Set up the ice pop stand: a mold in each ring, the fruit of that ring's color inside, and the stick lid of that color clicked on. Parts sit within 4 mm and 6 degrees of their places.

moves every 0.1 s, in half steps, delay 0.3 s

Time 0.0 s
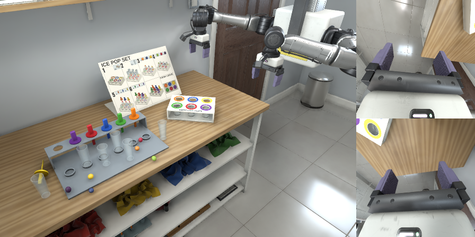C535 R526614568500600500438500578094e539579648 L591614482500600500438500578094e668587463

hold
R508502497 L504500500
R517506494500498500500 L510502501500498500500e510490497
R541514485500494500500 L520506502500496500500e521482493
R563522474500492500500 L532508500500494500500e537488488
R585530466500490500500 L548512500500492500500e544498485
R596534464500490500500 L563516501500490500500
R603536466500488500500 L571518502500488500500
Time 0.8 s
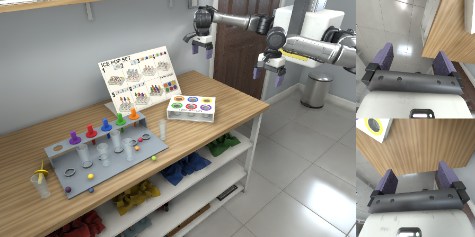C535 R531616566500600500436500577094e539579647 L594615482500600500436500577094e671585462

R605534467500488500500 L573518501502488500500
R604538474500488498500e501506454 L575520501502488500500
R604538479500488498500 L575520501500486498500
R605538485500488500500 L577520503500486498500
R606540491500488500500 L575520503500486500500
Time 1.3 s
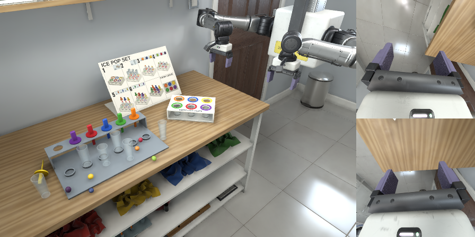C535 R557625557499600500428499570094e539582638 L610619483499600500429500570094e685587458

R606540497500488498500 L575520501500488500500
R607540503500488498500 L575520501502488500500
R606540510500488500500e513514438 L575520501502488500500
R606540512500488500500e516512434 L573518501500488500500
R600538514500488500500 L563516503500488498500
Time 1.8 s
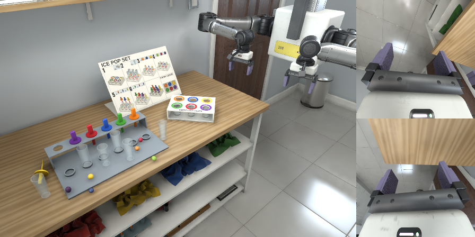C535 R584635555500600500421500562094e540585625 L630625483500600500421500562094e704590456

R592536515500490498500 L551514502500490498500
R570528512500492498500 L536510502500494500500
R547518508 L524508501500496500500
R525510505502498500500 L512504501
hold
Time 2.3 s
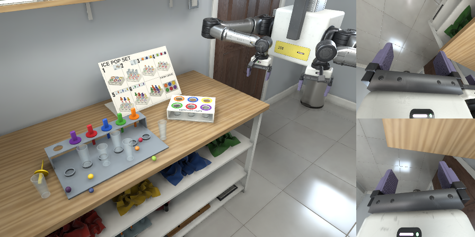C535 R610645558500600500416500554094e544589608 L646629483500600500415500553094e722592457

R500500500
hold
hold
hold
hold
Re500496500 Le502492500
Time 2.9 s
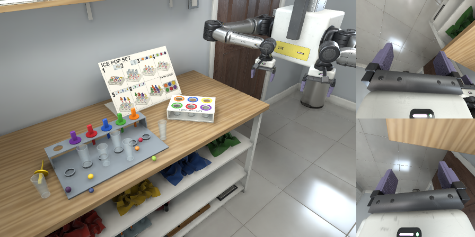C535 R614647559500600500415500552094e546591602 L649630483500600500415500552094e726593458

R500502500
Re500494498 Le500488502
Re500494498 Le502490500
hold
Re500494498 L500502500e502486500
Re500494498 Le502484500
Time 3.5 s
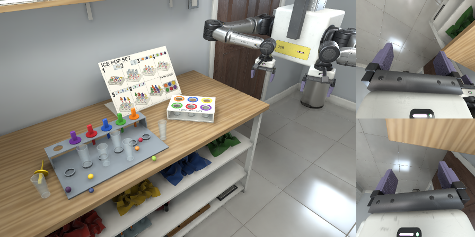C535 R614647559500600500415500552094e546591602 L649630483500600500415500552094e726591458

Re500490500 Le500478500
Re500492500 Le502482500
Re502490500 Le502478500
Re502490498 Le502478502
Re502488500 Le500476500
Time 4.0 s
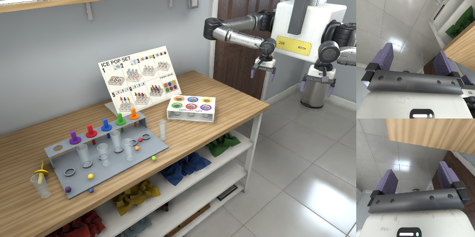C535 R614647559500600500415500552094e546589602 L649630483500600500415500552094e726587458

R500502500e502488500 Le500476500
Re502486500 L500500500e500472500
Re502490500 Le500476500
Re502490500 Le500478502
Re504488500 Le498478500
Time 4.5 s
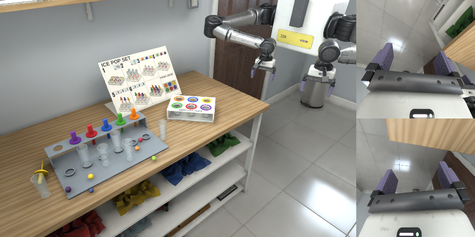C535 R614647559500600500415500553094e547586602 L649630483500600500415500552094e726581458

Re504488502 Le498476500
Re504486502 Le498474500
Re504484502 Le496472500
Re506484501 Le496472500
Re506484501 Le496472500
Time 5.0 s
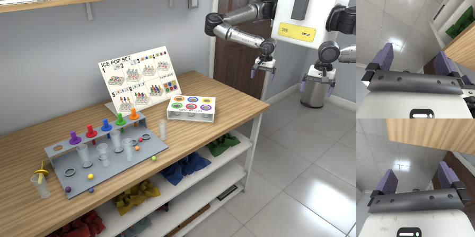C535 R614647558500600500415500553094e547583602 L649630483500600500415500552094e726575458

Re506484501 Le494470501
Re506484501 Le494472501
Re506484501 Le494474501
Re506484501 Le494474501
Re506484503 Le494476501
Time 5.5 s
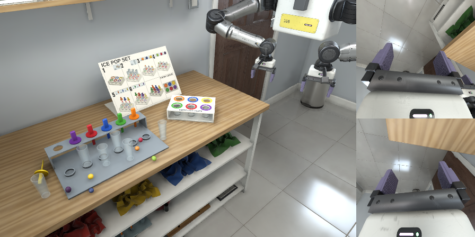C535 R614647559500600501415500552094e549579602 L649630483500600500415500552094e725568458

Re508484503 Le494474501
Re508482503 Le492472501
Re508482501 Le492472501
Re508482501 Le492476501
Re508484501 Le492478503
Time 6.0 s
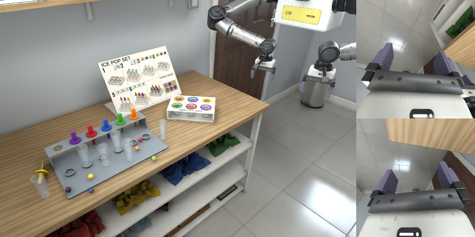C535 R614647558500600500415500553094e551575602 L649630484500600500415500552094e723561458

Re508484503 Le492476503
Re510482503 Le492474503
Re510480501 Le490474503
Re510480501 Le490474503
Re510482503 Le490476503
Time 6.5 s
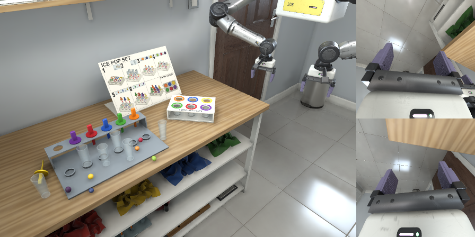C535 R614647559500600501415500553094e553570603 L649630483500600500415500552094e721555459

R500498500e510480503 L500498500e490476503
Re510482501 Le490478503
Re510484501 Le492480503
Re508486501 Le492484503
Re506488501 Le494486503
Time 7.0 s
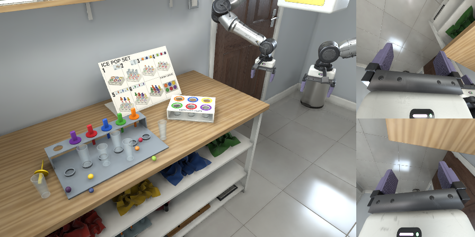C535 R614647559500600501415500553094e556565603 L649630483500600500415500552094e718548459

Re506490501 L500498500e496488502
R500498500 Le496490502
hold
Re502494500 Le496492500
hold
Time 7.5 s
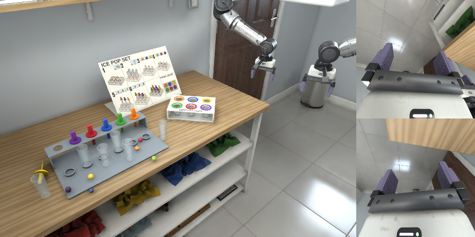C535 R614647558500600500415500553094e558562603 L649630483500600500415500552094e716544460

Re502494500 Le498492500
hold
L500498500
hold
hold
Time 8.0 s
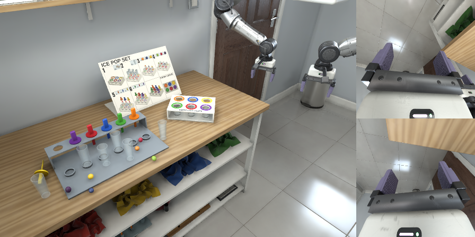C535 R614647559500600500415500553094e559561603 L649630483500600500415500552094e715543460

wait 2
Re504526530
Re513554557
R502500504500500500500e520570570
Re528568567
Re534566562
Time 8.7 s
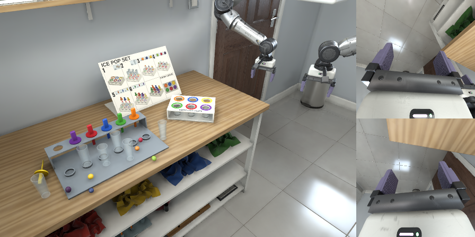C535 R614647558500600500415500553094e560562605 L648629483500600500415500552094e715542460

Re541564560
R500502500e547562555
Re555560552
Re558556547
Re564554543
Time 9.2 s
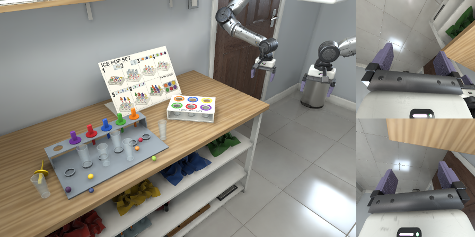C535 R614647559500600500415500552094e567579622 L649630483500600500415500552094e715542460

Re569550538
Re575548535
Re578544529
Re581540525
Re585536520
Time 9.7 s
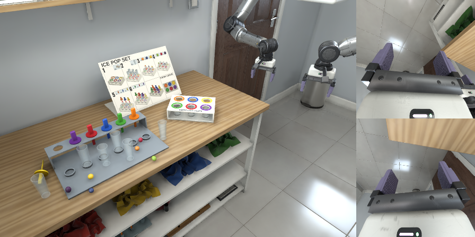C535 R614647559500600500415500552094e583594634 L649629483500600500415500552094e715542460

Re588532516
Re569522508
hold
hold
hold
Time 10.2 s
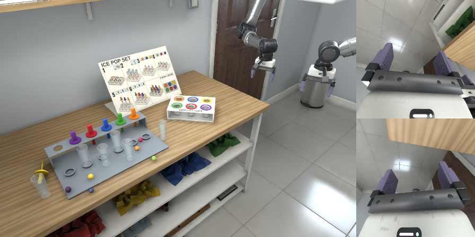C535 R614647559500600500415500553094e604604640 L649629483500600500415500552094e715542460

hold
hold
B502500498
B506500494
B512500489
B518500483
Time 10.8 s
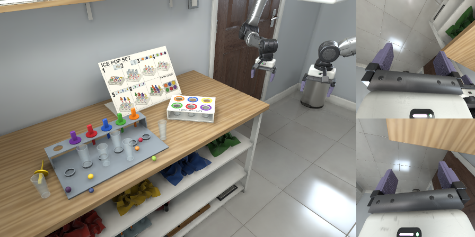C535 R614647559500600500415500552094e608605640 L649629483500600500415500552094e715542460

B524500478
B530501473
B536502468
B541503464
B546504460
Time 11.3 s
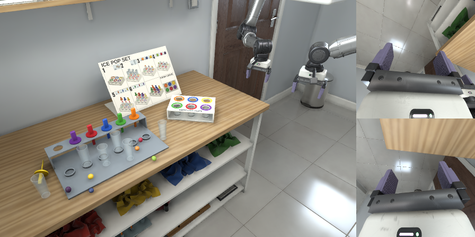C535 R606647557500600500418500557094e604605639 L636630480500600500418500557094e703542455

B551506456
B555508451
B559511448
B563514446
B566517444
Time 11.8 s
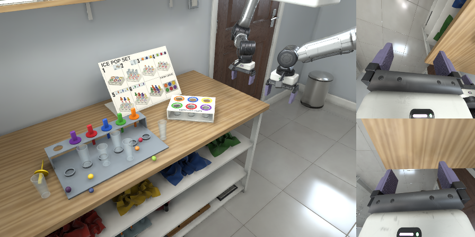C535 R582647552500600500427500568094e594605633 L601630471500600500427500568094e667542438

B568521441
B570525439
B570528438
B570531437
B569535437
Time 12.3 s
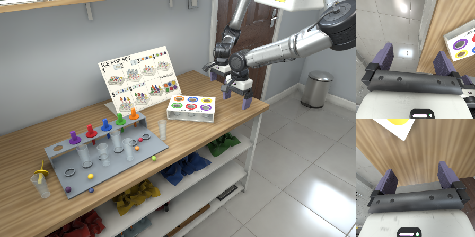C535 R551647545500600500442500582094e578605623 L553630462500600500442500581094e611542417

B567538437
B564540438
B561542439
B557544441
B553544443
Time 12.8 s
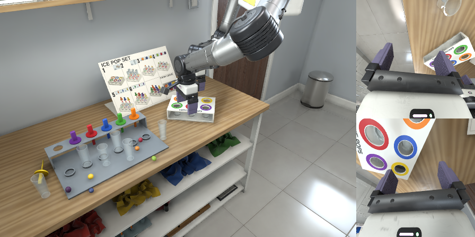C535 R518647536500600500462500593094e562605608 L501629456500600500462500592094e548542399

B548543445
B543543447
B538542450
B534539454
B530536459
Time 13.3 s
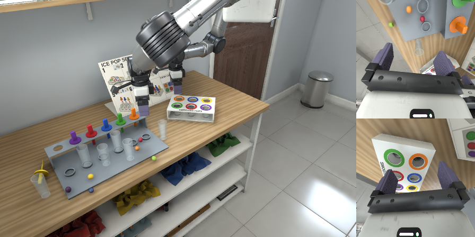C535 R491647530500600500482500598094e549605591 L458629454500600500482500598094e491542390

B525533463
B521530467
B517526471
B513521476
B510516482
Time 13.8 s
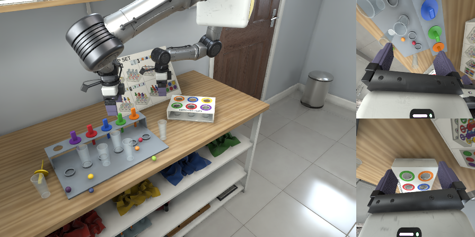C535 R476647525500600500497500600094e541605576 L431629455500600500497500600094e452542387

B507512487
B504507492
hold
hold
hold
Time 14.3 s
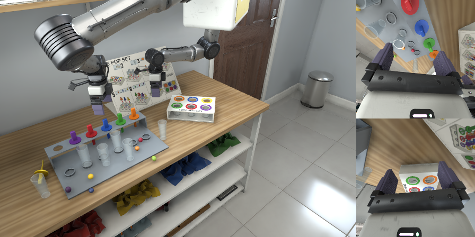C535 R469647523500600500505500600094e538605569 L420629457500600500504500600094e433542387

hold
hold
hold
R509500507500502500500 L512504503500498500460
R522502516500504500500 L529508505500498500460
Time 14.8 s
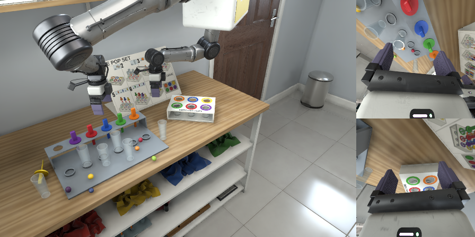C535 R469647523500600500505500600094e538605568 L420629457500600500505500600094e432542388

R544504531500508500500 L557518507500496500460
R562504545500510500500 L580526511500492500500
R577504555500512500500 L598532514500490500460
R586506562500514500500 L607534517500490500500
R588506564500516500500 L609536515500490500500
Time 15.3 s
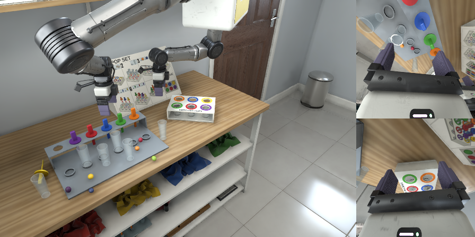C535 R475647528500600500509500600094e542605571 L428632458500600500502500600085e433544388

R590506564500516500500 L609536515500490500500
R588506564500514500500 L609536515500490500500
R588506564500514500500 L609534515502490498500
R588506564500516500500 L602532514500490498500e525558525
R588504562500516500500 L590528511500492500500e525552527
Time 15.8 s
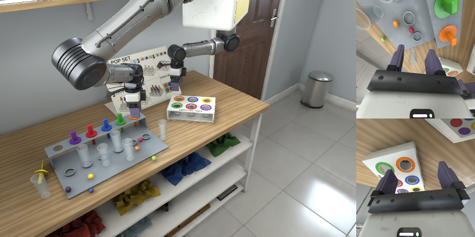C535 R498649543500600500522500598094e566599583 L455641462499600500493500600050e437557391

R588504564500516500500 L566520510500494500500
R588506564500514498500e567424554 L541514505500496500500
R588506562500514498500e559420555 L518506502
R586506564502516500500 L506502501
R588506564502516500500
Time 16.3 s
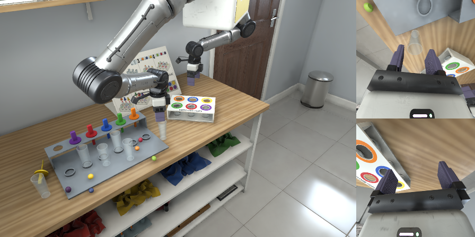C535 R521650560500600500535500594094e588584596 L478648465500600500486500599050e444571396

R588506562500514500500
R580504559500514500500
R571504552500512500500
R551504536500508500500
R533502522500506500500
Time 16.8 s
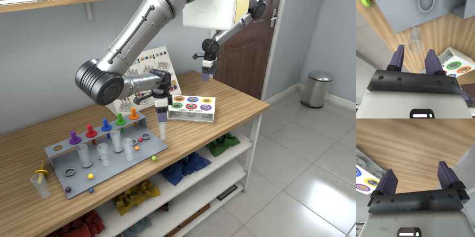C535 R543651576500600500547500588094e602563609 L479648465500600500485500599050e445572397

R513500510
hold
hold
hold
L500512500
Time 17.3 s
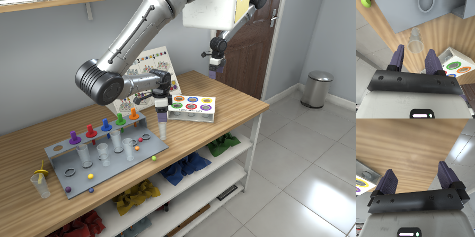C535 R553652583500600500552500585094e605551614 L479648465500600500485500599050e445572397

L500526500
L500544498
L500552498
L500546500
L500530500
L500514500
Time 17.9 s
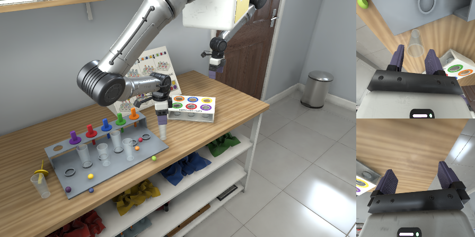C535 R553652583500600500552500585094e605551614 L479653465500600500485500599050e446574398

hold
hold
L500498500500500500497
L500500500
hold
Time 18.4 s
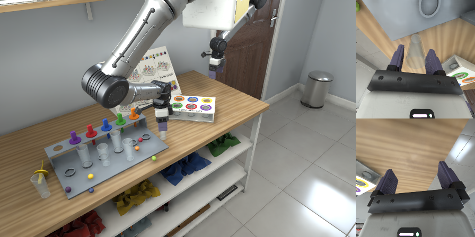C535 R553652583500600500552500585094e605551614 L479660465500600500485500599050e448576400

hold
L500500500500500500497
hold
L500500500500500500497
hold
L500500500500500500497
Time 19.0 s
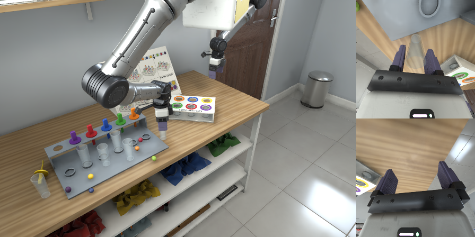C535 R553652583500600500552500585094e605551614 L479660465500600500485500599044e448576400

hold
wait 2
L500486500
L500468502
L503444506
L510426513
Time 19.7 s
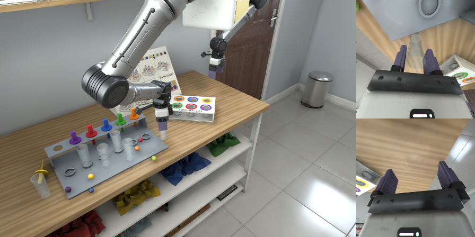C535 R553652583500600500552500585094e605551614 L479660465500600500485500599040e448576400

L528424531
L549436555
L565458575
L575478586
L579490587
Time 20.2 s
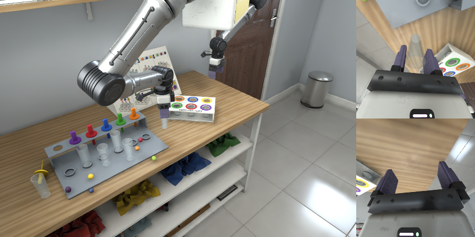C535 R553652583500600500552500585094e605551614 L483644469500600500485500599040e446574399

L579492589
L577492588e538550612
L577492589e524530630
R500500500 L577492589e511510646
L577492589e508494654
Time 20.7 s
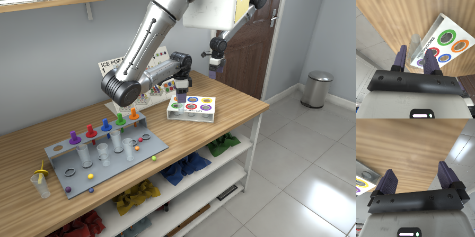C535 R553652583500600500552500585094e605551614 L502639491500600500485500599040e452590423

L577494588e518486651
L577496586e539492626
L572502580
L565510571
L544518547
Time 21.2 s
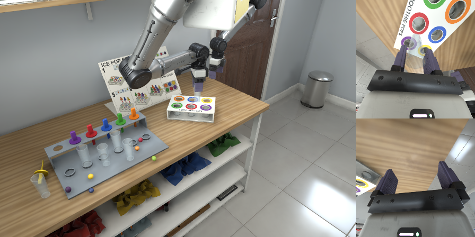C535 R553652583500600500552500585094e605551614 L523638514499600500485500599040e457592460

L521520526
L507514507
hold
hold
hold
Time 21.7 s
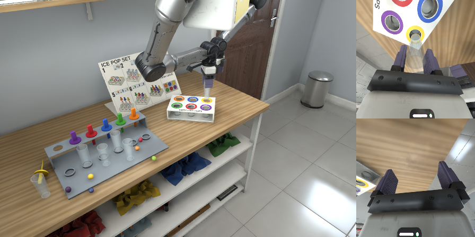C535 R553652583500600500552500585094e605551614 L534641527500600499485501599040e470593477

L498512498
L496526497
L497542494
L498554496
L498558498
L500554500
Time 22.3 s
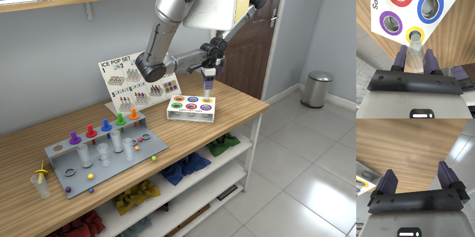C535 R553652583500600500552500585094e605551614 L534644527500600500485500599040e471593476

L500540500
L500526500502500500516
L500512500
L500506500500500500500
hold
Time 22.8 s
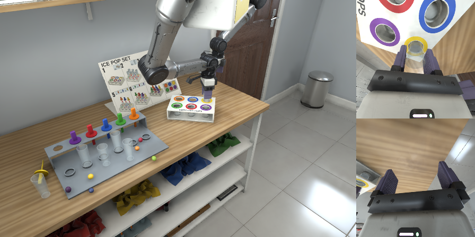C535 R553652583500600500552500585094e605551614 L534657526500600500485500599040e473595474

hold
hold
hold
hold
L500488498
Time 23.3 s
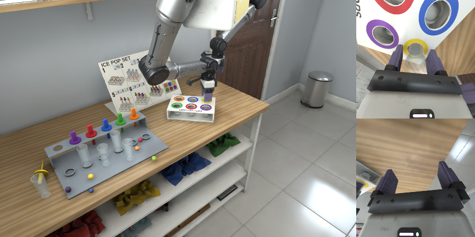C535 R553652583500600500552500585094e605551614 L534659526500600500485500599056e474596474

L500474498500500500494
L498458500e492496499
L498450498
L488456487
L475468473
L454480449
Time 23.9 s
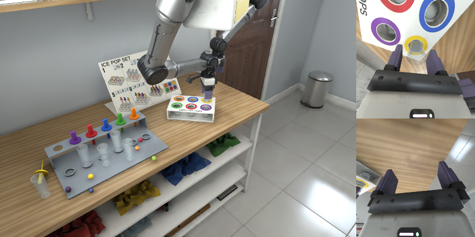C535 R553652583500600500552500585094e605551614 L534654526500600500485500599056e472595474

L437486429
L428492418
L428494416
L428496416
L426496416
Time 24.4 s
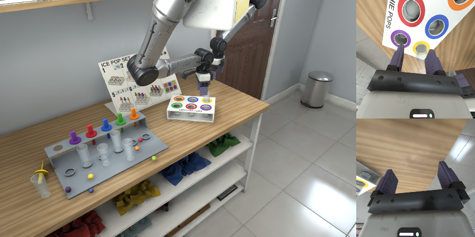C535 R553652583500600500552500585094e605551614 L525646517500600500485500599050e461593466

L426498416
L426498416
L426496418
L426496416
L428496416
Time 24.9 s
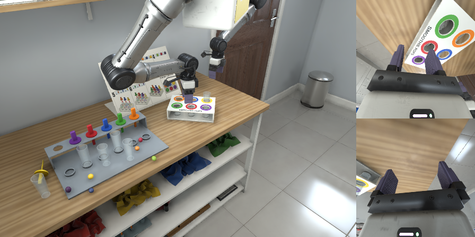C535 R553652583500600500552500585094e605551614 L506645495500600500485500599050e444585444

L428496416
L426496416
L426496416
L426496416e513438386
L426496416e527440386
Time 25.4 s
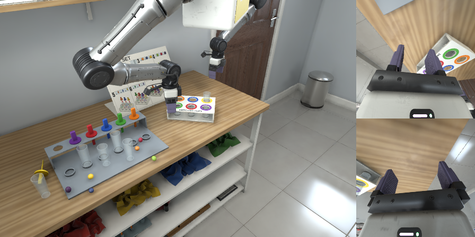C535 R553652583500600500552500585094e605551614 L487643473500600500485500599050e433570418

L427498414e535440391
L426496416e533436407
L426498416
L426498418
L433506425e535456441
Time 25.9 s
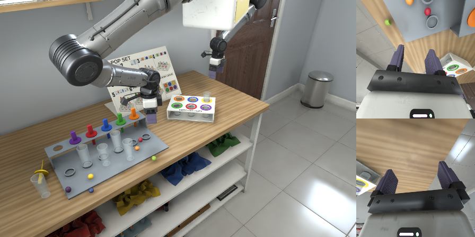C535 R553652583500600500552500585094e605551614 L467642452500600500485500599050e436553390

L442514434
L462520454
L479520478
L493514495
L500506498
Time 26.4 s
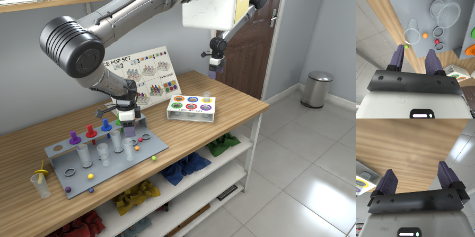C535 R553652583500600500552500585094e605551615 L450643432500600500485500599050e444540373

hold
L500500500
hold
hold
L500500502
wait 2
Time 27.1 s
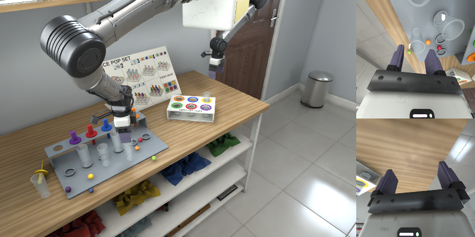C535 R553652583500600500552500585094e605551615 L447646429500600500485500599050e444540373

hold
L500514502
L500528504
L500544504
L500552502
L500546502
L500530502
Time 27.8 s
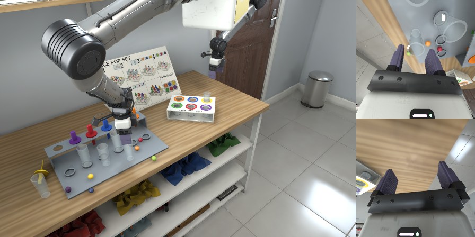C535 R553652583500600500552500585094e605551614 L447650429500600500485500599050e444542375

L500514498
hold
hold
L498500500500500500497
hold
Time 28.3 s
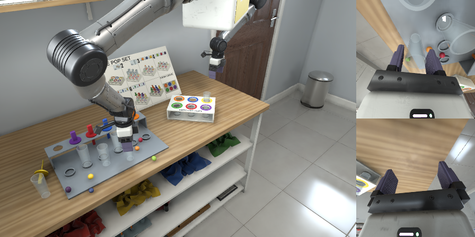C535 R553652583500600500552500585094e605551614 L447658430500600500485500599050e442548379

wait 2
L500500500500500500497
hold
L500500500500500500497
hold
L500500500500500500497
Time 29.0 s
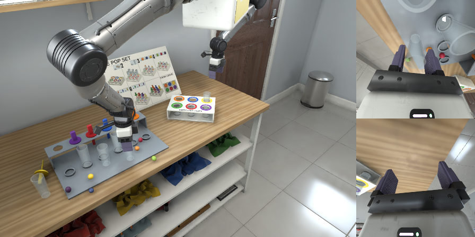C535 R553652583500600500552500585094e605551615 L447658430500600500485500599045e442548379

hold
L502500500500500500497
hold
L500500500
hold
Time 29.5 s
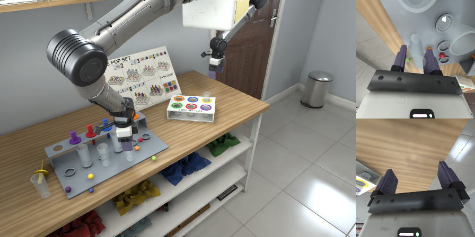C535 R553652583500600500552500585094e605551615 L447658430500600500485500599040e442548379

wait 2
L500486500
L502470502
L505452505
L512442517e500470486
L529444543
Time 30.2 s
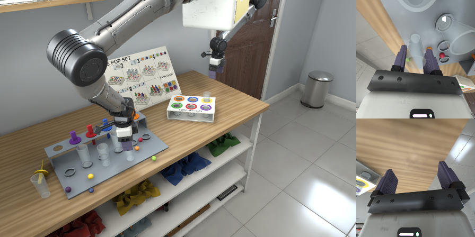C535 R553652583500600500552500585094e605551615 L447658430500600500485500599039e442548378

L546456569
L561474589
L566484595
L566490597e473564576
L566492597e474566586
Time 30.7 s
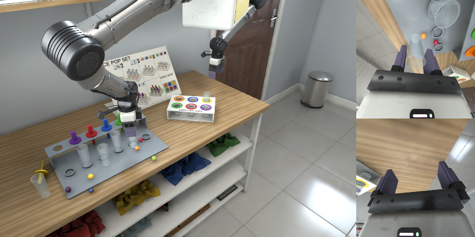C535 R553652583500600500552500585094e605551614 L453645438500600500485500599039e442544377

L566494599e481570593
L568494597e489570596
L568492597
L566492597
L566492597
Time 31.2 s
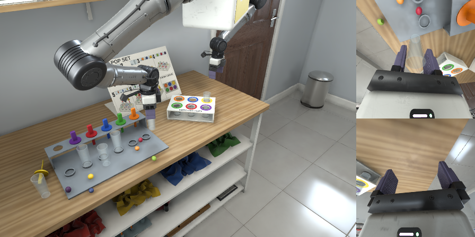C535 R553652583500600500552500585094e605551614 L470642463500600500485500599039e436561397

L568492597
L566492597
L566492597
L566492595
L566492595
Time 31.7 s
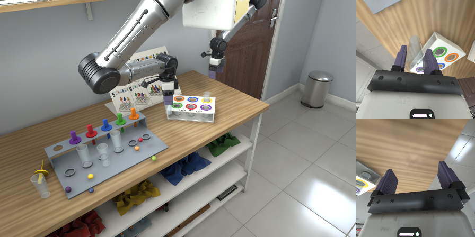C535 R553652583500600500552500585094e605551614 L487640488500600500485500599039e438578424

L566492597
L566494597
L561502589
L556510578
L536518552
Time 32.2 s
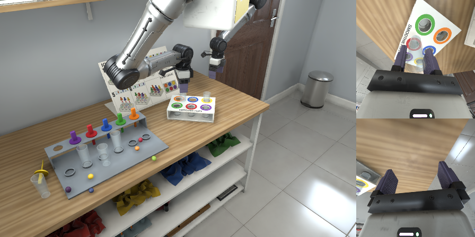C535 R553652583500600500552500585094e605551614 L504638512500600500485500599039e449588453

L519520528
L505516507
hold
hold
hold
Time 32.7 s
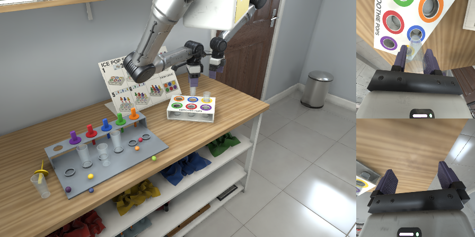C535 R553652583500600500552500585094e605551614 L516641529500600500485500599039e460591470

hold
hold
L500498498
hold
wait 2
L498510500
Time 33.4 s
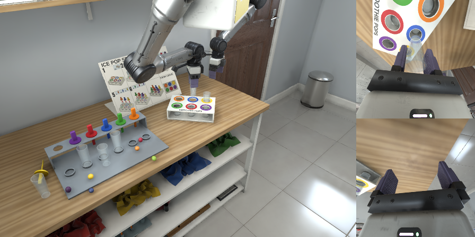C535 R553652583500600500552500585094e605551614 L516641529500600500485500599039e461591470

L498522500
L498532500
L498540500
L498548500
L498552500
L500550500
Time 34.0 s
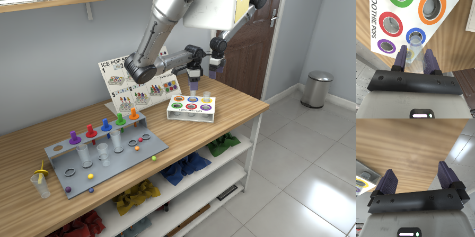C535 R553652583500600500552500585094e605551614 L516646529500600500485500599039e461592469

L500544500e517512494
L500532500
L500520500500500500517
L500510500
hold
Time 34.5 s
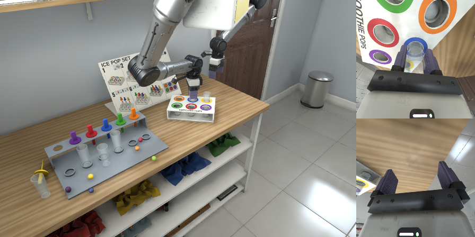C535 R553652583500600500552500585094e605551614 L516659529500600500485500599039e465594468

hold
hold
hold
hold
hold
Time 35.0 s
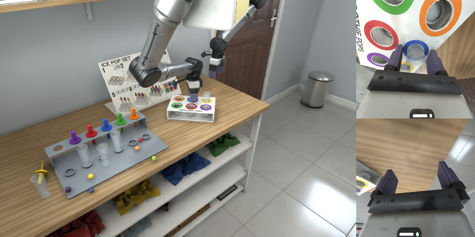C535 R553652583500600500552500585094e605551614 L516661529500600500485500599056e466595468

L500488500
L500474500500500500494
L498454500
L496440498
L486438486
L470448469
L449466446
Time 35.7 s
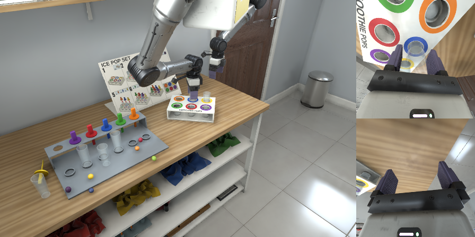C535 R553652583500600500552500585094e605551614 L516655529500600500485500599056e464594468

L433480431e443482424
L424494420
L424502418
L422504421
L424502420
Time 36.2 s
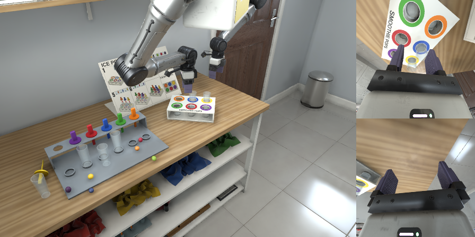C535 R553652583500600500552500585094e605551614 L506644520500600500485500599050e452589458

L424504420
L424504420
L422504421
L424504420
L424504420
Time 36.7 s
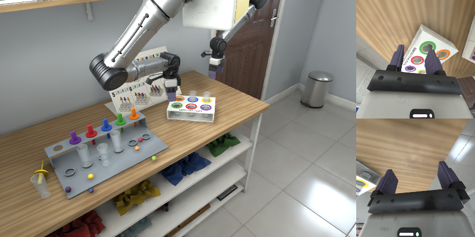C535 R553652583500600500552500585094e605551614 L486644499500600500485500599050e439580434

L424502420
L422502421
L424502420
L424504420
L424504420
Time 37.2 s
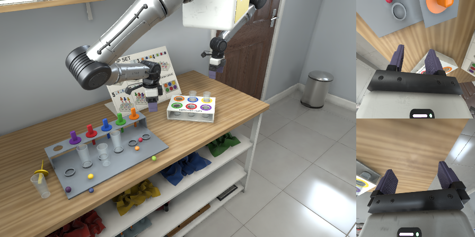C535 R553652583500600500552500585094e605551614 L466645478500600500485500599050e433567411

L422504421
L424502420
L431502426
L438502437
L454502455e504474479
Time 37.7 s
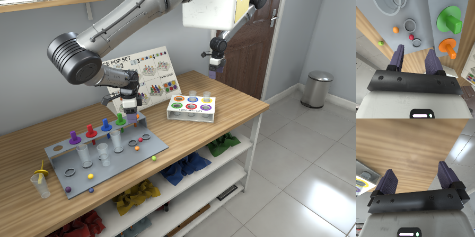C535 R553652583500600500552500585094e605551614 L446646458500600500485500599050e434553392

L471500473e499482490
L488500487
hold
hold
hold
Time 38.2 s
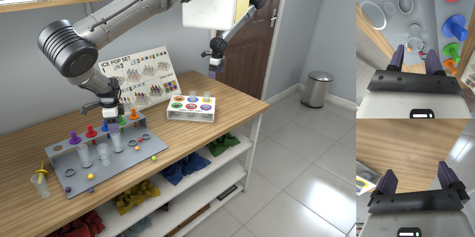C535 R553652583500600500552500585094e605551614 L432646444500600500485500599050e436544384

hold
hold
L500514500
L500528500
L500546500
L498552500
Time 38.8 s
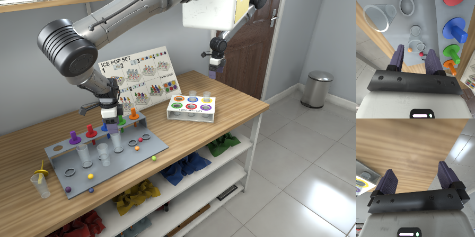C535 R553652583500600500552500585094e605551615 L432646443500600500485500599050e436544383

L500546500
L500530500
L500514498
hold
hold
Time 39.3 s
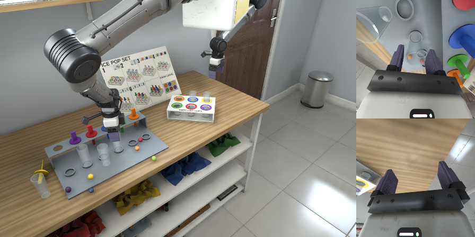C535 R553652583500600500552500585094e605551615 L432657443500600500485500599050e436550388

L500500500500500500497
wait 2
L500500500500500500497
hold
L500500500500500500497
hold
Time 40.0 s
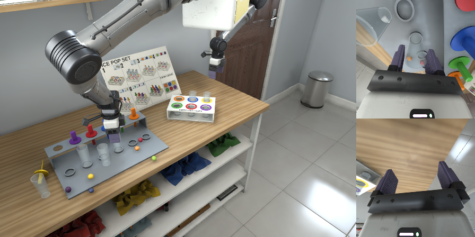C535 R553652583500600500552500585094e605551615 L432658443500600500485500599047e436551388

L500500500500500500497
hold
L500500500500500500497
hold
hold
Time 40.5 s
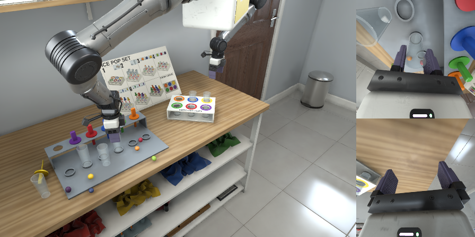C535 R553652583500600500552500585094e605551615 L432658443500600500485500599040e436551388

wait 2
L500488500
L500472502
L500444502
L503422506
L515412520
L529420541e493474495
L546442563e482496520
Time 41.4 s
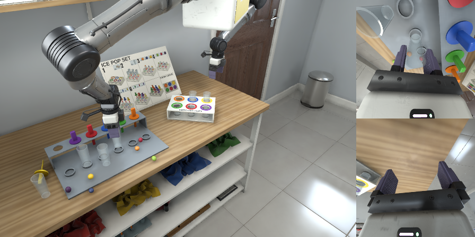C535 R553652583500600500552500585094e605551615 L432650443500600500485500599040e436548386

L558466580e475520543
L565486589e471540564
L567498593
L567502593
L569502592
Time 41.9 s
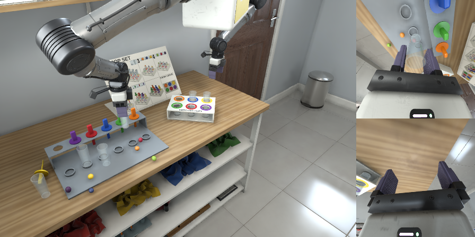C535 R553652583500600500552500585094e605551614 L442635457500600500485500599040e434544387

L567502593
L567502591
L567502591
L567502591e505548608
L567502593
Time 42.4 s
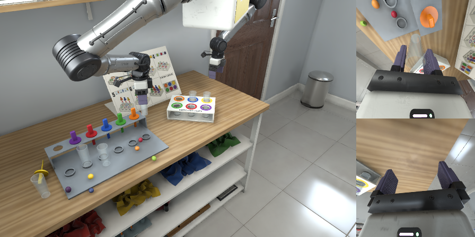C535 R553652583500600500552500585094e605551614 L460635481500600500485500599040e429559409

L565502593
L567502593
L567502591
L567502591
L567504589
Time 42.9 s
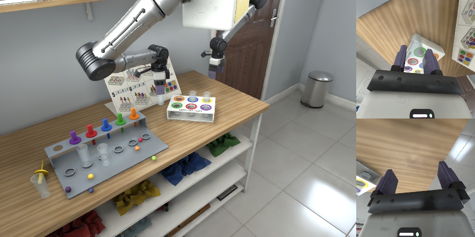C535 R553652583500600500552500585094e605551614 L477636505500600500485500599040e431572436

L560510583
L553518570
L534522546
L517522524
L505514507
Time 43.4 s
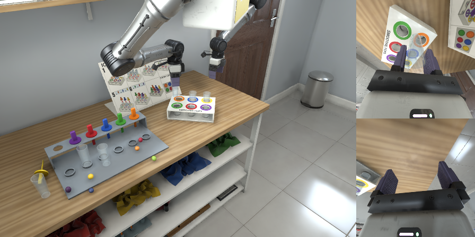C535 R553652583500600500552500585094e605551614 L494638527500600500485500599040e442580462

hold
L500500500
hold
L498502500
L498512500
L498524500
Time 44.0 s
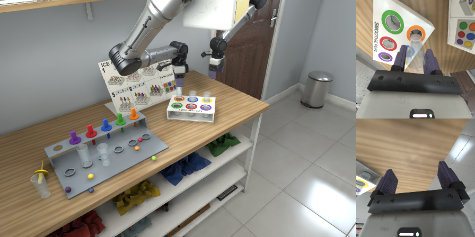C535 R553652583500600500552500585094e605551614 L498641532500600500485500599040e448582469

L500540500
L500552500
L500558500
L500554500
L500540500
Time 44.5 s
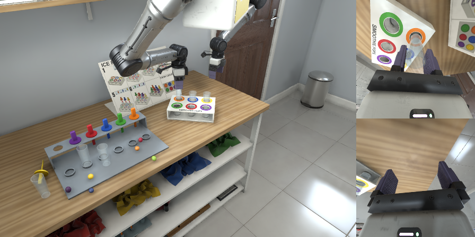C535 R553652583500600500552500585094e605551614 L497646532500600500485500599040e449584468

L500524500500500500516
L498510500
hold
L500502500
hold
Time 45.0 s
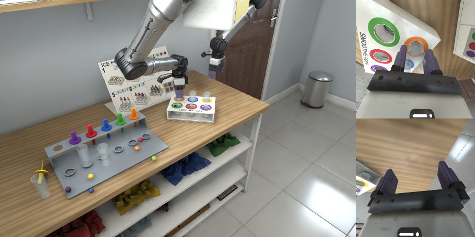C535 R553652583500600500552500585094e605551614 L497658532500600500485500599040e453587468

hold
hold
hold
L500486500
L500474500500500500494
L498458500
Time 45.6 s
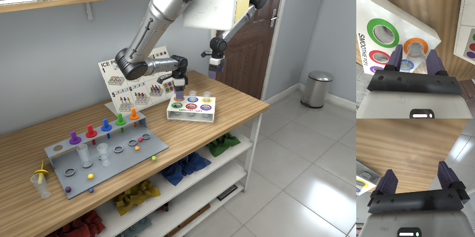C535 R553652583500600500552500585094e605551614 L497658532500600500485500599056e453587468

L498452496
L490456485e480490482
L478470468
L463482442
L448490422
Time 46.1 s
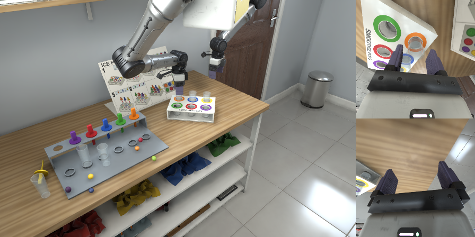C535 R553652583500600500552500585094e605551614 L497651532500600500485500599050e450585468

L441496410
L439500409
L439502407
L439502407
L439502407
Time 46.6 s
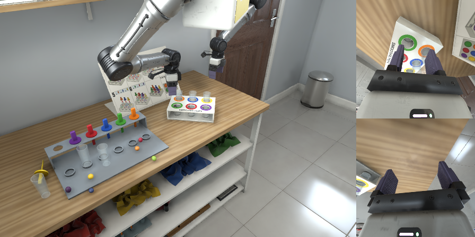C535 R553652583500600500552500585094e605551614 L487646517500600500485500599050e440580453

L439500407
L439500407
L439502407
L439502407
L439500407
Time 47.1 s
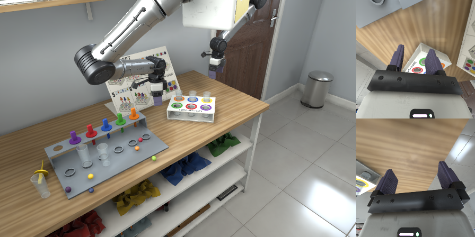C535 R553652583500600500552500585094e605551614 L471646493500600500485500599050e432571427

L439500407
L439500407
L439502407
L439502407
L439500407e517446438
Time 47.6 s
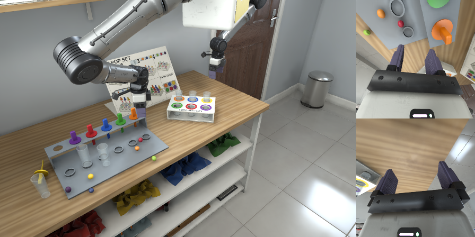C535 R553652583500600500552500585094e605551614 L455646468500600500485500599050e431558402

L439500407
L439500407
L441502408
L443500414
L449500426
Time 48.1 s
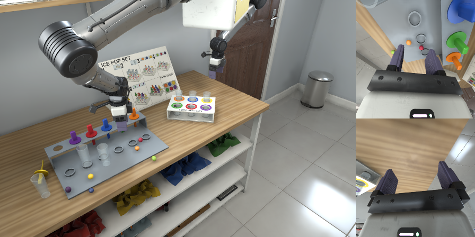C535 R553652583500600500552500585094e605551614 L439646444500600500485500599050e436544384

L463500444
L478500466
L490500485
hold
hold
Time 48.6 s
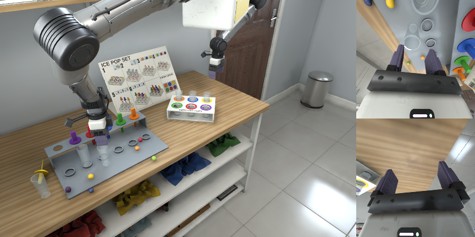C535 R553652583500600500552500585094e605551614 L425646424500600500485500599050e441537375

hold
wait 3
L502502502
hold
L500500500
hold
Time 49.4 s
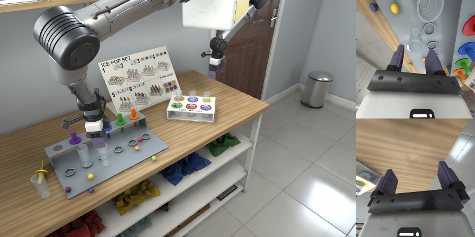C535 R553652583500600500552500585094e605551614 L424646422500600500485500599050e442536374

L500502500
L500512500
L500526500
L498542498e483518524
L498552498e483528528
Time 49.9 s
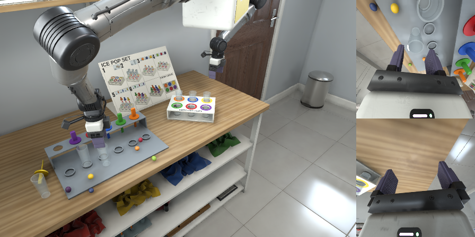C535 R553652583500600500552500585094e605551614 L424647422500600500485500599050e442536374

L498544500e489526524
L502530500
hold
hold
L500500500
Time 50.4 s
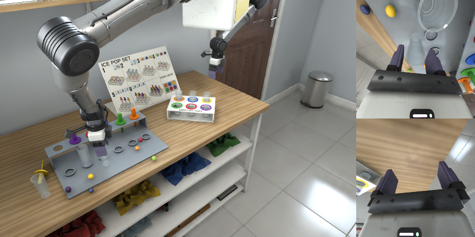C535 R553652583500600500552500585094e605551614 L424657422500600500485500599050e439542380

L500500500500500500497
L500502500
hold
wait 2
L500500500500500500497
hold
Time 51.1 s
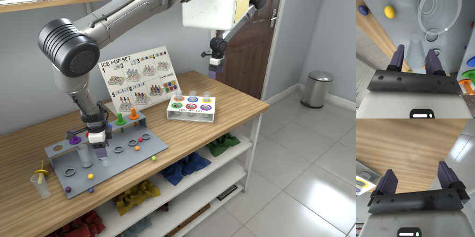C535 R553652583500600500552500585094e605551614 L424658422500600500485500599047e438543380

L500500500500500500497
hold
L500500500500500500497
hold
hold
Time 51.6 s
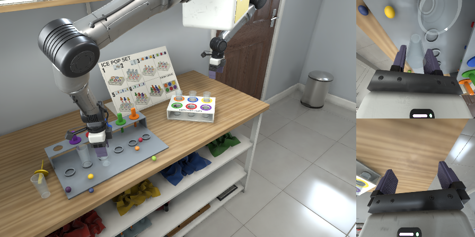C535 R553652583500600500552500585094e605551614 L424658422500600500485500599040e438543381

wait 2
L500486500
L500474500
L502464504
L511462511
L534466528
L558474543
L576482561
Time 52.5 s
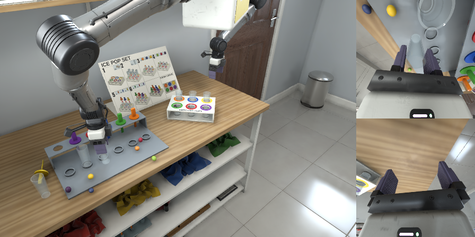C535 R553652583500600500552500585094e605551614 L424654422500600500485500599040e439541378

L583486569
L587490572e489532525
L589490572e488538532
L589490572e488544538
L589490570e489550544
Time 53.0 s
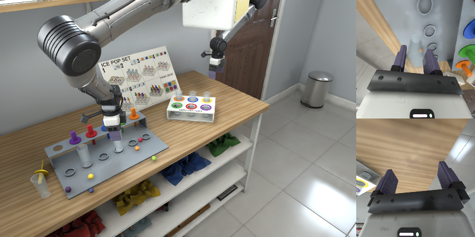C535 R553652583500600500552500585094e605551614 L439647434500600500485500599040e440542378

L587490572
L587490572
L587490572
L589490570
L587490572
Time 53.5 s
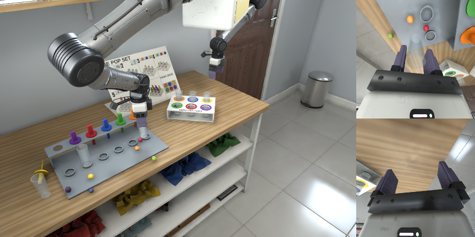C535 R553652583500600500552500585094e605551614 L462645452500600500485500599040e437554388

L587490572
L589490572e519570590
L589488570e527568593
L587488570e536566596
L587490570
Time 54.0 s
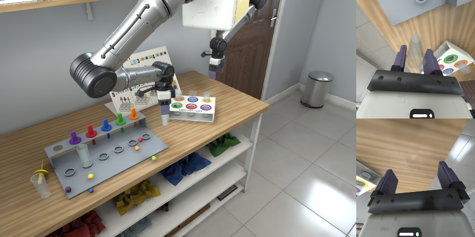C535 R553652583500600500552500585094e605551614 L485642471500600500485500599040e439573407

L587490572
L589490572
L589490572e544530618
L587492570e532510635
L577498567e538506616
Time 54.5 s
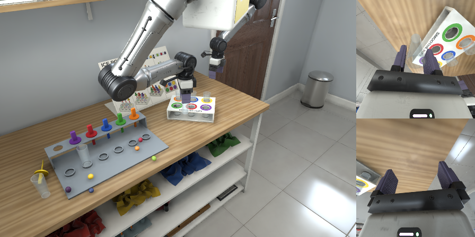C535 R553652583500600500552500585094e605551614 L507639489500600500485500599040e449589432

L569508556e545508589
L550516534e529502561
L524520519e510496537
L505514507e502496514
Le498498504
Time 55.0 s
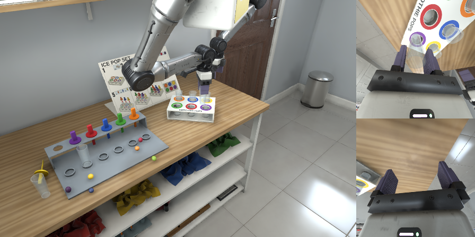C535 R553652583500600500552500585094e605551614 L529638506500600500485500599040e461594461

hold
hold
hold
hold
L500512498
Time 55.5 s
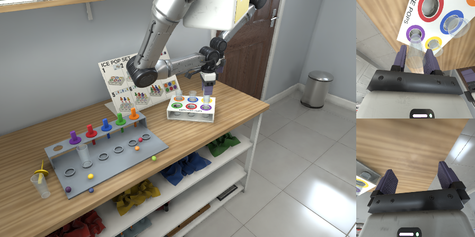C535 R553652583500600500552500585094e605551614 L532641509500600500485500599040e463594466

L498526498
L498542496
L498552498
L500556500
L500552500
L500538500
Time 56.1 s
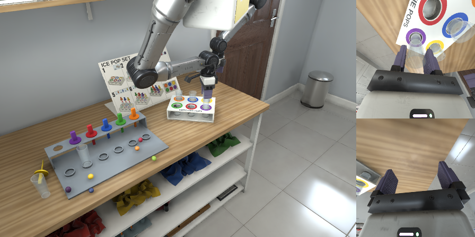C535 R553652583500600500552500585094e605551614 L532648509500600500485500599040e463594465

L500524500500500500516
L500512500
hold
hold
hold
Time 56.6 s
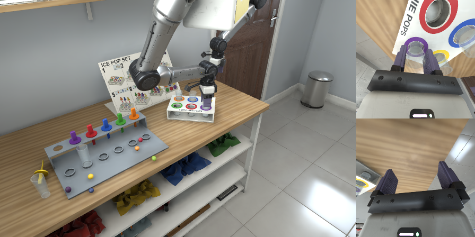C535 R553652583500600500552500585094e605551614 L532658509500600500485500599040e466596463

hold
hold
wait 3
L500486500
L500472500500500500494
L498456500
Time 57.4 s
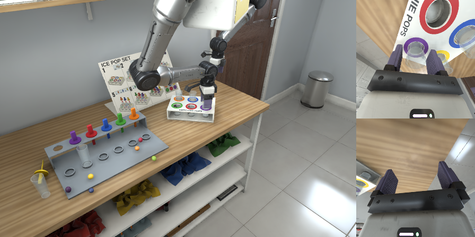C535 R553652583500600500552500585094e605551614 L532658509500600500485500599056e466596463

L496450498
L480458488
L460472472
L434484453
L416492439
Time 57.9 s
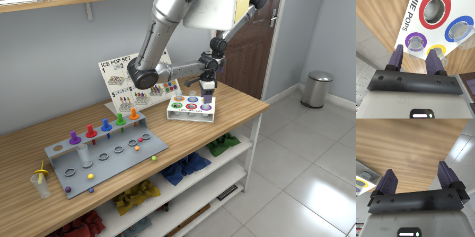C535 R553652583500600500552500585094e605551614 L531650508500600500485500599050e463595464

L405498433
L403500433
L403500433
L403500433
L403502431
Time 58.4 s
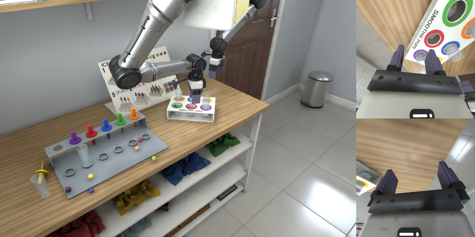C535 R553652583500600500552500585094e605551615 L514646497500600500485500599050e448587451

L403502433
L403502433
L403500433e481436395
L403500433e495440390
L403500433e500440399
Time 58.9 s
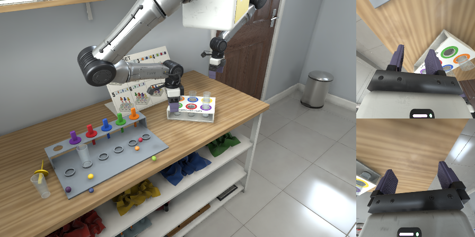C535 R553652583500600500552500585094e605551615 L489646479500600500485500599050e432572428

L401500433e509444406
L401500433e514444414
L405502431e510442430
L403502433e506442447
L404502435e514454448
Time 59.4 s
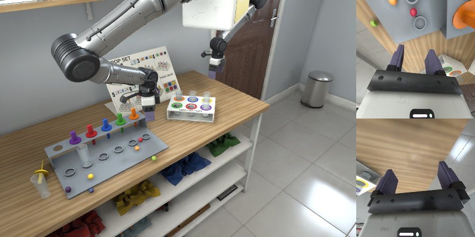C535 R553652583500600500552500585094e605551614 L464646462500600500485500599050e430556402

L403500433e520462449
L403500433
L401500433
L404500435
L405500433
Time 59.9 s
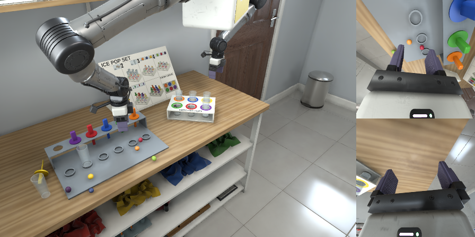C535 R553652583500600500552500585094e605551614 L439646445500600500485500599050e434543386

L410500436
L419500443
L441502461
L463500474
L483500490
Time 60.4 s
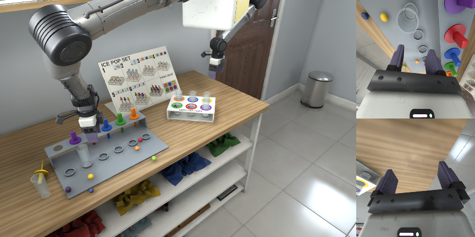C535 R553652583500600500552500585094e605551614 L414646428500600500485500599050e435536381

hold
L500500500
hold
hold
hold
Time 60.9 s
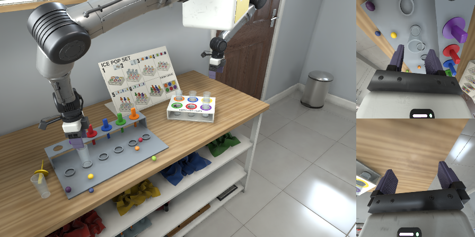C535 R553652583500600500552500585094e605551614 L405646422500600500485500599050e435536381

L500514500
L500528498
L500544498e487524526
L500552498
L498546500
L500530500
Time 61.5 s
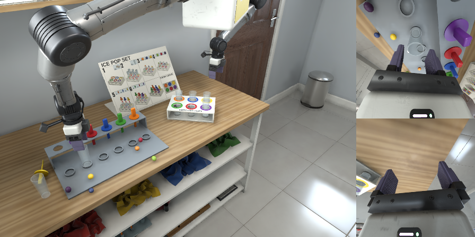C535 R553652583500600500552500585094e605551614 L405650421500600500485500599050e434537383

L500514500
hold
hold
L500498500500500500497
hold
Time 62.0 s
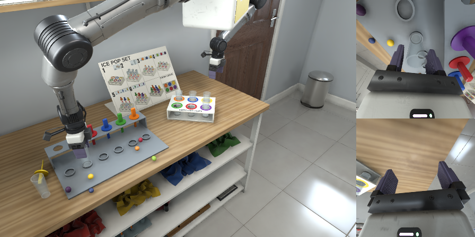C535 R553652583500600500552500585094e605551614 L405658421500600500485500599050e432543388

L500500500
hold
L500500500500500500497
hold
L500500500500500500497
hold
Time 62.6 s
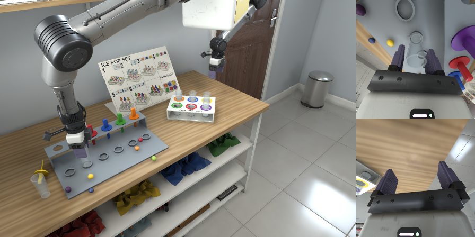C535 R553652583500600500552500585094e605551614 L405658421500600500485500599047e432543388

L500500500500500500497
hold
hold
hold
L500488500
L500474502
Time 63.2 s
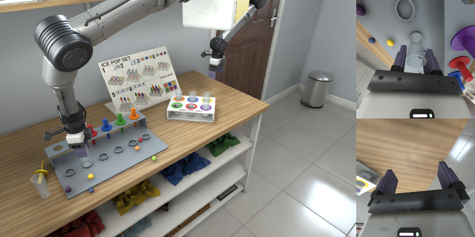C535 R553652583500600500552500585094e605551614 L405658421500600500485500599040e432543388

L504464503
L513462510
L534466530
L556474548
L576482563
L585488570
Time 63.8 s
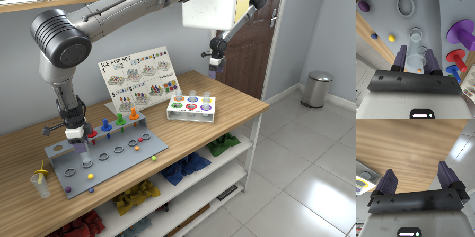C535 R553652583500600500552500585094e605551614 L406652422500600500485500599040e433539384

L589490574e494516515
L590490576e489520524
L590488576
L589490574
L587490574
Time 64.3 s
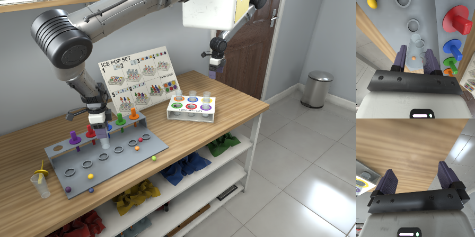C535 R553652583500600500552500585094e605551614 L425647438500600499485501599040e434540384

L587490574
L587490574
L589490574e489550564
L589490574e492554569
L587490574e497558577
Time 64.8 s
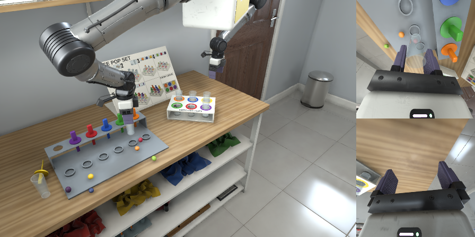C535 R553652583500600500552500585094e605551614 L447644457500600499485501599040e431549394

L587490574e504560582
L587488574e510560587
L589490574e517562591
L589490574502500500500e524560596
L587490574e532558597
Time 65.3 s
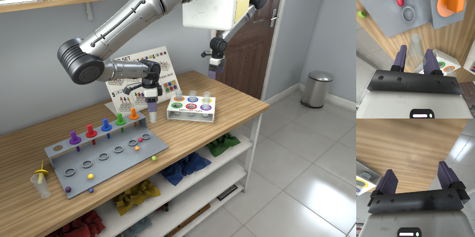C535 R553652583500600500552500585094e605551614 L470641476500600499485500599040e430564412

L587488574
L589490574
L587492574
L581500569
L572508560
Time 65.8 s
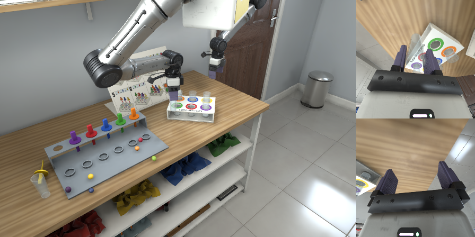C535 R553652583500600500552500585094e605551614 L493639495500600500485500599040e437579437

L549516538
L525520521
L507514505
hold
L500500500
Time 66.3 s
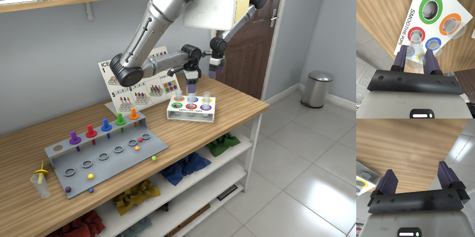C535 R553652583500600500552500585094e605551614 L513639511500600500485500599040e451589458

hold
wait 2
L498512498
L498526498
L498542498
L498552500
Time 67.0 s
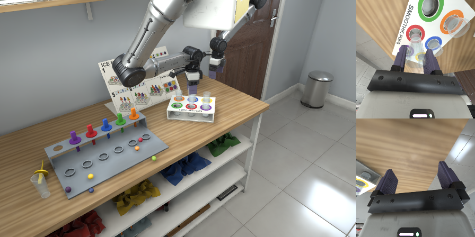C535 R553652583500600500552500585094e605551614 L514641512500600500485500599040e452589458

L500556498
L500552500
L500538500
L500524500500500500516
L500512500
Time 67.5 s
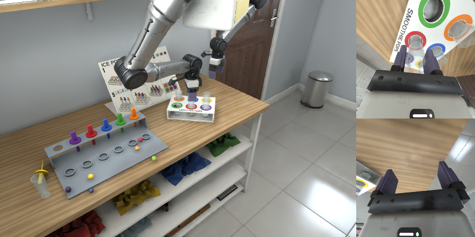C535 R553652583500600500552500585094e605551614 L513652512500600500485500599040e454591457

hold
hold
hold
hold
hold
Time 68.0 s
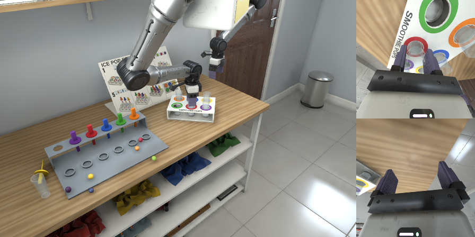C535 R553652583500600500552500585094e605551614 L513658512500600500485500599042e456592457

hold
L500488500
L500472500500500500494
L498456500
L496450497
L484458486500498500500
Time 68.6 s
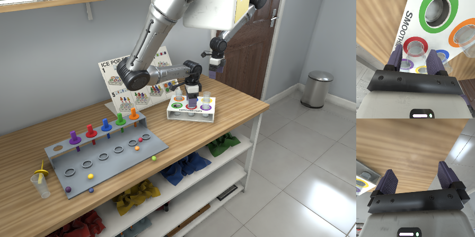C535 R553652583500600500552500585094e605551614 L513657512500600500485500599056e456592457

L468472470500494500500
L445484448498492500500
L429492432498492500500
L418498423500492500500
L418502421500492500500
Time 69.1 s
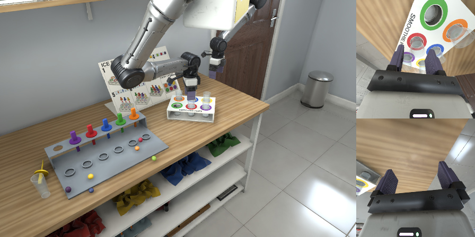C535 R553652583500600500552500585094e605551614 L510647509500600500483500599050e450589454

L418502419500490500500
L416502421500490500500
L416502419500490500500
L416502421500490500500
L418502421500492500500
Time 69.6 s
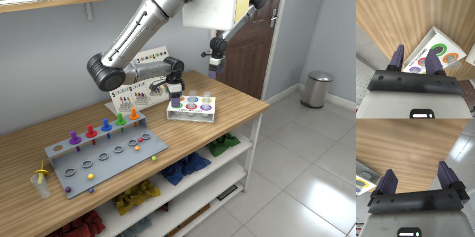C535 R553652583500600500552500585094e605551614 L490646490500600500476500597050e438579430

L418502421500492500500
L416502421500490500500
L416502419498490500500
L416502421500492500500
L416502421500492500500
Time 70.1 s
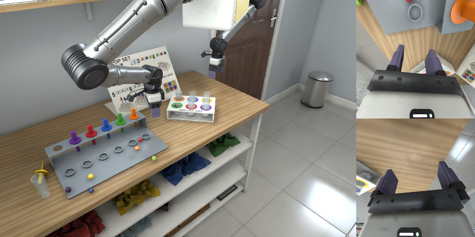C535 R553652583500600500552500585094e605551614 L468646469500600500468500595050e433564405

L418502419500490500500
L416502421500490500500
L416502421500490500500e511454460
L416502421500492502500e508458469
L416500421498492502500
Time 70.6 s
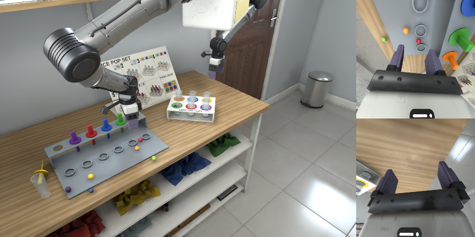C535 R553652583500600500552500585094e605551614 L446647449500600500460500592050e436549387

L418502421498490500500
L416502421500490500500
L416502421500490500500
L416500421500492500500
L416500421500492500500
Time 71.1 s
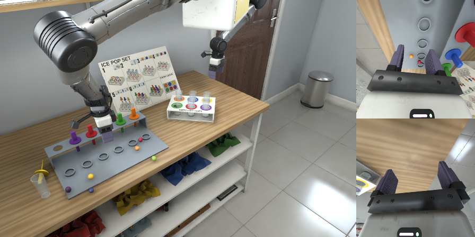C535 R553652583500600500552500585094e605551615 L425647428500600500452500588050e439539378

L418502419500490500500
L418502419498490500500
L416502421498492502500
L418502423500492502500
L423502429500492500500
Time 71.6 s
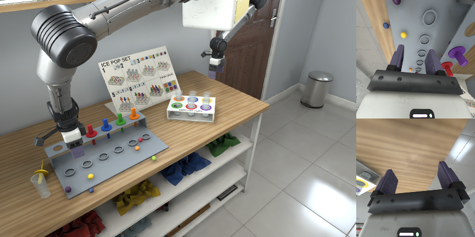C535 R553652583500600500552500585094e605551615 L403648408501600500445500584050e440536376

L432502436500492500500
L450502454
L470500469
L486500488498498500500
L494500497
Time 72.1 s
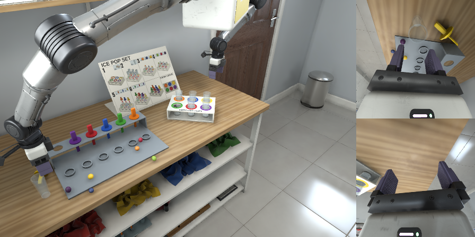C535 R553652583500600500552500585094e605551615 L382648389500600500439500579050e437542381

hold
hold
L500514500
L500528502
L500546502
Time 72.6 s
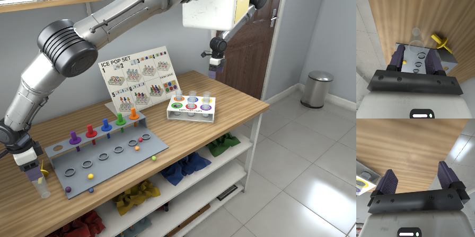C535 R553652583500600500552500585094e605551615 L378648385500600500437500578050e436544383

L498554502
L500546500
L500530502
L498512498
L498504500
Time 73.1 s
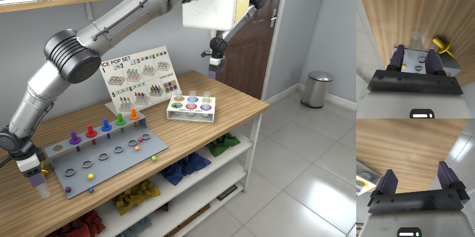C535 R553652583500600500552500585094e605551615 L378656385500600500437500578050e436552389

hold
L502500500500500500497
hold
L500500498
hold
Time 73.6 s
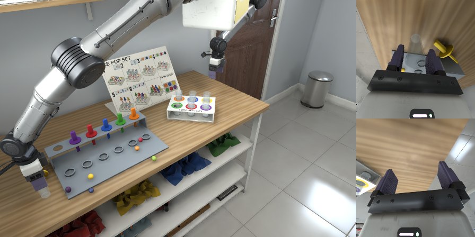C535 R553652583500600500552500585094e605551615 L378660385500600500437500578050e436557393

L500502500500500500497
hold
L500500500500500500497
hold
L500498500500500500497
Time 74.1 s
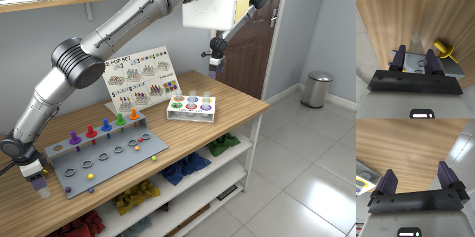C535 R553652583500600500552500585094e605551615 L378661385500600500437500578045e436557393

hold
L500500500500500500497
hold
hold
hold
L500488500
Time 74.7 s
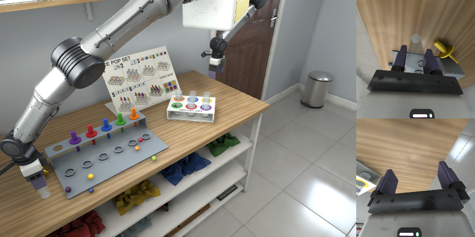C535 R553652583500600500552500585094e605551615 L378660385500600500437500578039e436557393

L500474502e494468481
L502464502e495454472
L507460511
L528464531
L547470553
L563478571
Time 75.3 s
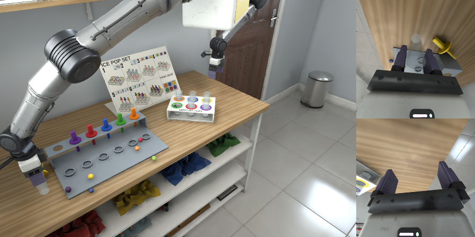C535 R553652583500600500552500585094e605551614 L378655386500600500437500578039e435551390

L572480580
L576482584
L574484584
L575486586
L574484584
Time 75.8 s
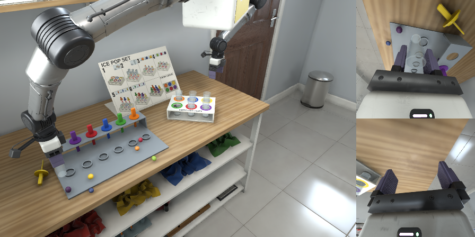C535 R553652583500600500552500585094e605551614 L393648401500600500438500578039e437538380

L576484584e496496502
L574484584e491500509
L573484586
L574484582
L574486582
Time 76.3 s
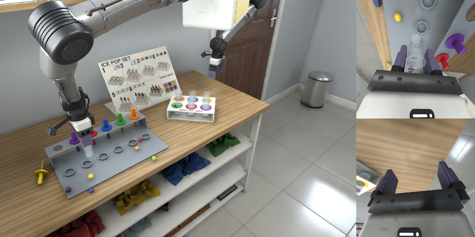C535 R553652583500600500552500585094e605551614 L412644423500600500438500578039e438534378

L574486584
L575484586
L574484584e475528545
L574484584e474532553
L574484584e477538559
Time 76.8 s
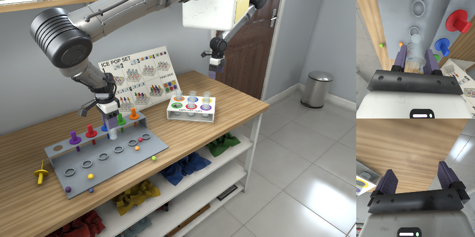C535 R553652583500600500552500585094e605551615 L431640444500600500438500578039e434538383

L574486584e480544565
L574486582e480546573
L574484582e483548581
L574484584e486550588
L574484584e491550594
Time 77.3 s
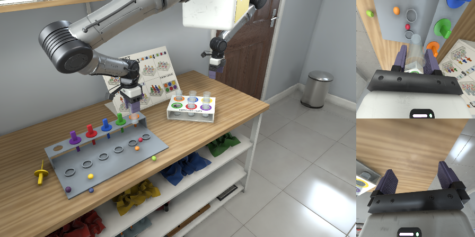C535 R553652583500600500552500585094e605551614 L451636466500600500437500578039e429548397

L572484584
L574484582
L574484584
L574486584
L574488584
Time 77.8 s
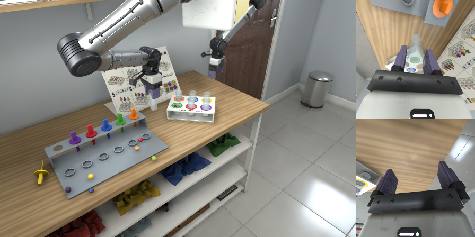C535 R553652583500600500552500585094e605551614 L470632487500600500437500578039e426561420

L570500578
L565518571
L549542553
L532556534
L514552516
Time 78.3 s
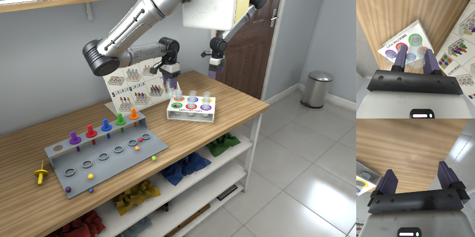C535 R553652583500600500552500585094e605551614 L489630508500600500437500578039e432573447

L505538505
L500520500
hold
hold
hold
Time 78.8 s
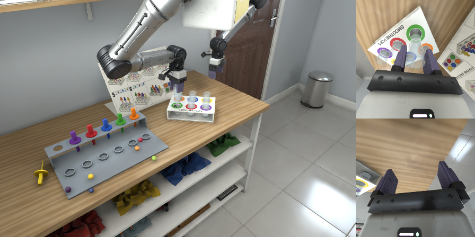C535 R553652583500600500552500585094e605551614 L495641515500600500437500578039e440580456

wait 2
L500510498
L500524496
L500542496
L498552498
L500556500
L500552500
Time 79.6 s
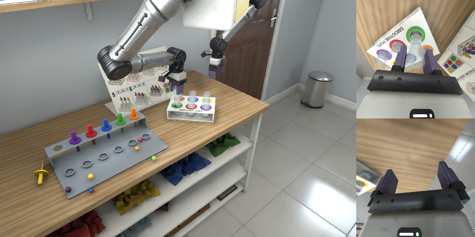C535 R553652583500600500552500585094e605551614 L495644515500600500438500578039e441581455

L500538500
L500524498500500500517
L500512500
hold
hold
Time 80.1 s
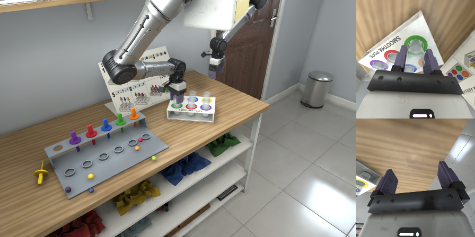C535 R553652583500600500552500585094e605551614 L495657514500600500437500578039e445585455

L500500500
hold
hold
hold
hold
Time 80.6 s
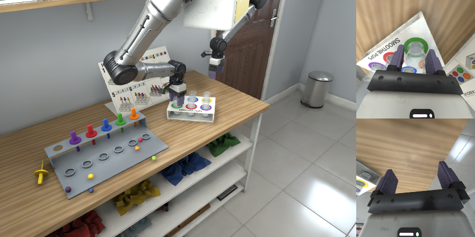C535 R553652583500600500552500585094e605551614 L495658514500600500438500578054e446585455

hold
L500488500
L500472500500500500475
L498450500
L496436497
L485440480e466472486
L471456461
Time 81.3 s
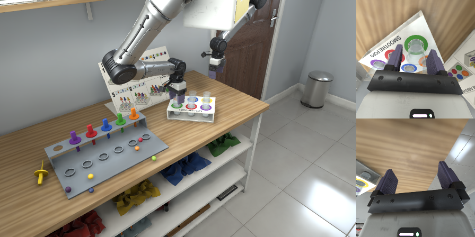C535 R553652583500600500552500585094e605551614 L495654514500600500438500578056e445584455

L454480435
L442498418
L435512407
L433518407
L433520407
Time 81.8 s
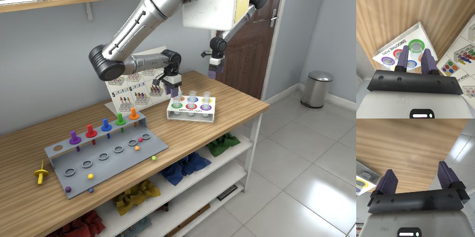C535 R553652583500600500552500585094e605551615 L488643505500600500437500578031e436578448

L433518409
L435518407e491452408
L435520409e496450414
L433520409e500450417
L433520409e505452421
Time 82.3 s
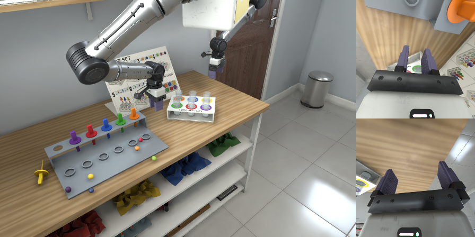C535 R553652583500600500552500585094e605551615 L470647481500600500438500578031e430568421

L433518407e509454426
L433518407
L433520407e526466428
L433520407e528470434
L435518409e522470449
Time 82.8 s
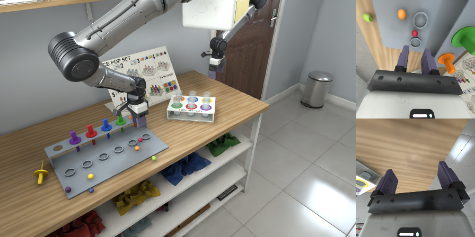C535 R553652583500600500552500585094e605551614 L453652457500600500438500578031e431555400

L433518409
L433520409e522480461
L435520407
L435518409
L433516411
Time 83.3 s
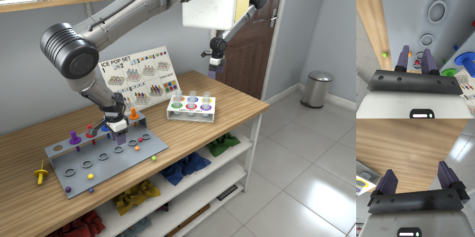C535 R553652583500600500552500585094e605551614 L435658433500600500438500578031e436547385

L437516415e509496489
L445516424e509502491
L461512444e504504498
L474508467
L488504485
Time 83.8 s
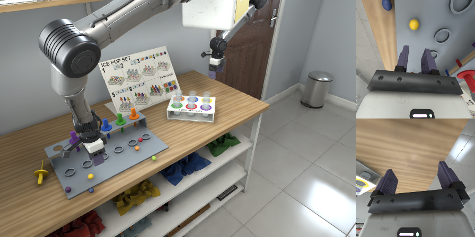C535 R553652583500600500552500585094e605551614 L418662410500600500437500578031e439543380

hold
hold
L500512500
L500526498
L502542500
L500550498
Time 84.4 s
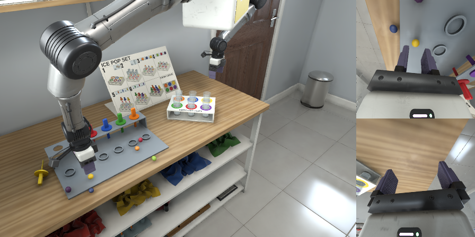C535 R553652583500600500552500585094e605551614 L414664404500600500438500578031e440544379

L500544500
L500530500
hold
L500504500
hold
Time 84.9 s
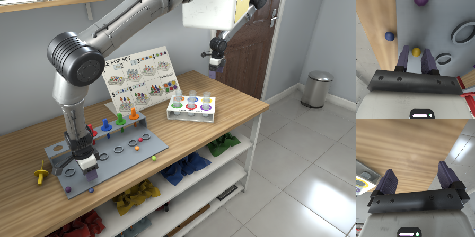C535 R553652583500600500552500585094e605551614 L414674404500600500438500578031e439552385

L498500500500500500497
hold
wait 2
L500500498500500500497
hold
L500500500500500500497
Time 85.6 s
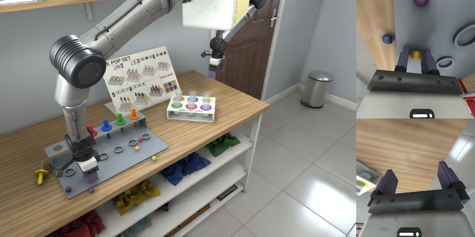C535 R553652583500600500552500585094e605551614 L414675404500600500438500578029e439553386

hold
L500500500500500500497
L500500500
L500500500500500500497
hold
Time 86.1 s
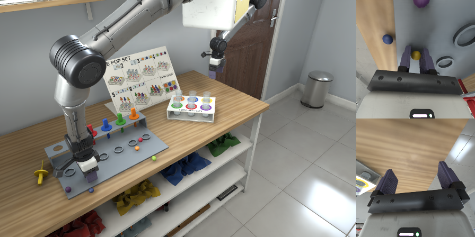C535 R553652583500600500552500585094e605551614 L414675404500600500438500578023e439553386

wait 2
L500488500
L502474500
L504464503
L514462512
L532464534
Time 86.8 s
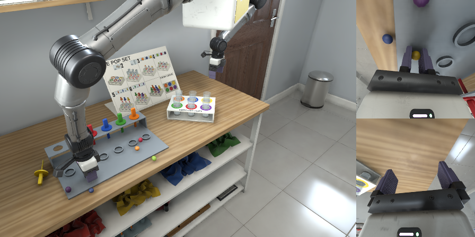C535 R553652583500600500552500585094e605551614 L414675404500600500438500578019e439553386

L553468554
L569474572
L578478579
L580482583e502512504
L580482583
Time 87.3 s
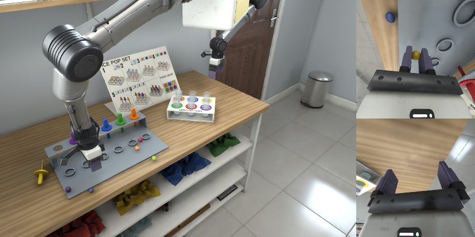C535 R553652583500600500552500585094e605551614 L420665410500600500438500578019e440546380

L580482583
L580482581
L580482581
L578482583e494540535
L580482583e493544543
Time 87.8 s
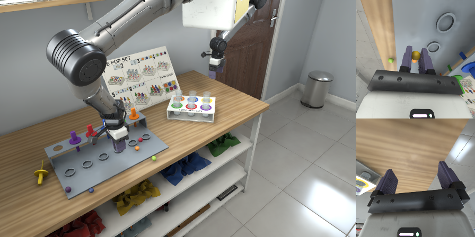C535 R553652583500600500552500585094e605551614 L440660431500600500438500578019e441550380

L580482583e494548549
L580482581e498554555
L580482581e499558561
L580482583e504560568
L580482583e509562573
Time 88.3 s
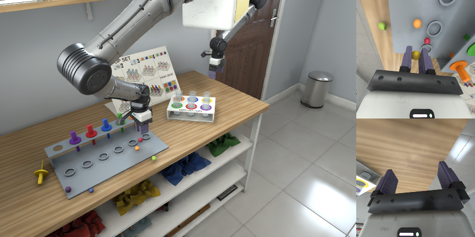C535 R553652583500600500552500585094e605551614 L461655452500600500438500578019e441560390

L580482583e513562579
L580482581e518562584
L578480583e525558590
L578480583e531556593
L580482583e538554596
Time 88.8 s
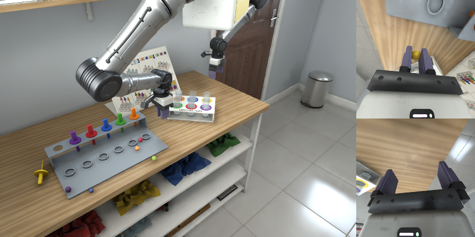C535 R553652583500600500552500585094e605551614 L482650473500600500438500578019e442576408

L580482581
L580482581
L578482581e543528608
L580480581e535514621
L578480583e530500631
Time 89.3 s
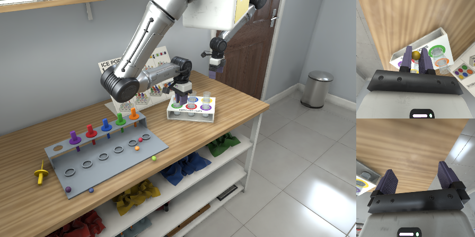C535 R553652583500600500552500585094e605551614 L503645495500600500438500578019e451590432

L578486583e534490631
L578494579e544488618
L566512567e552496584
L550530550
L529536527
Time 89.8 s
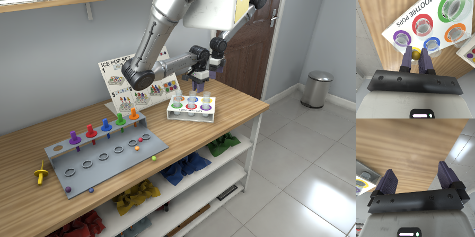C535 R553652583500600500552500585094e605551614 L524641516500600500438500578019e461594463

L512532513
L500518502
L500508500
hold
L500500500
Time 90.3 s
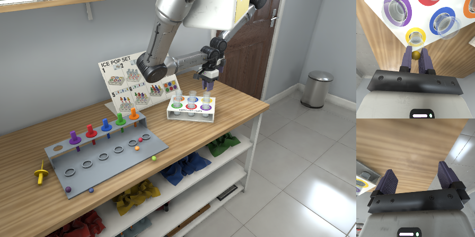C535 R553652583500600500552500585094e605551614 L535647527500600500438500578019e472594476

hold
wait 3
L498500498
hold
hold
hold
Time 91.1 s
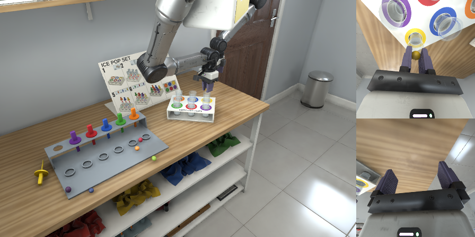C535 R553652583500600500552500585094e605551614 L535648527500600500438500578019e472594476

L500504500
L500510498
L500514498
L500514496500500500513
L500508498
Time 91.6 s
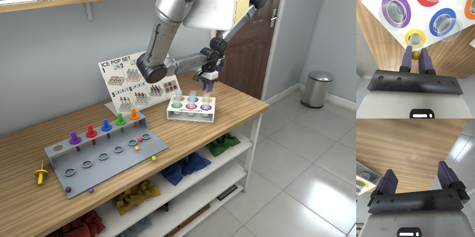C535 R553652583500600500552500585094e605551614 L535649527500600500438500578019e472594476

hold
hold
hold
hold
hold
hold
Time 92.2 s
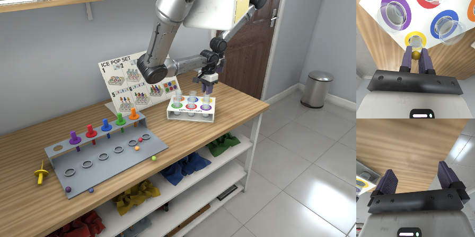C535 R553652583500600500552500585094e605551614 L535651527500600500438500578019e472594475

hold
hold
hold
L498490496500498500494
L493476491500496500500
L477462475500490500500
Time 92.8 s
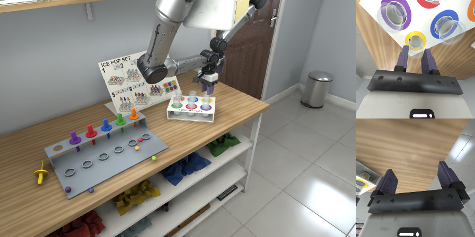C535 R553652583500600500552500585094e605551614 L535651527500600500438500578032e472594475

L459454459500484500500
L438464439500480500500
L428482424500480500500
L422496417498482502500
L422504417498482502500
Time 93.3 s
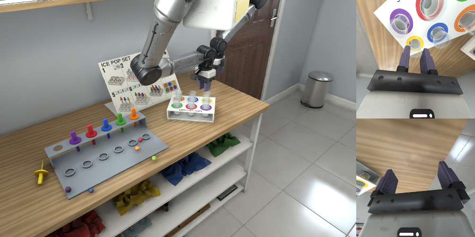C535 R553652583500600500552500585094e605551614 L529642520500600500431500573026e466594470

L422508419500484500500
L422510419500484500500
L420510419500484500500
L422510419500484500500
L422512419500484500500
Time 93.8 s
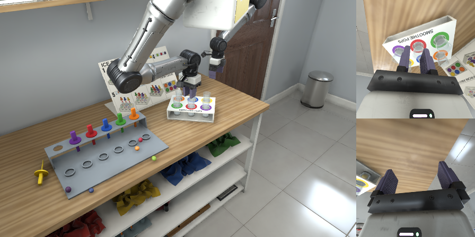C535 R553652583500600500552500585094e605551614 L509642499500600500421500561026e450590447

L422512419498484500500
L422510419498484500500
L422510419500484500500
L422510419500484500500
L422510419500484500500
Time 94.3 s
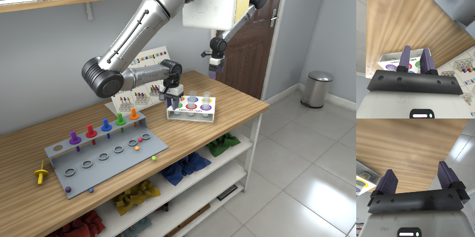C535 R553652583500600500552500585094e605551614 L488645478500600500412500548026e440579419

L422510419500484500500e502436419
L424512416500484500500e505436425
L424512418500482500500e510440432
L424512416500480502500e517444438
L426512416500480502500
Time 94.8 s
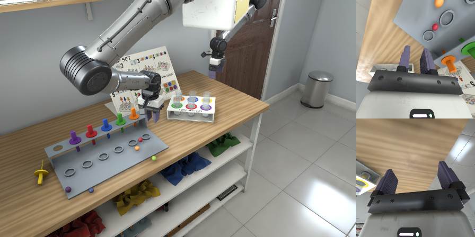C535 R553652583500600500552500585094e605551614 L468647457500600500406500535026e439562394

L428514416500478500500
L428516416500476500500
L427516414500474500500
L431518412498472500500
L435520409500468500500e510472479
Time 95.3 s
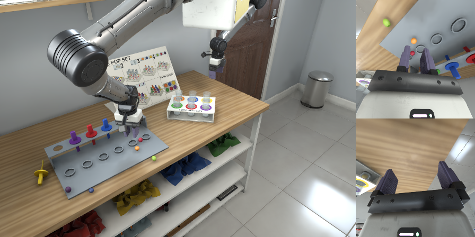C535 R553652583500600500552500585094e605551614 L448651436500600500402500517026e443548379

L443524408500460500500
L450528405500452500500
L462536402498444500500
L469538405500442500500
L467534411500448500500
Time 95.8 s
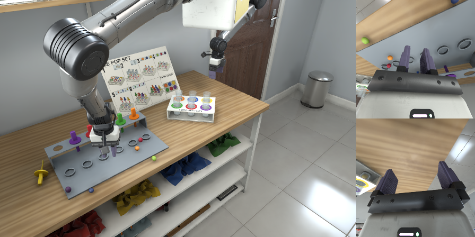C535 R553652583500600500552500585094e605551614 L431656412500600500401500487026e446541372

L462526422500458502500
L467516444498472502500
L480510466498484500500
L490504485
L495502495500498500500
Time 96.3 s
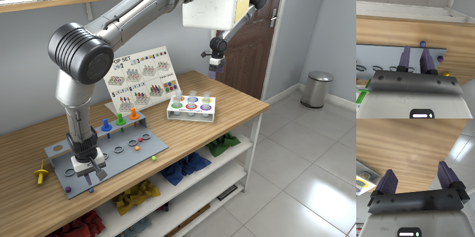C535 R553652583500600500552500585094e605551614 L422665390500600500416500445026e449543370

hold
hold
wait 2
L502500502
hold
hold
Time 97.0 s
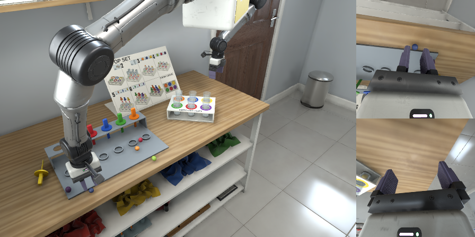C535 R553652583500600500552500585094e605551614 L420665387500600500419500441026e449544371

hold
L500512498
L500526498
L502544500e487534528
L502552500
L500544500
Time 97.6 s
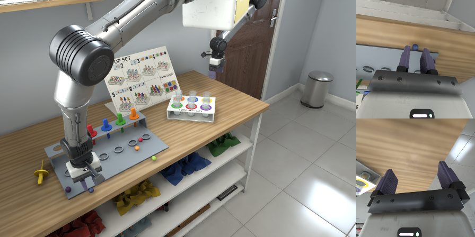C535 R553652583500600500552500585094e605551614 L420666387500600500419500441026e449545371

L500530500
hold
L498504500
hold
L500500500500500500497
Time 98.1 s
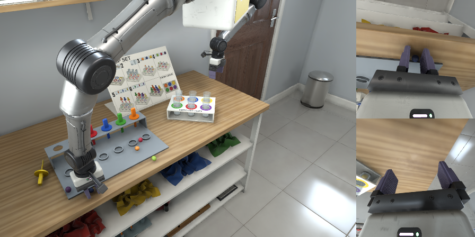C535 R553652583500600500552500585094e605551614 L421677387500600500419500441026e447554378

hold
L500500500
L500500498500500500497
hold
L500500500500500500497
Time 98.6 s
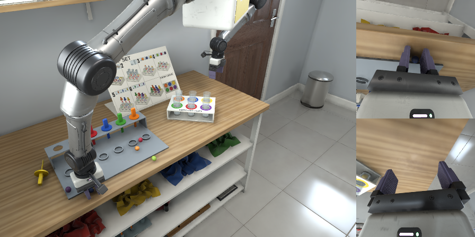C535 R553652583500600500552500585094e605551614 L420677387500600500419500441023e447554378

hold
L500500500500500500497
hold
hold
hold
hold
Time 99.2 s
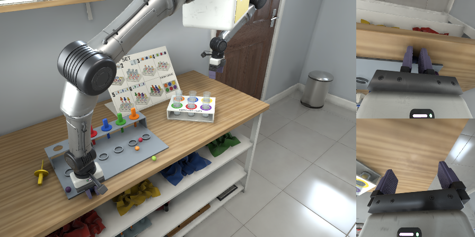C535 R553652583500600500552500585094e605551614 L420677387500600500419500441016e447554378

L500486500
L500470502
L505450505
L512440519
L532442545
L549452571
L561468589
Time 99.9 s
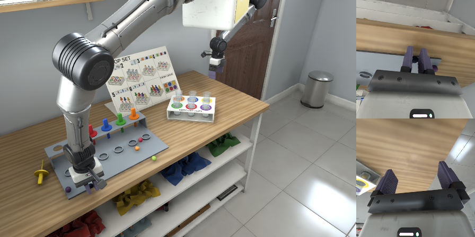C535 R553652583500600500552500585094e605551614 L421670387500600500419500441016e447549375

L566480595
L568486597
L566486599e494522515
L566488599e488528522
L566488599e489534525
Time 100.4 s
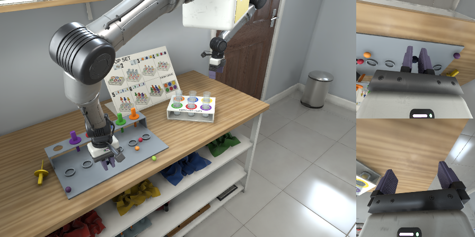C535 R553652583500600500552500585094e605551614 L435660407500600500419500441016e450543369

L568488597e491542529
L568486597e490546535
L566486597e489552542
L566486597e490556550
L566486595e492560555
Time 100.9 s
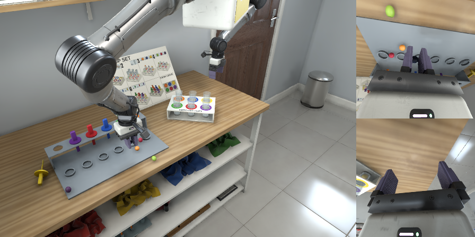C535 R553652583500600500552500585094e605551614 L452657432500600500419500441016e448551375

L568486597e493562563
L568488597e496566571
L568488597e499566579
L566486597
L566486597
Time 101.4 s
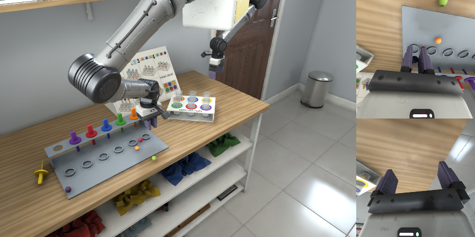C535 R553652583500600500552500585094e605551614 L470653457500600500419500441016e446565388

L566486597
L568486597e520558600
L566486597e522552604
L566486597e531548605
L566486595e539544604
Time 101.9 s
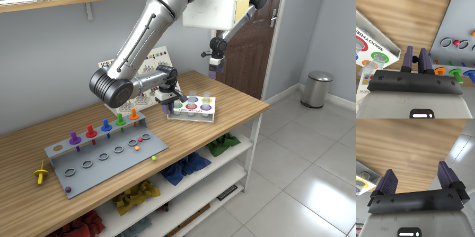C535 R553652583500600500552500585094e605551614 L487649482500600500419500441016e448583410

L568486597e543538606
L566486597e534522615
L566488597e525506624
L561496589e517492623
L554504578e524492602
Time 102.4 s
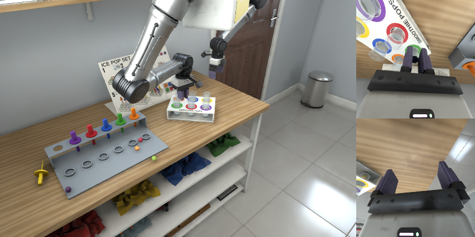C535 R553652583500600500552500585094e605551614 L504646507500600500419500441016e457595437

L536514552
L519518528
L507514507
L502506504
L500502500
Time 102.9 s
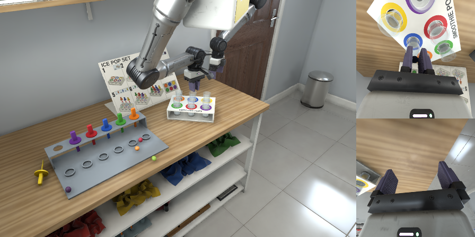C535 R553652583500600500552500585094e605551614 L518647526500600500419500441016e464595464

hold
hold
hold
L500506500
L500512498
L502514498
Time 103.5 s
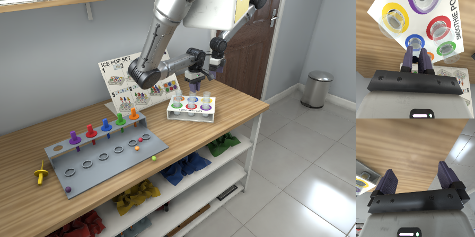C535 R553652583500600500552500585094e605551614 L518648527500600500419500441016e465595465

L502512498500500500513
L502508500
hold
hold
hold
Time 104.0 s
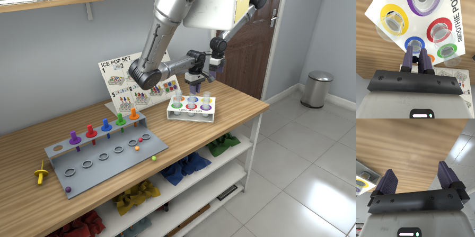C535 R553652583500600500552500585094e605551614 L518651527500600500419500441016e466596464

hold
hold
hold
hold
L500488500
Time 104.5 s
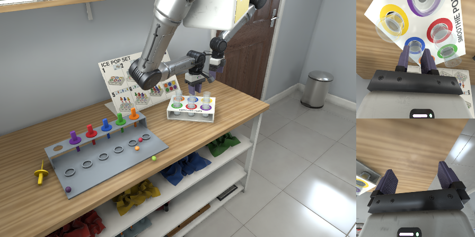C535 R553652583500600500552500585094e605551614 L518651527500600500419500441029e466596464

L498474498
L493460491
L483456478500498500500e461482495
L467470456e439474479
L446488434500498500500e435474447
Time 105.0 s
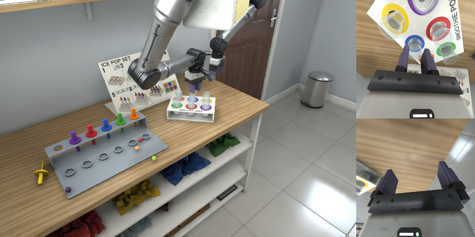C535 R553652583500600500552500585094e605551614 L518647526500600500419500441029e465595465

L438508417498496500500e442480418
L435520411
L433526411500496500500
L433526411
L433526411500496500500
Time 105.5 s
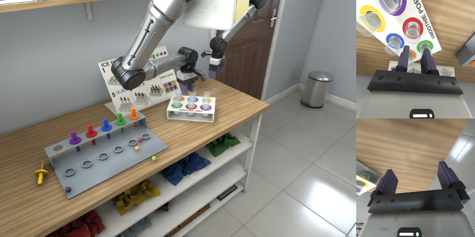C535 R553652583500600500552500585094e605551614 L507643511500600500421500439029e452590455

L433526411e467462405
L433526413500498500500e471456409
L433526413500498500500e479454408
L435526411500496500500e492458402
L433526411500496500500e499458405
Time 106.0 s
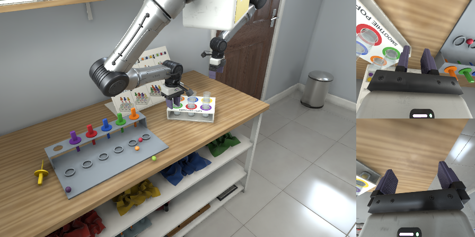C535 R553652583500600500552500585094e605551614 L489650489500600500422500437029e442583428

L433526411500496500500
L431526414
L433526411500496500500
L435526413e501454441
L438522419e501458454
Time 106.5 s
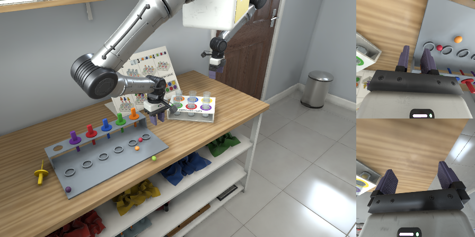C535 R553652583500600500552500585094e605551614 L472657466500600500424500435029e439571404

L443520430498498500500e502464464
L462514448e505476473
L476510467500498500500e502486486
L488506485
hold
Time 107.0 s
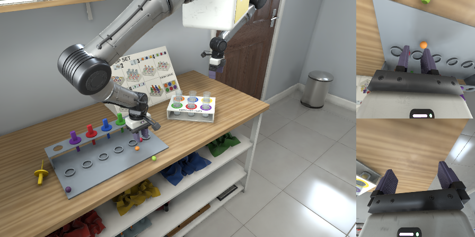C535 R553652583500600500552500585094e605551615 L456663445500600500426500433029e440560390

hold
hold
hold
L502512500
L502526498
L502542498
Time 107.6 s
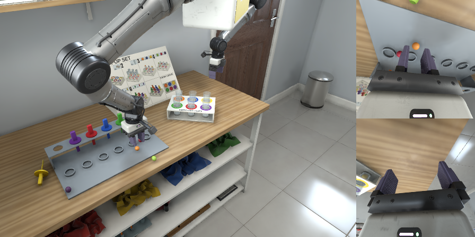C535 R553652583500600500552500585094e605551614 L454664442500600500426500433029e440558388

L500550498
L500544500
L500530500
L500514500
hold
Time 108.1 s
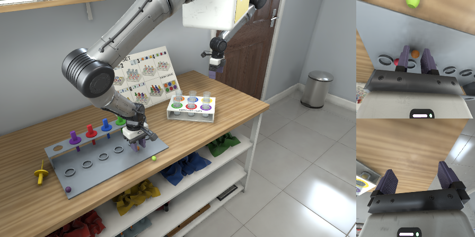C535 R553652583500600500552500585094e605551614 L454673442500600500426500433029e441563391

hold
L498500500500500500497
hold
hold
L500500500500500500497
hold
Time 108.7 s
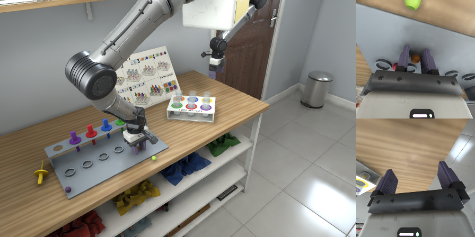C535 R553652583500600500552500585094e605551614 L454675442500600500426500433028e442565392

L500500500500500500497
hold
L500500500500500500497
hold
hold
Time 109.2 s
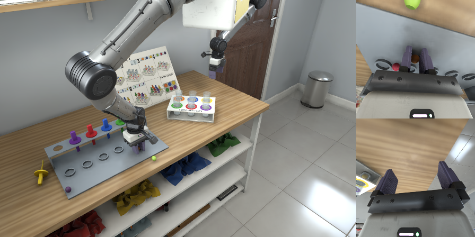C535 R553652583500600500552500585094e605551614 L454675442500600500426500433020e442565392

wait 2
L500486500
L502472502
L503462506e491478489
L508460515e489482495
L521458542e491496509
L536460568e491514527
L547464589e489528546
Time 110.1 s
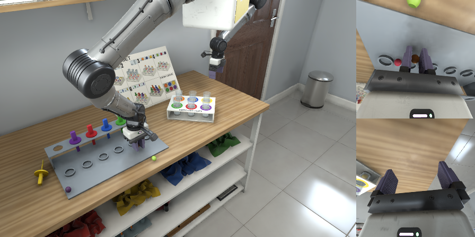C535 R553652583500600500552500585094e605551614 L454671442500600500426500433019e441563391

L548466597e489536558
L550468601e490540568
L552468601e493542575
L552468601e496542581
L550468599e500540587
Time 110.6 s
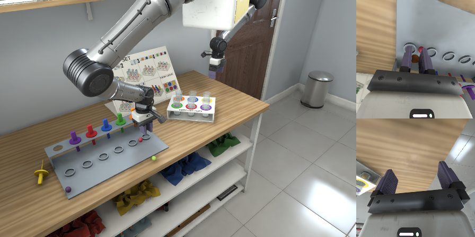C535 R553652583500600500552500585094e605551614 L463661460500600500426500433019e439566398

L550470601e503540592
L550468601e507536596
L550468601e512534599
L550468599e516530601
L550470599e522526604
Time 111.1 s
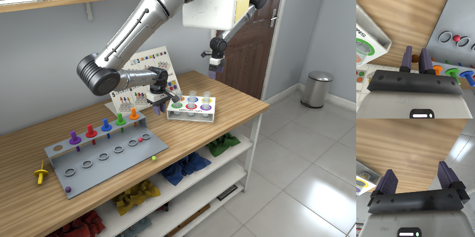C535 R553652583500600500552500585094e605551614 L476652486500600500426500433019e438577420

L550470601e526522604
L550472601e533518605
L550480597e538516600
L542500582
L532522563
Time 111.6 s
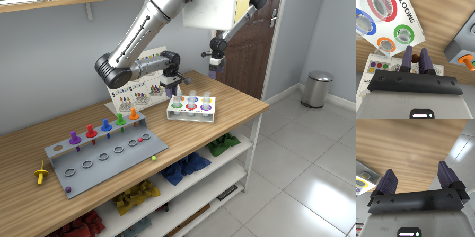C535 R553652583500600500552500585094e605551614 L490644512500600500426500433019e443584446

L518532536
L508530515
L500518502
hold
L500502500
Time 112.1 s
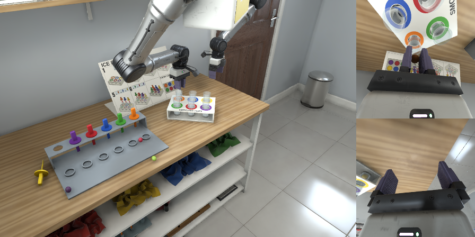C535 R553652583500600500552500585094e605551614 L499646531500600500426500433019e452588465

hold
hold
L498504500
L498510498
L498514498
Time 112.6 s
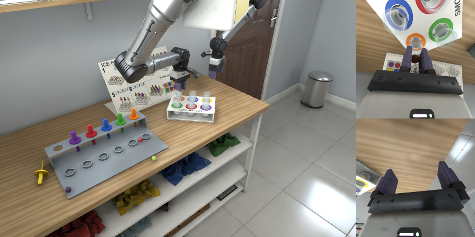C535 R553652583500600500552500585094e605551615 L500648531500600500426500433019e453588465

L500514498500500500513
hold
L500504500
hold
hold
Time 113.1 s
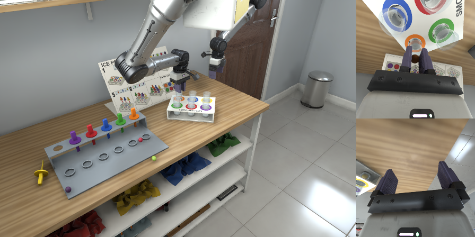C535 R553652583500600500552500585094e605551615 L499650531500600500426500433019e454589464

hold
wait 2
L500488500
L500476496500500500497
L490470487
L478476470
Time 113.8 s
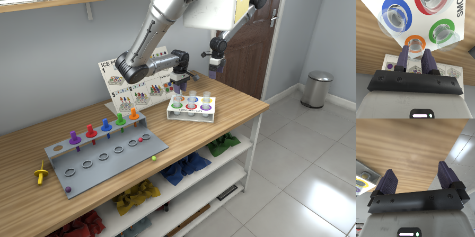C535 R553652583500600500552500585094e605551615 L499651531500600500426500433032e454589464

L459486444
L444496422
L437504409500502500500
L434508405e454468403
L432510403e458462402
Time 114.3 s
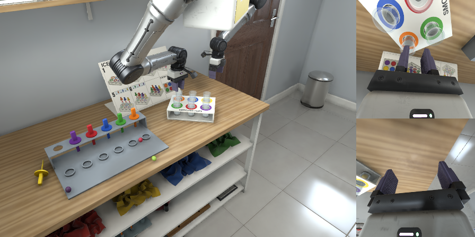C535 R553652583500600500552500585094e605551615 L495645525500600500426500433029e449587458

L432510403498502500500
L432510403
L432510403
L432510403e484450401
L432510403500502500500e489446407
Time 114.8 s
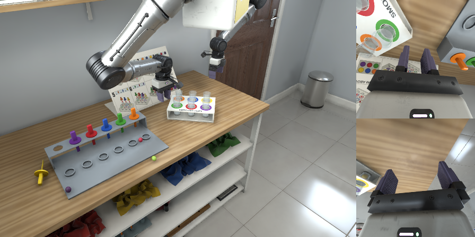C535 R553652583500600500552500585094e605551614 L478647500500600500425500434029e437579433

L432510405e493446410
L432512403e500446413
L434510403e505446421
L432510403e509446426
L432510403500502500500e512450432
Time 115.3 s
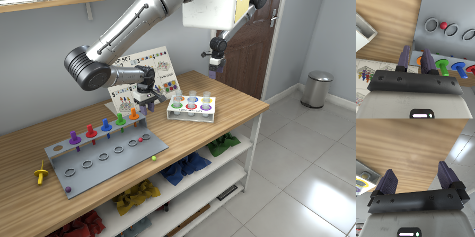C535 R553652583500600500552500585094e605551614 L460650476500600500424500435029e434566408

L432510403e515452438
L432510403e516454446
L432510405e515458454
L432510405500502500500e513462460
L432510403e514468466
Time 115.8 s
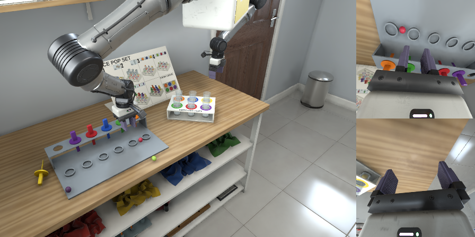C535 R553652583500600500552500585094e605551615 L442652450500600500424500435029e436553389

L432508403e513470472
L432510403e510476479
L430510406500502502500e506482485
L432510403e505488489
L432508403e502494496
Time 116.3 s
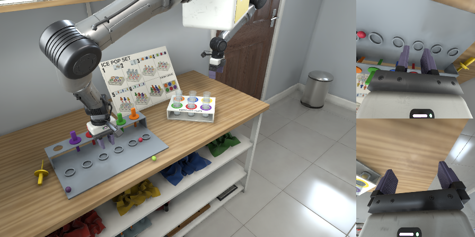C535 R553652583500600500552500585094e605551614 L425655425501600500423501436029e440543379

L434512405
L439518413498502500500
L447526424
L464528450500502500500
L483526474
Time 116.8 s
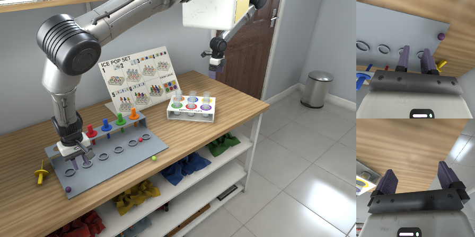C535 R553652583500600500552500585094e605551614 L407657401500600501423500437029e441541377

L495516491
hold
hold
hold
L500514500
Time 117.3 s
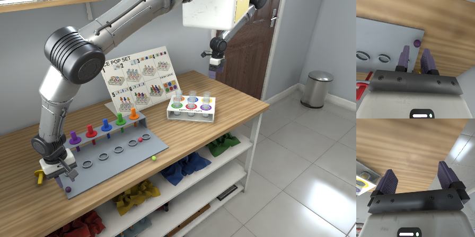C535 R553652583500600500552500585094e605551614 L399663389500600500422500437029e441548380

L500528498
L500544498
L500552498
L500546500
L500530500
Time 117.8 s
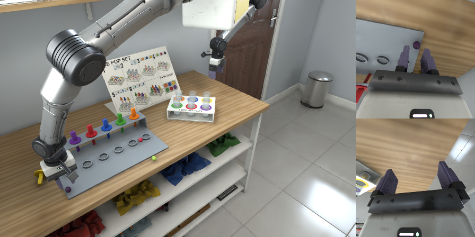C535 R553652583500600500552500585094e605551614 L399666389500600500422500437029e441550382

L498512498
hold
hold
L500500500500500500497
hold
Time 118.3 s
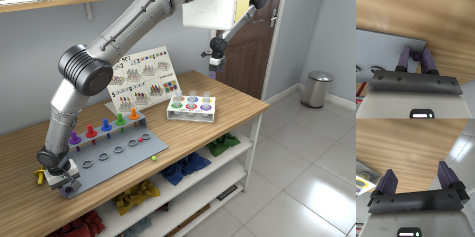C535 R553652583500600500552500585094e605551614 L399675388500600500422500437029e442560388

hold
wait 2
L500502500500500500497
hold
L500500500500500500497
hold
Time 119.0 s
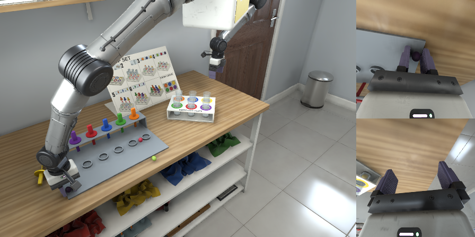C535 R553652583500600500552500585094e605551614 L398675388500600500422500437026e442560388

L500500500500500500497
hold
hold
L500500500500500500497
hold
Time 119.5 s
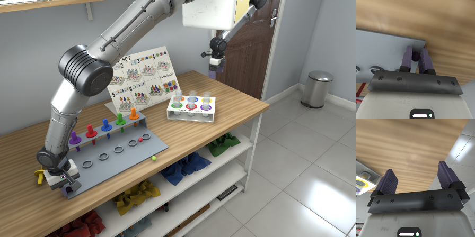C535 R553652583500600500552500585094e605551614 L398675388500600500422500437019e442560388

hold
L500488500
L502476502
L509466511
L523464527
L542464551
L559466572
L570474584
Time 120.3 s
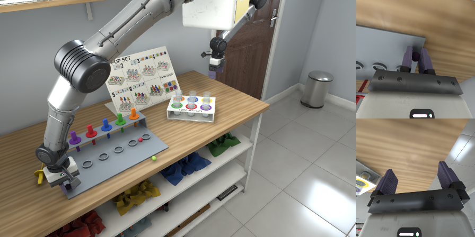C535 R553652583500600500552500585094e605551614 L399671389500600500422500437018e441555385

L573482590e490480499
L573488592
L572488594
L571488592
L571490592
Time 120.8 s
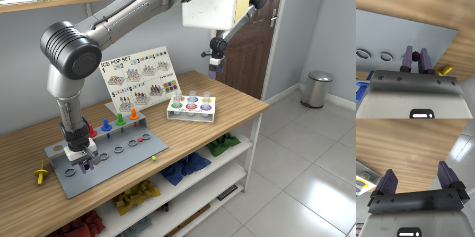C535 R553652583500600500552500585094e605551614 L414664407500600500422500438018e439544380

L571490592e495528523
L571488592e491530529
L571488590e490532533
L573488590e493540539
L577488589e493544543
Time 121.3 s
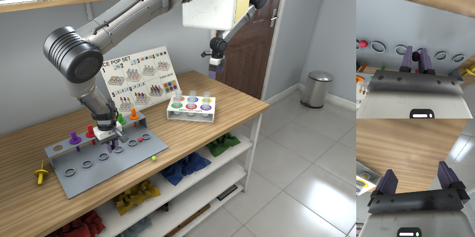C535 R553652583500600500552500585094e605551614 L433661431500600500422500438018e439548383

L577488589e494548549
L577488586e496550555
L580486583e499552561
L582486581e504554564
L584486581e508556568
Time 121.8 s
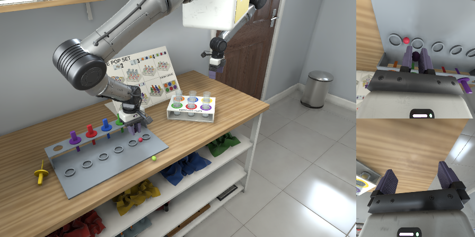C535 R553652583500600500552500585094e605551614 L452657454500600500422500437018e437559393

L588484576e514558571
L591484572e519558574
L595484567e525558576
L596482565e533556577
L598482561e541556578
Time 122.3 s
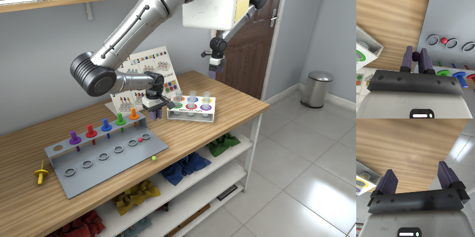C535 R553652583500600500552500585094e605551614 L474654475500600500422500437018e438573410

L601482556e549554577
L603482552e555552576
L603480552e562548577
L601482552
L599486553e559532588
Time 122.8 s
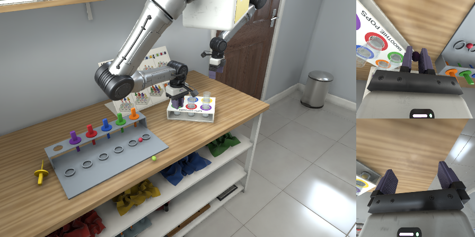C535 R553652583500600500552500585094e605551614 L499649491500600500422500437018e447587430

L589496550e547518591
L572508546e545512575
L550514532
L533514520
L513508510
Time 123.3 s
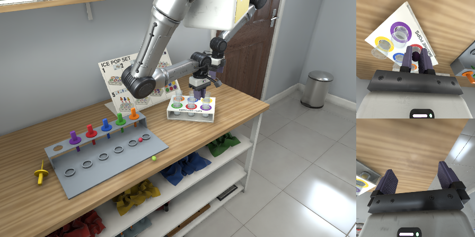C535 R553652583500600500552500585094e605551614 L525645505500600500422500437018e463597451

hold
hold
hold
L500506498
L500512496
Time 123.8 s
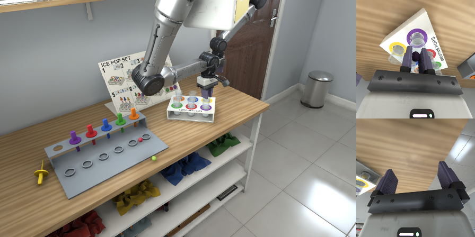C535 R553652583500600500552500585094e605551614 L532648510500600500422500437018e469599458

L499514494
L500514496500500500513
hold
hold
L500500500
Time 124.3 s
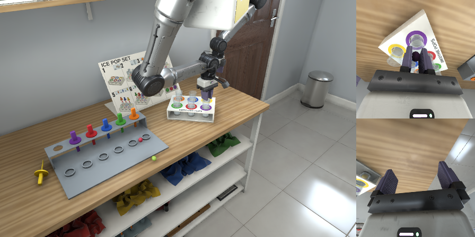C535 R553652583500600500552500585094e605551614 L532650509500600500422500437018e469599457

hold
hold
hold
hold
L494490497500502500500
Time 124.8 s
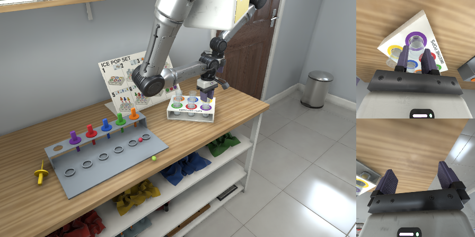C535 R553652583500600500552500585094e605551614 L532651509500600500422500437031e469599457

L481478490502506500500
L453470479506516501500
L430468468508522501500
L408472459510526501500
L398478454510526501500
L392484453508524501500e401432433
L392486453508524501500e409424430
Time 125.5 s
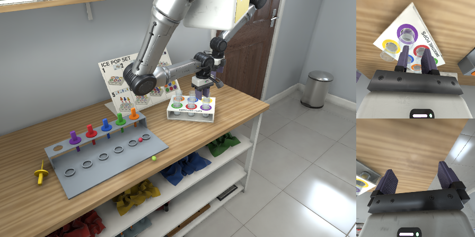C535 R553652583500600500552500585094e605551614 L524645505500600504416502445031e460595453

L392488453508524501500e420420423
L393492450508524501500e432416418
L395494450510524501500e442412416
L395496450510526501500e460418404
L397502448512528501500e488434385
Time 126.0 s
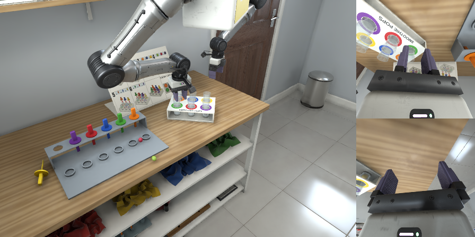C535 R553652583500600500552500585094e605551614 L496641493501599512406505466031e436577435

L401510443512532501500e509446376
L408522438514540500500e524458384
L420538435516546502500e525462406
L446560432520552502500e528480432
L468574435522556501500e525498459
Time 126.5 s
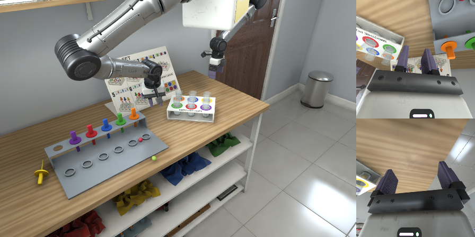C535 R553652583500600500552500585094e605551614 L470641480505598521401507490031e429558408

L483576440520552502500e517506478
L484566448518546502500e504504498
L481546462514534502500e493498509
L483526476508524503500e490496513
L491512489504512502500e493496507
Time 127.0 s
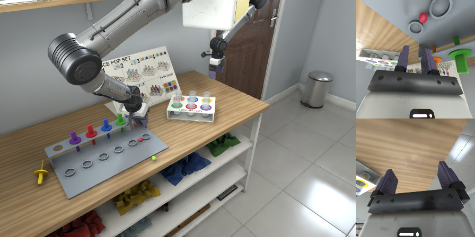C535 R553652583500600500552500585094e605551614 L457656463517593533406504535031e435554393

Le498500502
hold
L500498500
L500500500
L502508502
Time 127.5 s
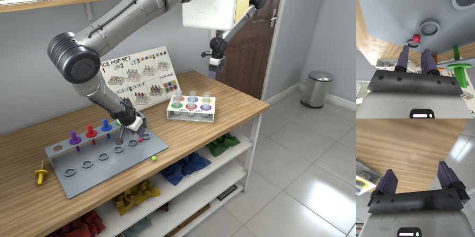C535 R553652583500600500552500585094e605551614 L453663457522591536414500552031e433554395

L504516503
L507526507
L507534511
L508534515
L508530513
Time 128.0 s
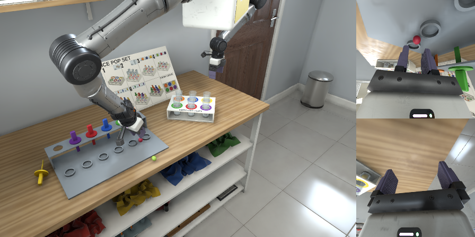C535 R553652583500600500552500585094e605551614 L454665457522591536414500552031e433555395

L505524507
L505516505
L502508504
hold
hold
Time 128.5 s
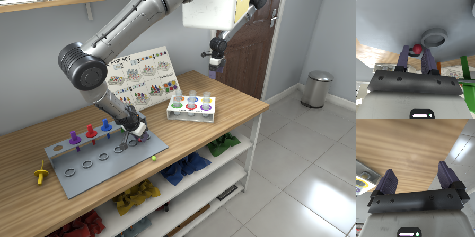C535 R553652583500600500552500585094e605551614 L456673460522591536414500552031e435562400

L498500500500500500497
hold
L500500500
L500500500500500500497
hold
L500500500500500500497
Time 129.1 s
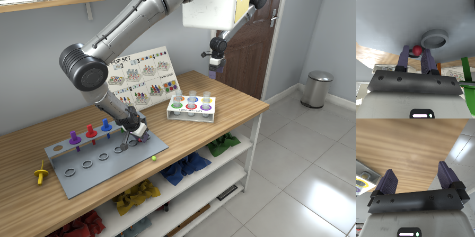C535 R553652583500600500552500585094e605551614 L456673461522591536414500552028e435563401

hold
L500500498500500500497
L500500500
L500500500500500500497
hold
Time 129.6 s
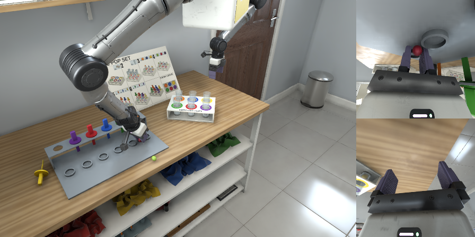C535 R553652583500600500552500585094e605551614 L456673461522591536414500552022e435563401

hold
L500500500500500500497
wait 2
L498488496
L495476491
L488458483
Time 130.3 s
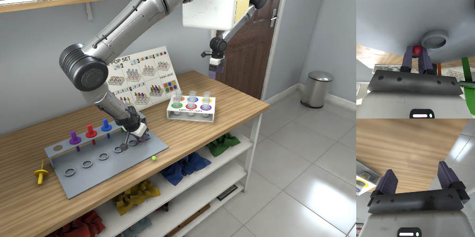C535 R553652583500600500552500585094e605551614 L456673461522591536414500552017e435563401

L487448479
L492446485e503464459
L502454496498500500500
L522462519494500503500
L543468541491500505500
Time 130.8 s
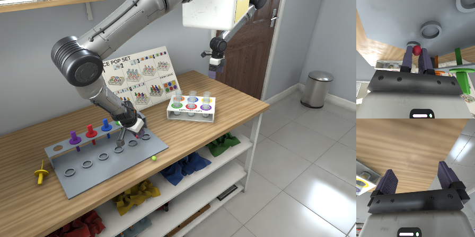C535 R553652583500600500552500585094e605551614 L454664457522591536414500552017e434557395

L564474561489500507500
L573478572489500507500
L575480576489500507500e508558551
L577482575487500508500e506560566
L577482575487500508500e509564575
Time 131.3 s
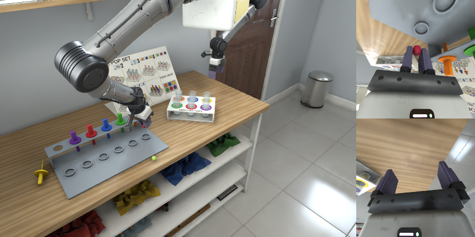C535 R553652583500600500552500585094e605551615 L463655466518594530414500552017e438558390

L579484575489500507500e512566583
L579482573489500507500e511562595
L577482573487500508500e513558607
L577482575487500508500e520554614
L577482575487500508500
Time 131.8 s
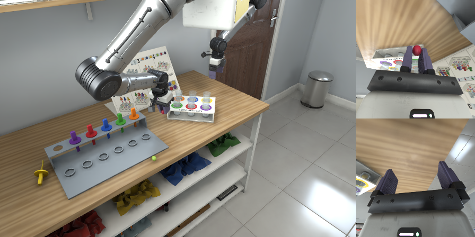C535 R553652583500600500552500585094e605551614 L484651485511597519414500552017e441574407

L579482573487500508500
L577484573487502508500
L571494568489502507500
L561502559489500505500
L541512537491500505500
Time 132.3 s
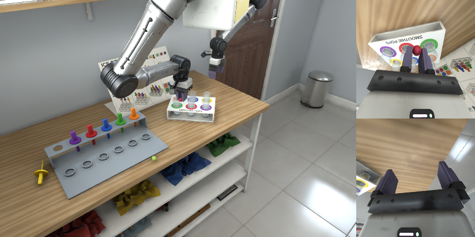C535 R553652583500600500552500585094e605551614 L504646504504600508414500552017e448588436

L520516520
L505514505
hold
hold
L500500500
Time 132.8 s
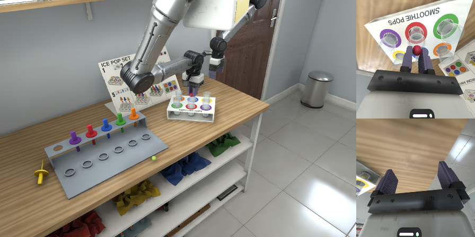C535 R553652583500600500552500585094e605551614 L515648515500600500415500552017e460595455

hold
L500506498
L500512496
L498514496
L498512496500500500514
L500508498
hold
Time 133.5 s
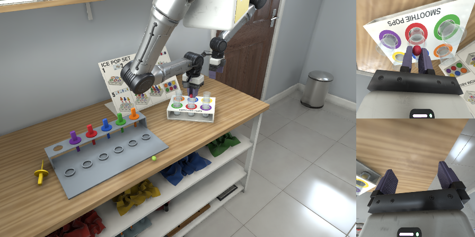C535 R553652583500600500552500585094e605551614 L515649515500600500415500552017e460595455

hold
hold
hold
hold
hold
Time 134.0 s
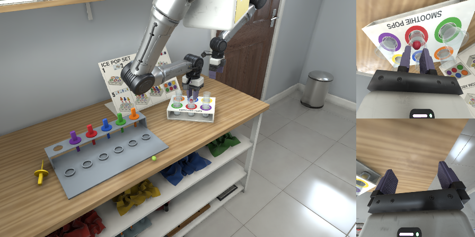C535 R553652583500600500552500585094e605551614 L515651514500600500415500552028e460595454

L498488500
L498476498498498500500
L493470489498494500497
L487476473498490500500
L471490445496482500500
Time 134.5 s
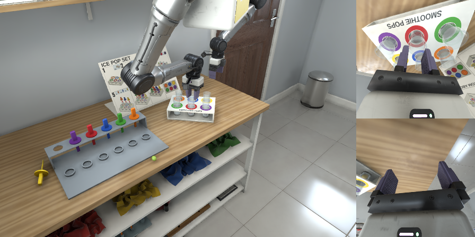C535 R553652583500600500552500585094e605551614 L515650514500600500415500552031e460595454

L459504422492472501500
L452514405490466499500
L450518401490466499500
L448520399490466499500
L448520399490464501500
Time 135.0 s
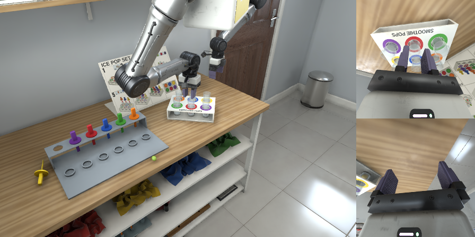C535 R553652583500600500552500585094e605551614 L509646504500600497409501540028e456594444

L450520399490464501500
L450520399490464501500
L448520399490464501500
L448518399490464499500
L448518399490464499500e498446414
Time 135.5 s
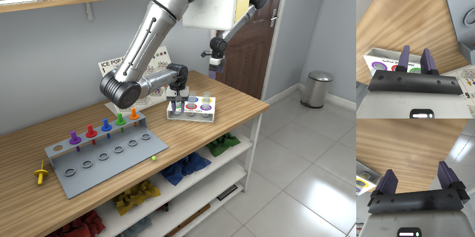C535 R553652583500600500552500585094e605551614 L496651479502599489401504510028e452588416

L448518399490464501500e499444422
L448520399490464501500
L450520401492466501500
L455526411492468501500
L463530426492474501500
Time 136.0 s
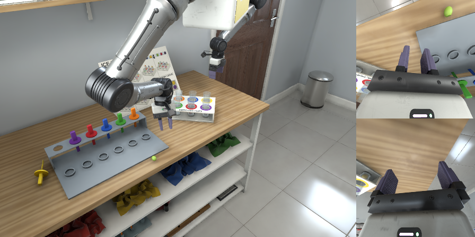C535 R553652583500600500552500585094e605551614 L482656452507598481403503477028e452575392

L476532454496484500500
L489528479498492500500
L497518494
hold
hold
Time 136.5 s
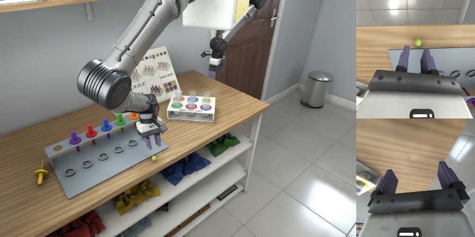C535 R553652583500600500552500585094e605551614 L472663432512597477412500453028e454566380

hold
L502510498
L503524494
L505542489
L505550487
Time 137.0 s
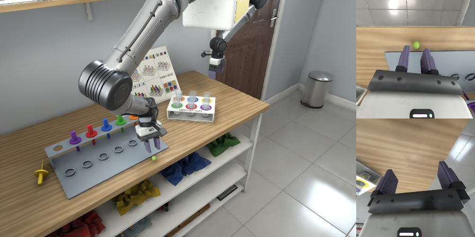C535 R553652583500600500552500585094e605551614 L471665431512597477412500452028e455567381

L505542489
L503526494
L500512498
L500504498e495500505
hold
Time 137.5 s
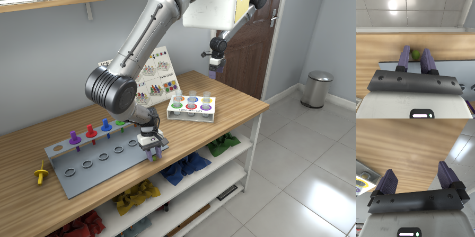C535 R553652583500600500552500585094e605551614 L473675428512597477412500452028e457571383

L500500500500500500497
hold
hold
hold
L500500500500500500497
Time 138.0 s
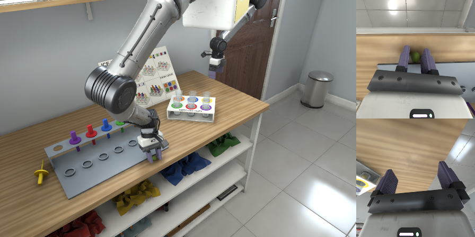C535 R553652583500600500552500585094e605551614 L473676428512597477412500452028e456572384

hold
L500500500500500500497
hold
L500500500500500500497
hold
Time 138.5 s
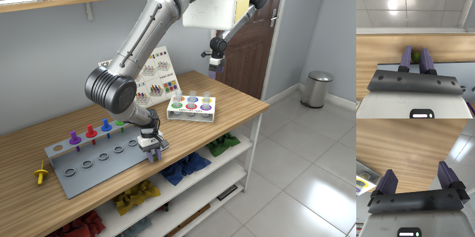C535 R553652583500600500552500585094e605551614 L473676428512597477412500452020e456572384

L500500500500500500497
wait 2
L498488502
L497474506
L493456511
L494444517
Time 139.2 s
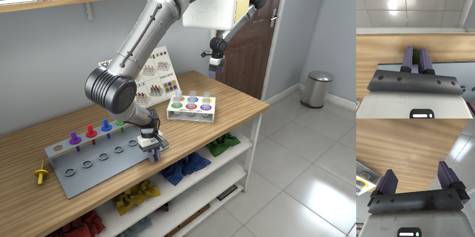C535 R553652583500600500552500585094e605551614 L473676428512597477412500452017e456572384

L500448534502500500500
L511462555504500502500
L522472580506500503500
L528474597506500503500
L531472605508500503500e491544558
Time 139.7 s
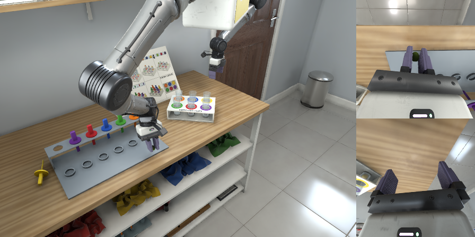C535 R553652583500600500552500585094e605551614 L472664434512597478412500452017e454567382

L533472607509500505500e491544563
L531474605509500505500
L531474607509500505500
L531472607509500505500
L531472607508500503500
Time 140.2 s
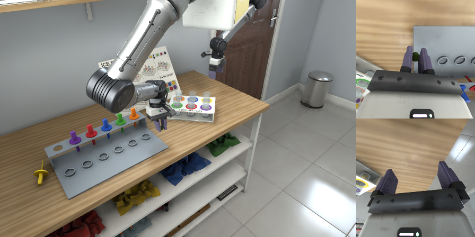C535 R553652583500600500552500585094e605551614 L480657459508598485412500452017e453577393

L531474605508500503500
L531474607509500505500e507536594
L533472607509500505500
L531474605509500505500
L527484595507500505500
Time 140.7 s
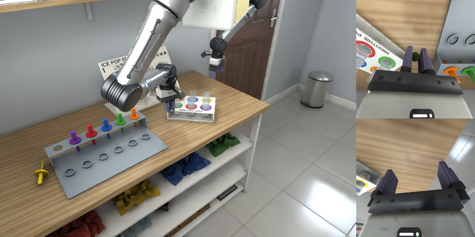C535 R553652583500600500552500585094e605551614 L488650486505600492412500452017e455589413

L524496584506500503500
L517508556506500501500
L510514529504500502500
L503512510
hold
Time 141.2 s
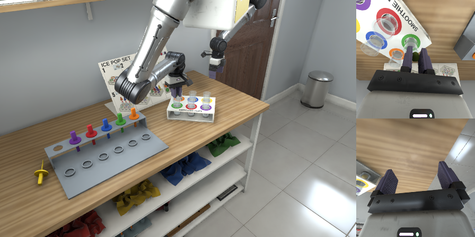C535 R553652583500600500552500585094e605551614 L495646511501600499412500452017e459595437

hold
hold
L500506498
L500512498
L502514498
L502512498500500500513
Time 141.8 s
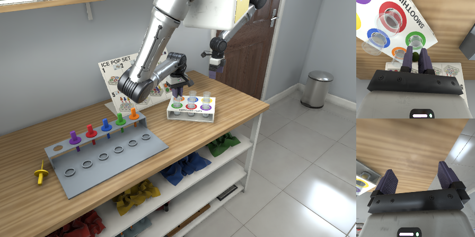C535 R553652583500600500552500585094e605551614 L496648513500600500412500452017e460596440

L500508498
hold
hold
hold
hold
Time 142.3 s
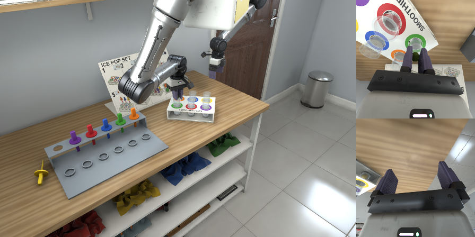C535 R553652583500600500552500585094e605551614 L496651513500600500412500452017e461597440

hold
hold
L500488500
L498478498500504500500
L489470493500510500500
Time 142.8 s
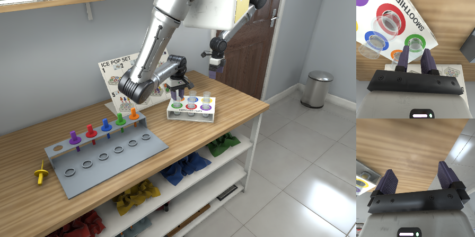C535 R553652583500600500552500585094e605551614 L496651513500600500412500452030e461597439

L476472485500518500500
L450476468500528500500
L428482452500538500500
L413488442500544500500
L408492440500546500500
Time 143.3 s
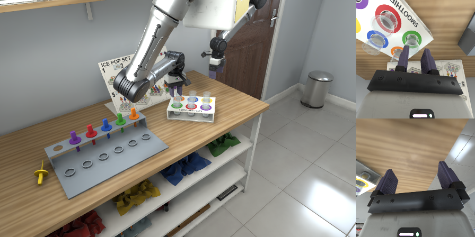C535 R553652583500600500552500585094e605551614 L493645511500600500408500461030e457595438

L406492441500544500500
L406492439500544500500
L406494439500546500500
L406494439500546500500
L406494439498544500500
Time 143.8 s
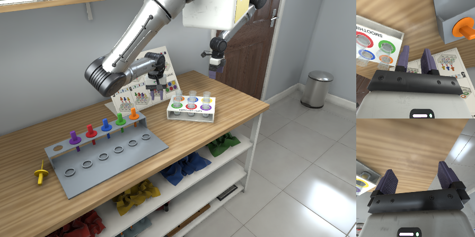C535 R553652583500600500552500585094e605551614 L470642496500600500400500498030e441580424

L406494439500544500500e470430449
L406494441500546500500
L406494439500546500500
L408494438500546500500
L408496440500546500500
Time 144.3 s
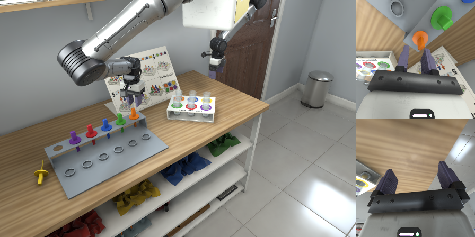C535 R553652583500600500552500585094e605551614 L445640480500600500408500538030e431563408

L415504446500544500500
L426512452500540500500
L452518467498530500500
L476520483498520500500
L492514497
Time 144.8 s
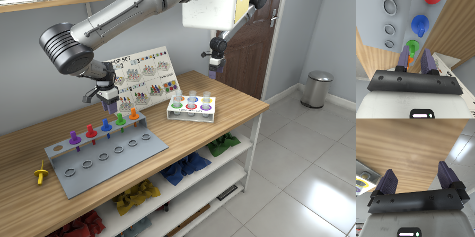C535 R553652583500600500552500585094e605551615 L422640465500600500430500571030e429549398

hold
L500500500
hold
L502502500
L500510500
L500520500
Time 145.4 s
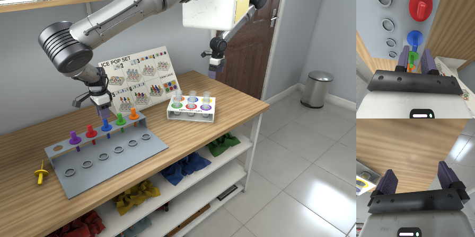C535 R553652583500600500552500585094e605551614 L417643462500600499439501579030e428548398

L502534498
L502546496
L502550498
L500546498
L500534500e500514516
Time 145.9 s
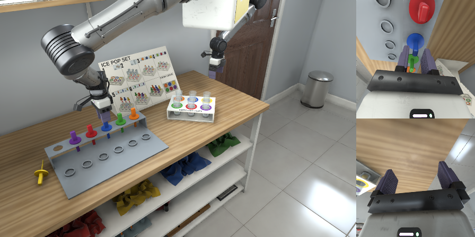C535 R553652583500600500552500585094e605551614 L417649462500600499439501579030e429550399

L500522498
L498508500502498502500
L500502500
L500500500500500500500
L500500502500500500470
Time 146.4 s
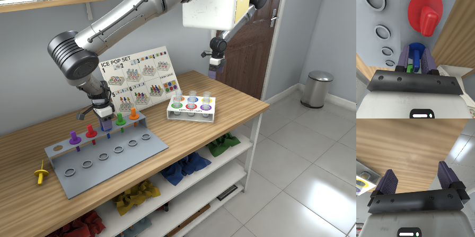C535 R553652583500600500552500585094e605551614 L417658461500600499439501579030e429555403

L500500502500500500500
hold
hold
hold
hold
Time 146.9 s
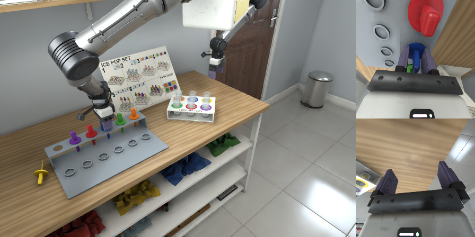C535 R553652583500600500552500585094e605551614 L417658461500600500438500579030e429556403

hold
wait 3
L500486500
L500470500
L498450500
L498438500
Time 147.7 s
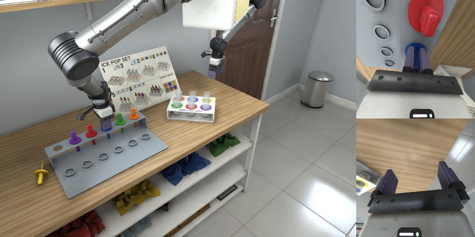C535 R553652583500600500552500585094e605551614 L417658461500600500438500579011e429556403

L500426500
L502420500500504500500
L509410505500510500500
L520404516500514498500e492452483
L542418531500518498500
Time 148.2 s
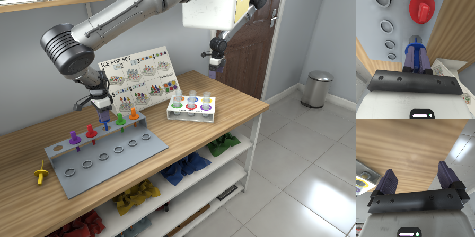C535 R553652583500600500552500585094e605551614 L417645462500600500438500579011e429549398

L564442545500520500500
L583472557500520500500
L592492566500520500500
L597504569500520498500
L599506567500520498500e481540579
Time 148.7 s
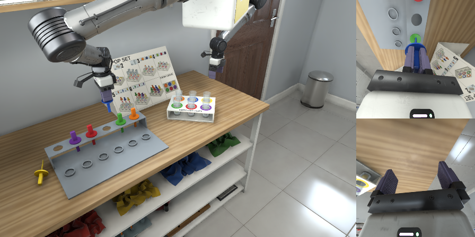C535 R553652583500600500552500585094e605551614 L425624467500600500449500586011e427540395

L599508567500520500500
L595506567500520500500
L597506567500520500500
L597506567500520500500
L597506567500520498500
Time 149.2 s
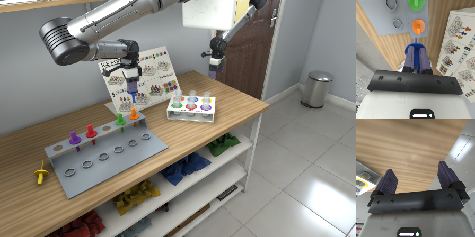C535 R553652583500600500552500585094e605551614 L450623484500600500465500594011e422549412

L595506567500520498500
L597506567500520500500
L597506567502520500500
L597506567502520500500
L595506567500520500500
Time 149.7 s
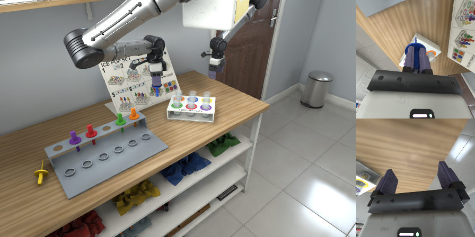C535 R553652583500600500552500585094e605551614 L475625501500600500483500598011e425563439

L597506567500520500500
L595508567500520498500
L588514560500520500500
L577520553502518500500
L553524536502514500500
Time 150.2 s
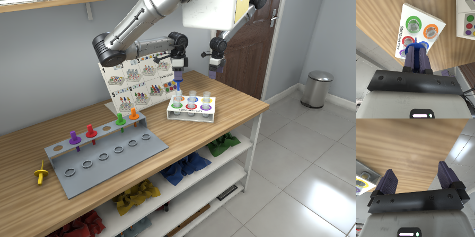C535 R553652583500600500552500585094e605551614 L500627519500600500501500600011e437573467

L526524519500508500500
L507516505500504500500
L502506500
hold
hold
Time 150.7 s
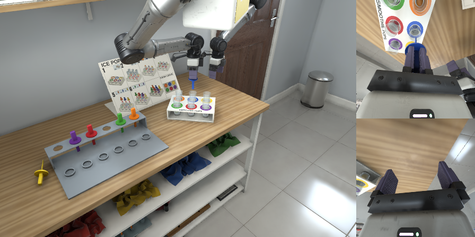C535 R553652583500600500552500585094e605551614 L516632530500600500514500599011e450577483

L498512498
L496526497
L495546495
L498556496
L500558498500500502500
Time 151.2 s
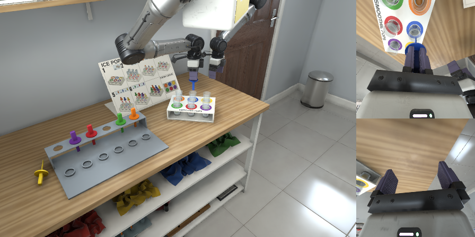C535 R553652583500600500552500585094e605551614 L517633530500600500515500599011e451577483

L500550498
L500540500500500500500
L500530498
L500524498
L500522496
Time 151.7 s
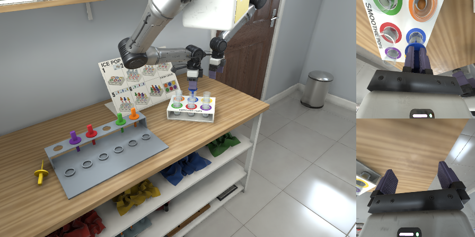C535 R553652583500600500552500585094e605551614 L516647529499600500515500599011e454581480

L497530494
L497534492
hold
hold
L497526492
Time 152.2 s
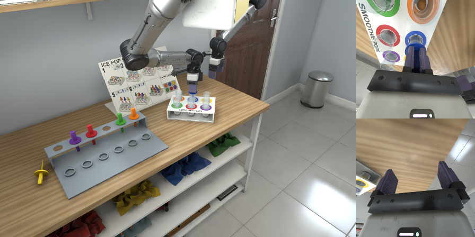C535 R553652583500600500552500585094e605551614 L516650529500600500515500599011e455582480

L497518494
L498504496
L498492498
L498480500
L500472500
L500474502
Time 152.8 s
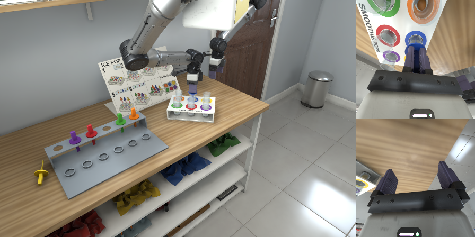C535 R553652583500600500552500585094e605551614 L516650529500600500515500599011e454582480

L502478500
hold
hold
hold
hold
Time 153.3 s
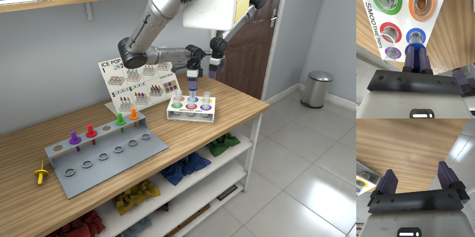C535 R553652583500600500552500585094e605551615 L516645529500600500515500599011e453580481

hold
L500506500
L500512502
L500518502
L500522500
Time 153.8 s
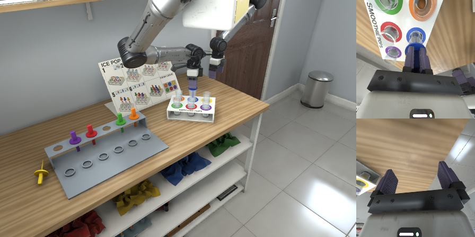C535 R553652583500600500552500585094e605551614 L516644529500600500515500599011e453580481

L500522500
L502518500500500500517
hold
hold
L500500500
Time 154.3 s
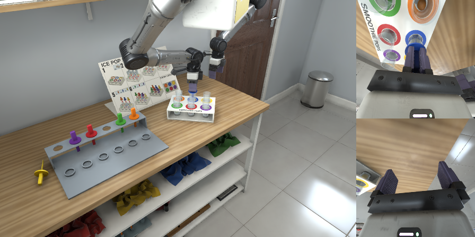C535 R553652583500600500552500585094e605551614 L516649530500600500515500599011e454582481

hold
hold
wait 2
L500488500
L500474500
L498456500
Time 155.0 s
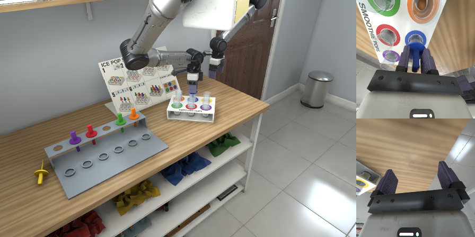C535 R553652583500600500552500585094e605551614 L516650530500600500515500599028e455582481

L500444500500500500503
L498442498500498500500
L494450497500496500500e486490498
L476466485500490500500
L456480473500484500503
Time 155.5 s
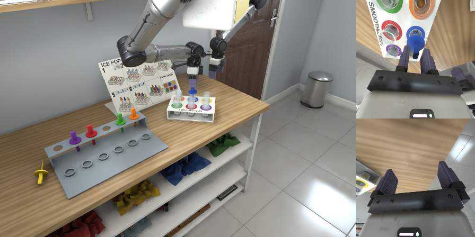C535 R553652583500600500552500585094e605551614 L516640530500600500515500599028e452579482

L430492456498480500500
L417500447500476500500
L408506440500474500500
L408508438500474500500
L406508441500476500500
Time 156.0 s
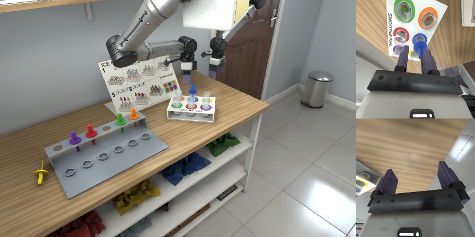C535 R553652583500600500552500585094e605551615 L506633523500600500502500600031e444576474

L406508441500476500500
L406508441500474500500
L408508440500474500500
L408510440500474500500
L406508441500474500500
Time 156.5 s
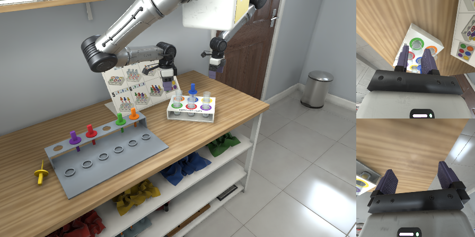C535 R553652583500600500552500585094e605551615 L481635507500600500480500598031e431570450

L406508441500474500500
L409512442500476500500
L417518447500476500500
L428522456500478500500
L454526471500484500500
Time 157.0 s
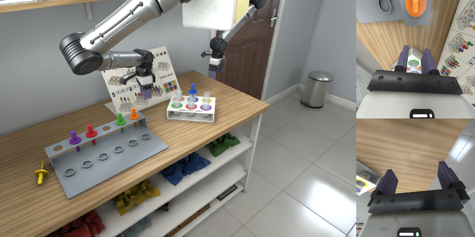C535 R553652583500600500552500585094e605551615 L457637492500600500457500590031e425562425

L478524484500490500500
L493516495
hold
hold
hold
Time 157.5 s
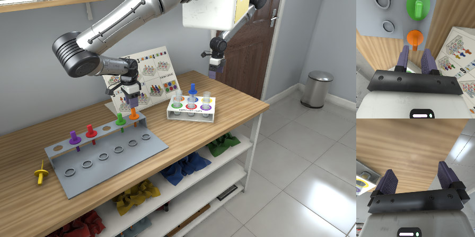C535 R553652583500600500552500585094e605551614 L444643484501600500445500583031e427558414

L500508500
L500518500498498500500
L502536498498496500500
L504548498500496500500
L502550498
L500544500
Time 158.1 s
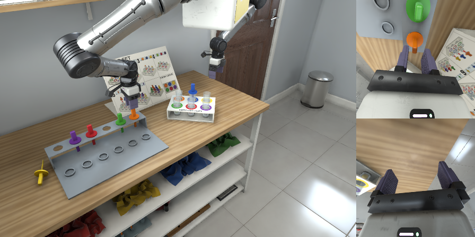C535 R553652583500600500552500585094e605551614 L444645484500600500444500583031e427560414

L500532500
L500522500
L500510500
hold
hold
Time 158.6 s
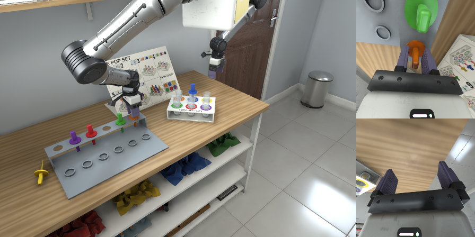C535 R553652583500600500552500585094e605551614 L444656484500600500443500582031e430565417

L500500500500500500469
hold
hold
hold
hold
hold
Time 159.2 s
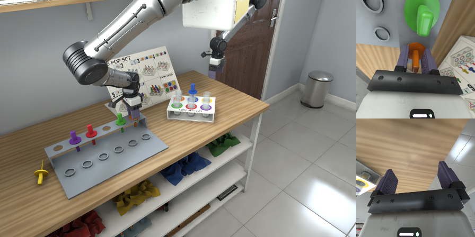C535 R553652583500600500552500585094e605551614 L444658484500600500443500582031e430566417

hold
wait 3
L500488500
L500472500
L498452498e487472490
L500438498e484466486
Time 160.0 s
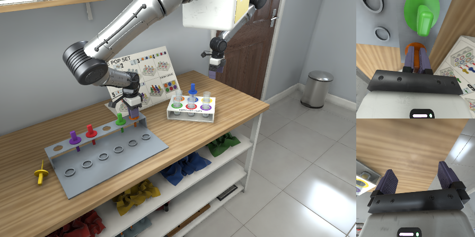C535 R553652583500600500552500585094e605551614 L444658484500600500443500582011e430566417

L500434500e484466484
L502436502500502500500e486470488
L509448509500506500500
L520460520500512500500
L543470541500520500500
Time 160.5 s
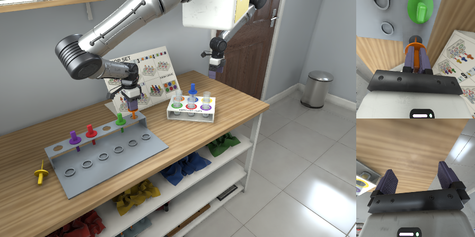C535 R553652583500600500552500585094e605551614 L444645483500600500443500582011e427560414

L564476561500526500500
L579482573500530500500
L584486577500532500500
L584486579500532500500
L582486579500532500500
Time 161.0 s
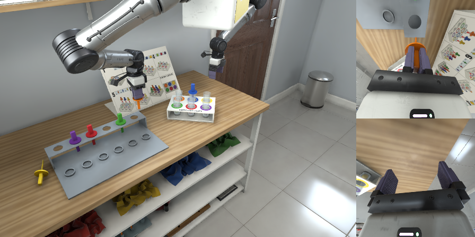C535 R553652583500600500552500585094e605551614 L452635491500600500454500589011e425558420

L582486579500532498500e514516615
L584486577500532498500
L582486577500532500500
L584490577500532500500
L577496571500530500500
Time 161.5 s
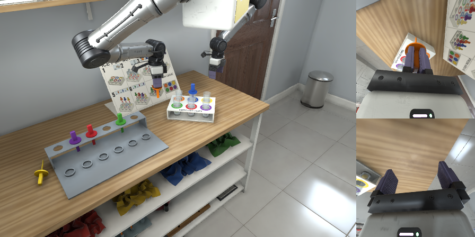C535 R553652583500600500552500585094e605551614 L474631511500600500481500598011e427565448

L568504562500528500500
L545514541500522500500
L523518523500514500500
L507514507
L502506502502502498500
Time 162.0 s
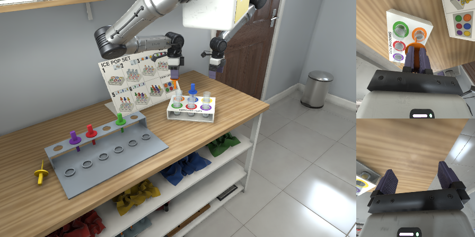C535 R553652583500600500552500585094e605551614 L494630530500600500509500600011e436568474

hold
L498500500500500500500
L500500500
L500512500
L500526498
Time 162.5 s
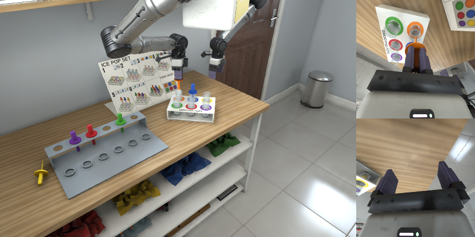C535 R553652583500600500552500585094e605551614 L497633533501600500515500599011e439569478

L500544498500500498500
L502556500
L500560498
L502552500
L500540500
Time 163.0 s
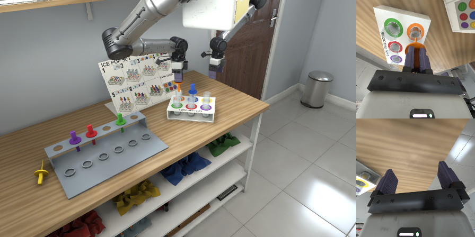C535 R553652583500600500552500585094e605551614 L497637533501600500516500599011e440571477

L500530500
L500524498
L500522496
L501530492
L501534492
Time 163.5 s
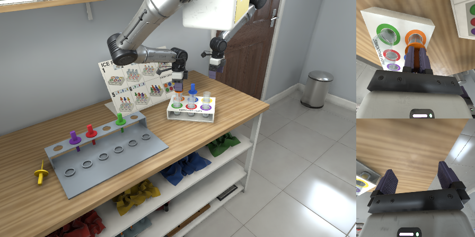C535 R553652583500600500552500585094e605551614 L498650533501600500515500599011e445576477

L501536492
L501534492
L501528494
L499518494
L500506496
L500492498
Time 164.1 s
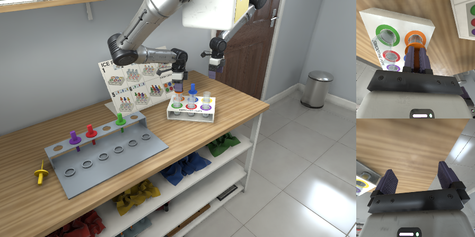C535 R553652583500600500552500585094e605551614 L498650533501600500516500599011e445576477

L500480500
L500472502
L500474502
L500480500
L500488500
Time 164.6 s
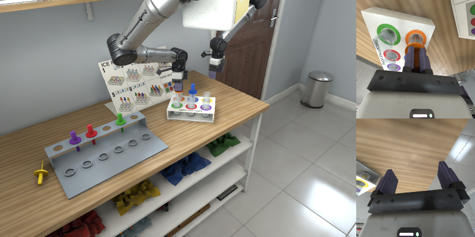C535 R553652583500600500552500585094e605551615 L498648532501600500516500599011e444575477

hold
hold
hold
hold
L500506498
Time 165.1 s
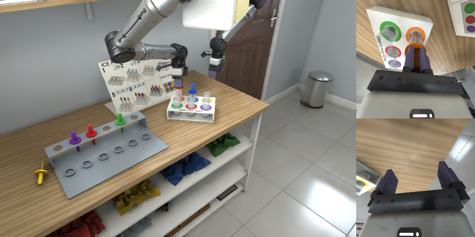C535 R553652583500600500552500585094e605551615 L498644533501600500515500599011e442573477

L500514500
L500522500
L502522500
L502520500
L500518500500500500517
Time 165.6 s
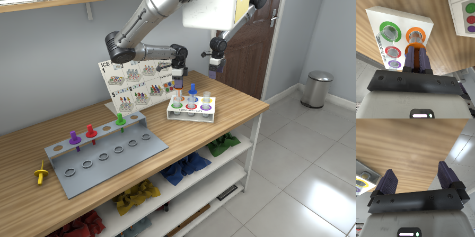C535 R553652583500600500552500585094e605551614 L498645532501600500515500599011e443574477

hold
L500504500
hold
hold
hold
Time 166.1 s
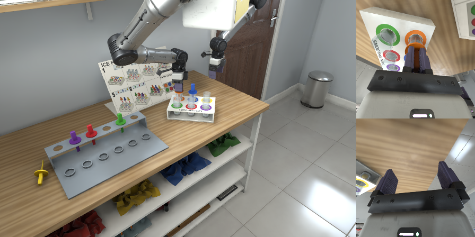C535 R553652583500600500552500585094e605551614 L498650532501600500515500599011e445576477

hold
hold
L500488500
L500472500
L500450500
L498438500500498500503
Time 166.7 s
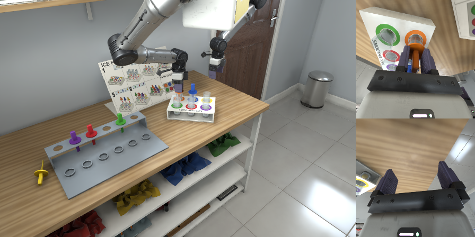C535 R553652583500600500552500585094e605551614 L498650532501600500515500599028e445576477

L496442498
L491454491500496500500e480486488
L473468475500492500500
L448480456500486500503
L426492438500482500500
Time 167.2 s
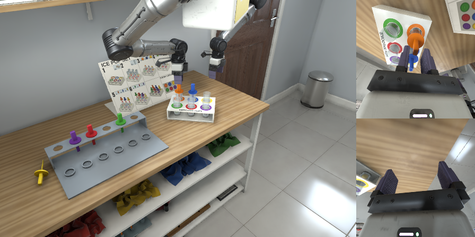C535 R553652583500600500552500585094e605551614 L497637532501600500515500599028e440571477

L415500428500482500500
L412504424500482500500
L410506424500482500500
L412506424498480500500
L410506422498480500500
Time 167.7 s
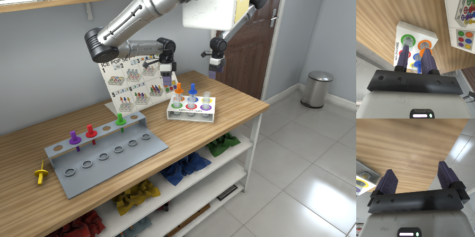C535 R553652583500600500552500585094e605551615 L481634518501600500501500600031e430567461

L412506424500482500500
L412506424500482502500
L410504424500482502500
L410504424500480500500
L410506424500480500500
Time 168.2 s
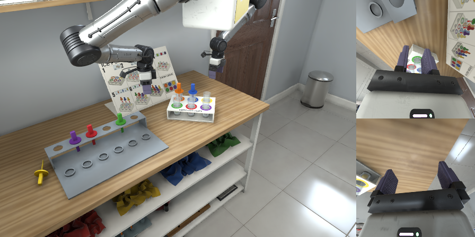C535 R553652583500600500552500585094e605551615 L458635499501600500484500599031e423559434

L412506424498482500500
L410504424498482500500
L410504424500482500500e511464438
L410504424500480502500e511466444
L412506424500480502500e512472452
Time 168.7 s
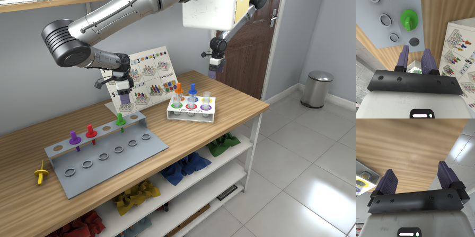C535 R553652583500600500552500585094e605551615 L435636479501600500468500595031e423550411

L412506424500480500500
L410504424500482500500
L410504424500482500500
L415508426500482500500
L419514431498482502500
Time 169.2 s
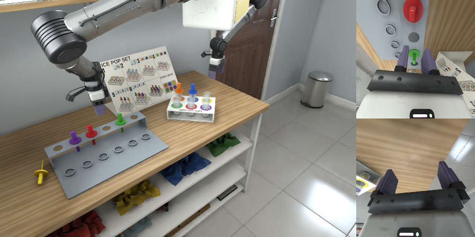C535 R553652583500600500552500585094e605551614 L412638459501600500452500588031e426542397

L428520438498482502500
L453524459500488500500
L475526479500492500500
L491518495
L498506500
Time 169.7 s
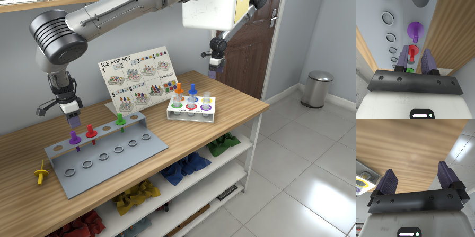C535 R553652583500600500552500585094e605551614 L391641442500600500438500579031e428541393

hold
hold
L502508500
L502520498
L502536498
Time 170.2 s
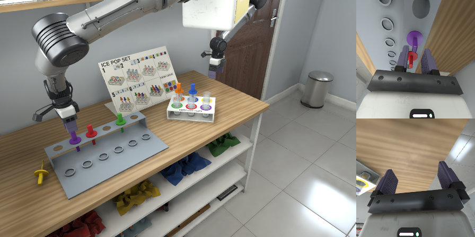C535 R553652583500600500552500585094e605551614 L389644440500600500437500577031e428543394

L502546498500502500500
L502550498
L500546498
L500532500e496516521
L500520500
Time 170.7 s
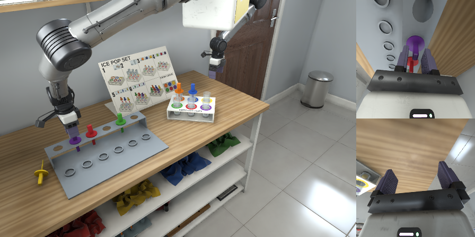C535 R553652583500600500552500585094e605551614 L390651440500600500437500578031e428546396

L498508500
hold
hold
L500500500500500500469
hold
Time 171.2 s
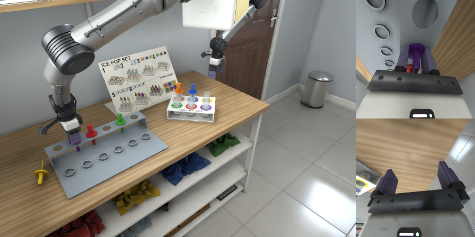C535 R553652583500600500552500585094e605551614 L390658440500600500437500578031e428551401

hold
hold
hold
hold
hold
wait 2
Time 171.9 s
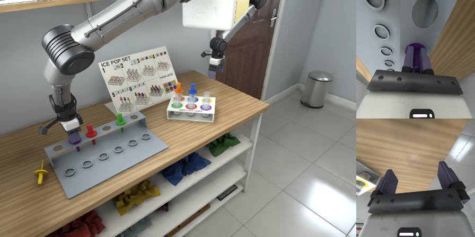C535 R553652583500600500552500585094e605551614 L390658440500600500437500578012e428551401

hold
L500486500
L500470500
L498450498
L500436498
L500424500
L502420502500502500500
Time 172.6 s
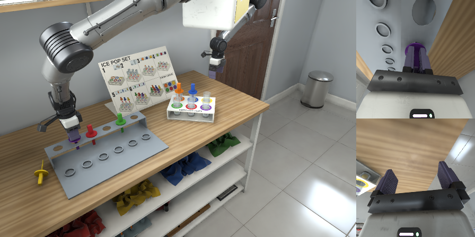C535 R553652583500600500552500585094e605551614 L390654440500600500437500578011e428549399

L515418508500508500500
L534420518500512500500
L562436531500516498500
L586458542500516498500
L601480550500516498500e503490492
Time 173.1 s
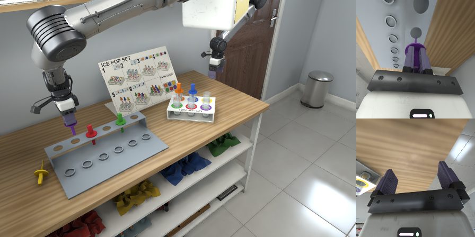C535 R553652583500600500552500585094e605551614 L392634441499600500440500580011e429538390

L605492552500516500500
L605498554500516500500
L607500554500516498500
L607498554500516498500
L607496554502516500500
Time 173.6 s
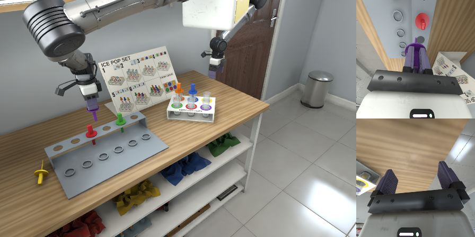C535 R553652583500600500552500585094e605551614 L415625452499600500452500588011e431533386

L607498552502516500500e483530542
L607498552500516498500e480536555
L605498554500516498500
L605498554500516500500
L607498552500516500500
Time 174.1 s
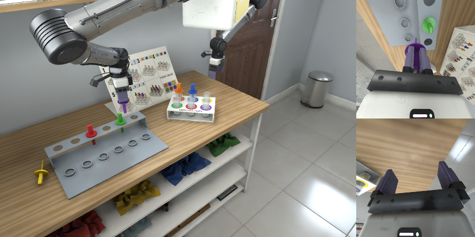C535 R553652583500600500552500585094e605551614 L443625465500600500465500594011e428540393

L605496552500516500500
L605498552500516498500
L607498554500516498500
L607498554500516500500e517566613
L605496554500516500500e526564618
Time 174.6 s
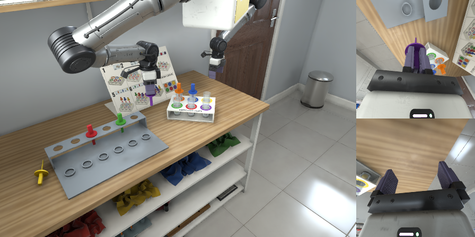C535 R553652583500600500552500585094e605551614 L470624479500600500479500598011e425555412

L605496552500516500500
L605498552500516498500
L607498552500516500500
L605498554500516500500
L607500554502516500500
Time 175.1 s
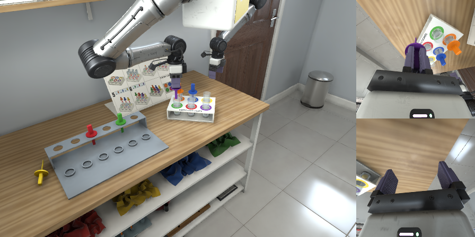C535 R553652583500600500552500585094e605551614 L498623493500600500493500600011e431572441

L603508550502518498500
L588524544500516498500
L569540534500514500500
L541542519500510500500
L517534508500506500500
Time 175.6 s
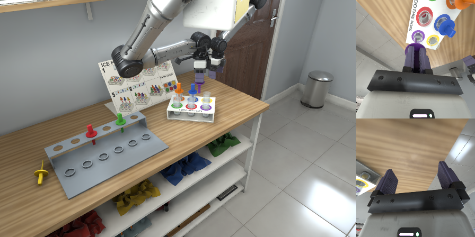C535 R553652583500600500552500585094e605551614 L525624506501600500509500600011e449584468

L500520502
hold
hold
hold
L500512496
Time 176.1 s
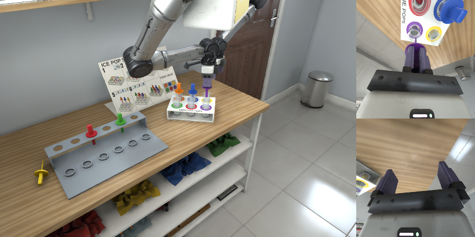C535 R553652583500600500552500585094e605551614 L532633510500600500515500599011e458588475

L498526496
L497544494
L498556496500500498500
L500560496
L500552498
L500540500
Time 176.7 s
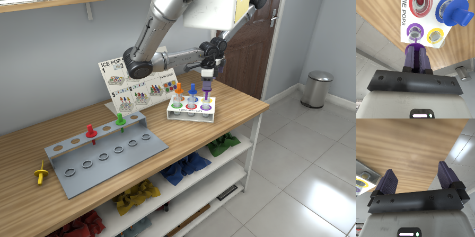C535 R553652583500600500552500585094e605551614 L532638509500600500515500599011e458588473

L500530500
L500524498
L500522496
L497530494e506510485
L497534494
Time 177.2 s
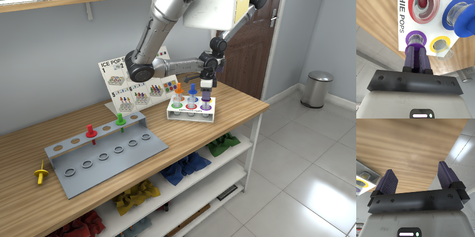C535 R553652583500600500552500585094e605551614 L532650509501600500515500599011e460591470

L497536492
L497534494
L497526494
L498516496
L498504498
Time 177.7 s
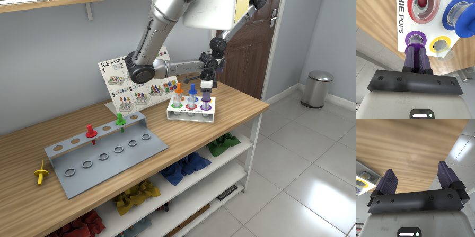C535 R553652583500600500552500585094e605551614 L532650509501600500515500599011e461591470

L498492500
L498480500
L500472500
L500474500
L500478500
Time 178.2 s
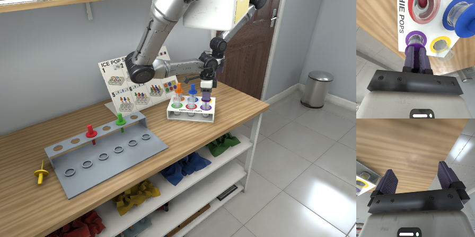C535 R553652583500600500552500585094e605551615 L532649509501600500515500599011e460591470

hold
hold
hold
L502506500
L502514502
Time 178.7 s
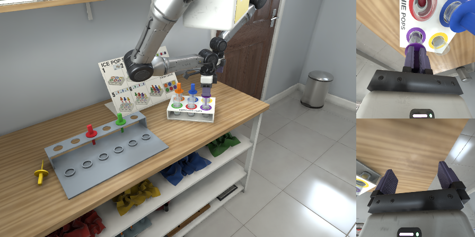C535 R553652583500600500552500585094e605551614 L532644509501600500515500599011e459590471

L502520502
L500522500
L500522500
L500518500500500500517
L502510502
hold
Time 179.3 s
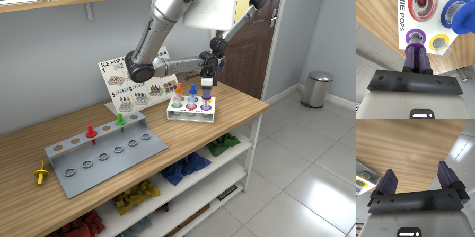C535 R553652583500600500552500585094e605551614 L532648509501600500515500599011e460591470

L500502500
hold
hold
hold
hold
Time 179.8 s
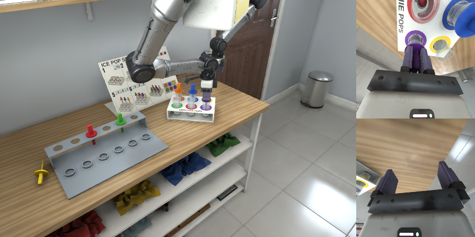C535 R553652583500600500552500585094e605551614 L532650509501600499515500599021e461591470

L500486500
L500470500
L500452502
L498440500500500500503
L496442498500498500500
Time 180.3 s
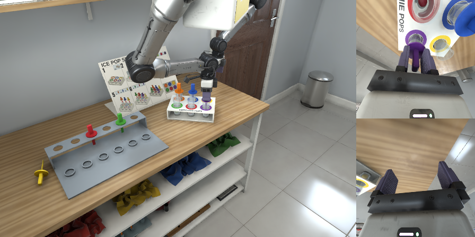C535 R553652583500600500552500585094e605551614 L532649509501600500515500599028e461591470

L489452495500496500500
L468468486500492502500
L440480473500488500500
L413492460500484500500e435478425
L400500454500482500500
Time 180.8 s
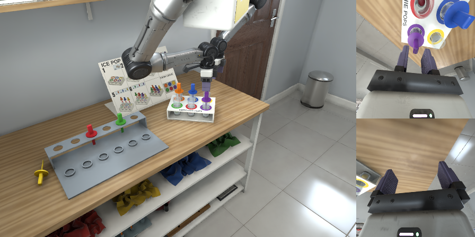C535 R553652583500600500552500585094e605551614 L531635508501600500513500599031e457588472

L396504452500480500500
L394506452500480502500
L393506450498480502500
L395506450498482500500
L394504452500482500500
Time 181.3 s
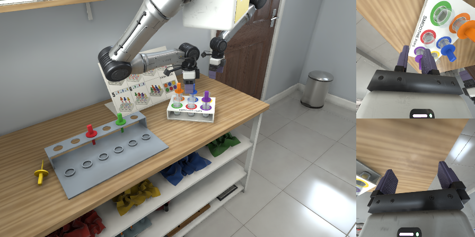C535 R553652583500600500552500585094e605551614 L507634498501600500497500600031e441581454

L394504452500480500500
L396506452500480500500
L396506452500482500500
L394504452500482500500
L394504452500480502500
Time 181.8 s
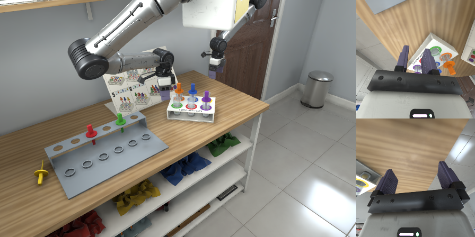C535 R553652583500600500552500585094e605551614 L479635485501600500480500598031e429567428

L394506452500480502500
L396506452500482500500
L394504452500482500500e500452452
L394504452500480500500
L394504452500480500500
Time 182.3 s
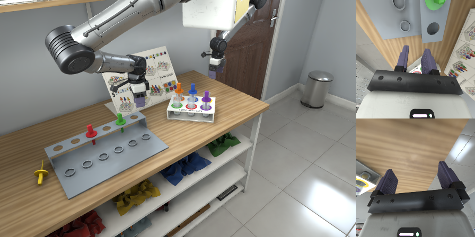C535 R553652583500600500552500585094e605551614 L452637473500600500464500593031e426553407

L396504452500480500500
L394506452498482502500
L396508452498482502500
L402514455500482500500
L415520462500482500500
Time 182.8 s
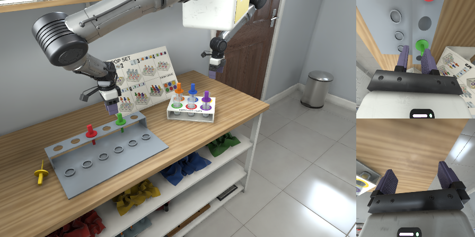C535 R553652583500600500552500585094e605551615 L424638461501600501448500585031e427543396

L445524476500488500500
L472524487500492502500
L492516497
hold
hold
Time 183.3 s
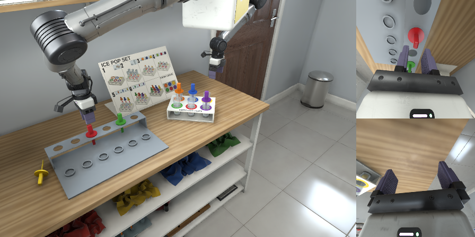C535 R553652583500600500552500585094e605551615 L404642451501600500437500578031e427541395

hold
L500510498e497500506
L500520498
L500536498
L502548498
L502550498
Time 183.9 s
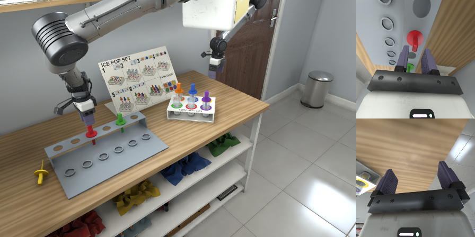C535 R553652583500600500552500585094e605551614 L403644451500600500436500577031e427543396

L500544498
L498532500
L500522500
hold
hold
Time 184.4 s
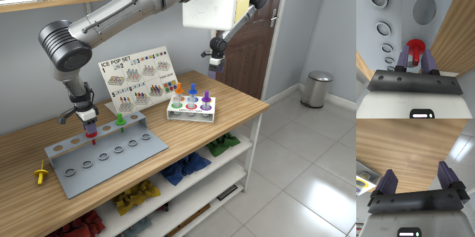C535 R553652583500600500552500585094e605551614 L403655451500600500436500577031e427549400

hold
L500500500500500500469
L500502500
hold
hold
hold
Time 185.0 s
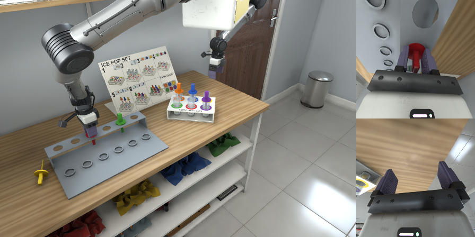C535 R553652583500600500552500585094e605551614 L403658451500600500436500577031e427551402

hold
hold
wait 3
L500486500
L500470500
L498450498
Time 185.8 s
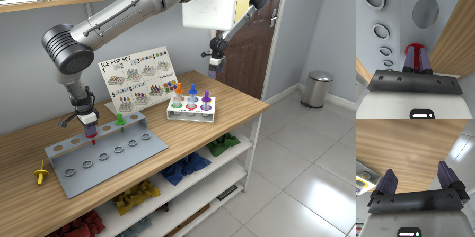C535 R553652583500600500552500585094e605551614 L403658451500600500436500577011e427551402

L498436500
L500424500500502498500
L502420502500504498500e499452472
L515418508500510500500e499450474
L532420518500514500500
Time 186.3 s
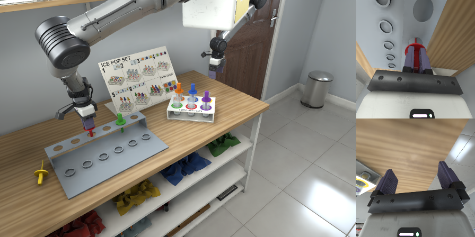C535 R553652583500600500552500585094e605551614 L403647451500600500436499577011e427545397

L561438535500518500500
L582460549500522500500
L597484557500522500500
L604496558500520498500
L604502558500520498500
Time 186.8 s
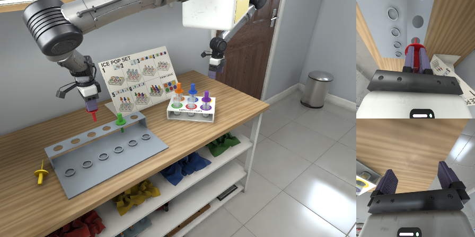C535 R553652583500600500552500585094e605551614 L412628455500600500445499584011e428534391

L604502560500520500500
L604502560500522500500e481536561
L604502558500522498500e482538571
L602502558500520498500e485544576
L604502558500520500500e492552584
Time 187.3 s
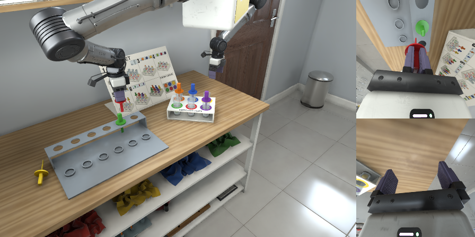C535 R553652583500600500552500585094e605551614 L439627471500600500462500592011e425540399

L604502558502520500500e497554591
L604500558502520500500
L602502558500520500500
L602502560500520500500
L602502560500522498500
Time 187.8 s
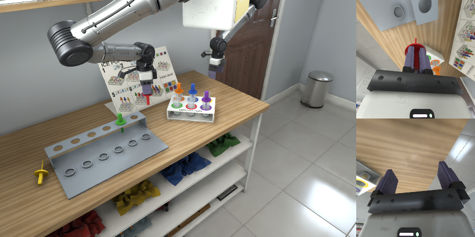C535 R553652583500600500552500585094e605551614 L465627485500600501480499598011e422552419

L604500558500522498500
L604500558500520500500
L602504558500520500500
L595510555500520500500
L582516547502518500500
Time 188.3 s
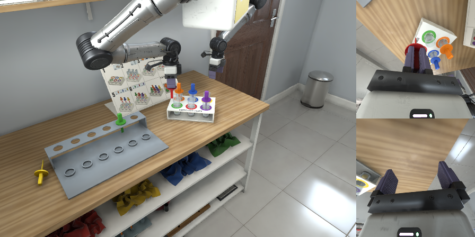C535 R553652583500600500552500585094e605551614 L492628501500600500499500600011e428567447

L556522532502514500500
L528524515500508500500
L509516505500504500500
hold
L500500500
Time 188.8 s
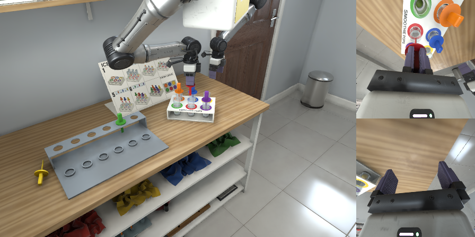C535 R553652583500600500552500585094e605551614 L512632512500600501514499599011e442577470

hold
L500502500
L500512498
L500526498
L500544496498500498500
L500556498
L500558498
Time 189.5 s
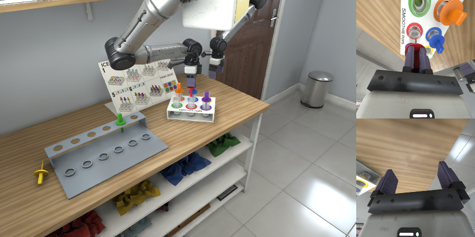C535 R553652583500600500552500585094e605551614 L513634512500600501515499599011e443578470

L500552500
L500540500
L500530500
L500524498
L500522496
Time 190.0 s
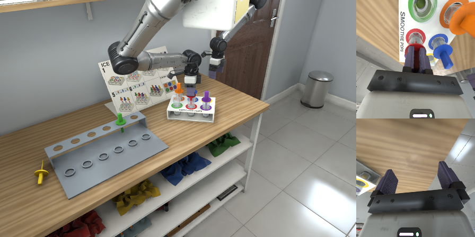C535 R553652583500600500552500585094e605551615 L513647512501600500515500599011e446582468

L499530494
L499534492500500500500
L499536492
L499534492
L499526494
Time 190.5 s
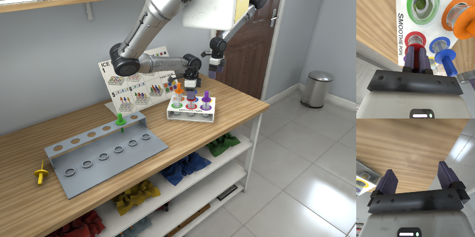C535 R553652583500600500552500585094e605551614 L513650512501600500515500599011e448583468

L498516496
L498504498
L498492500
L500480500
L500470502
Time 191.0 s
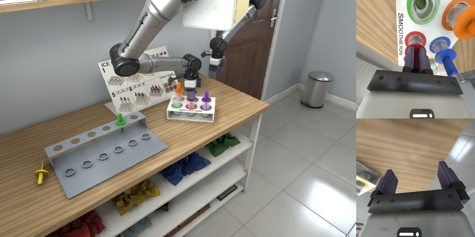C535 R553652583500600500552500585094e605551614 L513651512501600500515499599011e447583468

L500472502
L500478500
hold
L500496500
hold
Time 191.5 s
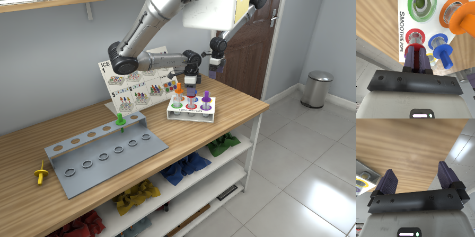C535 R553652583500600500552500585094e605551615 L513645512501600500515500599011e446581468

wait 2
L502508500
L502514500
L502520500
L500522500
L500522500
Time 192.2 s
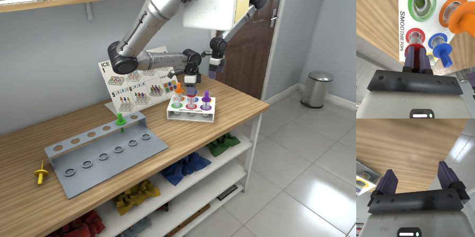C535 R553652583500600500552500585094e605551615 L513645512501600500515500599011e446581468

L502518500500500500517
hold
L500504500
hold
hold
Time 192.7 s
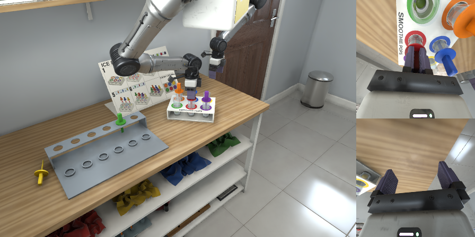C535 R553652583500600500552500585094e605551615 L513650512501600500515500599012e447583468

hold
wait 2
L500486500
L500472500
L500452500
L500440500500500500503
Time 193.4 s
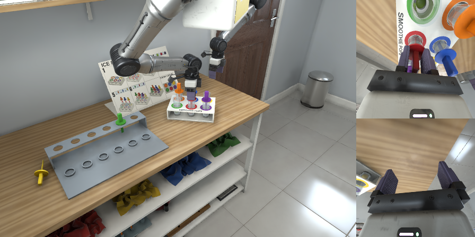C535 R553652583500600500552500585094e605551615 L513650512501600500515500599028e448583468

L496438498
L487448493500498500500
L464466482500490500500
L440484471500482500500
L415498460498476500500
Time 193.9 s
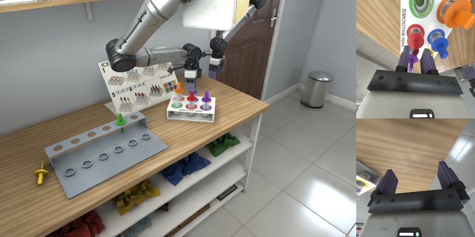C535 R553652583500600500552500585094e605551615 L513637512501600500515500599030e444579470

L402504453498474500500
L395506450500472500500
L395508450500472500500
L395508450500472502500
L395508450500470502500
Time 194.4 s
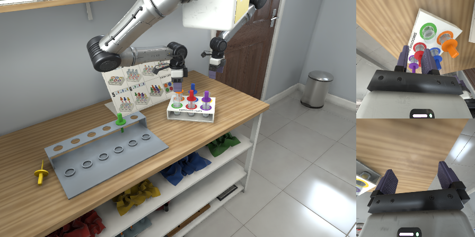C535 R553652583500600500552500585094e605551615 L494634503501600500497500600031e433572455

L395508450500470500500
L395508450500472500500
L396506452500472500500
L396506452500472502500
L395506450500472502500
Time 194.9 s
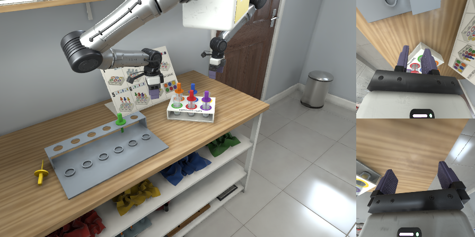C535 R553652583500600500552500585094e605551615 L466636490501600500471500596031e425561428

L397508450500472500500
L406514455500474500500
L423522463500478500500
L451526478500486500500
L477526491
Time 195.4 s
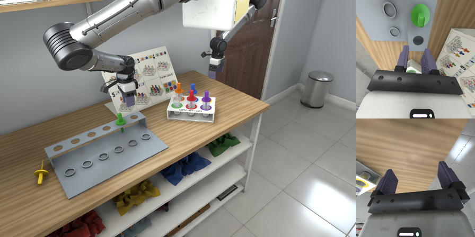C535 R553652583500600500552500585094e605551615 L439638477500600500448500585031e424551409

L494518497498498500500
hold
hold
hold
L500508500
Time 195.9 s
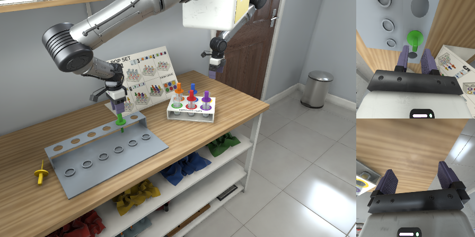C535 R553652583500600500552500585094e605551614 L430643473501600500440501580031e426551406

L500520500e499506508
L502536498e502514514
L502546498
L502550498500498500500
L502546498
L500534500
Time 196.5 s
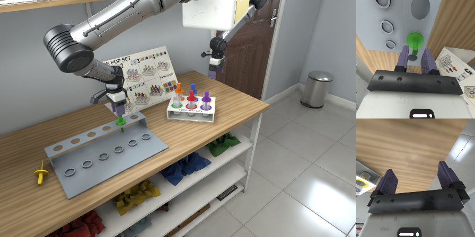C535 R553652583500600500552500585094e605551614 L430647473500600500440500580031e426552407

L500522500
L498510500
hold
L500500500
L502500500500500500469
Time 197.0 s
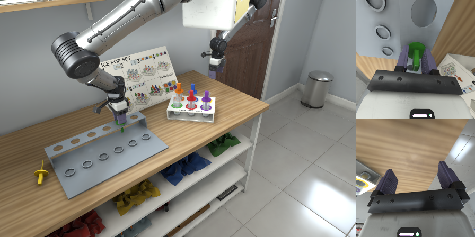C535 R553652583500600500552500585094e605551614 L431657472500600500440501580031e427558411

hold
hold
hold
hold
hold
hold
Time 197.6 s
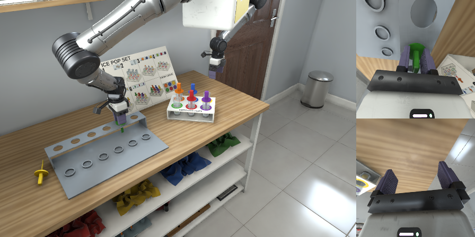C535 R553652583500600500552500585094e605551614 L431658472500600500440500580022e428558411

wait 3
L500486500
L500470500
L498450500
L498438500
L498432500
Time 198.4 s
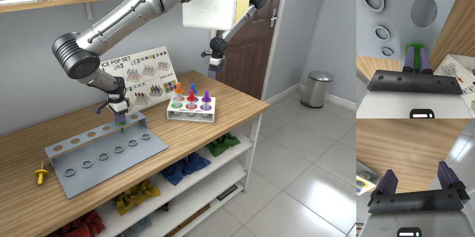C535 R553652583500600500552500585094e605551614 L431657472500600500440501580011e427558410

L502434502500502500500e490462483
L515448510500508500500e489472495
L531462521500516500500
L559472539500524500500
L581478555500528500500
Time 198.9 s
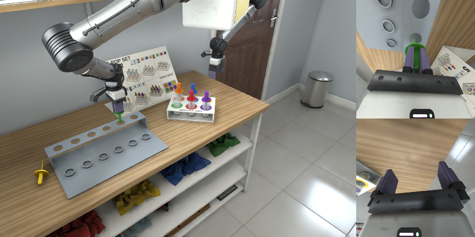C535 R553652583500600500552500585094e605551614 L431642472500600500440500580011e425550405

L594484565500532500500
L596486565500532500500
L598486565500532498500e491528590
L599486567500532498500
L597486567500532500500
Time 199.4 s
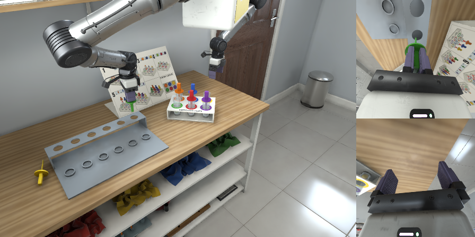C535 R553652583500600500552500585094e605551614 L447634483500600500458500591011e423551414

L598486565500532500500
L598488565500532500500
L597490567500532500500
L590496564500532498500
L581504555500530498500
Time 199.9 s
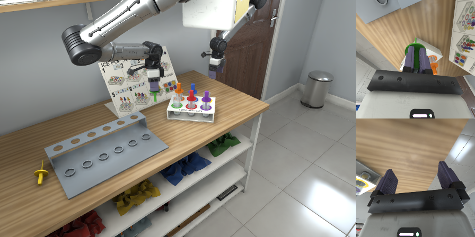C535 R553652583500600500552500585094e605551614 L472631500500600500486500599011e423560439

L555514536500522500500
L528520519500514500500
L509514505
L502506502
hold
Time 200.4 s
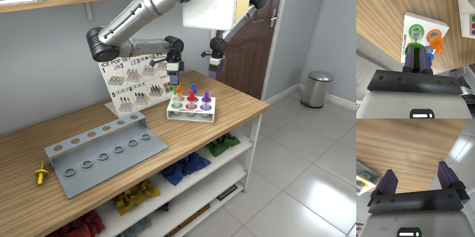C535 R553652583500600500552500585094e605551614 L493631514500600499512501599011e431567464

hold
L498512498
L498526496
L500544496
L502556498
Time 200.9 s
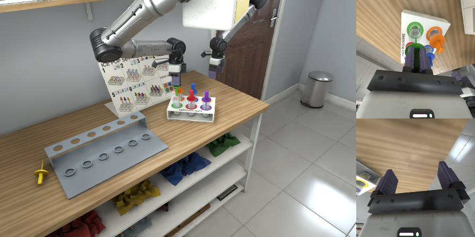C535 R553652583500600500552500585094e605551614 L495633515500600499515501599011e433568465

L500560498
L500552498502500500500
L500540498
L500530500
L500524498
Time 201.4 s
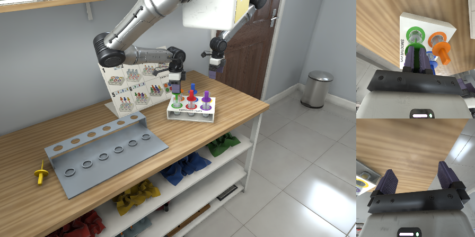C535 R553652583500600500552500585094e605551614 L495644515500600499515501599011e436573464

L500522496
L501530494
L501536494
hold
hold
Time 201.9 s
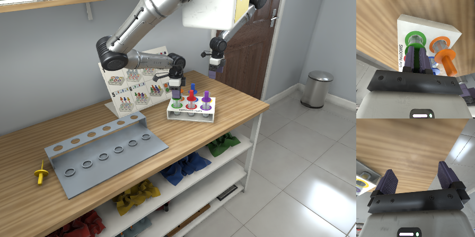C535 R553652583500600500552500585094e605551614 L495650515501600500515500599011e438575463

L499526494
L500516496
L500504498
L500492500
L500480500
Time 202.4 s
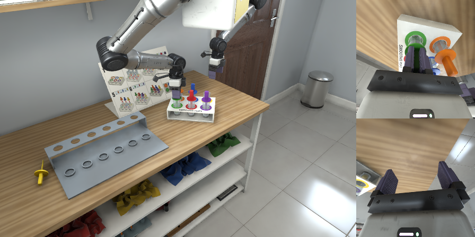C535 R553652583500600500552500585094e605551614 L495650515500600500515500599011e438575463

L498472500
L498474500
L500478500
hold
hold
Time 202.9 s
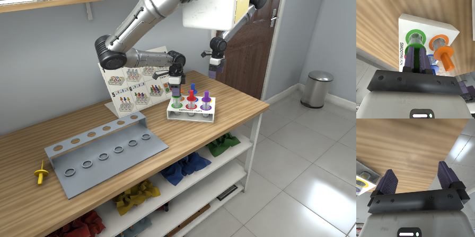C535 R553652583500600500552500585094e605551615 L494647514500600500515500599011e437574463

L500500500
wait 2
L500506502
L502514502
L502520500
L502522500
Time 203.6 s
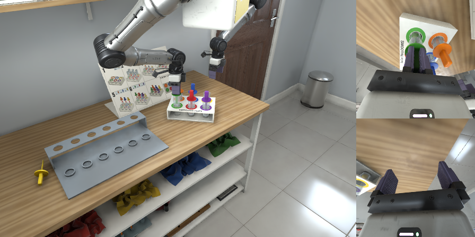C535 R553652583500600500552500585094e605551614 L494644514500600500515500599011e436573463

L500520500
L502516502500500500517
L500510500
L500504500
hold
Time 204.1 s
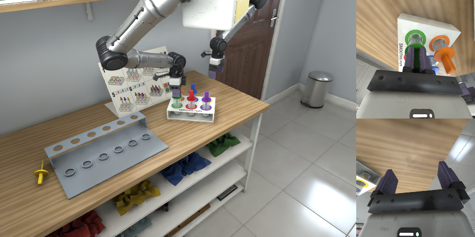C535 R553652583500600500552500585094e605551614 L495649515500600500515500599011e437575463

hold
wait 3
L500490500
L500476500
L500456500
L500444500
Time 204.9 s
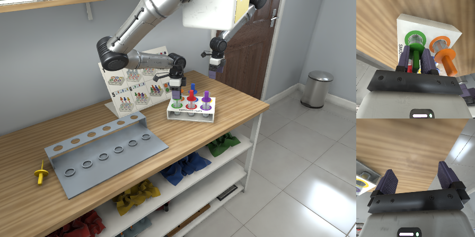C535 R553652583500600500552500585094e605551614 L495650515500600500515500599028e438575463

L498442500
L494450497500496500500
L478464486500488500500
L457476475500482500500
L431488462498476500500
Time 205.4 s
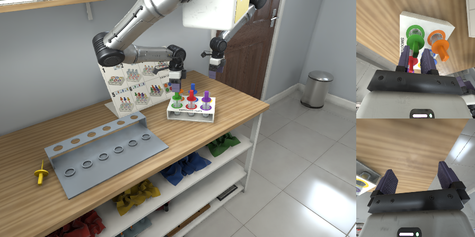C535 R553652583500600500552500585094e605551614 L495639515500600500515500599028e434571464

L416494452500472500500
L407500447500468500500
L407502445500468500500
L405502447500470500500
L405502447500470500500
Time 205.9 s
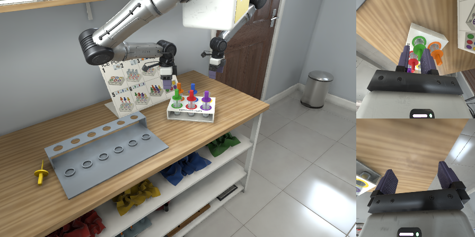C535 R553652583500600500552500585094e605551614 L482633508500600500497500600028e427565451

L411502448500472500500
L424502457500476500500
L446502470500482502500e495476460
L465502480498488502500e497484478
hold
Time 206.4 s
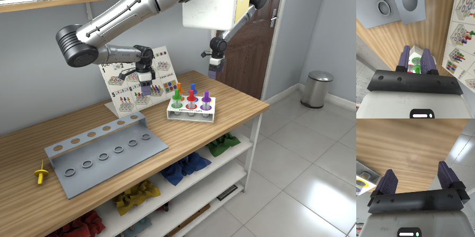C535 R553652583500600500552500585094e605551614 L458633494501600500470500596028e422556427

L496500497
hold
hold
L500498500
R500492500e498490502 L500490502e500490500
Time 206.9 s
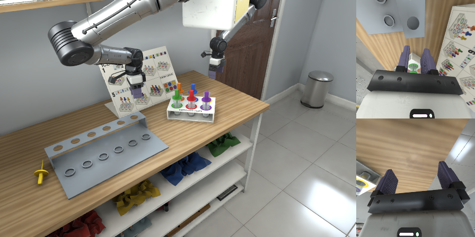C535 R553652583500600500552500585094e605551614 L449634489500600500462500592028e422553420

R500476500e498476502 L500476502e500476500
R500460500e498460502 L500460502e500460500
R500448500e498450504 L502450500e498450498
R500442500e499446506 L500444500e498448496
R500450500e500452502 L500452500e500454498
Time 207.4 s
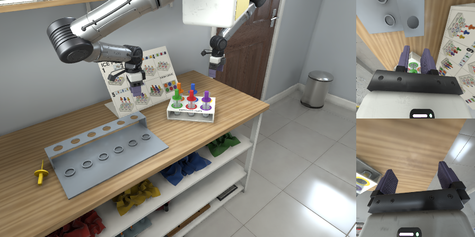C535 R553649583500600500552500585094e605549615 L449630489500600500462500592028e422550420

R502456500e500456500 L500454500e500454498
R500458500e500458498 L500456498e500454500
R500458500e500458500 L500458500e500454500
R500464500e502464496 L500466500e502460502
R500480500e501478494 L500480500e502474502
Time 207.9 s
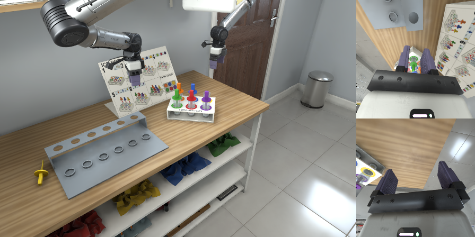C535 R553635583500600500552500585094e605536616 L449617489500600500462500592028e421538420

hold
hold
hold
hold
hold
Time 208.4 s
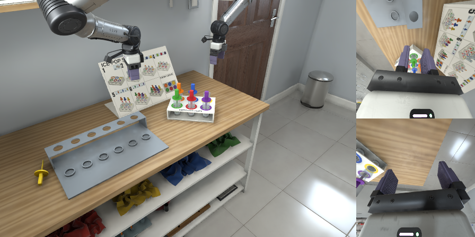C535 R553630583500600500552500585094e605528615 L449611489500600500462500592028e422530421

B502504496
B507513484
B515526468
B521540453
B524550442
B525555436
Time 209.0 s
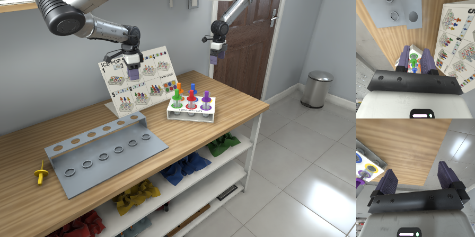C535 R553629582500600500554500584094e605528612 L448611489500600500463500593028e419530421

B523556436
B518553441
B513545450
B508533463
B504519479
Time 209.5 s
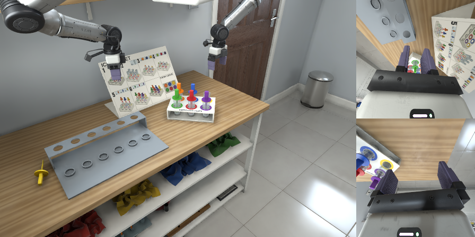C535 R550629559500600500570500572094e607528579 L428611490499600500483500598028e386530429

hold
R502498504
hold
hold
hold
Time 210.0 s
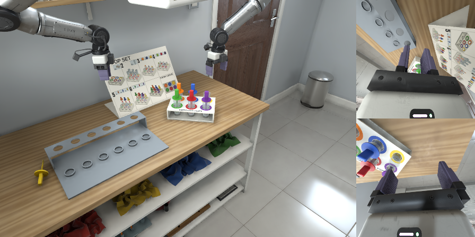C535 R547630544500600500577500563094e606528557 L418611489500600500494500600028e370530434

hold
L493504491502494500488
L485512478504486498500
L470522453505474495500
L458532435507464493500
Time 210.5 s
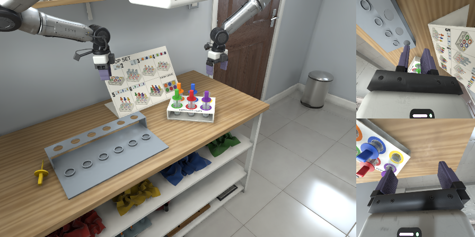C535 R548629545500600500577500564094e607528558 L419611489500600500494500600028e370530434

L448540420509454493500
L443542414511450493500
L441542412511448493500
L439544411511448493500e520482399
L439544413511448493500e522480411
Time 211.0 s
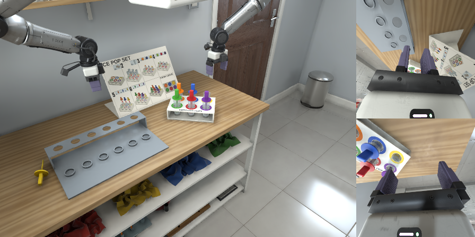C535 R547629545500600500577500564094e607528558 L409619475504600507464495593027e370531415

L439542411511448493500e523480421
L441542410511448493500
L439542413513448492500
L439544413513448492500
L439544413511450493500
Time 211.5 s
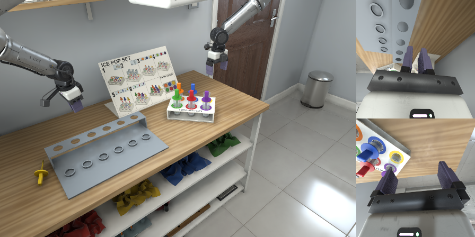C535 R547629545500600500577500564094e607528558 L393630452505598519426491566016e376527389

L439542413511450491500
L439542413511448491500
L441548412511448493500
L444554416511448493500
L450562433511450493500e486534552
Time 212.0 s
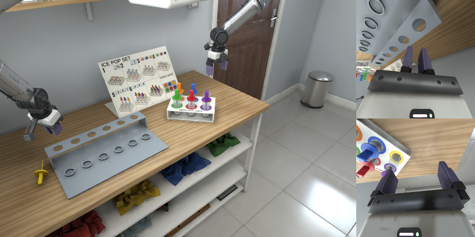C535 R547629545500600500577500564094e607528558 L377641429501595531403493525016e381525377

L454564451509456495500e498552551
L480558468505470495500
L493542489504482498500
L498522498
hold
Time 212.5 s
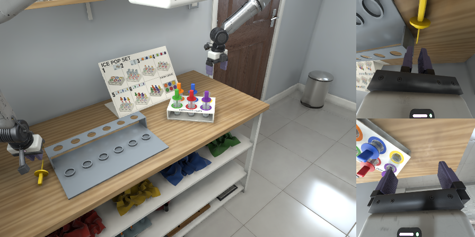C535 R547629545500600500577500564094e607528558 L365656411492592538402499482016e380531386

hold
hold
L503512506
L501526512498498502500
L500542520
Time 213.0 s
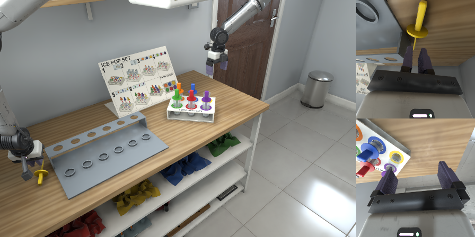C535 R547629545500600500577500564094e607528558 L364660410491592539403500477016e381537389

L497548523
L496542519
L495528513
L498514502
hold
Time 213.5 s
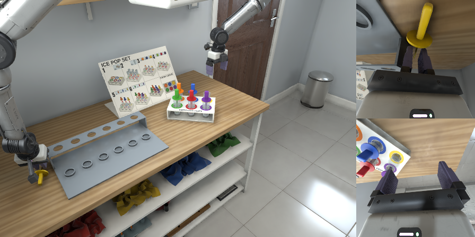C535 R547629545500600500577500564094e607528558 L364669414490592538403499476016e384544395

hold
L500498500500498500484
hold
L500500500500500500500
hold
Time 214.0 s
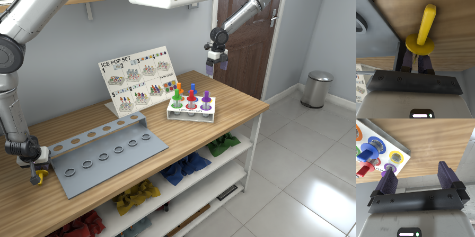C535 R547629545500600500577500564094e607528558 L363671415490592538403499476016e385549399

hold
hold
hold
hold
L502490496
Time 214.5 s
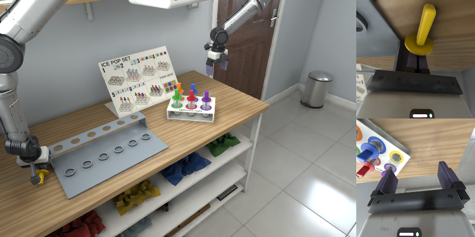C535 R547629545500600500577500564094e607528558 L363671415490592538403499475002e385549399

R498500498500500500460 L503474492
R489498491500498502460 L502450486496496497500
R474494483500496504460 L505428487489492493500
R452490469503492506500 L514412502482486486500
R430486456503490508460 L530408519477482479500e491418429
R415480444505488511460 L551420540473478473500e502444445
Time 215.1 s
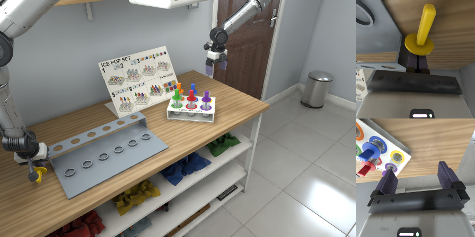C535 R546629544499600500577501564094e607529557 L364664413490593535404500474002e383543394

R406478439505486511460 L567440554469476474500e499472478
R404478437505484511461 L579462569469476474500e491500513
R402478437504484514500 L581478573469476476500e488518536
R404478435504486514500 L585486574469476476500e486530552
R404478435503486512500 L587488574469476474500
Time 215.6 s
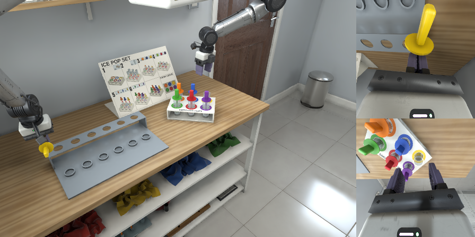C535 R526625531491600503569504572052e604542548 L375645421504599512411509455002e380526380

R404478435505484511500 L583486575469476474500
R404478435506484513500 L583486575469478476500
R404478437504486514500 L585486572469478476500
R404478437504486514500e422558453 L585484574471476475500
R404478435503484512500e418552455 L583484575471476475500e504538582
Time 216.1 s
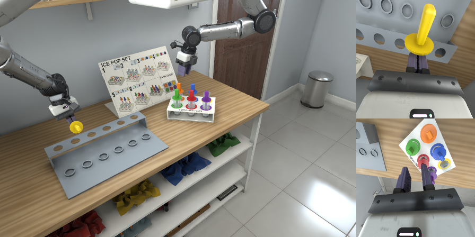C535 R501619514479598506558508581026e591562533 L397640441526596488426512434002e377533392

R404476435503484512500e416546454 L586484576471476475500
R404476435504486514500e414540452 L586482576469478476500
R406478437506486513500e414536456 L585482574469476474500
R412480440505486511500e417528460 L584482577471476475500
R421480445503486510500 L582482577471476475500
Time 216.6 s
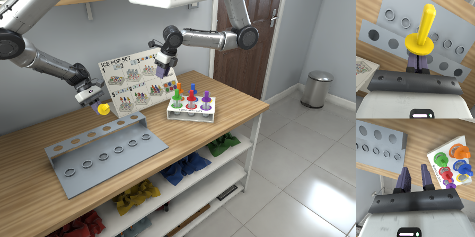C535 R476613498468594505545511588026e571577520 L419636460550582472443507418002e378543412

R441486461501490508500 L577484571473478477500
R465492476501494506500 L568486562476482481500
R484496488 L550490544482486486500
L532492530491490491500
L514498512495496495500
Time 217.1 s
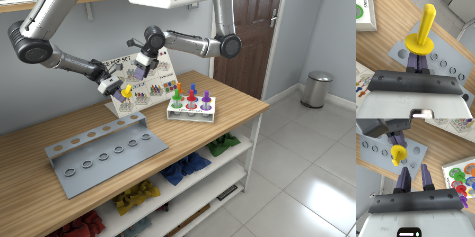C535 R456608485459591505535511593026e551584510 L440632479572560465461493408002e386554431

L504500503
L500500500500500500500
hold
R500502500
R496510502500498500500
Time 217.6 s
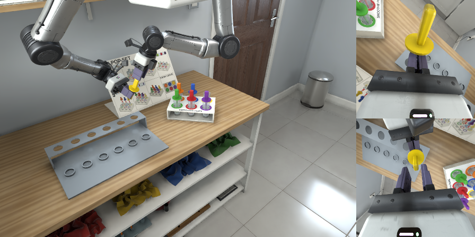C535 R455608484458591505534511593026e549584509 L446631484578553465466489407002e390558438

R490520503502496498500
R484530504502496498500
R480538502502496498500
R480542502
R482538502500498500500
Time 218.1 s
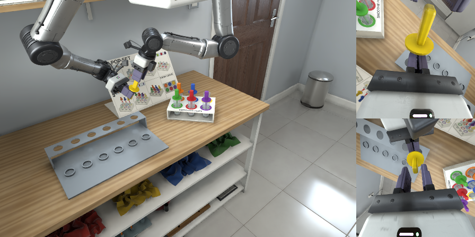C535 R454611484459591505533510594026e548584510 L446631484577553466466489407002e390558437

R488530501
R492520501
hold
hold
hold
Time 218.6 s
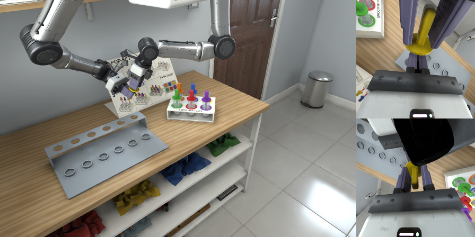C535 R449620484459591504531509595026e545585511 L446631484577553466466489407002e390558437

R500500500500500500474
hold
hold
hold
hold
hold
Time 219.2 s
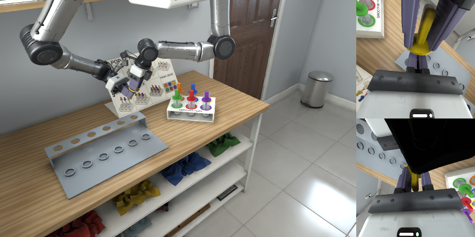C535 R449621484459591504531510595019e544585510 L446631484577553466466489407002e390558437

hold
hold
hold
L500500500500502500518
hold
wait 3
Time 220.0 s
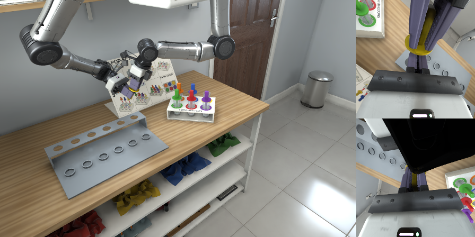C535 R449621484459591504532510594011e544585510 L446631484578553466466489406004e390558437

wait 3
R506490499 L490494503
R512480501 L481488506
R525482509500498498500e520498516 L467482510502500504500
R543490519499498494500e531496526 L458478505505502507500
R567496534499496492500 L447480494512508519500
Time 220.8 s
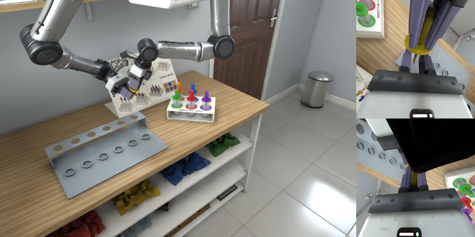C535 R449620484459591504531510595011e545585510 L446630484577553465466489407020e390558437

R586500544501496488500 L441486477520512530500
R599502551500494486500 L433490466527514539500
R603500552500494486500 L425488459530516545500
R605500554500494486500e582460565 L419486459530518547500
R605502554500494486500 L419486459532518547500
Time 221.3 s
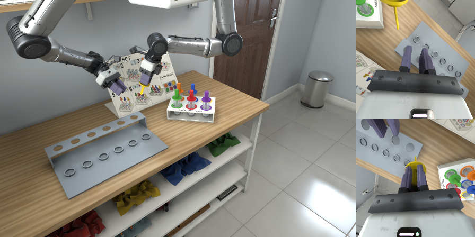C535 R463617491464593503529508595011e556583518 L434626484568565467462493408020e383550434

R605502556500494484500 L419484459532518549500
R605500554500494484500 L419484459530518547500
R605500554500494486500 L425484465527516543500
R605502554500494486500 L436486471525514537500
R607502556500494486500 L455490479517510528500
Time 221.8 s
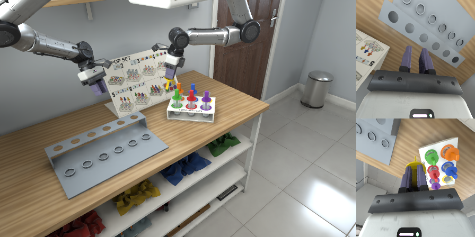C535 R490617504476597501524505597011e577572534 L414622473531594482450500413020e373536417

R605502556500494484500 L472494487512506517500
R601512554500494484500e538414566 L487496495505504507500
R592530547500494484500e525428555
R571552536500496486500 L498500500
R549566524501496488500
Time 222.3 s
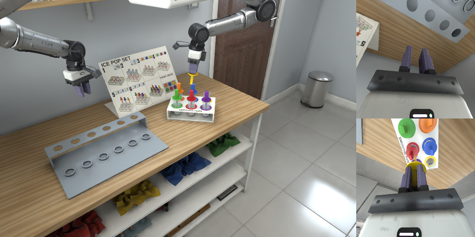C535 R518618518489599500520502598011e595551551 L399619467501600499441500419020e372529403

R525558509501496492500
R509540505
R502518502500500498500
R500506500
hold
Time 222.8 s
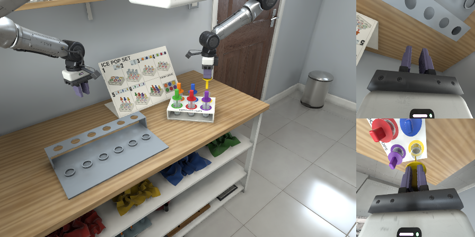C535 R534630527500600500515500599011e598543557 L399619466500600500440500420020e372529403

hold
R500512500
R500526500500500502500
R500546500 L500500500
R500556502500500502500
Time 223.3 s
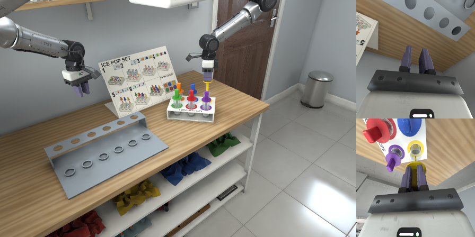C535 R534633527501600500515500599011e597544556 L399619466500600500440500420020e372529403

R500558500500500502500
R500550500
R500540498
R500530498
R502524498
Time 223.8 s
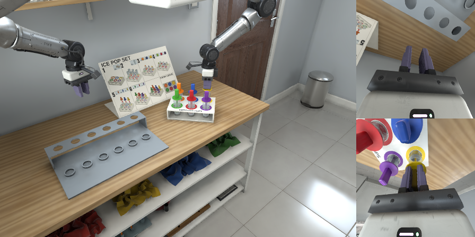C535 R534645527500600500515500599011e595549552 L399619466500600500440500420020e372529403

R502522498
R500528496
R499534494
hold
hold
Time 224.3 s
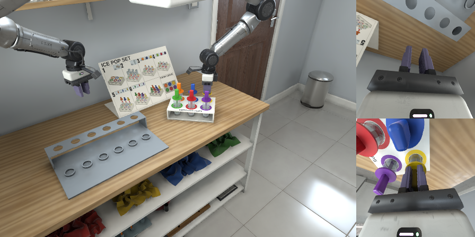C535 R534650527500600500515500599011e593552550 L399619467500600500440500420020e372529403

R502524496
R502514498
R502502500
R502488502
R502478502
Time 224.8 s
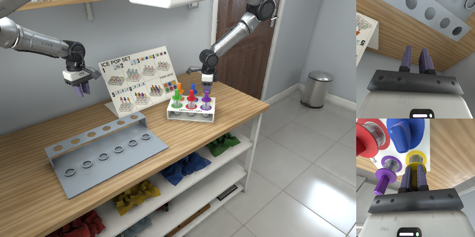C535 R534650527499600500515500599011e593553549 L399619467500600500440500420020e372529403

R500470502
R500474500
R500480500
R500488500
hold
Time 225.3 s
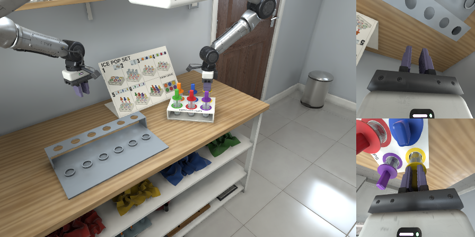C535 R534646527500600500515500599011e595551551 L399619466500600500440500420020e372529403

hold
hold
R500500500
hold
R500504500
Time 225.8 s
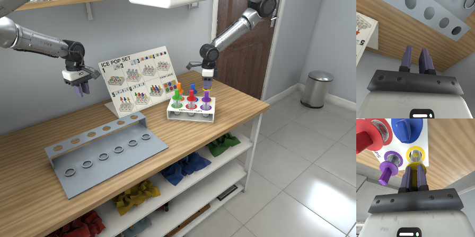C535 R534644527500600500515500599011e595549552 L399619466500600500440500420020e372529403

R500512500
R500518500
R500522500
R500522498
R502520498
R502516500500500500517
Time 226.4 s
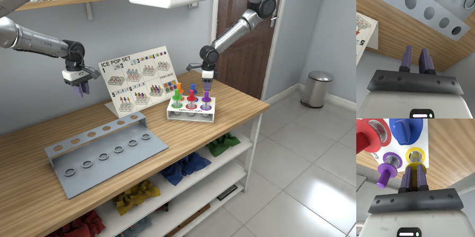C535 R534647527500600500515500599011e595550551 L399619466500600500440500420020e372529403

hold
hold
hold
hold
hold
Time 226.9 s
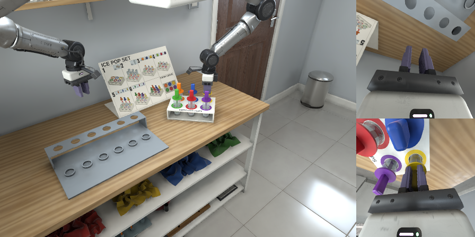C535 R534650527499600500515500599013e594552550 L399619466500600500440500420020e372529403

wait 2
R500490500
R500476500
R500458500
R500446502
R500444502
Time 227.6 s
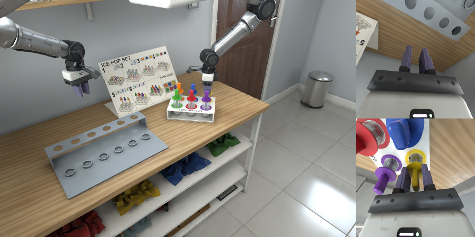C535 R534649527499600500515500599028e594552550 L399619466500600500440500420020e372529403

R502450504
R514460514
R528468531e511450543
R547474553
R560478567
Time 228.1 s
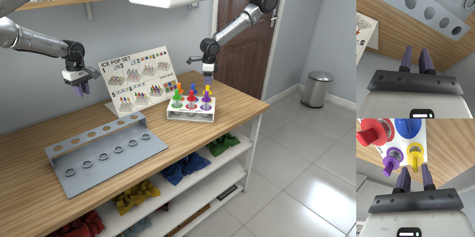C535 R535636527500600500515500599028e597546554 L399619466500600500440500420020e372529403

R569482574
R570486576
R563488571
R555490560
R539492544
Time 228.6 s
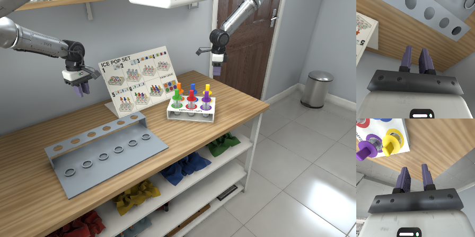C535 R549630542499600500515500599028e600528567 L399619466500600500440500420020e372529403

R523496527
R510498513
hold
hold
hold
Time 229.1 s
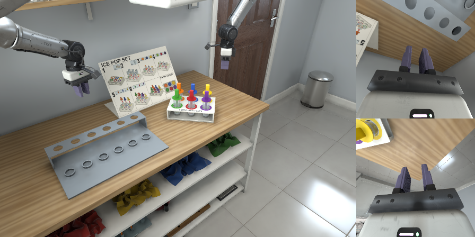C535 R560628555499600500515500599028e599513576 L399619466500600500440500420020e372529403

hold
hold
hold
hold
hold
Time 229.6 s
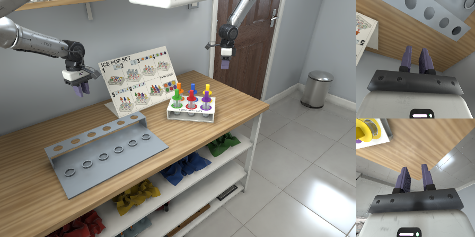C535 R560628555500600500515500599028e599513576 L399619466500600500440500420020e372529403

hold
hold
hold
hold
hold
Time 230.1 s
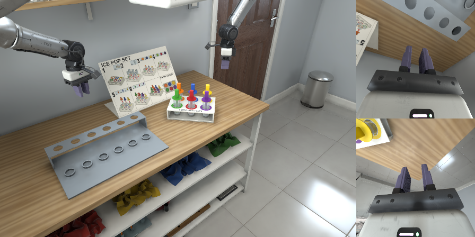C535 R560628555500600500515500599028e599513576 L399619466500600500440500420020e372529403

done
